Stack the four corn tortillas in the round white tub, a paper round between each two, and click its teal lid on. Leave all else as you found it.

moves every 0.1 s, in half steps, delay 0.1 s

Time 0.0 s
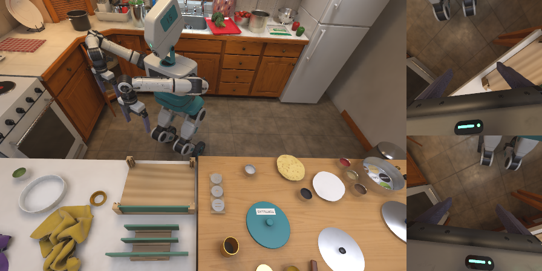C551 R369696483500600500586500449128e339640551 L426691416500600500586500449128e497635435

hold
B502500496
B507500486
B513500472
L497502499 B519499459
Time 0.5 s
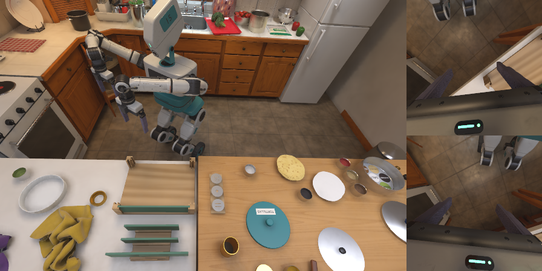C551 R365696485500600500583500445128e338640554 L419690416500600500583500445128e491635431

R498500501 B524499448
L496500502 B528498439
R498500501 B531498432
B533498429
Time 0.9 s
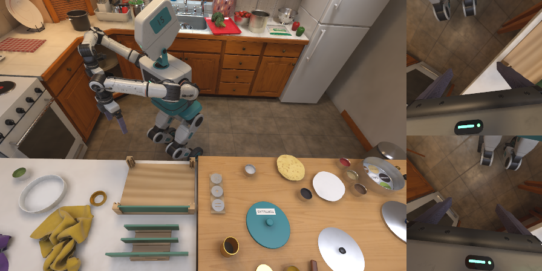C551 R349696494500600500572500431128e335640567 L390690416500600500572500431128e464635418

B533498428
B532498430
R501500502 B530498435
L500500500 B526498443
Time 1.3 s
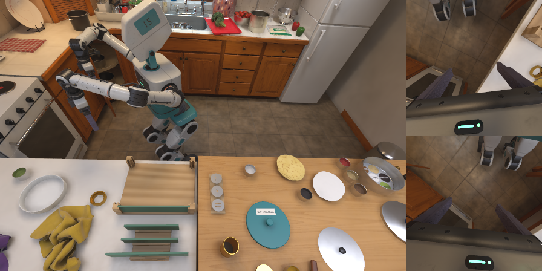C551 R333696508500600500555500417128e336640583 L356691424500600500555500417128e429635409

B521499453
R502500499 B516500465
B510500478
L501500497
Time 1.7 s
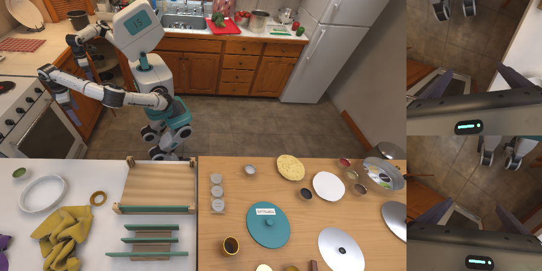C551 R326696517500600500545500411128e337640591 L339691430500600500545500411128e410635408

L504498498
R501498497
R499500498
hold
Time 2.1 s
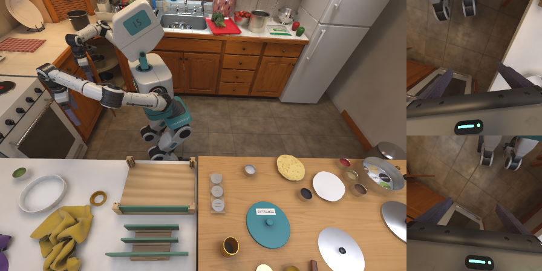C551 R327696517500600500545500411128e337640590 L340690430500600500545500411128e410635408

hold
hold
L497506486497500504460
L491512466494500510460
L482524439492498518460
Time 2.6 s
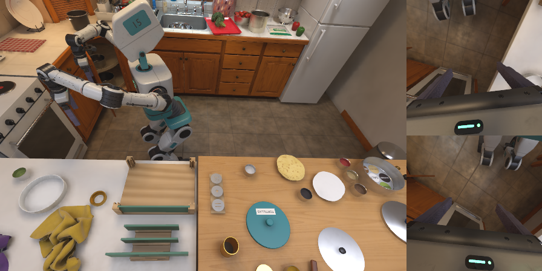C551 R326696517500600500545500411128e337640590 L339691428498600498545500411128e412635406

L476534415487496526500
L471540397482496530460e550516454
L469540389482498533460
L468538388482498533464
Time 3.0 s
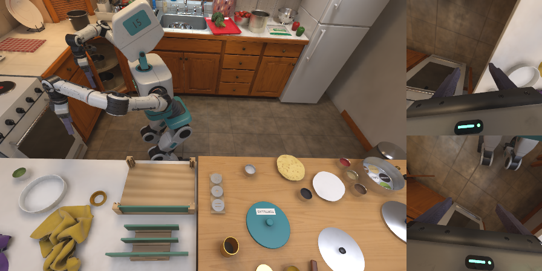C551 R326696517500600500545500411128e337640591 L333699408478597487548499412065e422640396

L469540387480496534500
L469540387481496536500e548534462
L469538389483496535500
L472534395482496533500
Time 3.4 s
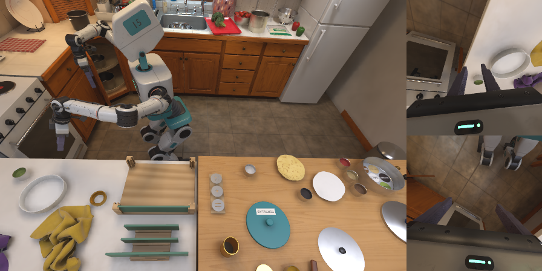C551 R327696517500600500545500411128e337640591 L326708383455585474550500413040e432648387

L476530406484496529500
L481522433488498520500
L488514458492498514500
L494504481
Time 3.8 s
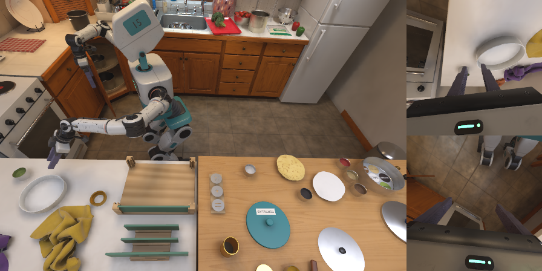C551 R327696517500600500545500411128e337640591 L322714365441572465551500414040e436655383

hold
hold
hold
L494508497
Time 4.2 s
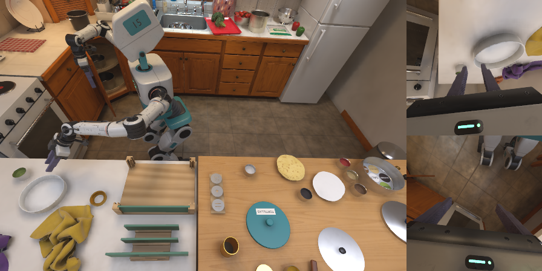C551 R326696517500600500545500411128e337640590 L321714364440571463552500415040e436655383

L484518491
L470534482
L461544478
L461544478
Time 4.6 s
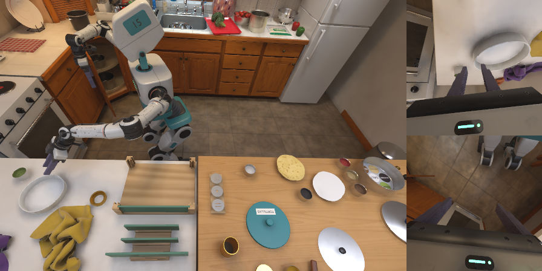C551 R326696517500600500545500411128e337640590 L315721360440571463552500415040e429658384

L467536482
L472532483
L475530484
L477524487
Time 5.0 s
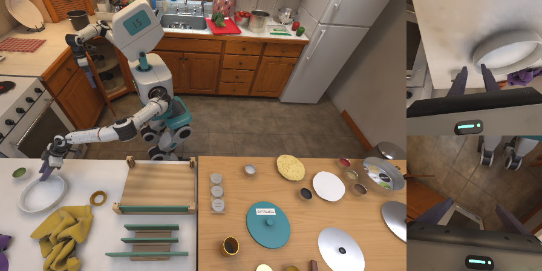C551 R326696517500600500545500411128e337640590 L309729356440571463552500415040e422663386

L484518491
L493510495
hold
hold
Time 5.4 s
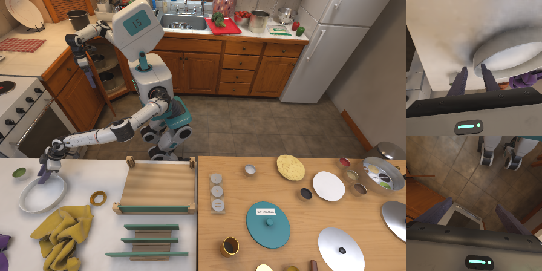C551 R327696517500600500545500411128e337640590 L306732355440571463552500415040e419665386

L500498500
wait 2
L499498498
hold
L500500500
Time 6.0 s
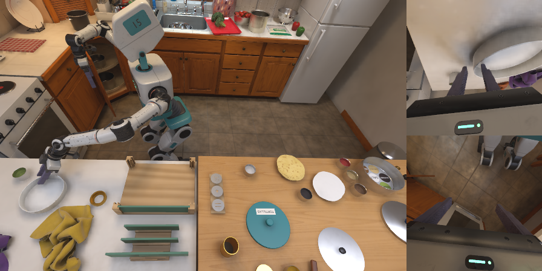C551 R326696517500600500545500411128e337640590 L306731355440571463552500415040e419665386

hold
hold
L500500500500500500460
hold
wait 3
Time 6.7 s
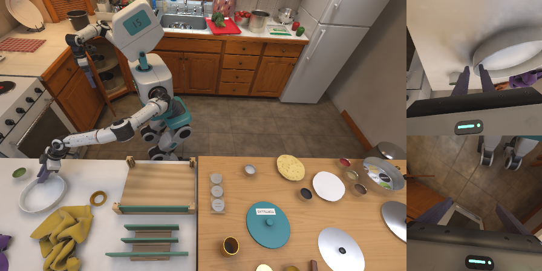C551 R326696517500600500545500411128e337640590 L306731355440571463552500415006e419665386

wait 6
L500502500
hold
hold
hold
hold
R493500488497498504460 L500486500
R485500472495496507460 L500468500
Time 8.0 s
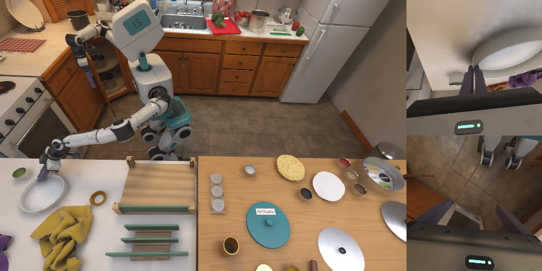C551 R326696517500600500546500411128e337640590 L306731355440571463552500415005e420665386

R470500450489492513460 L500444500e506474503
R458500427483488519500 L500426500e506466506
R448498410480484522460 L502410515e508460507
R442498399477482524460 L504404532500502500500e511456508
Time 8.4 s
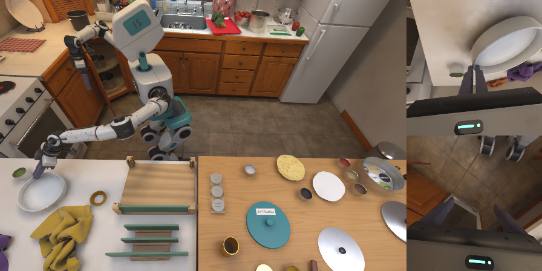C551 R319696504489599490552497415094e335640583 L306717355440571463552500415002e422658387

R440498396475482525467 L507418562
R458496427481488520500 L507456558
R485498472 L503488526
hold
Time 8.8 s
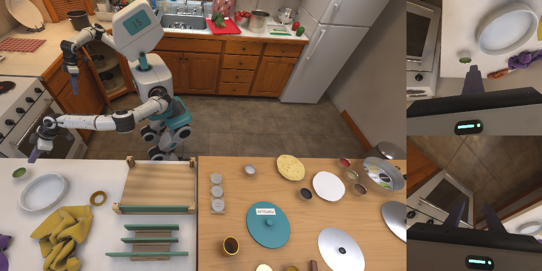C551 R309695486477594475562494421054e333641577 L308703366439571464551500414000e424652388

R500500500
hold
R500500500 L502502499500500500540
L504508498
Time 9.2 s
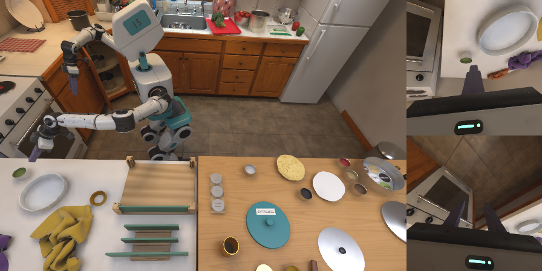C551 R309695486476594474562494421054e333641578 L308703366439571464551500414000e424652388

L504518495
L505532493
L509544488
L512554484
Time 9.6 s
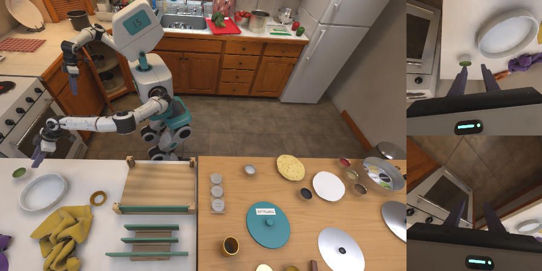C551 R309695486476594474562494421054e333641578 L309710364439571464551500414040e425655387

L510556485
L510558485500498500500e503518494
L508552486e498514496
L500540488
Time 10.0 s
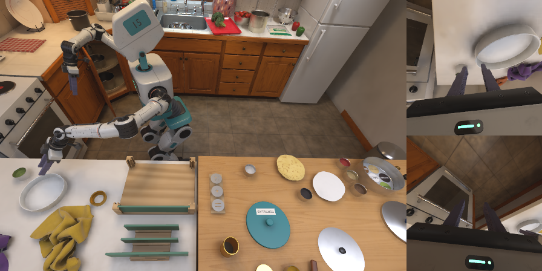C551 R309695486476594474562494421054e333641578 L311722361439571463552500415040e425659385

L493532488
L487528489
L483524489
L481522490
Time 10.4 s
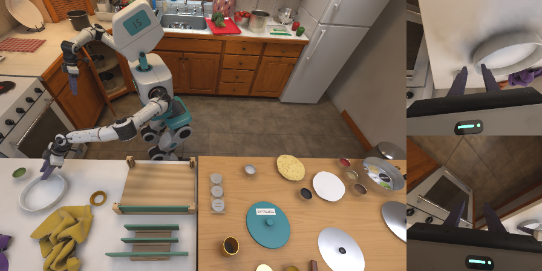C551 R309695486476594474562494421054e333641578 L309729358440571463552500415040e422663386

L484518491
L489514492
L493508495
hold
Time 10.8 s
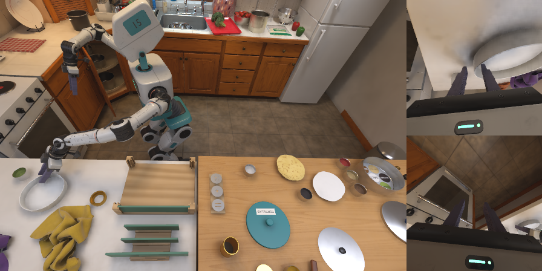C551 R309695486476594474562494421054e333641578 L306732357440571463552500415040e419665387

hold
hold
L500498500500500500460
L500500500
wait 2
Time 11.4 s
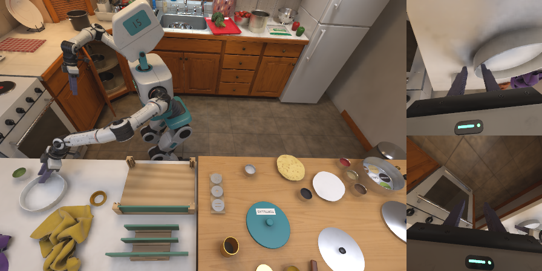C551 R309695486476594474562494421054e333641578 L306732357439571463552500415037e419665387

hold
hold
L500500500
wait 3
L499500498
hold
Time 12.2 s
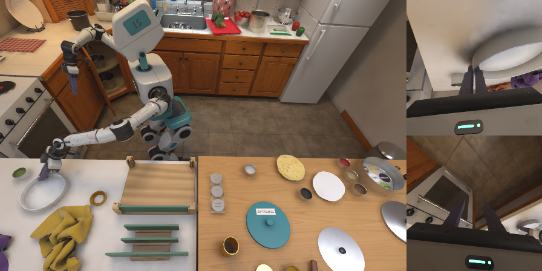C551 R309695486476594474562494421054e333641578 L306732357440571463552500414006e419665387

hold
L501502497
hold
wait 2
R497500495 L500488500
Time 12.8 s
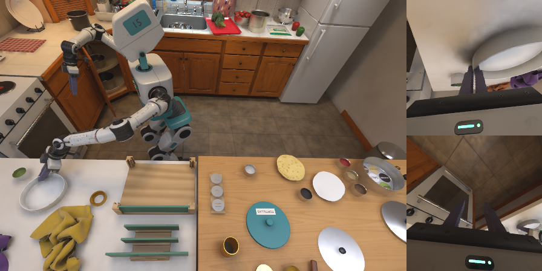C551 R309695486476594474562494421054e333641578 L306732356440571463552500415006e419665387

R494500489499498503500 L500474500
R488500479496496505500 L500460500
R484498470493494508500 L498448501e505474504
R477498458490492510500 L499430503e506466506
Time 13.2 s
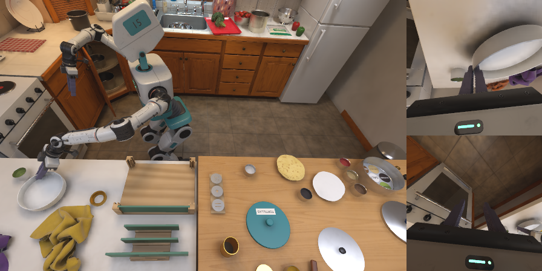C551 R306695481474592471564494423054e332641575 L306724356439571464552501415006e420662387

R472498449487492514500 L499416507e507464508
R468498442485490515500 L504416532
R465496437486490517500 L509424561499502498500
R464496435485490518500 L511438583497504499500
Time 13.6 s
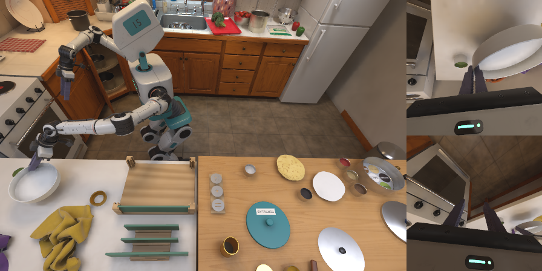C551 R299695469467585460570494429054e330643570 L307706363440571464552500414006e423653388

R464496435485488518500 L514454595
R464496435484488516500 L514460600500504500500e508462514
R464496435484490516500 L514460600e503460519
R464496435485490518500 L515460597501504497500e498462522
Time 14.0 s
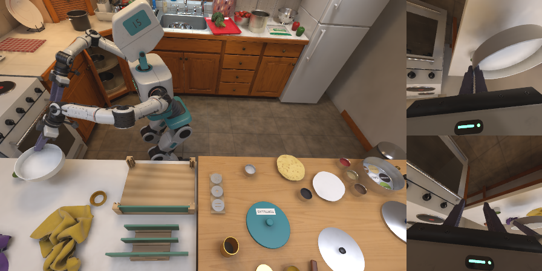C551 R291694454461576448576495436054e328647564 L310697385438570465550500413006e424645391

R464496435485490518500 L514460600499506498500e495464523
R467496440486490517500 L514458600e493464524
R471496447487490514500 L513460598500504500500e489466529
R476496456488492511500 L512464592e490468531
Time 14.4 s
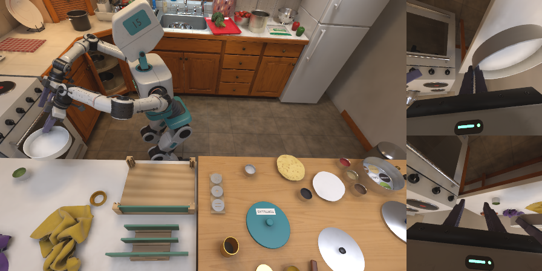C551 R284693441457565437582499442054e326650557 L313687407437571467547500412006e423637397

R482496467490494510500 L512468580e489472529
R487496477 L509474557500504500500e491478521
R492498486497498504500 L505486534
L502494515
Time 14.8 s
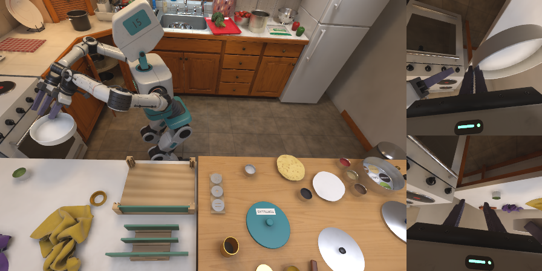C551 R281693435456560433584500445054e326652554 L315682420437571468545500411006e421632402

R500500500498500501500
hold
R500500500
hold
hold
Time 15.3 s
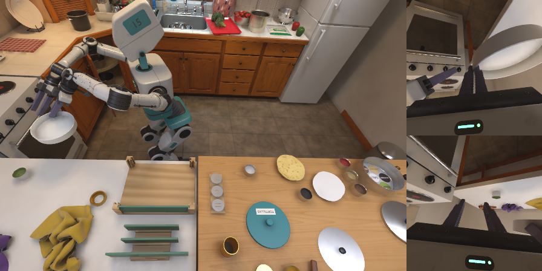C551 R281693435456559433584500445054e326653554 L315682421437571468545500411006e421632402

hold
L500502500
hold
L500500500
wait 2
B498500501
B494500502
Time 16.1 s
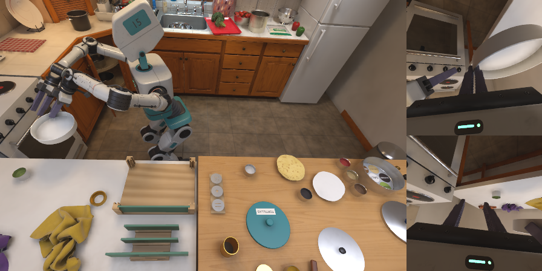C551 R281693435456559432584500445054e326653554 L315682421437571468545500411006e421632402

B487500504
B479500507
B472500510
B466500512
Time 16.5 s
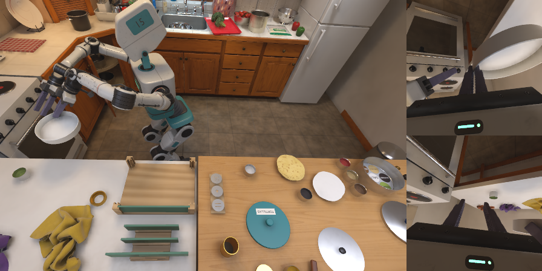C551 R289693435457559432585500447054e333653556 L322682422437571467547500412006e431632406

B461499514
B455499515
B450499517
B445499519
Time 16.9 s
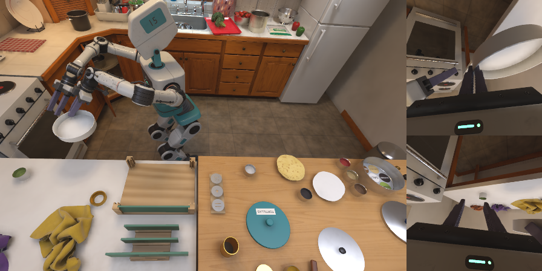C551 R309693438460559430587500450054e348653560 L343682426439571464550500414006e453632415

B441499521
L502498499 B437499522
B434499523
B432498523
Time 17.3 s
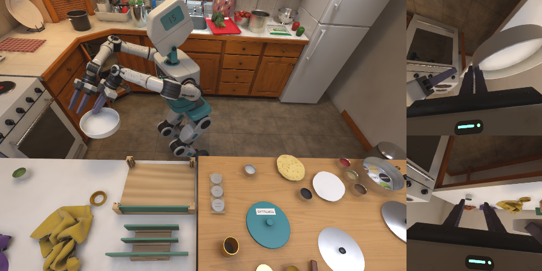C551 R338693442465559427590500456054e370653567 L373682432441571461556500417006e485632429

B431498524
R500500500 B430498524
B430499524
B431499524
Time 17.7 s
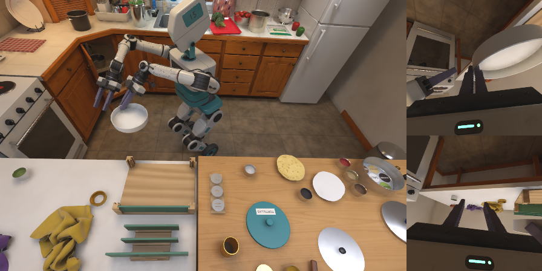C551 R371693450470559425593500463054e393653578 L406682443444571456562500422006e518632449

B432498524
B433498524
B436499523
B439499521
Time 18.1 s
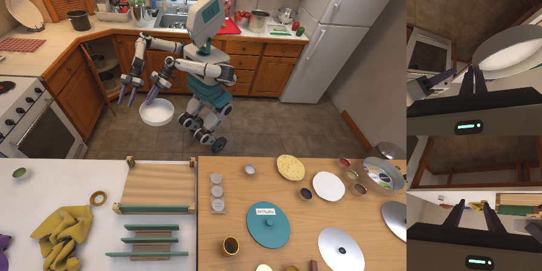C551 R402693460476559423595500470054e415653589 L439682456448571452568500426006e549632469

B443499519
B447499518
R498500501 L498500501 B452499517
B458499515
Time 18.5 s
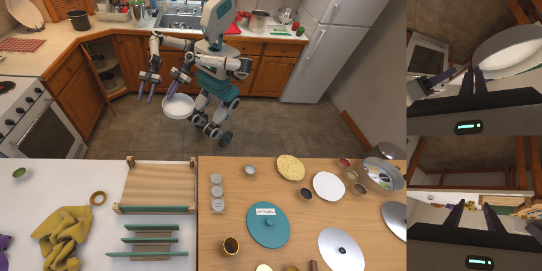C551 R428693470480559422597500476054e432653599 L464682468451571449572500431006e573632488

B464500513
B470500510
B476500508
B483500506
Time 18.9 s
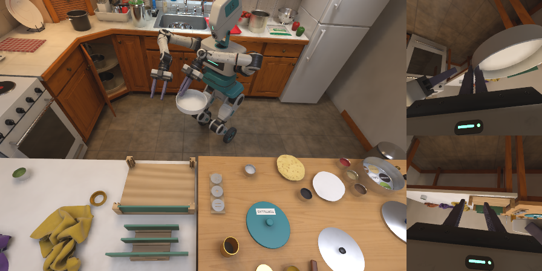C551 R443693477483559421598500479054e441653605 L479682476453571447575500433006e586632499

B490500504
hold
B504500505
B512500512
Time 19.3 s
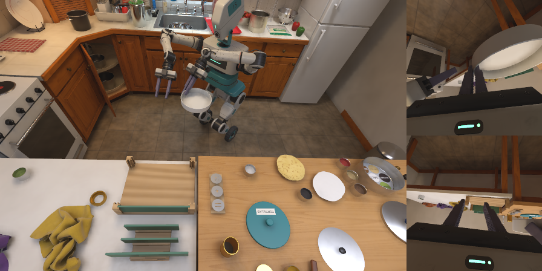C551 R446693479484559421598500481054e442653605 L483682478453571447575500434006e588632500

B520500520
R501502497 L501502497 B527501528
B534501535
B541502542
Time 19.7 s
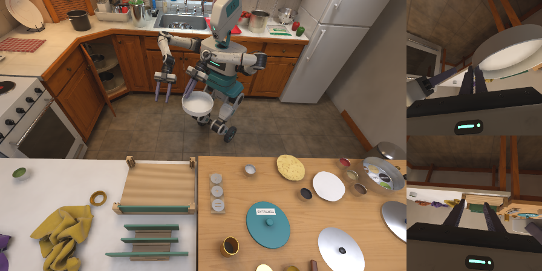C551 R450693463490559420599500488054e436653587 L486682465457571444580500440006e590632494

R501502497 L502500499 B548502549
B553503554
B557503559
B561503563
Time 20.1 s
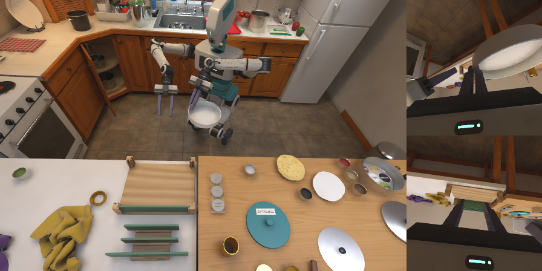C551 R461693430503559419600500503054e428653547 L497682438467571438588500453006e596632482

B564504566
R502500499 L501500497 B567505569
B568505571
B569504571
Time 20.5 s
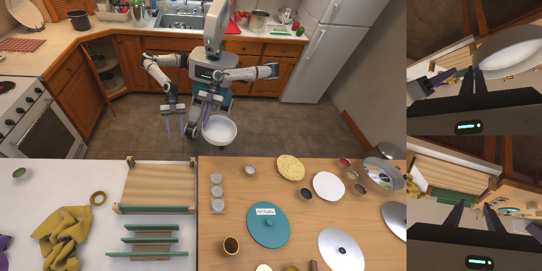C551 R485693389519559422597500524054e428653496 L518682404480571432596500472006e605632468

L501500502499498498500 B569504570
B568504569
B565505568
B562504565
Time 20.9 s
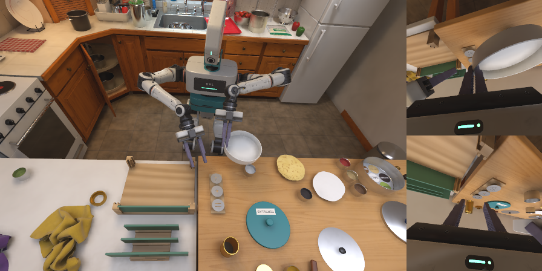C551 R517693353536559428590500545054e439653445 L546682375497571429600500495006e617632456

B559503561
L498498501 B555503556
R498500501 B549503551
B543502545
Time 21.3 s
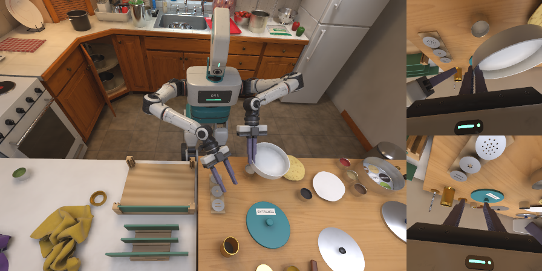C551 R551693328549559436580500560054e455653406 L575682355510571430599500513006e629632448

B537501538
R497498499 L498498501 B530501531
L498498501 B523500523
B515500515
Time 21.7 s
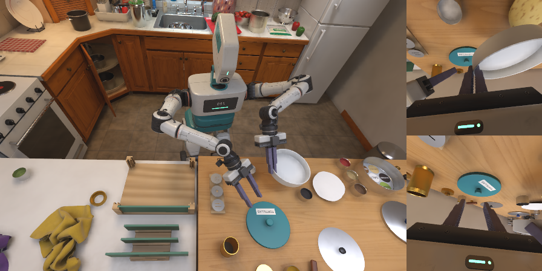C551 R573693317555559442573500569054e467653386 L594682346517571431597500524006e637632445

R495498503 L496498500 B507500508
R496498502
hold
hold
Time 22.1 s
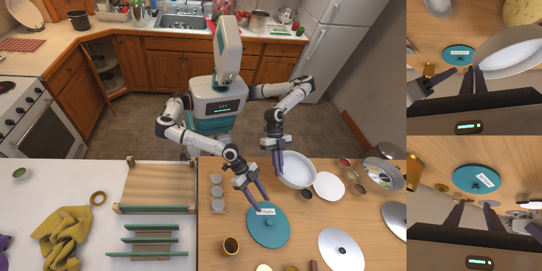C551 R576693315557559443571500570054e469653383 L597682345519571432596500526006e637632444

hold
L500498500500502500500
hold
L501500502
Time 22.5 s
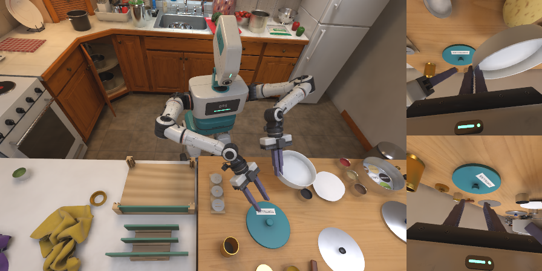C551 R576693315557559443571500570054e469653383 L597682345518571432597500525006e638632445

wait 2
R500502500
R504510495
R512524489
R522544479
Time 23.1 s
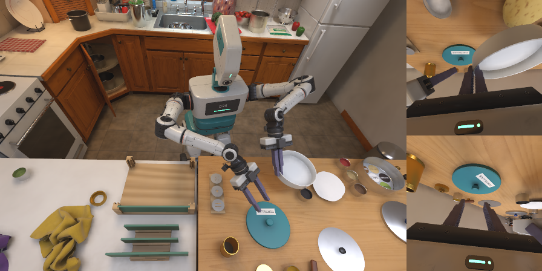C551 R577694314557559443571500570054e470654383 L597682345518571432597500525006e638632445

R529560470
R532564466500498500500
R530558467
R526544472
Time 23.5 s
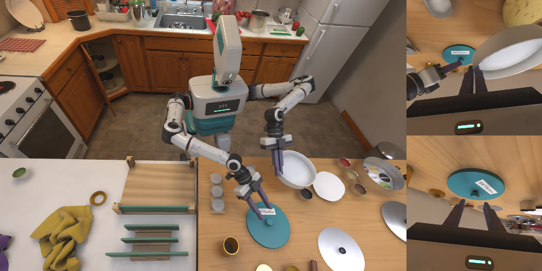C551 R584707308557559444570500571054e480663380 L597682345518571432597500526006e638632445

R522532479
R520522482
R516516484
R509508491
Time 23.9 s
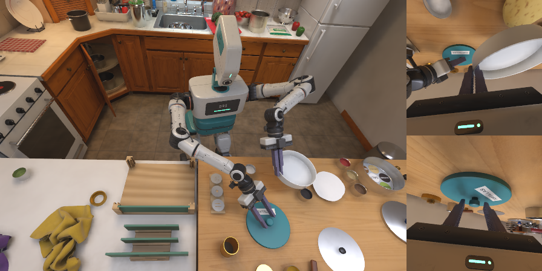C551 R589714303557559444570500571054e486668380 L597682345518571432597500525006e638632445

hold
hold
hold
R498500501499500498460
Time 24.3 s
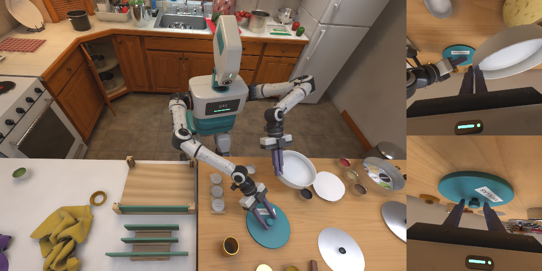C551 R589715302557559443570500571054e487668380 L597682345518571432597500525006e638632445

R498500501499500498460
R500500500500500500460
R503500501500500500461
R501500502
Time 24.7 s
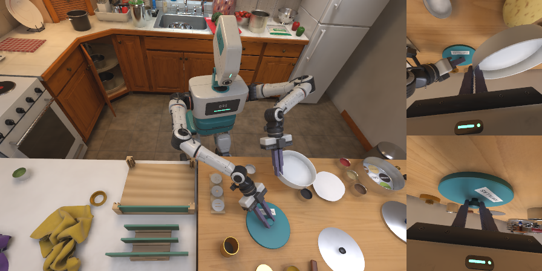C551 R589715302558559443570500571030e486668380 L597682345518571432597500525006e638632445

hold
hold
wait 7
R500488500
R500474500
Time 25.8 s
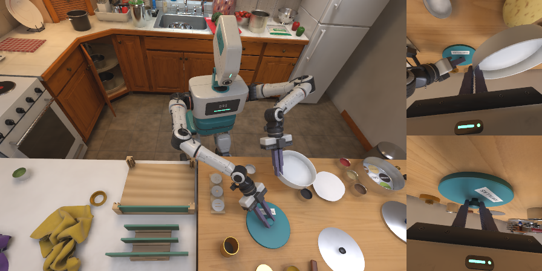C551 R589715302558559443570500571030e486667380 L597682345518571432597500525006e638632445

R496456500
R490442503
R483428507
R471420509 L497500499
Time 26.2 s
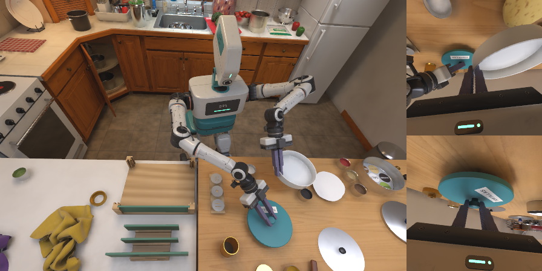C551 R588704303558559443570500571030e484662381 L597682345518571432597500525006e638632445

R450428516 L493504495
R427446522 L484512488501500497500
R416468526 L472522474
R411484529e407482517 L460532465502498495500
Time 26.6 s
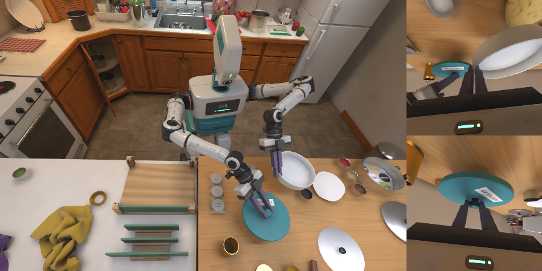C551 R575690307558558443571500571030e468655383 L595684343518571432597499525006e634633441

R408490528 L453540460502498495500
R406490529 L452542458502500495500
R406490529 L458550461e451518456
R408490528 L466560471501500497500e459520463
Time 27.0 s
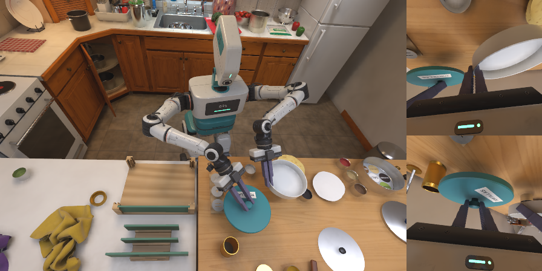C551 R554687313558558443571500571030e447654388 L585693334522571433596495526006e622636429

R414490527 L480568484e476526470
R424492524 L492572493e490528478
R445496517 L499562498e498524485
R466498509 L500546500e499518489
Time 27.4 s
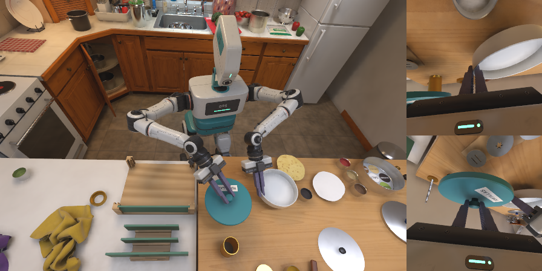C551 R537685318558558443570500571030e433656396 L581709330522571433596495526006e619642424

R485498506 L501534502e498512492
L499526503
R500500500 L500520500
L500516500
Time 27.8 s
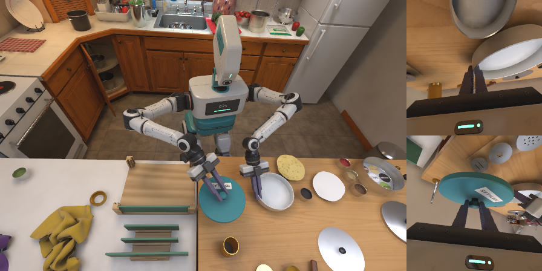C551 R534684319558559443570500571030e431657397 L581716330522571433596495526006e619645423

L500508500
hold
hold
L500500500
hold
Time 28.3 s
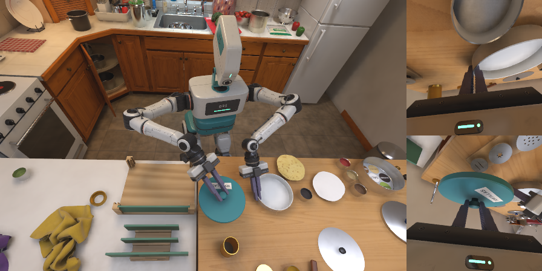C551 R534685319558559443570500571030e431657397 L581717330522571433596495526006e619645422

hold
hold
L500500500500500500510
hold
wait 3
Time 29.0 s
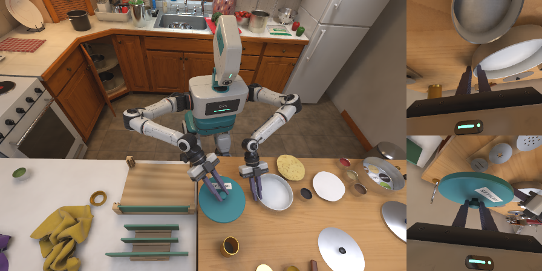C551 R534685319558559443570500571030e431657397 L581717330522571433596495526016e619645422

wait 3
L499498503
L497492511
L495480521
L491466530
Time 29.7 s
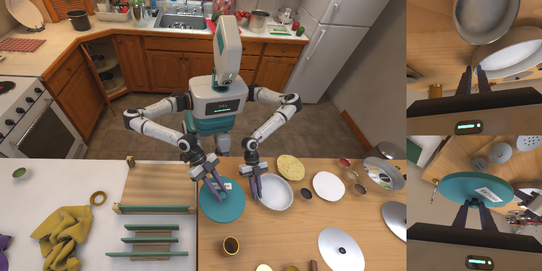C551 R534685319558559443570500571030e431657397 L580715333522571433596495526016e620644424

L497460536501504497500
L517460548502518487500
L540468556502532478500e560466558
L555478559503544473500e576474572
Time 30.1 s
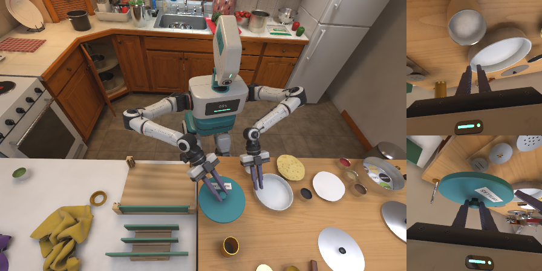C551 R534685319558559443570499571030e431657397 L584707343519569431598486513016e628637432

L565488560506548469500e586488581
L568490561505550468500e587500587
L566490562503550469500e582508594
L565490560503548469500e581526597
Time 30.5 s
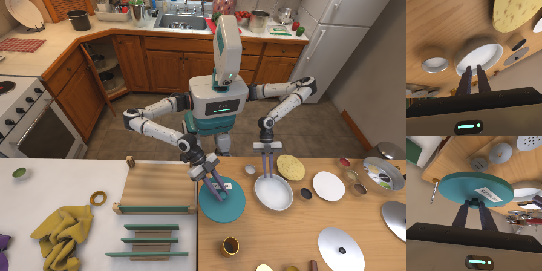C551 R534685319558559443570500571030e431657397 L598704356508568427590463476016e647636452

L565492560505548468500e582552599
L566494562505550468500e577572602
L566492562505550468500e563578602
L567492564505550468500e544572601
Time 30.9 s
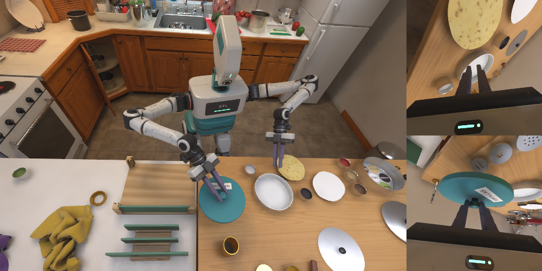C551 R534685319558558443570500571030e431657397 L613702370497569428563445445016e664651475

L566490562504550466500e532574595
L567492564504550466500e522582581
L569494563505550468500
L570494564505550468500
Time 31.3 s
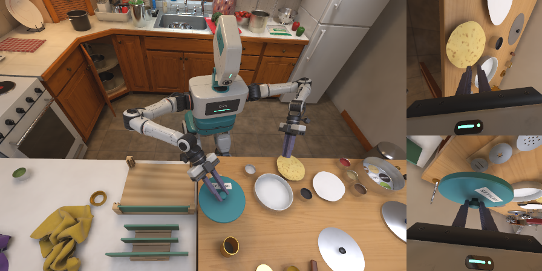C551 R534684319558559443570500571030e431657397 L627700385488573433523436426016e669668495

L566492562503548469500
L559494554504542470500
L549494544505534477500
L533496530503522485500
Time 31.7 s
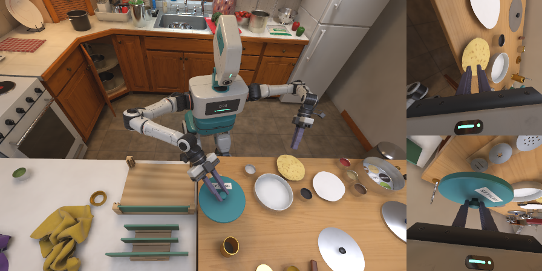C551 R534685319558559443570500571030e431657397 L640699397482578439485437424016e668678504

L519498517501512490500
L509500509
hold
L502500499
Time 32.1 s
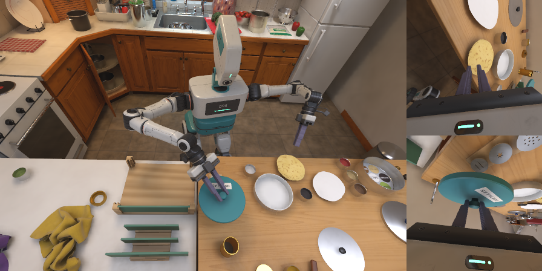C551 R534685319558559443570500571030e431657397 L642698399482579441478438425016e668679505

hold
L499502498498500501500
L499506498495500503500
L499514498489498504500
L497526499478498505500e484566541
L493534499468498508500
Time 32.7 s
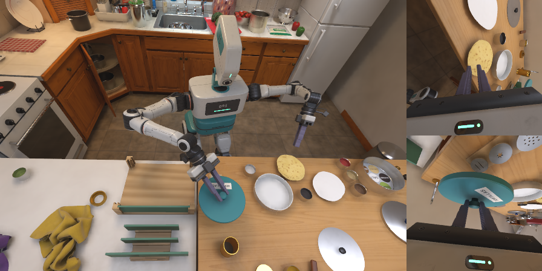C551 R534685319558559443570500571030e431656397 L642701399481574436480433429016e666687510

L492538498460496511500
L493540499460496511500
L493536499462496510500
L494530497470498507500e442572544
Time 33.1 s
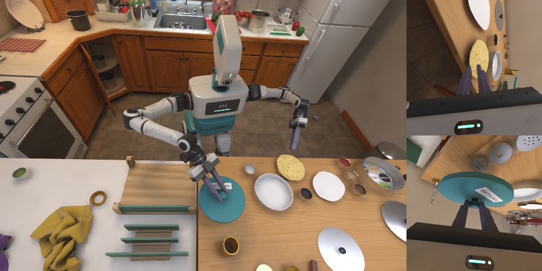C551 R534685319558559443570500571030e431656397 L640709398478551417487414451016e654708525

L494524489481498506500e463546520
L493518483489498504500e487518505
L494514481e506492499
L496510484e515482494
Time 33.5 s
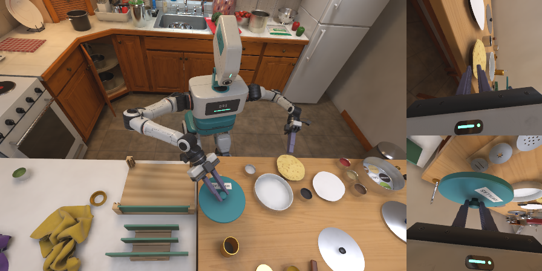C551 R534685319558559443570500571030e431657397 L639714396478537410491407464016e650714527

L498506492e510488497
hold
hold
L500498500500500500484
L502496499e505486502
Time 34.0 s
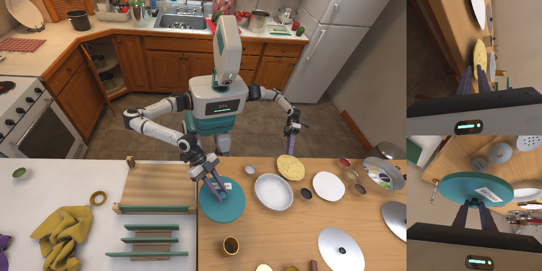C551 R534685319558559443570500571030e431657397 L638715394478538410491407463016e651712526

Le506486503
L500500500
hold
hold
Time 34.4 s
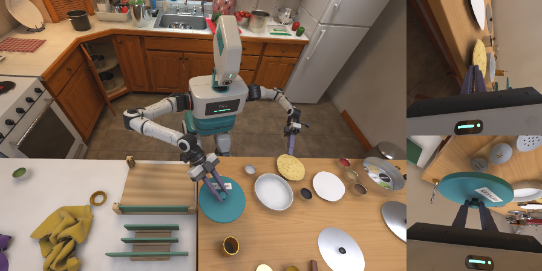C551 R534685319558559443570500571030e431657397 L639715394478538410491407463002e652710527

hold
L499484498504500498500
L497464495508500498500
L494440485516502496500
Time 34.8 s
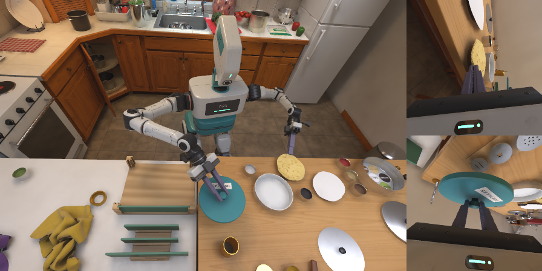C551 R534685319558559443570500571030e431657397 L638711393479541411490409460002e655707525

L489418476520502496500
L480410468522502495500
L473410460522502495500
L471414452519504494500
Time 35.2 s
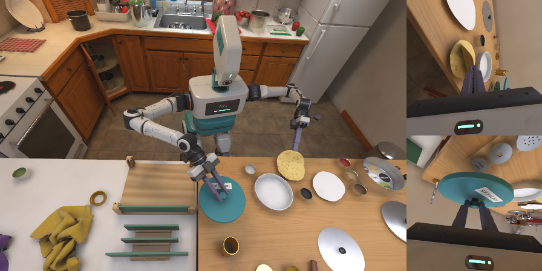C551 R534685319558559443571500571030e431657397 L635692386479556420486417446002e667683507

L465422444518504495500e510370410
L457434435516504496500
L453444428513504495500
L447466417510504497500
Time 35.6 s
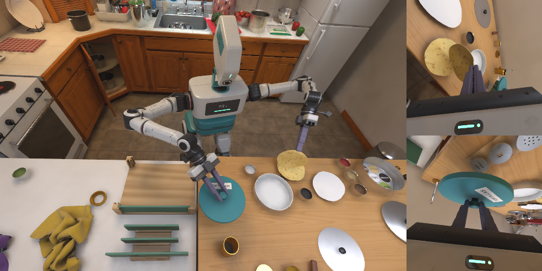C551 R534685319558559443571500571030e431657397 L626677372479567429481426436002e666656486

L445482412507504496500
L444492410505506497500e455438406
L443496408505506497500e449450407
L444498407504504498500e445464405
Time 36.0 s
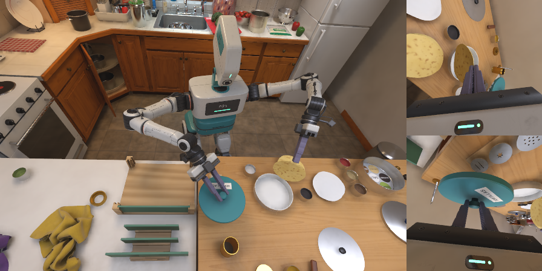C551 R534685319558559443571500571030e431657397 L613674352478572434477431432002e656641465

L444498407504504498500e440476403
L445498409505504497500e432486405
L446502411505504497500e426496408
L453518423504504498500
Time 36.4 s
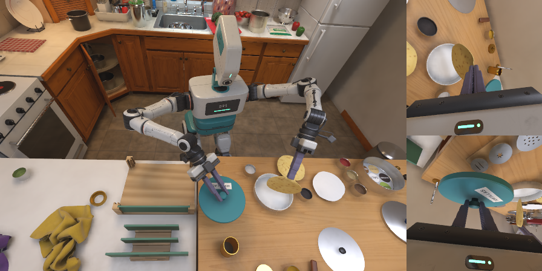C551 R534685319558559443571500571030e431657397 L601674332476576439474435429002e641638443

L465536444501504497500
L489556483501502497500
L509568520
L519568539e544510535
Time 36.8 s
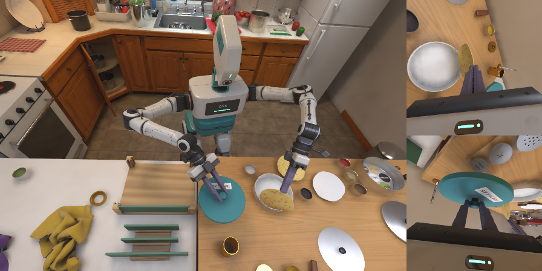C551 R534685319558559443570500571030e431657397 L597685327477577440472436429002e639642437

L519562547
L518556549
L521554550
L521550550
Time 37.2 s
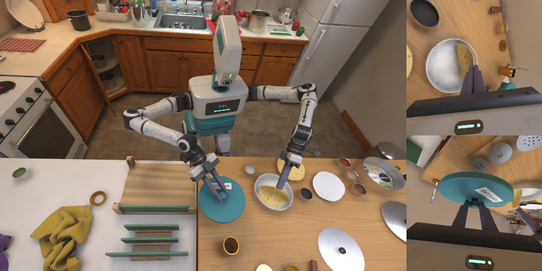C551 R534685319558559443570500571030e431657397 L601698338477576440472435429002e649644446

L519546547e530508538
L519544547
L519542547
L515536540
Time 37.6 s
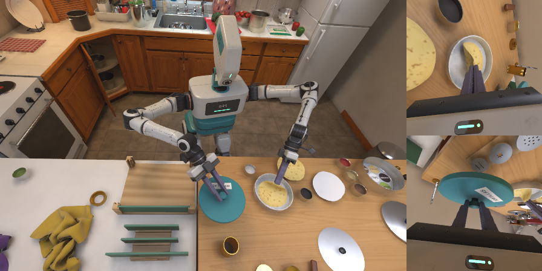C551 R534685319558559443570500571030e431657397 L605708348477576440472435429002e655647455

L511526528
L506514515
hold
hold
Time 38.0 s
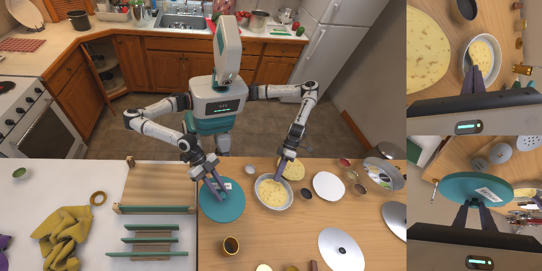C551 R534685319558559443570500571030e431657397 L607712352476577440472436429002e658649458

hold
L500500500500500500511
hold
hold
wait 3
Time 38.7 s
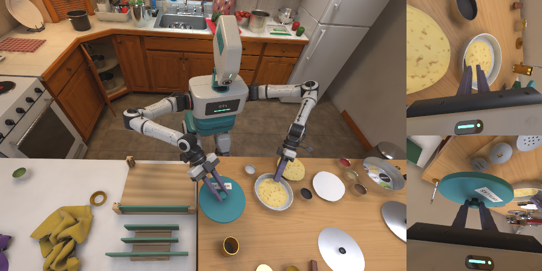C551 R534685319558559443570500571030e431657397 L607712352476577440472436429013e658649458

L501498502
L502494504
L502492508
L502490508
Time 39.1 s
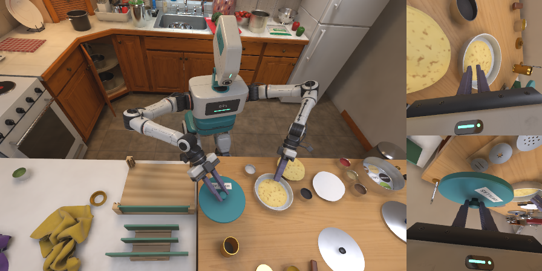C551 R534685319558559443570500571030e431657397 L607711353476577440472436429013e658648459

L504484507
L506476511
L517460518
L535440526500498500500
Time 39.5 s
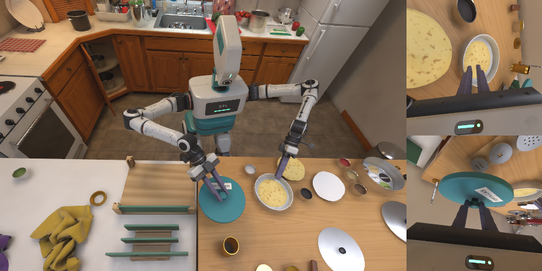C551 R534685319558559443570500571030e431657397 L609705356476577440472436429013e659648463

L566448532502496499500
L597474531503494501500
L617496527503492501500e525534554
L625502527502492499500e520532548
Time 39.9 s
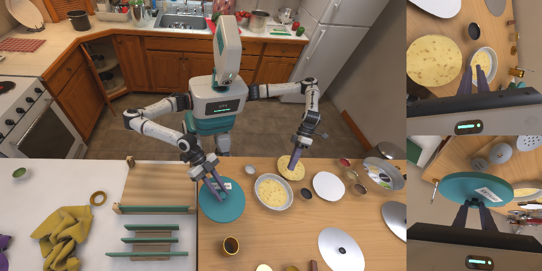C551 R534685319558559443570500571030e431657397 L629698363479577440475436427013e665654475

L623500528502492499500e516532546
L622502526502490499500e511528537
L622502526502490499500e509526529
L622502526502492499500e506520524
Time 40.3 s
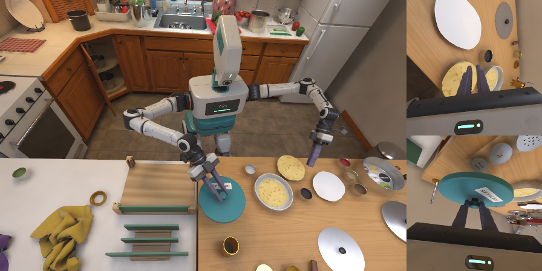C551 R534685319558559443570500571030e431657397 L656698369483578439480437425013e668660483

L619502526504492498500
L612500525504492498500
L590500519501492497500
L560500513
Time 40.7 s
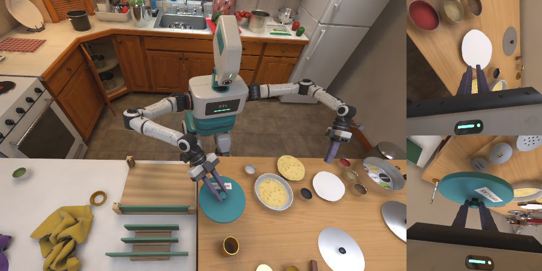C551 R534685319558559443570500571030e431657397 L680698374486579440484438423013e668663485

L532500508
L513500502
hold
hold
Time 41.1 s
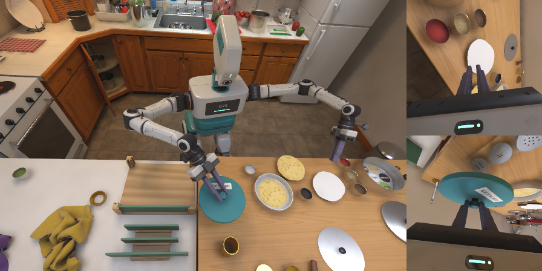C551 R534685319558559443570500571030e431657397 L684698375487579440484438423013e668663485

hold
hold
L499508498494500501503
L500518496488500502500
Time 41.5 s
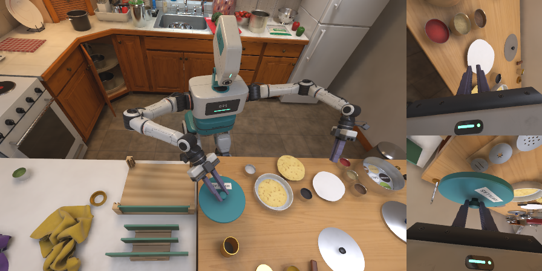C551 R533685319558559443570500571030e431657397 L684699375487578438484437424013e669664486

L501532493476500506500
L501542490465500508500
L502550492459500509500
L501548490459500509500
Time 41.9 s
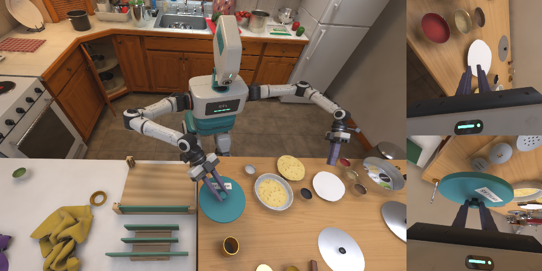C551 R534685319558559443570500571030e431657397 L684708373484560422488420441016e669675496

L500540488469500506500
L500530484481498503500
L498520480490498503500
L496514480
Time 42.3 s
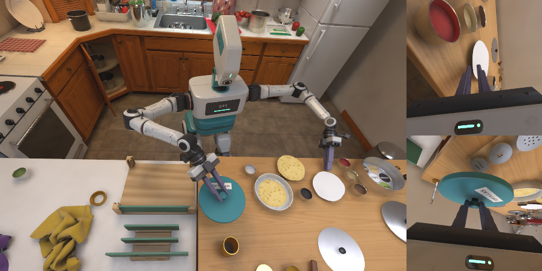C551 R534685319558559443570500571030e431657397 L684715370483545413491411455016e669678499

L498508488
hold
L500500500
hold
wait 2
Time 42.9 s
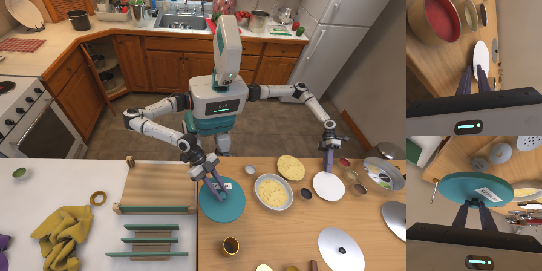C551 R534685319558559443570500571030e431657397 L684716368482545413491411455016e669677497

L500498500
hold
L500498500
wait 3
L500500500500500500484
hold
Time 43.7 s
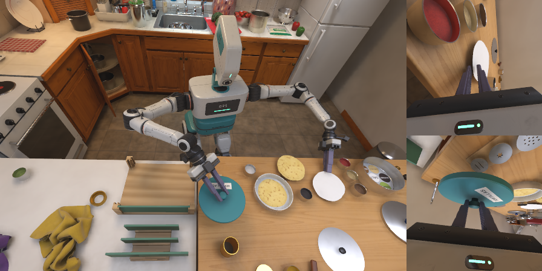C551 R534685319558559443570500571030e431657397 L684716368482545413491411455016e669677497

hold
hold
hold
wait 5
L499484498502500499500
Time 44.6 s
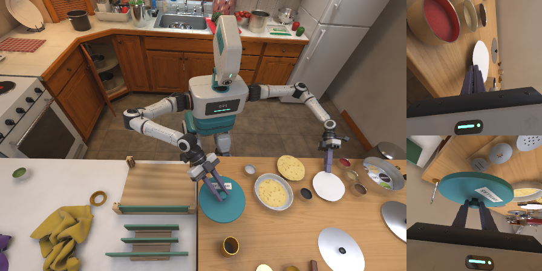C551 R534685319558559443570500571030e431657397 L684716368482545413491411455001e669677497

L497466495504500498500
L489440488506502499500
L480420484511502499500
L469412481514502497500
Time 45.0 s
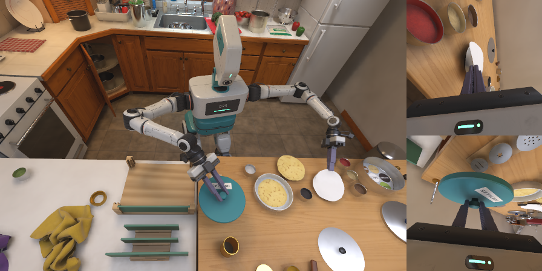C551 R534685319558559443570500571030e431657397 L681703366482550415490413451001e670674494

L458414478516502496500
L447420474516504496500
L439426472516506496500e489440447
L431434470514506497500e483436445
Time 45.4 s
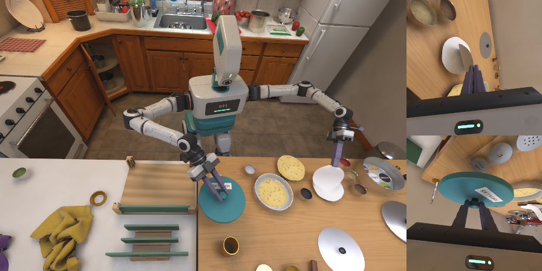C551 R534685319558559443570500571030e431657397 L670685360481561423486421441001e668663483

L424440466514504497500
L419456460512504498500
L412470457510506497500
L409486454508506498500e471458447
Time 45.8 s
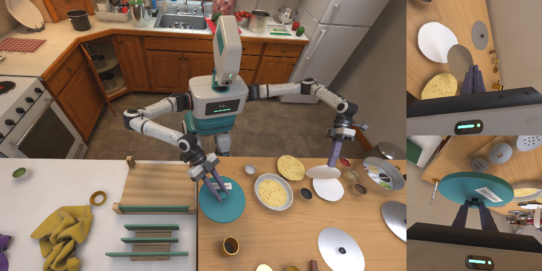C551 R534685319558559443571500571030e431657397 L652675352480568430481427434001e663652471

L406494454505504497500e469462448
L408498453504504498500e467468448
L408500453504506500500e462472443
L408498453504506500500e457474439
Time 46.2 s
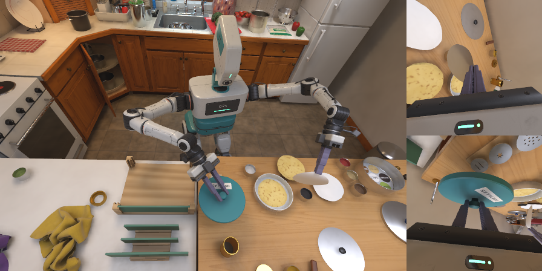C551 R534685319558559443571500571030e431657397 L632674341479572434478430432001e655644458

L406498454504504498500e453476439
L408498453504504498500e447480438
L408498453504504500500e440482437
L409498454504504500500e436486437
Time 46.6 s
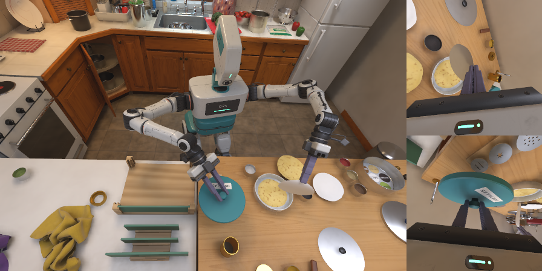C551 R534685319558559443571500571030e431657397 L611674330477574437475433430001e643639444

L413504459505506497500e436494442
L436528478
L463554500502502499500
L494566522
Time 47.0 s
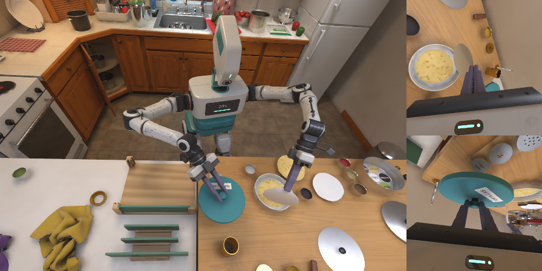C551 R534685319558559443570500571030e431657397 L596680325477577441472436428001e635639436

L512566534e542510531
L517562543e544506538
L519556547e542508539
L519552547e539510538
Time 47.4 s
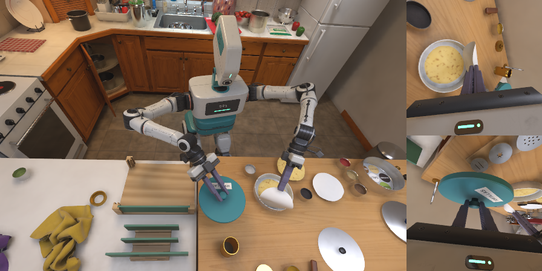C551 R534685319558559443570500571030e431657397 L599694334477576440472436429001e645641444

L519550547e535510538
L519544547
L519542547
L519540547
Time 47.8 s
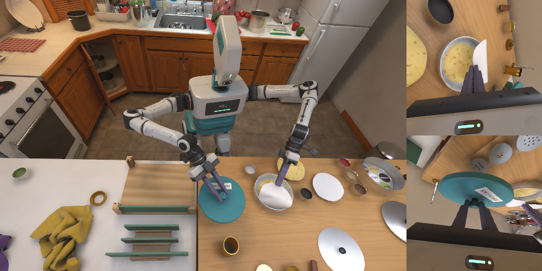C551 R534685319558559443570500571030e431657397 L603704344476576440472436429001e652644452

L518538545e534528534
L514532538
L511526528
L506512515
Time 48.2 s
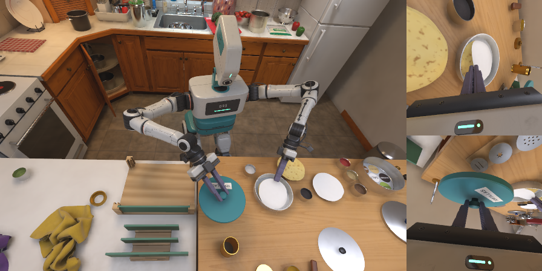C551 R534685319558559443570500571030e431657397 L607711353476576440472436429001e658649459

hold
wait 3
L500500500500500500511
hold
hold
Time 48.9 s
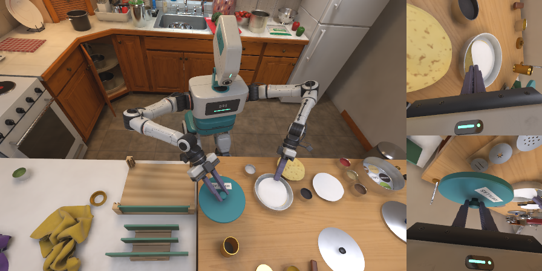C551 R534685319558559443570500571030e431657397 L607711353476577440472436429001e658649459

hold
hold
hold
L501498502
L502496504
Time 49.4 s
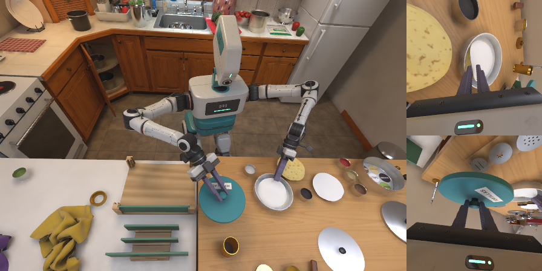C551 R534685319558559443570500571030e431657397 L607711354476577440472436429012e658649459

L501492506
L502490508
L503484510
L505472513
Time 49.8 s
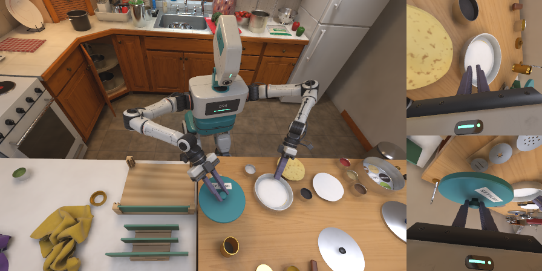C551 R534685319558559443570500571030e431657397 L607709355476577440472436429012e659649461

L516456525
L531442544
L552450565502500499500
L570476582e531538590
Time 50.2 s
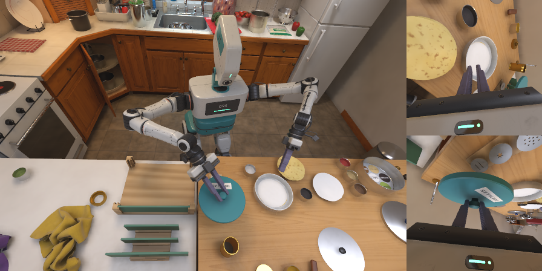C551 R534685319558559443570499571030e431657397 L614698365477577440472436428012e663651472

L584496591e530556600
L588502593504500500500
L585504592
L580502586504502498500
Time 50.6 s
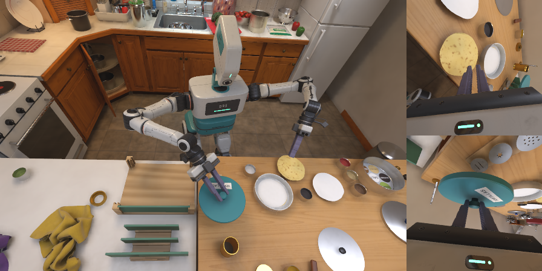C551 R534685319558559443570499571030e431657397 L633697385477577441472437428012e669666494

L566502571504502498500
L545502548
L525502525
L509502509
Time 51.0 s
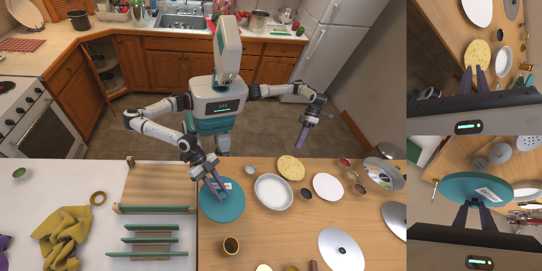C551 R534685319558559443570500571030e431657397 L643698396477578442471438428012e668677503

hold
hold
L500500500502500499500
L501502502500500500504
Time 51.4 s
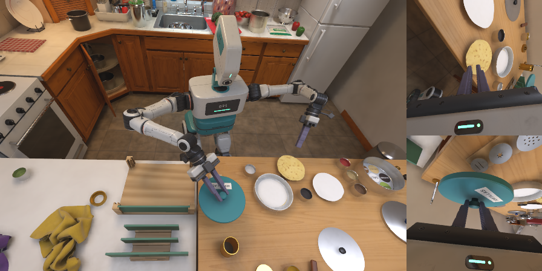C551 R534685319558559443570500571030e431657397 L643698397477579443471438427012e669677502

L500506500496500502500
L499510498490500503500
L501522497482500508500
L501532497472500511500
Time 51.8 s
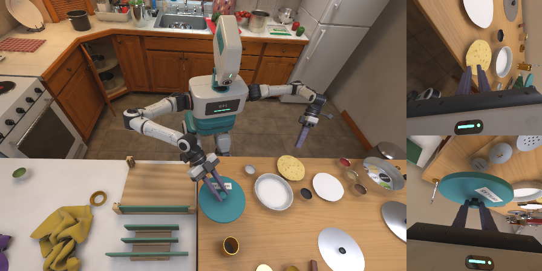C551 R534685319558559443570500571030e431657397 L643700396474573437473432432016e667683507

L500540500465500515500
L500542500461500517500
L500540500463500516500
L499536498468500513500
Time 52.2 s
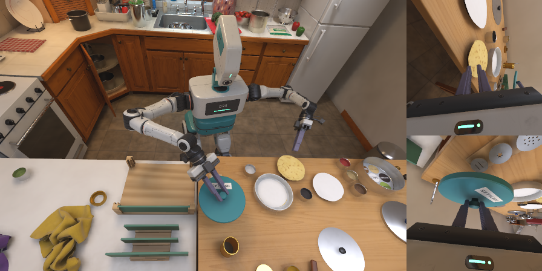C551 R534685319558559443570500571030e431657397 L643709396467550420482413454016e659703520

L496528493477498508500
L494520485487498505500
L492514482494500501500
L493510483e510488492
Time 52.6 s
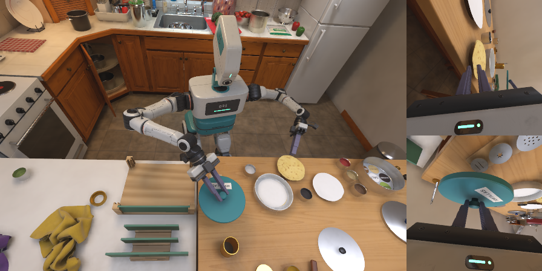C551 R534685319558559443570500571030e431657397 L642714393466538414486407465016e654709523

L496506489500500500500e509486495
Le504494498
hold
hold
L500496500500500500484e503492501
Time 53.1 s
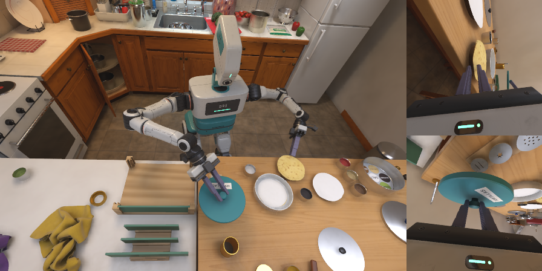C551 R534685319558559443570500571030e431657397 L642715392466538414486407465016e656707522

Le505486502
L499498498
L499498498
hold
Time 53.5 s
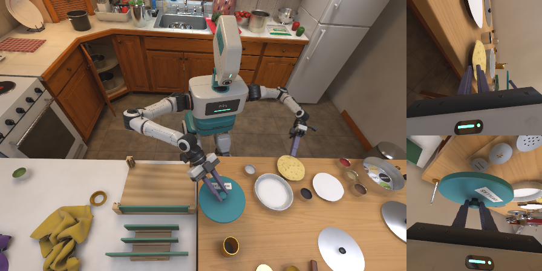C551 R534685319558559443570500571030e431657397 L641715392466538414486407465001e656705523

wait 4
L501502502
hold
hold
hold
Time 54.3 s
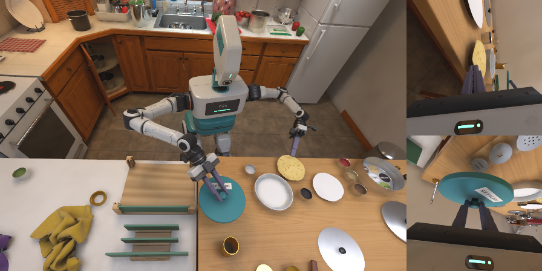C551 R534685319558559443570500571030e431657397 L642715392466538414486407465001e656705523

L499484498504500498500e511476496
L497464495508500498500e523452487
L492438486515500494500e535436465
L487418477520500491500e543428442
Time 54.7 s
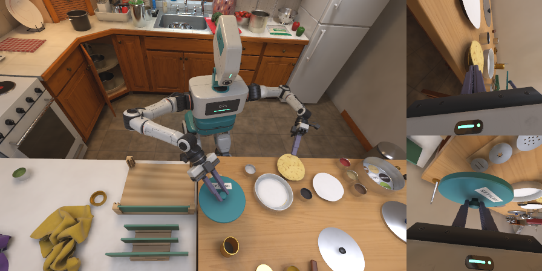C551 R534684319558559443570500571030e431656397 L641707390467544417484410459001e661697519

L480410468521500493500
L473410460521500493500
L466414455518500492500
L462422448517500493500
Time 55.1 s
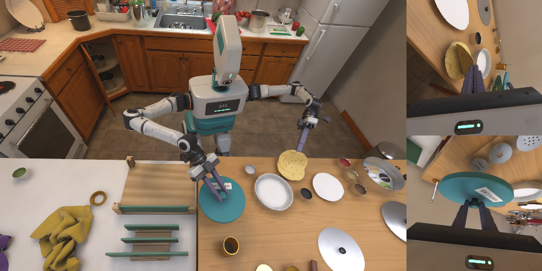C551 R534685319558559443571500571030e431656397 L635687382470559425479419445001e669675501

L456434437517500493500
L449446428514500492500
L445464421511500494500e471412406
L442480416507500496500e461424409
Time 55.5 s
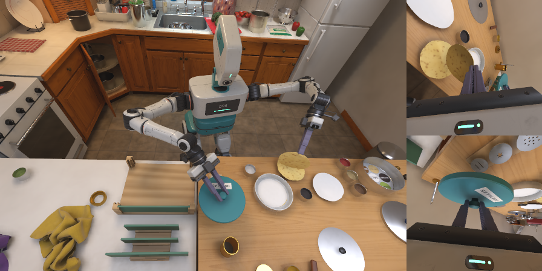C551 R534685319558559443571500571030e431657397 L624675366473569433475427436001e665653479

L440490412505500497500e456438408
L439498410505500497500e451452406
L440498412504500498500e444462407
L440498412504498498500
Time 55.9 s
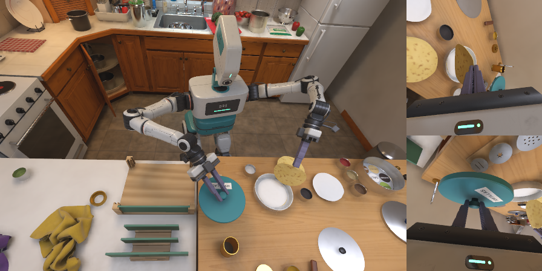C551 R534685319558559443571500571030e431657397 L611674347474573436473431432001e654642458

L440498412505498497500
L441502414505500497500
L450518425504500498500
L463536445504500498500e450506447
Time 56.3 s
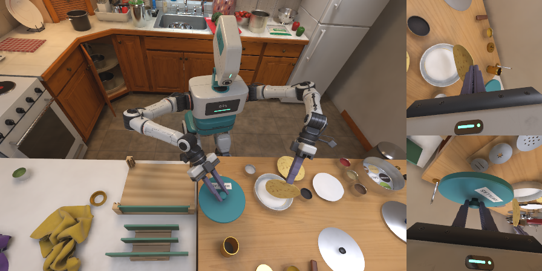C551 R533685319558559443571500571030e431657397 L598675328476576440473435429001e638640438

L487554484
L507568521
L518568540
L519562547
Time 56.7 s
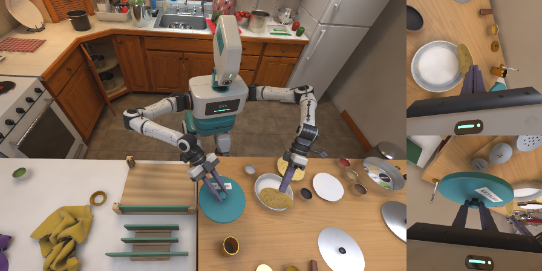C551 R534685319558559443570500571030e431657397 L598689330476577440472436429001e642643439

L520556548e541508541
L521554550
L521548550
L520548548
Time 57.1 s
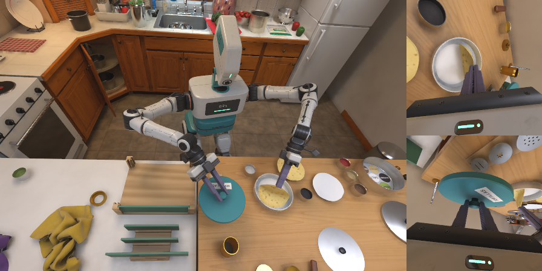C551 R534685319558559443570500571030e431657397 L602701341476576440472435429001e651646449

L519544547
L518542545e524510535
L514534538
L511526528
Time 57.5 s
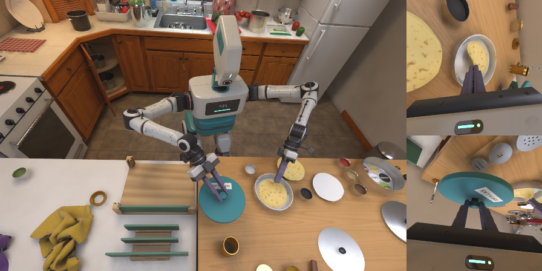C551 R534685319558559443570500571030e431657397 L606710351476576440472435429001e657648457

L507514517
hold
hold
hold
L500500500500500500511
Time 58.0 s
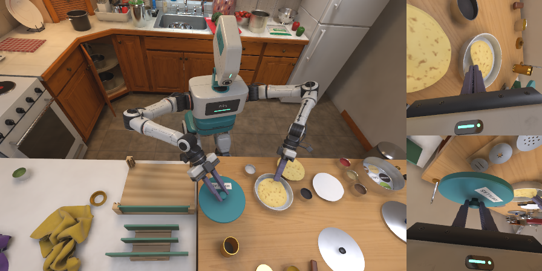C551 R534685319558559443570500571030e431657397 L607712353476577440472436429001e658649458

hold
hold
hold
hold
hold
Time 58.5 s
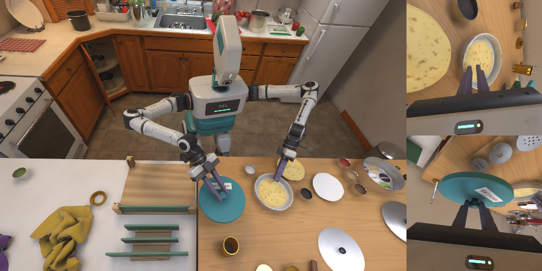C551 R534685319558559443570500571030e431657397 L607712353476577440472436429012e658649458

hold
L502496504
L501492506
L502488508
L504484507
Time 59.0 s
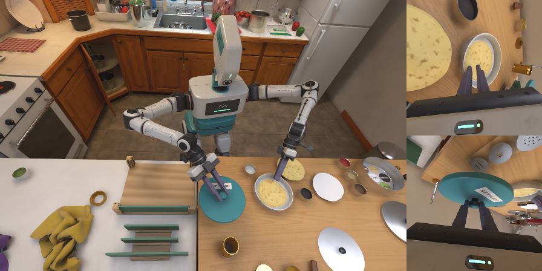C551 R534685319558559443570500571030e431657397 L607710354476577440472436429012e659649460

L505478509
L514462517
L531442527500498500500
L559446529502496499500e514498547
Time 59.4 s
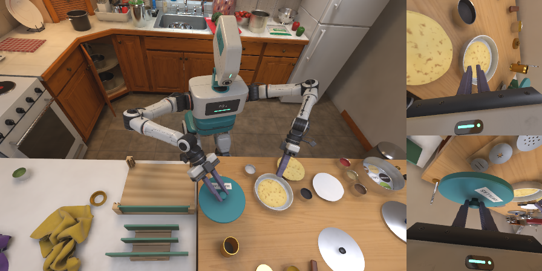C551 R534685319558559443570500571030e431657397 L611702358477576440473435429012e661649465

L592472527502494499500e519512551
L616494523502492499500
L622502522502492499500
L621502520502492499500
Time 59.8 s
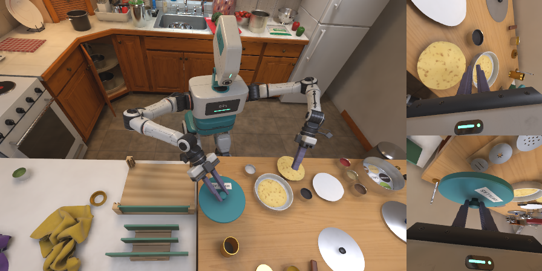C551 R534685319558559443570500571030e431657397 L634698363480577440476436427012e665655476

L621502520502490499500e511524533
L622502522502490499500e507516526
L622500522502492499500
L619502521504492498500
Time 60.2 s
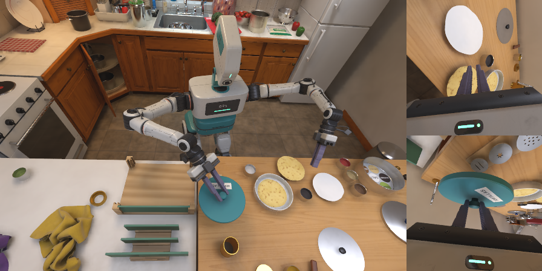C551 R534685319558559443570500571030e431657397 L661698368484578439481437425012e668660483

L609502520504492498500
L587500513502492499500
L558500509
L531500506e498494501
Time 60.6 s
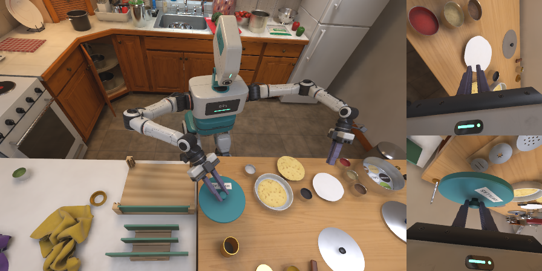C551 R534685319558559443570500571030e431657397 L681698372486579440484438423012e668662482

L513500502499498498500
hold
hold
hold
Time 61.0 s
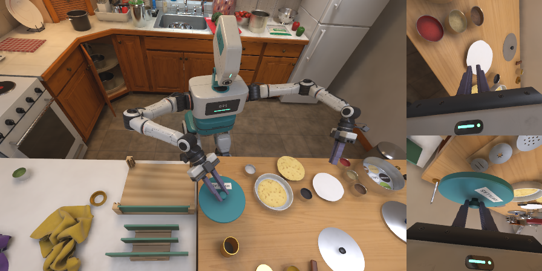C551 R534685319558559443570500571030e431657397 L682698372487579440484438423012e668661483

L499506498496500500504
L501516497488500502500
L501532497475500505500
L500544496465500508500
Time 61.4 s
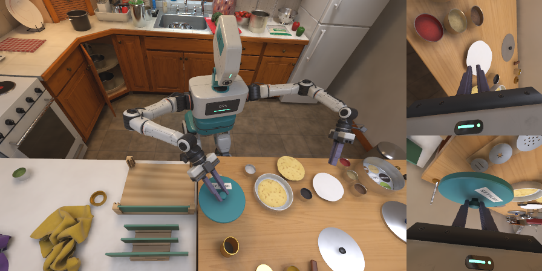C551 R534685319558559443570500571030e431657397 L682702371486572432485431429013e669667488

L500548496459500509500
L499548494459500509500
L498540492470500507500
L499528487481500503500
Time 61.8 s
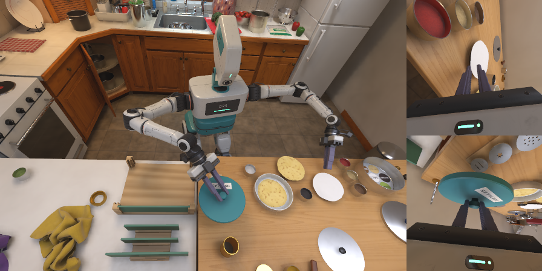C551 R534685319558559443570500571030e431657397 L682713370483550415491413451016e669677498

L496520480489500501500
L496516480
L498508488
hold
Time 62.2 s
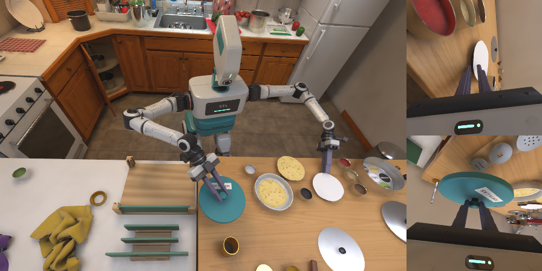C551 R534685319558559443570500571030e431657397 L681716366482545413491411456016e670677496

L500500500
hold
hold
hold
L500500500500500500484
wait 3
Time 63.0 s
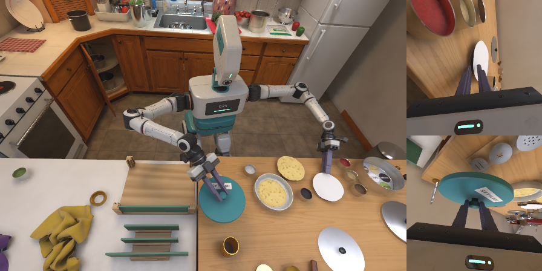C551 R534685319558559443570500571030e431657397 L681716366482545413491411455001e670677496

hold
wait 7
L499482498502500499500
L497462495504500500500
L489434488508502498500
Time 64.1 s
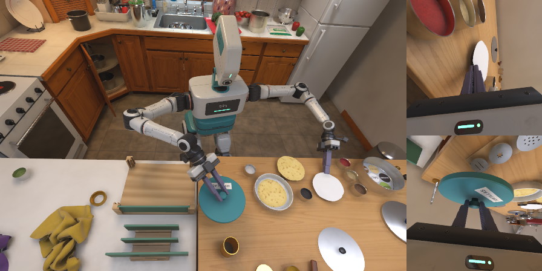C551 R534685319558559443570500571030e431657397 L681713366483546413491411455001e670676495

L479414482512502498500
L465408478514502497500
L452412476516502496500
L443416475516504496500
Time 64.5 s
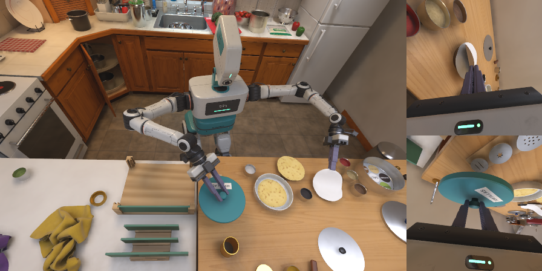C551 R534685319558559443570500571030e431657397 L675695362482555418488416447001e669668488

L436422471516506496500e485436444
L427432467517506498500e477430442
L419444465514504497500e473436439
L412462460511504496500e472448440
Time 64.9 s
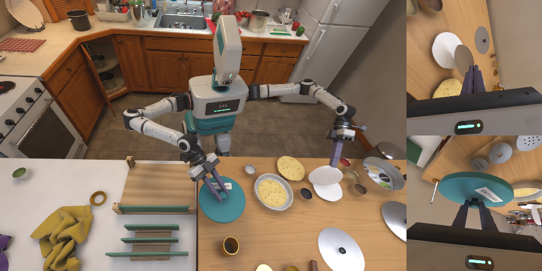C551 R534685319558559443570500571030e431657397 L660678355481565427484424437001e665654475

L406476454508506498500e469454439
L405490452506506499500e467462440
L404498450506506499500e462466443
L402498451505506497500
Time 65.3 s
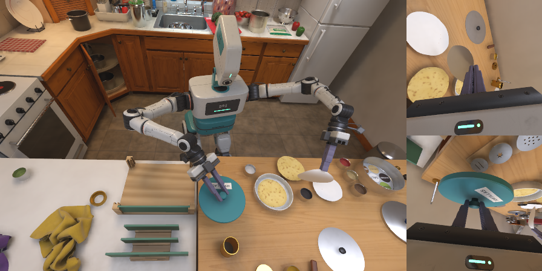C551 R534685319558559443570500571030e431657397 L639674345479570432480429433001e657645461

L402498451504504498500
L403498453504504500500
L403496453506506499500e442476436
L402498451505506497500e433476436
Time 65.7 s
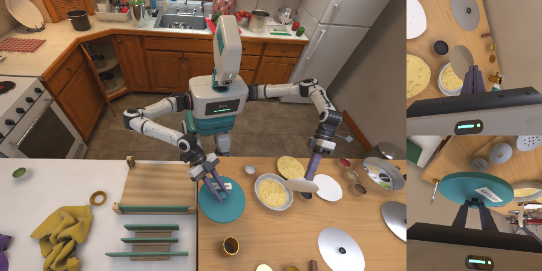C551 R534685319558559443571500571030e431657397 L618674334478574436476432430001e646639447

L406500454504504498500e434486438
L420520467504504498500e451498452
L440540483502504499500e475506471
L474558507500502500500e509510500
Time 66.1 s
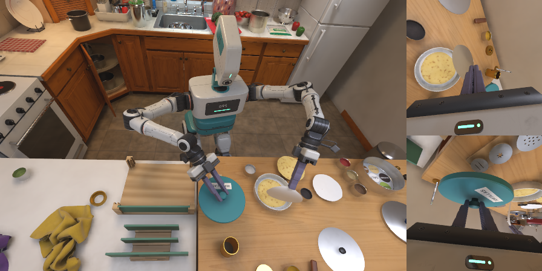C551 R533685319558559443570500571030e431657397 L598676325477577440472436429001e635638436

L503570530e538512523
L517566543e547510536
L519560547e544508538
L518556549e539510538
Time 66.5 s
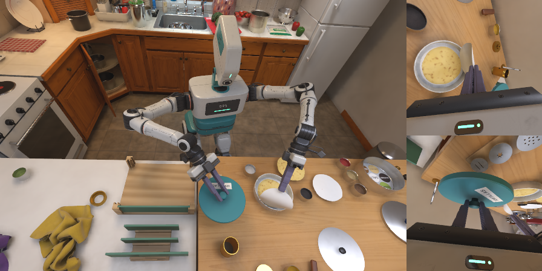C551 R534685319558559443570500571030e431657397 L598691332477576440472435429001e643640443

L521552550e537510539
L521548550e535510538
L520544548e535520535
L520542548e537530534
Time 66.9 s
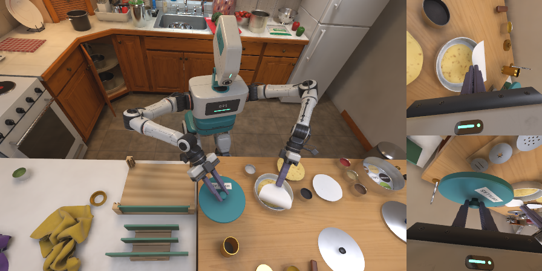C551 R534684319558559443570500571030e431657397 L603702343477576439472435429001e652643452

L519540547e534528534
L515534540e527524528
L510526531e523528521
L507516517
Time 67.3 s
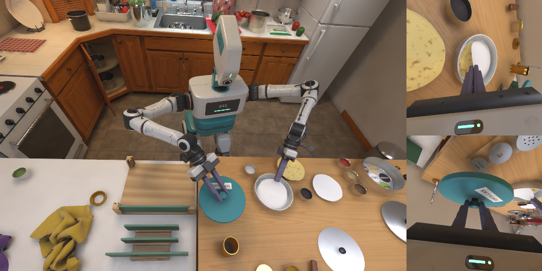C551 R534685319558559443570500571030e431657397 L606710352477576440472435429001e659650459

L503504505
L498500501503500501500
L500500500
hold
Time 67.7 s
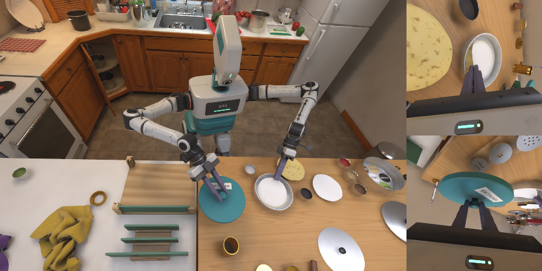C551 R534685319558559443570500571030e431657397 L607711354476577440473436429001e659650459

hold
L500500500500500500511
hold
hold
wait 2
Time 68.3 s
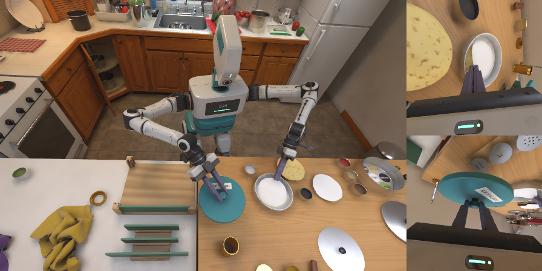C551 R534685319558559443570500571030e431657397 L607711354476577440473436428012e659650459

hold
hold
L501496502
L503492505
L502490508
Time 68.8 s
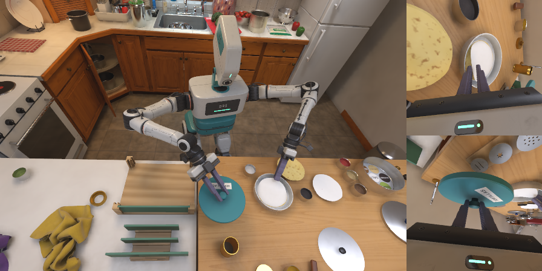C551 R534685319558559443570500571030e431657397 L607711354476577440472436428012e659650460

L502488508
L503480510
L506470515
L517450532
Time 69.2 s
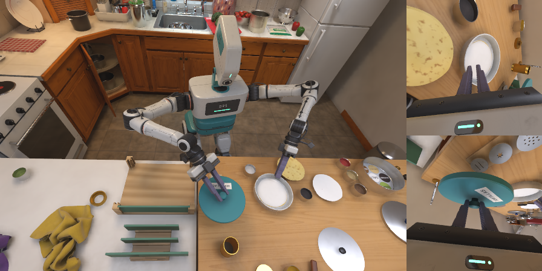C551 R534685319558559443570500571030e431657397 L608706357476577440473436429012e660650463

L532440551502498499500
L553458571502494499500e525514578
L571488587502490499500e530538595
L580502595504490498500e530562600
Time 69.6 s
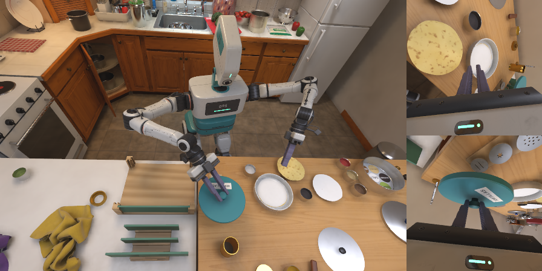C551 R534685319558559443570499571030e431657397 L619697372479577439475436427012e666654480

L580504595504490500500e523574595
L575504591504490500500
L566504582504492498500
L549504560504494498500
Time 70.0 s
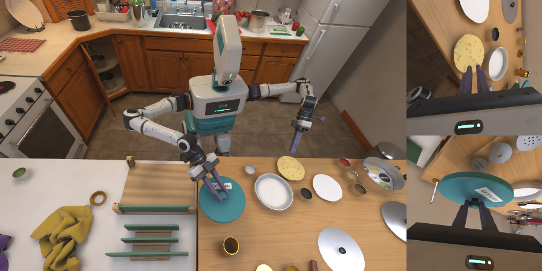C551 R534685319558559443570500571030e431657397 L635698392484578439480437425012e669672499

L531502535
L516502516
L505502504502498499500
hold
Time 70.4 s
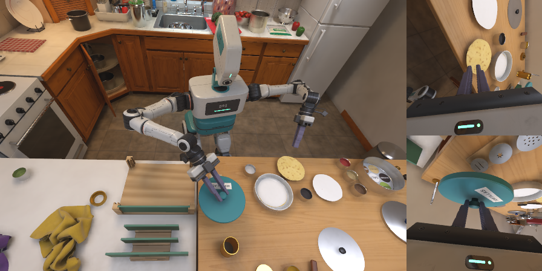C551 R534685319558559443570500571030e431657397 L639698397485579440482438424012e668677503

L500500500
L500500500500500500504
L500506500496500502500
L502512499490500503500
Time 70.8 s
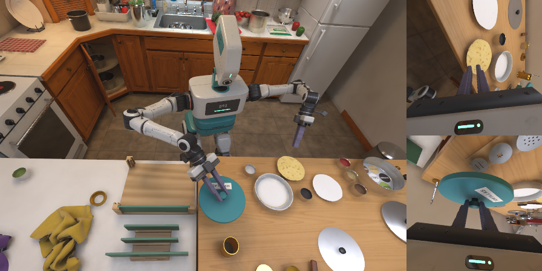C551 R534685319558559443570500571030e431656397 L639699397485578439482438424012e668677503

L501522497480500504500
L499532498470500507500
L499540498462500510500e462610567
L499544498459500509500e445620569
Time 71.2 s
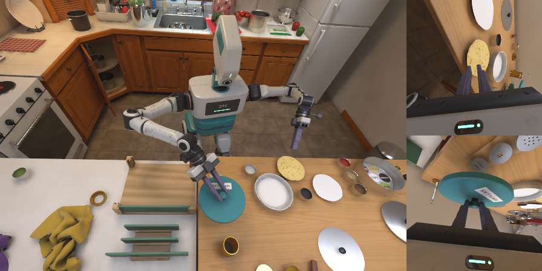C551 R534685319558559443570500571030e431657397 L639705396481563424486422439016e663695514

L499538498462500510500e436606563
L500534500466500509500
L499528494476500506500
L496522484486500503500e487510514
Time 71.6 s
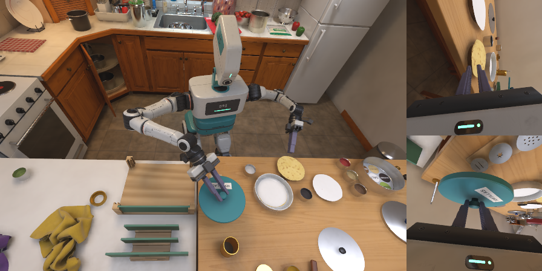C551 R534685319558559443570500571030e431656397 L639713395478540411491408461016e651713525

L496516480e510482501
L497510481e518476495
L497506490e511484496
hold
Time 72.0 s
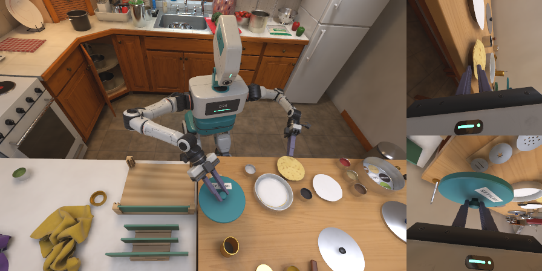C551 R534685319558559443570500571030e431657397 L638716392478538410491407463016e653710525

L500498500
hold
hold
hold
L500496500500500500484
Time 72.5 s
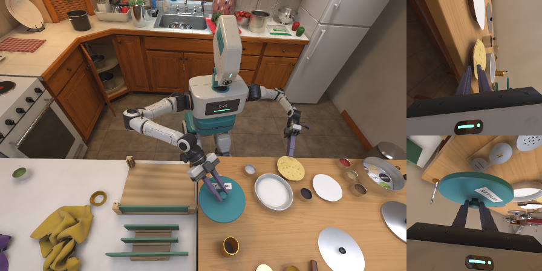C551 R534685319558559443570500571030e431657397 L638715392478538410491407463016e653709525

L500494500e505488504
hold
hold
hold
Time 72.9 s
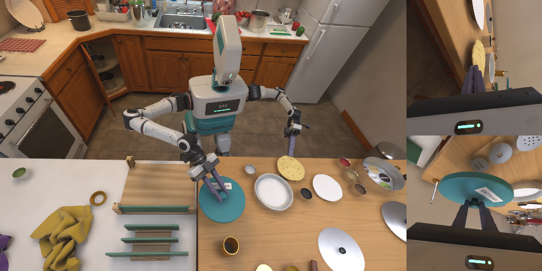C551 R534685319558559443570500571030e431657397 L638715392478538410491407463001e654708525

hold
hold
L502484499504500498500e513476495
L500464496508500498500e528454485
L492440486516502496500
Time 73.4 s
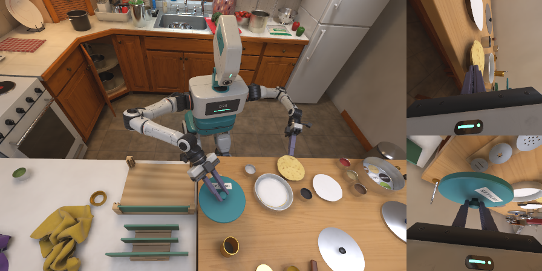C551 R534685319558559443570500571030e431657397 L638711391478541411491409460001e657703524

L487418477520502496500
L481410469522502495500
L476410461521502493500
L470414455519502494500
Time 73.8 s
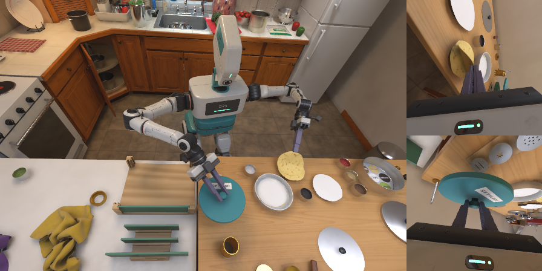C551 R534685319558559443571500571030e431657397 L635692385479556420486417446001e668682506

L465420449518504495500
L457432439516504496500e492382406
L451444429514504497500e477386408
L447462420511506496500
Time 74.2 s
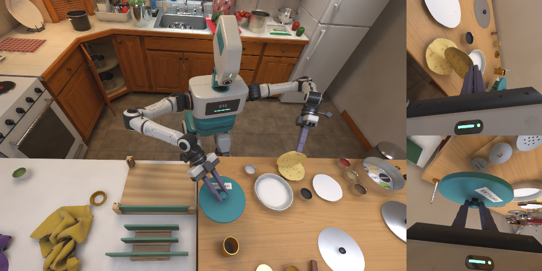C551 R534685319558559443571500571030e431656397 L626676371479567429482426436001e666656485

L444480415509506495500
L444492410505504497500
L444496410504504498500
L444498410505504497500e444464407
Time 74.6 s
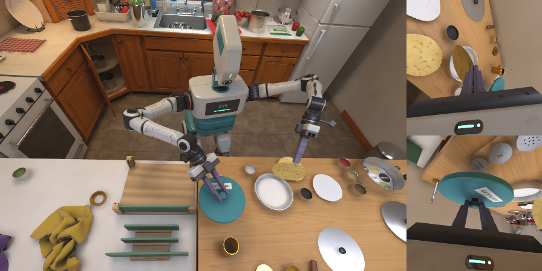C551 R534685319558559443571500571030e431657397 L613673352478572434478430432001e657643463

L444498410505504497500e435472408
L444498410504504498500e431484408
L445504414504504498500e427496410
L453520428504504498500e438506425
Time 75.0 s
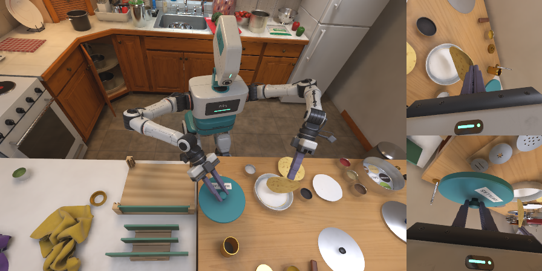C551 R534685319558559443571500571030e431657397 L600673332477575439474434429001e641639442

L465540449503504496500
L491558487
L510568522
L519566542
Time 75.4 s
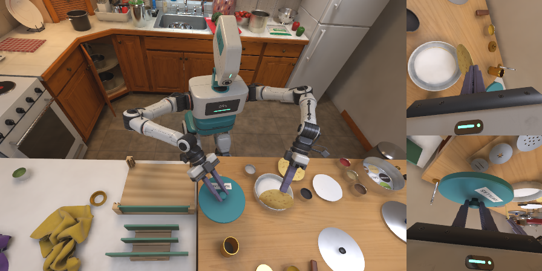C551 R534685319558559443570500571030e431657397 L597685328477577440472436429001e640643438

L519560547e545510539
L520556548e540508540
L520552548e537512539
L520550548e535514538
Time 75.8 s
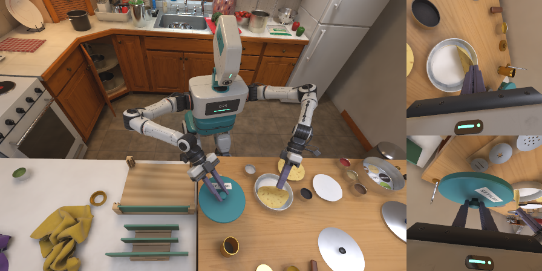C551 R534685319558559443570500571030e431657397 L601698338477576440472435429001e649645447

L519546547e531514535
L519542547e529514536
L518540545e527514536
L515536540503500501500
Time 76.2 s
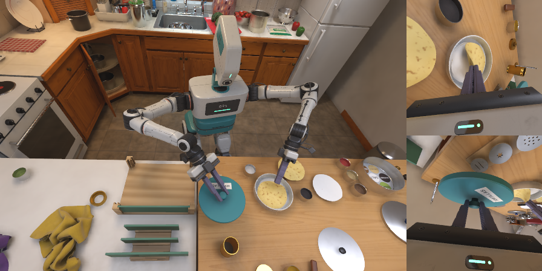C551 R534685319558559443570500571030e431657397 L605708349477576440472435429001e656648455

L512526530
L506514515
hold
hold
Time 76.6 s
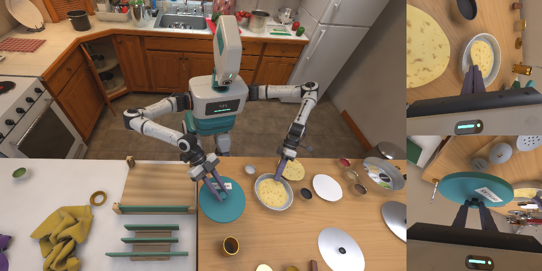C551 R534685319558559443570500571030e431657397 L606711353476577440472436429001e658650458

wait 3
L498500501500500500511
hold
L501500502
hold
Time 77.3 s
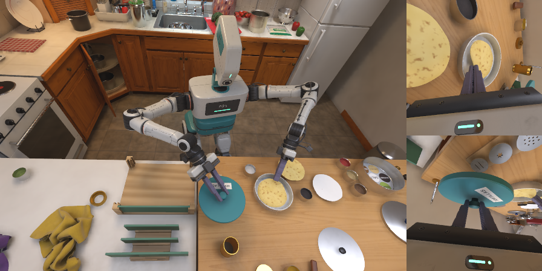C551 R534685319558559443570500571030e431657397 L606711353476577440472436428012e658650458

hold
L501496502
L502494504
L503492505
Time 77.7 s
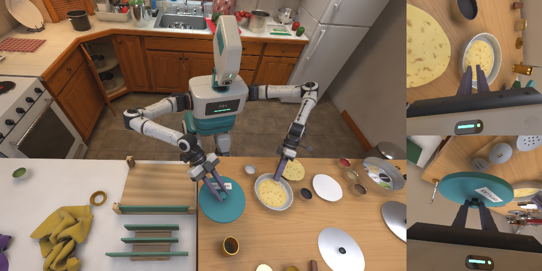C551 R534685319558559443570500571030e431657397 L607711353476577440472436428012e659650459

L504490507
L503482510
L505472513
L518452520
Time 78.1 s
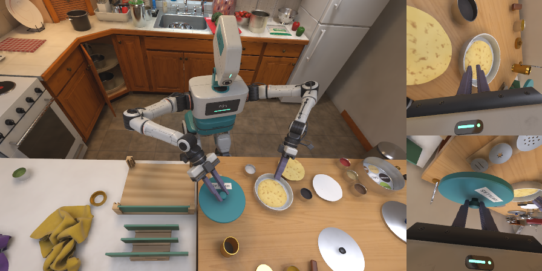C551 R534685319558559443570500571030e431657397 L607708355476577440472436428012e660650462

L537440525500498500500e510492538
L571456525502496499500e516504546
L603482521502494499500e522522547
L618498519502492499500
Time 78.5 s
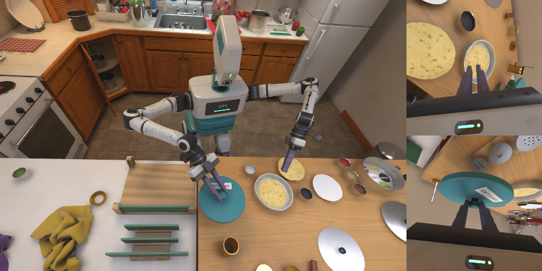C551 R533684319558558443570500571030e431657397 L619697360478577440474436428012e663651471

L620502518502490499500
L620504518502490499500
L619504517502492499500e510522526
L619502517502492499500e506514519
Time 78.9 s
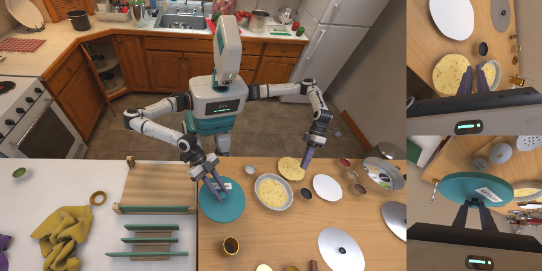C551 R534685319558559443570500571030e431657397 L646698365482578440479437425012e667659479

L617500518502490499500e505512513
L613502518504490498500e503510505
L600502516502492499500e501504502
L570502511501494497500e501500497
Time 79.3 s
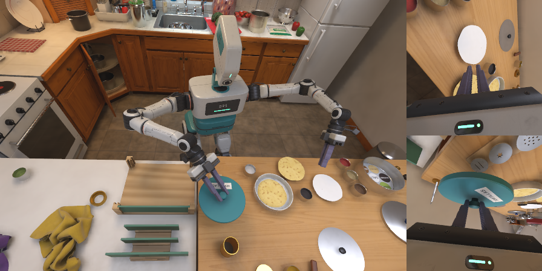C551 R534685319558559443570500571030e431657397 L671698369486579440483438423012e668661481

L542500506
L519500501
L506500499500498500500
hold
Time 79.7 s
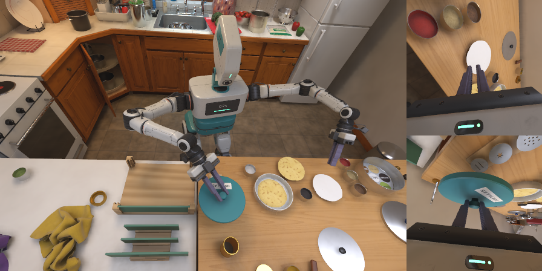C551 R534685319558559443570500571030e431657397 L679698370487579440484439423012e668661481

hold
L499508498494500501504
L499518498488500502500
L501532497475500505500
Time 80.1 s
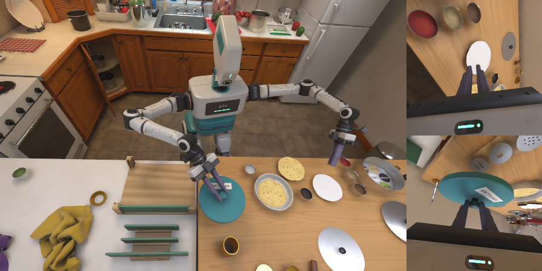C551 R534685319558559443570500571030e431657397 L680700370487577437485436425012e668663484

L499544494465500508500
L497550495459502509500
L497546495459502509500
L500538491469500506500
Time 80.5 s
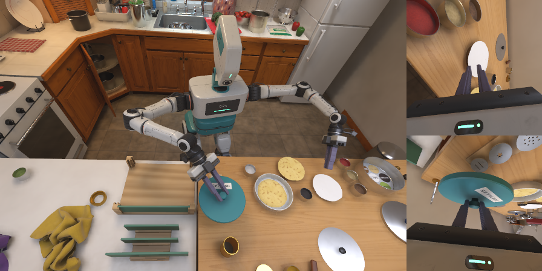C551 R534685319558559443570500571030e431657397 L679709368483557420489418444016e669676496

L498528485481498503500
L497520481490500503500
L497516481
L498508488500500500500
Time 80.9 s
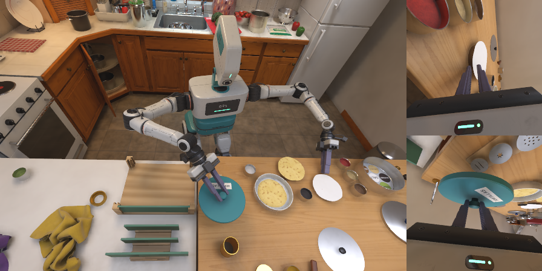C551 R534685319558559443570500571030e431657397 L679715365482545413491411455016e670677495

hold
hold
hold
L500502500500500500484
L500500500
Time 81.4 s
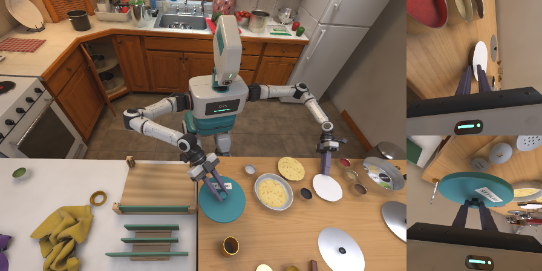C551 R534685319558559443570500571030e431657397 L678716364482546413491411455016e670677494

L500498500
hold
hold
hold
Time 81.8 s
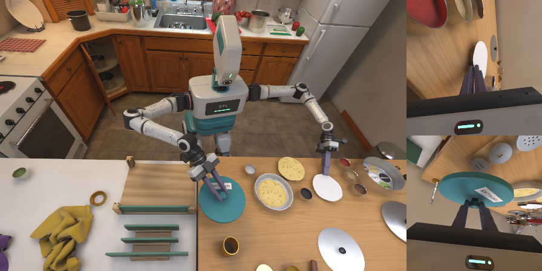C551 R534685319558559443570500571030e431657397 L678716364482546413491411455001e670677494

hold
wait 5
L499484498502500499500
L497464495504500498500
L490436490508500498500
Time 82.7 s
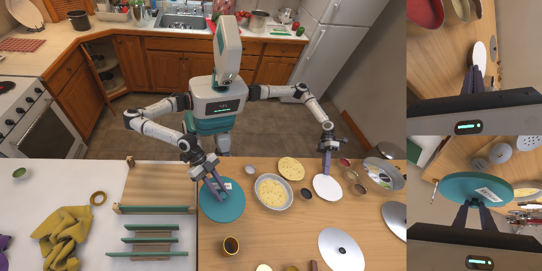C551 R534685319558559443570500571030e431657397 L678712363482547413490412454001e670676494

L480416484511502499500
L468408479514502497500
L456410478516502496500e495448457
L445414475516504496500e489438451
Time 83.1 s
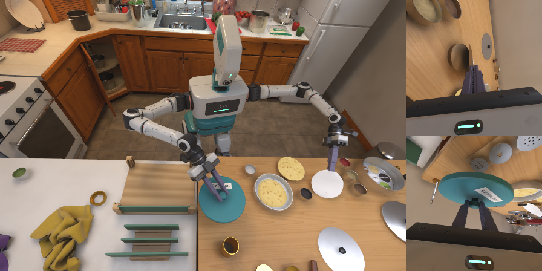C551 R534685319558559443570500571030e431657397 L671692359482556419488417446001e669667487

L438422475517506498500e483436445
L431434470517506498500e476432440
L421442464514506497500e471436439
L413458461511506496500
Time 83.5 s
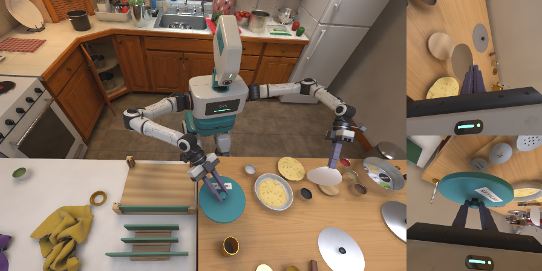C551 R534685319558559443570500571030e431657397 L656677352480566427483425436001e664653474

L408476457510504497500
L406490454508504498500
L403496453505506497500e461464442
L403496453504506498500e456464442
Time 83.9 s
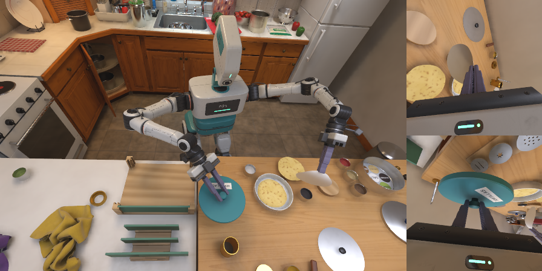C551 R534685319558559443571500571030e431657397 L635673342479571433479430432001e656644460

L403496453504506500500e453472439
L405498452506506499500e448478435
L403498453505504497500e442480436
L403498453504504498500e436484437
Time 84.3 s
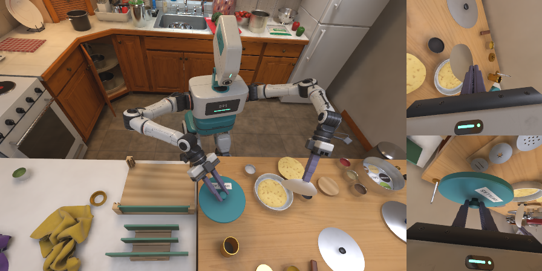C551 R534685319558559443570500571030e431656397 L613673332478574437475433430001e644638446

L408502457504506498500e435490440
L425522471504504498500e455498456
L446546489504502500500e481506478
L479562512e514510504
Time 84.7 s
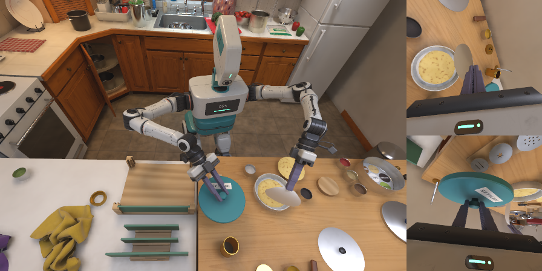C551 R534685319558559443570500571030e431657397 L596678325477577440472436428001e634638436

L506568531e540512526
L518564545e548510537
L520558548e545508539
L520554548500502500500e540508540
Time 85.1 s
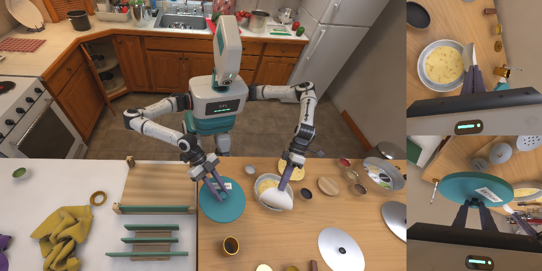C551 R534685319558559443570500571030e431657397 L599692334477577440473436428001e643640443

L520552548
L520548548
L520544548e535520535
L520540548e537528534
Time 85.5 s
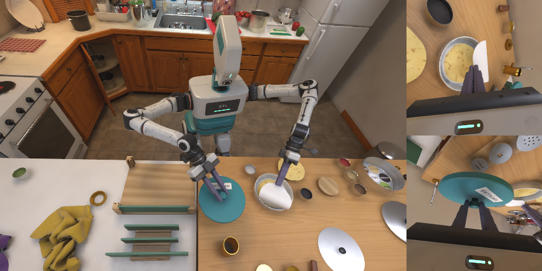C551 R534685319558559443570500571030e431657397 L603703344476576440472435429001e652643452

L519540547e534528534
L514534538e527526528
L509526529e523528521
L507514517e513518511
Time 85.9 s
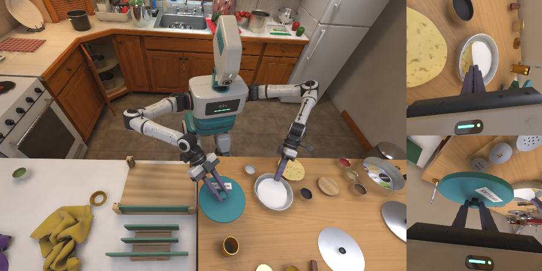C551 R534685319558559443570500571030e431657397 L606710353476576440472436429001e658649459

Le504506503
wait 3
L500500500500500500511
hold
hold
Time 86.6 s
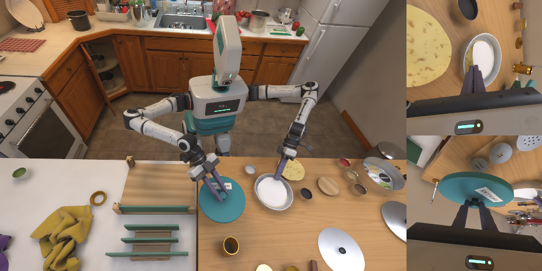C551 R534685319558559443570500571030e431657397 L607711354476577440472436429001e659650459

hold
hold
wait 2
L501496502
L501492506
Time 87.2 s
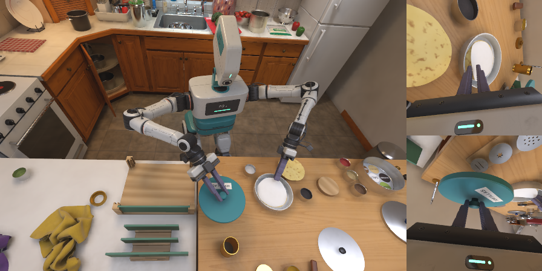C551 R534685319558559443570500571030e431657397 L607711354476577440472436429012e659650459

L502490508
L502488508
L503480510
L509468516
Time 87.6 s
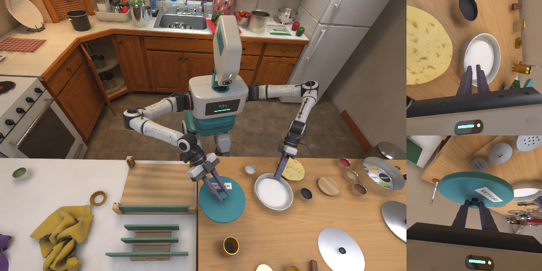C551 R534685319558559443570500571030e431657397 L607708355476577440472436429012e660650462

L522450531
L537442550502500499500
L561462569e526520577
L580490584504500498500e532544592
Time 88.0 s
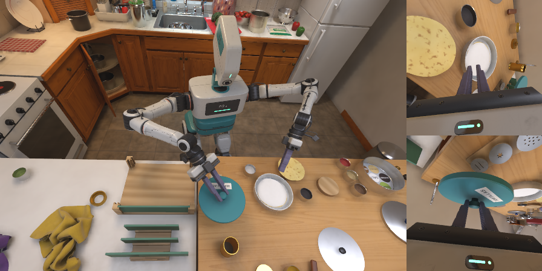C551 R534685319558559443570500571030e431657397 L614697364477577440472436429012e664652474

L588502589e530564595
L588504589e521572591
L585506583504502500500
L576506575
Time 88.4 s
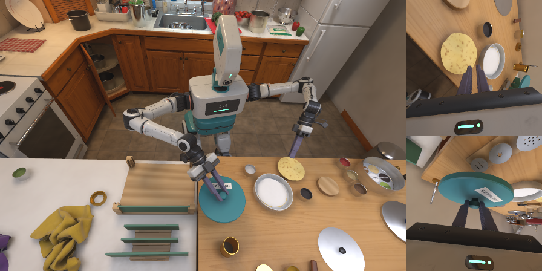C551 R534685319558559443570500571030e431657397 L633697384477578441472437428012e669668494

L555504554504500498500
L534504534
L518502515
hold
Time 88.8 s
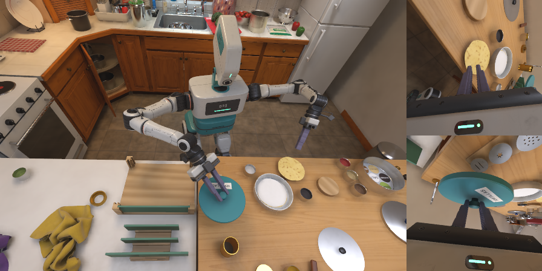C551 R534685319558559443570500571030e431657397 L643698394477578442471438427012e669675501

hold
hold
L500506500496500502504
L499512498491500505500
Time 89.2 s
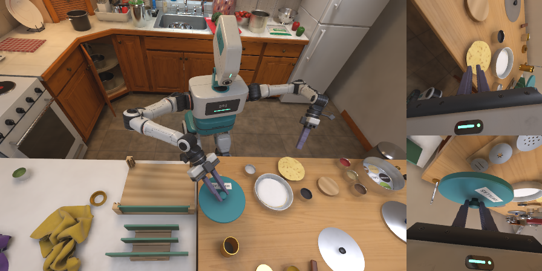C551 R534685319558559443570500571030e431657397 L644698394477579443471438427012e669676502

L499524498482500508500
L501532497472500511500
L502540499465500515500e472594561
L500542500460500515500
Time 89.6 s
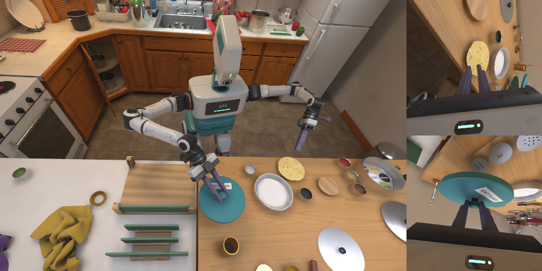C551 R534685319558559443570500571030e431657397 L644704394472566430476425438016e665691512

L499540498462500514500
L499536498468500513500
L496528493478500510500
L494520485487500505500
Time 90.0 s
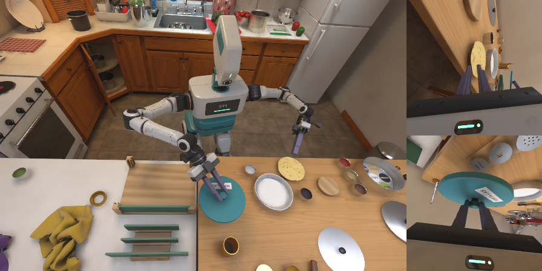C551 R534685319558559443570500571030e431657397 L643713393466542416485409461016e656706522

L494514481494500501500e504490500
L493510483498500501500e511476496
L495506491e508484498
hold
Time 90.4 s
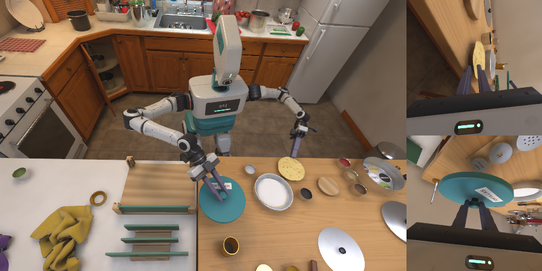C551 R534685319558559443570500571030e431656397 L642716390465538414486407465016e658704521

L500500500
hold
L500500500500500500484
L500498500
L500494500e504488503
hold
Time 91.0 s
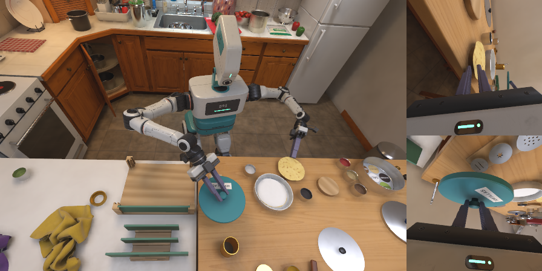C551 R534685319558559443570500571030e431657397 L642715390466538414486407465011e658702521

hold
hold
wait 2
L498484496504500498500e511478494
L497464495510500497500e521456484
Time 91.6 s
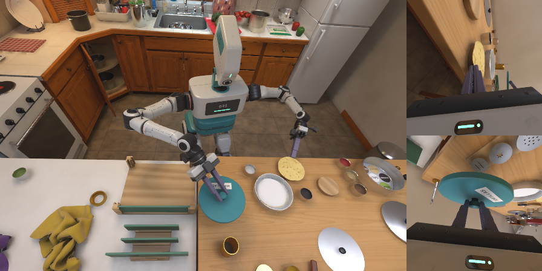C551 R534685319558559443570500571030e431657397 L642713389466539414486408464001e659700521

L492440486515500494500
L488420479518500492500
L479410470520500491500
L473408464520500491500
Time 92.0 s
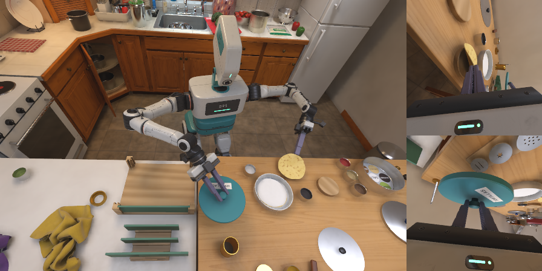C551 R534685319558559443570500571030e431657397 L639697385468552421481414452001e666685510

L470412457519500494500
L463418450517498493500
L456430440517498493500e494396410
L449442432515500494500e480398406
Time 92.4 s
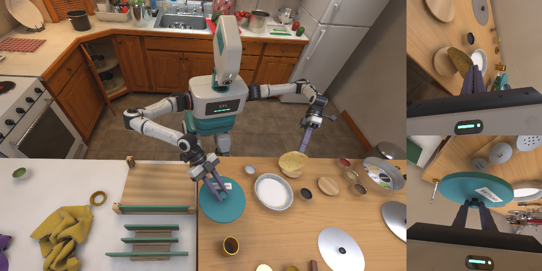C551 R534685319558559443571500571030e431657397 L631679374472564429477424440001e668663489

L447460424511500494500e469412407
L441480418507500496500e462430407
L438490413505500497500e456444408
L438496413505500497500e450452409
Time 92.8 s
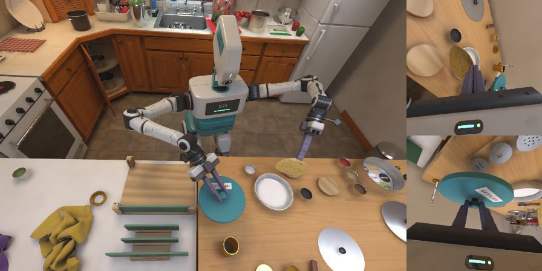C551 R534685319558559443571500571030e431657397 L618673356474571434474429434001e660646468

L438498413505500497500
L438498413505500497500
L438498413505500497500
L440500416504500498500
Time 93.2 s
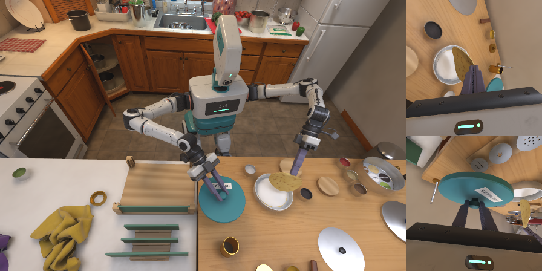C551 R534685319558559443571500571030e431657397 L604673336475575439473434430001e646640446

L449516428504498498500e434498429
L462538448504498498500e452506451
L485556485e496512489
L507568521e535514522
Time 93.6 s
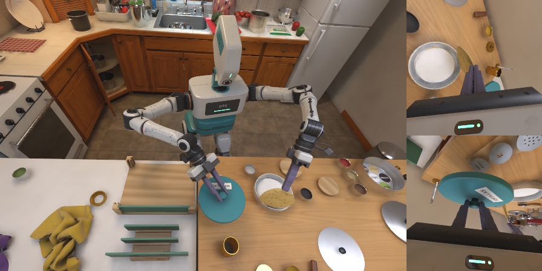C551 R533685319558559443570499571030e431657397 L595681326477577441472436428001e636641435

L519566542
L520560548
L520556548
L521554550
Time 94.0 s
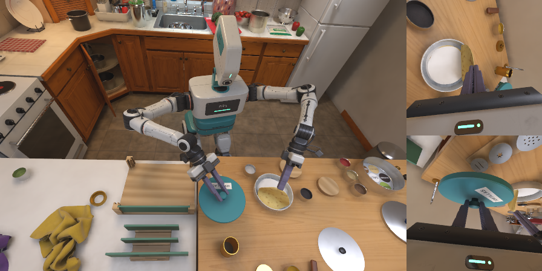C551 R534685319558559443570500571030e431657397 L600694335477576440472436429001e647644444

L518550549e533508539
L517544548
L519542547
L521542546
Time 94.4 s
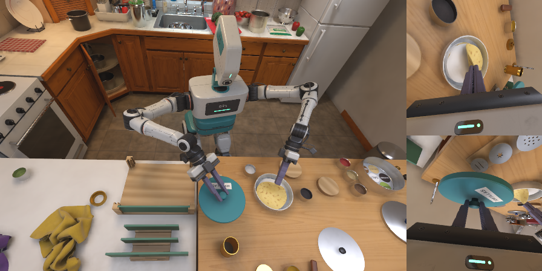C551 R534685319558559443570500571030e431657397 L604705346476576440473435429001e654647453

L515536540
L511526528
L506514515
hold
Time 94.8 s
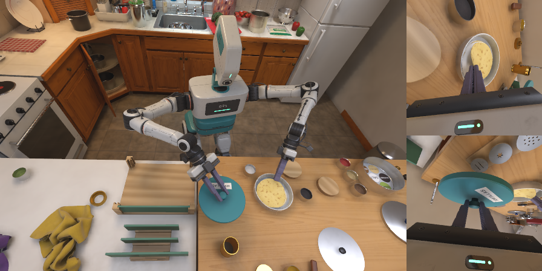C551 R534685319558559443570500571030e431657397 L606711353476576440473435429001e658650458

hold
hold
hold
L500500500500500500511
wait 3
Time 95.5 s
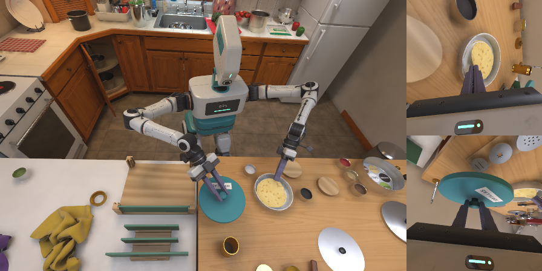C551 R534685319558559443570500571030e431657397 L606711353476577440472436429009e658650458

hold
hold
L501498502
L502494504
L501492506
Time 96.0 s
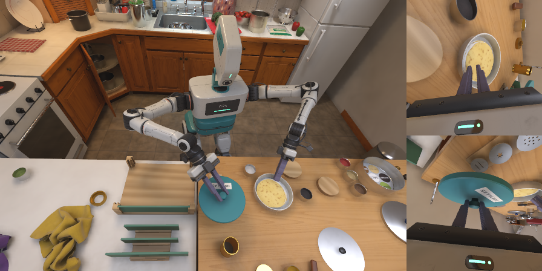C551 R534685319558559443570500571030e431657397 L607710353476577440472436428012e659650459

L502490508
L502484508
L503478510
L510460518e503486521
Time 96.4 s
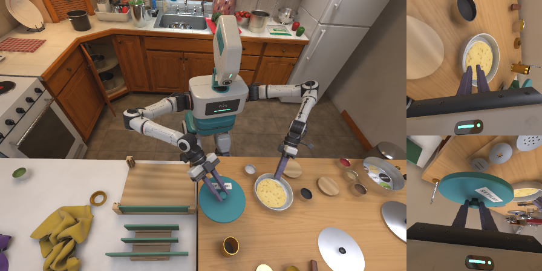C551 R534685319558559443570500571030e431657397 L607707355476577440472436429012e659649461

L516434530e506484536
L524420544e510490547
L533420555
L533436552
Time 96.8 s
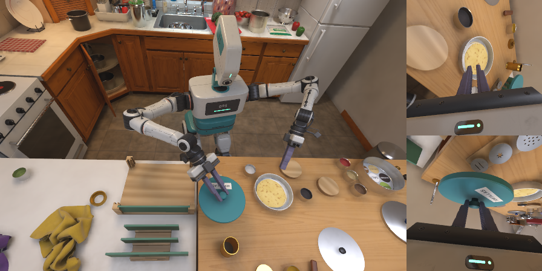C551 R534685319558559443570500571030e431657397 L612691364476576440473436429012e662648472

L525458537
L512478518
L506492506
hold
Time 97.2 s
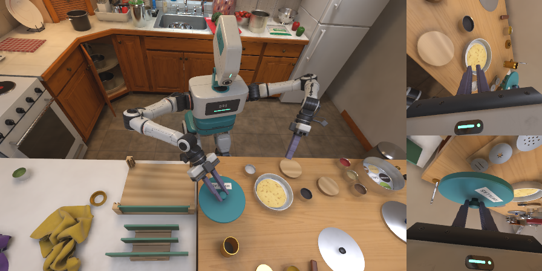C551 R534685319558559443570500571030e431657397 L616685370476577440472436429012e663649476

hold
hold
R514502504
R532504508
R556506515
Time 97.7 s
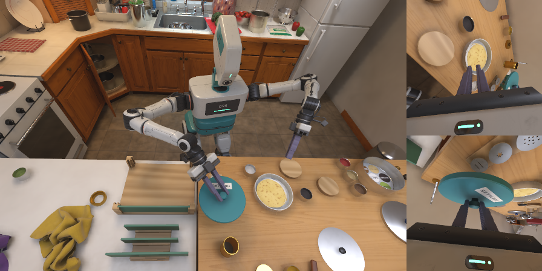C551 R536685320558559443570500571030e433656395 L616685370476577440472436429012e663649476

R578510521
R590510526
R594510526e570478473
R594510526e574478477
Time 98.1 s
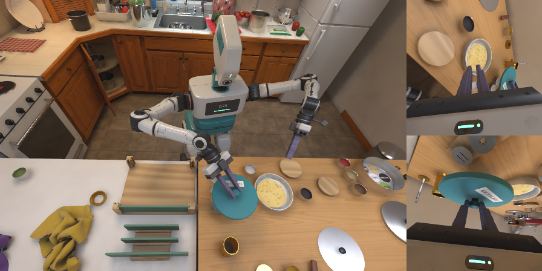C551 R553687325557559443571500571030e447652389 L616685370476577440472436428012e663649476

R594510526
R595510527
R595510527
R595510527
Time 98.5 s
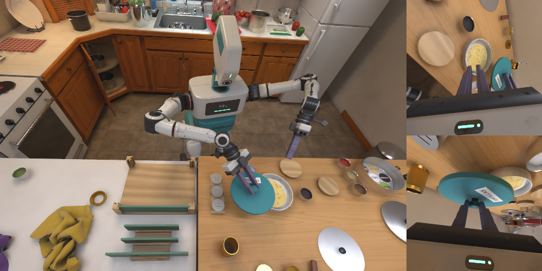C551 R574690331557559443571500571030e465649385 L616685370476577440472436428012e663649476

R594512526
R591516525500500500500
R583518523e582500503
R560528517
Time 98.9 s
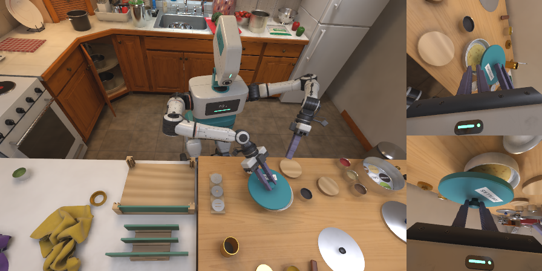C551 R595693336557559443571500571030e484649385 L616685370477577440472436428012e663649476

R536538512
R516538505
R505532502
R500518500
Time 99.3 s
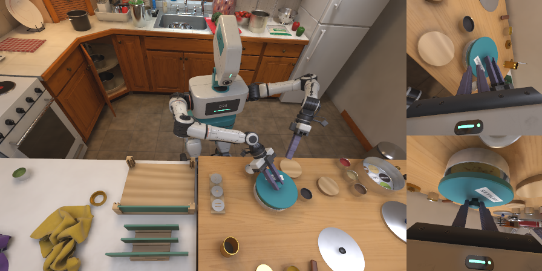C551 R602700338557559443571500571030e489653384 L616685370476577440472436429012e663649476

R500504500
hold
hold
R500512500
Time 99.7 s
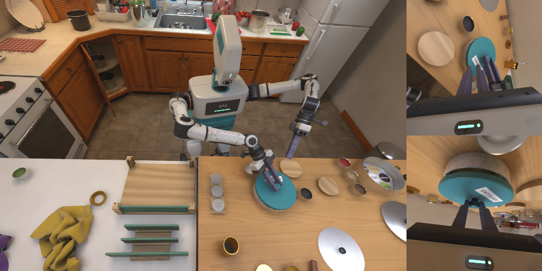C551 R602702338557559443571500571030e489653384 L616685370476577440472436429012e663649476

R500522500
R500526500
R500522500
R500522500
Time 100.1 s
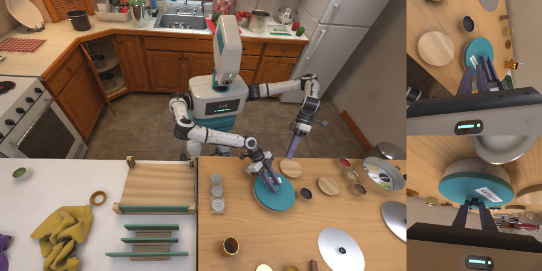C551 R602707338557559443571500571030e490656383 L616685370476577440472436429012e663649476

R500522500
R500530500
R500540500
R500548500505500504500
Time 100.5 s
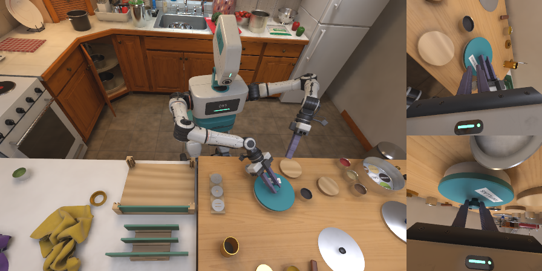C551 R603707338559556442570500571030e489657383 L616684370476576440472436429012e663649476

R498554501
R498556501 L503504496
R500552500
R500536500
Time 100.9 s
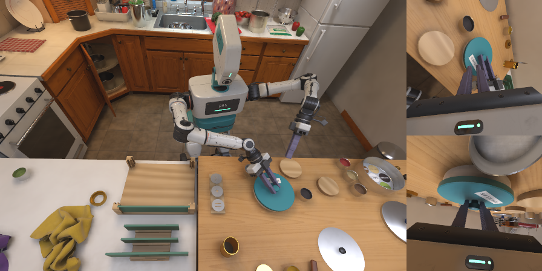C551 R603709338559555442570500571030e489658382 L616684370477576440472436429012e663649476

R500524500
R500512500
R500498500
R500486500
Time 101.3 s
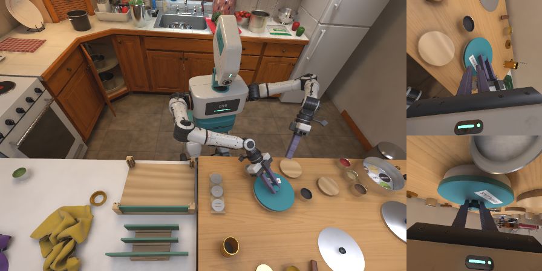C551 R603709338558558443570500571030e490657383 L616685370476577440472436428012e663649476

R500478500
R500480500
R500492500
hold
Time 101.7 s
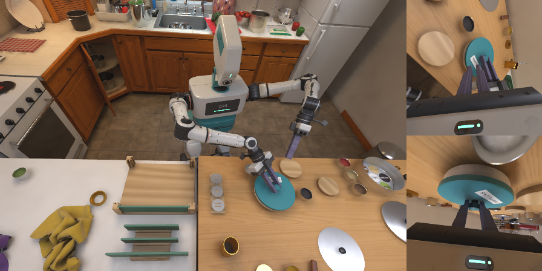C551 R603706338557560444570500571030e490655383 L616685370476577440472436429012e663649476

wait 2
R500504500
R500512500
R498516501
R498514501
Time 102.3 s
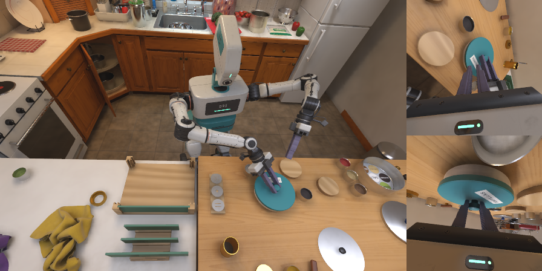C551 R603708338557559443570500571030e490656383 L616685370476577440472436429012e663649476

hold
hold
hold
R500502500500500500524
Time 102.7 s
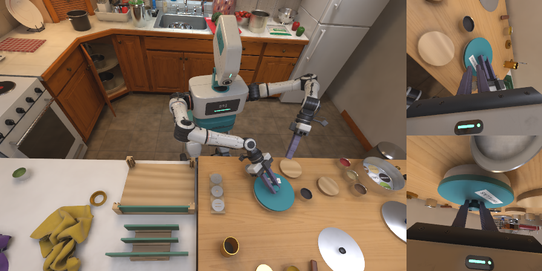C551 R602709338558559443570500571030e490657383 L616685370476577440472436429012e663649476

hold
hold
hold
hold
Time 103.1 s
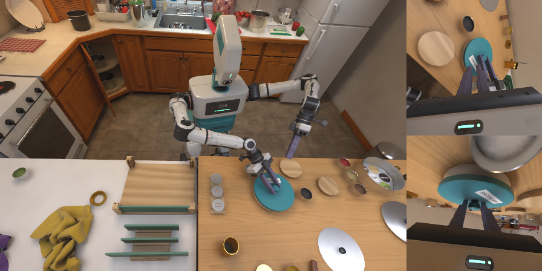C551 R602709338558558443570500571054e490657383 L616685370476577440472436429012e663649476

hold
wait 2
R497498504
R491490509
R485478515
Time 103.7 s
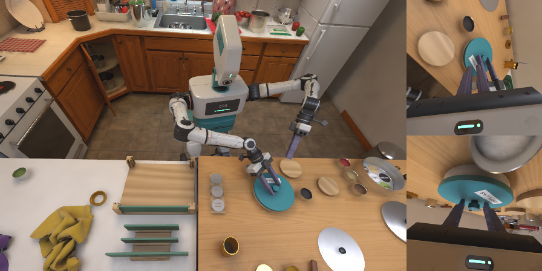C551 R602708339558559443570500571054e489656383 L616685370476577440472436428012e663649476

R481470520
R475458525
R466440533
R459426538
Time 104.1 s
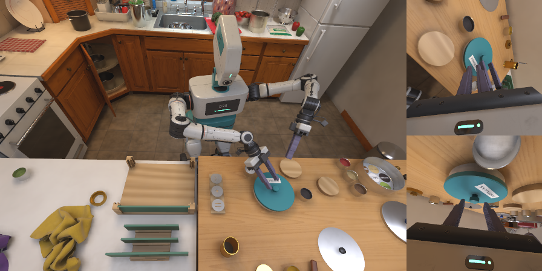C551 R596698345558558443570500571054e482650384 L616685370476577440472436429012e663649476

R459422541e455448522
R465432535
R475452525
R487474514
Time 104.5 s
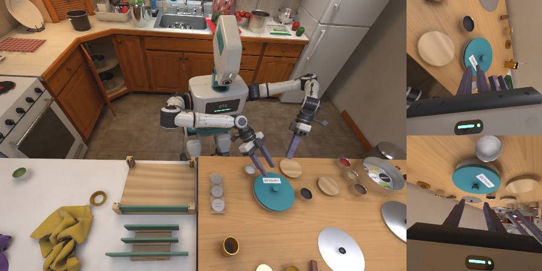C551 R588684352558558443570500571054e474641388 L616685370476577440472436429012e663649476

R494490506
hold
hold
hold
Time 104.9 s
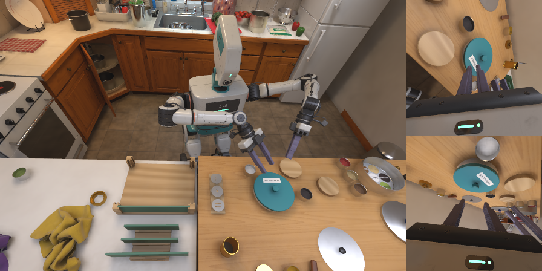C551 R587682353558559443570500571054e473640389 L616685370476577440472436429012e663649476

hold
hold
hold
hold
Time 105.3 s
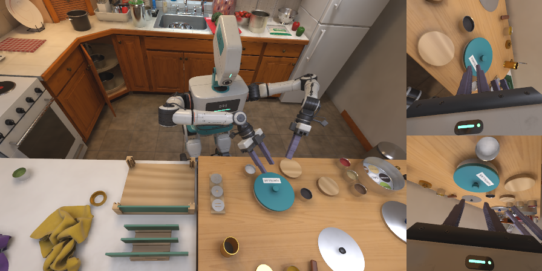C551 R587682353558559443570500571054e473640389 L616685370476577440472436429012e663649476

hold
hold
hold
hold
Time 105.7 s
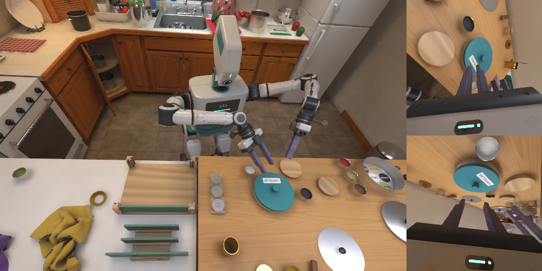C551 R587682353558559443570500571054e473640389 L616685370476577440472436429012e663649476

done
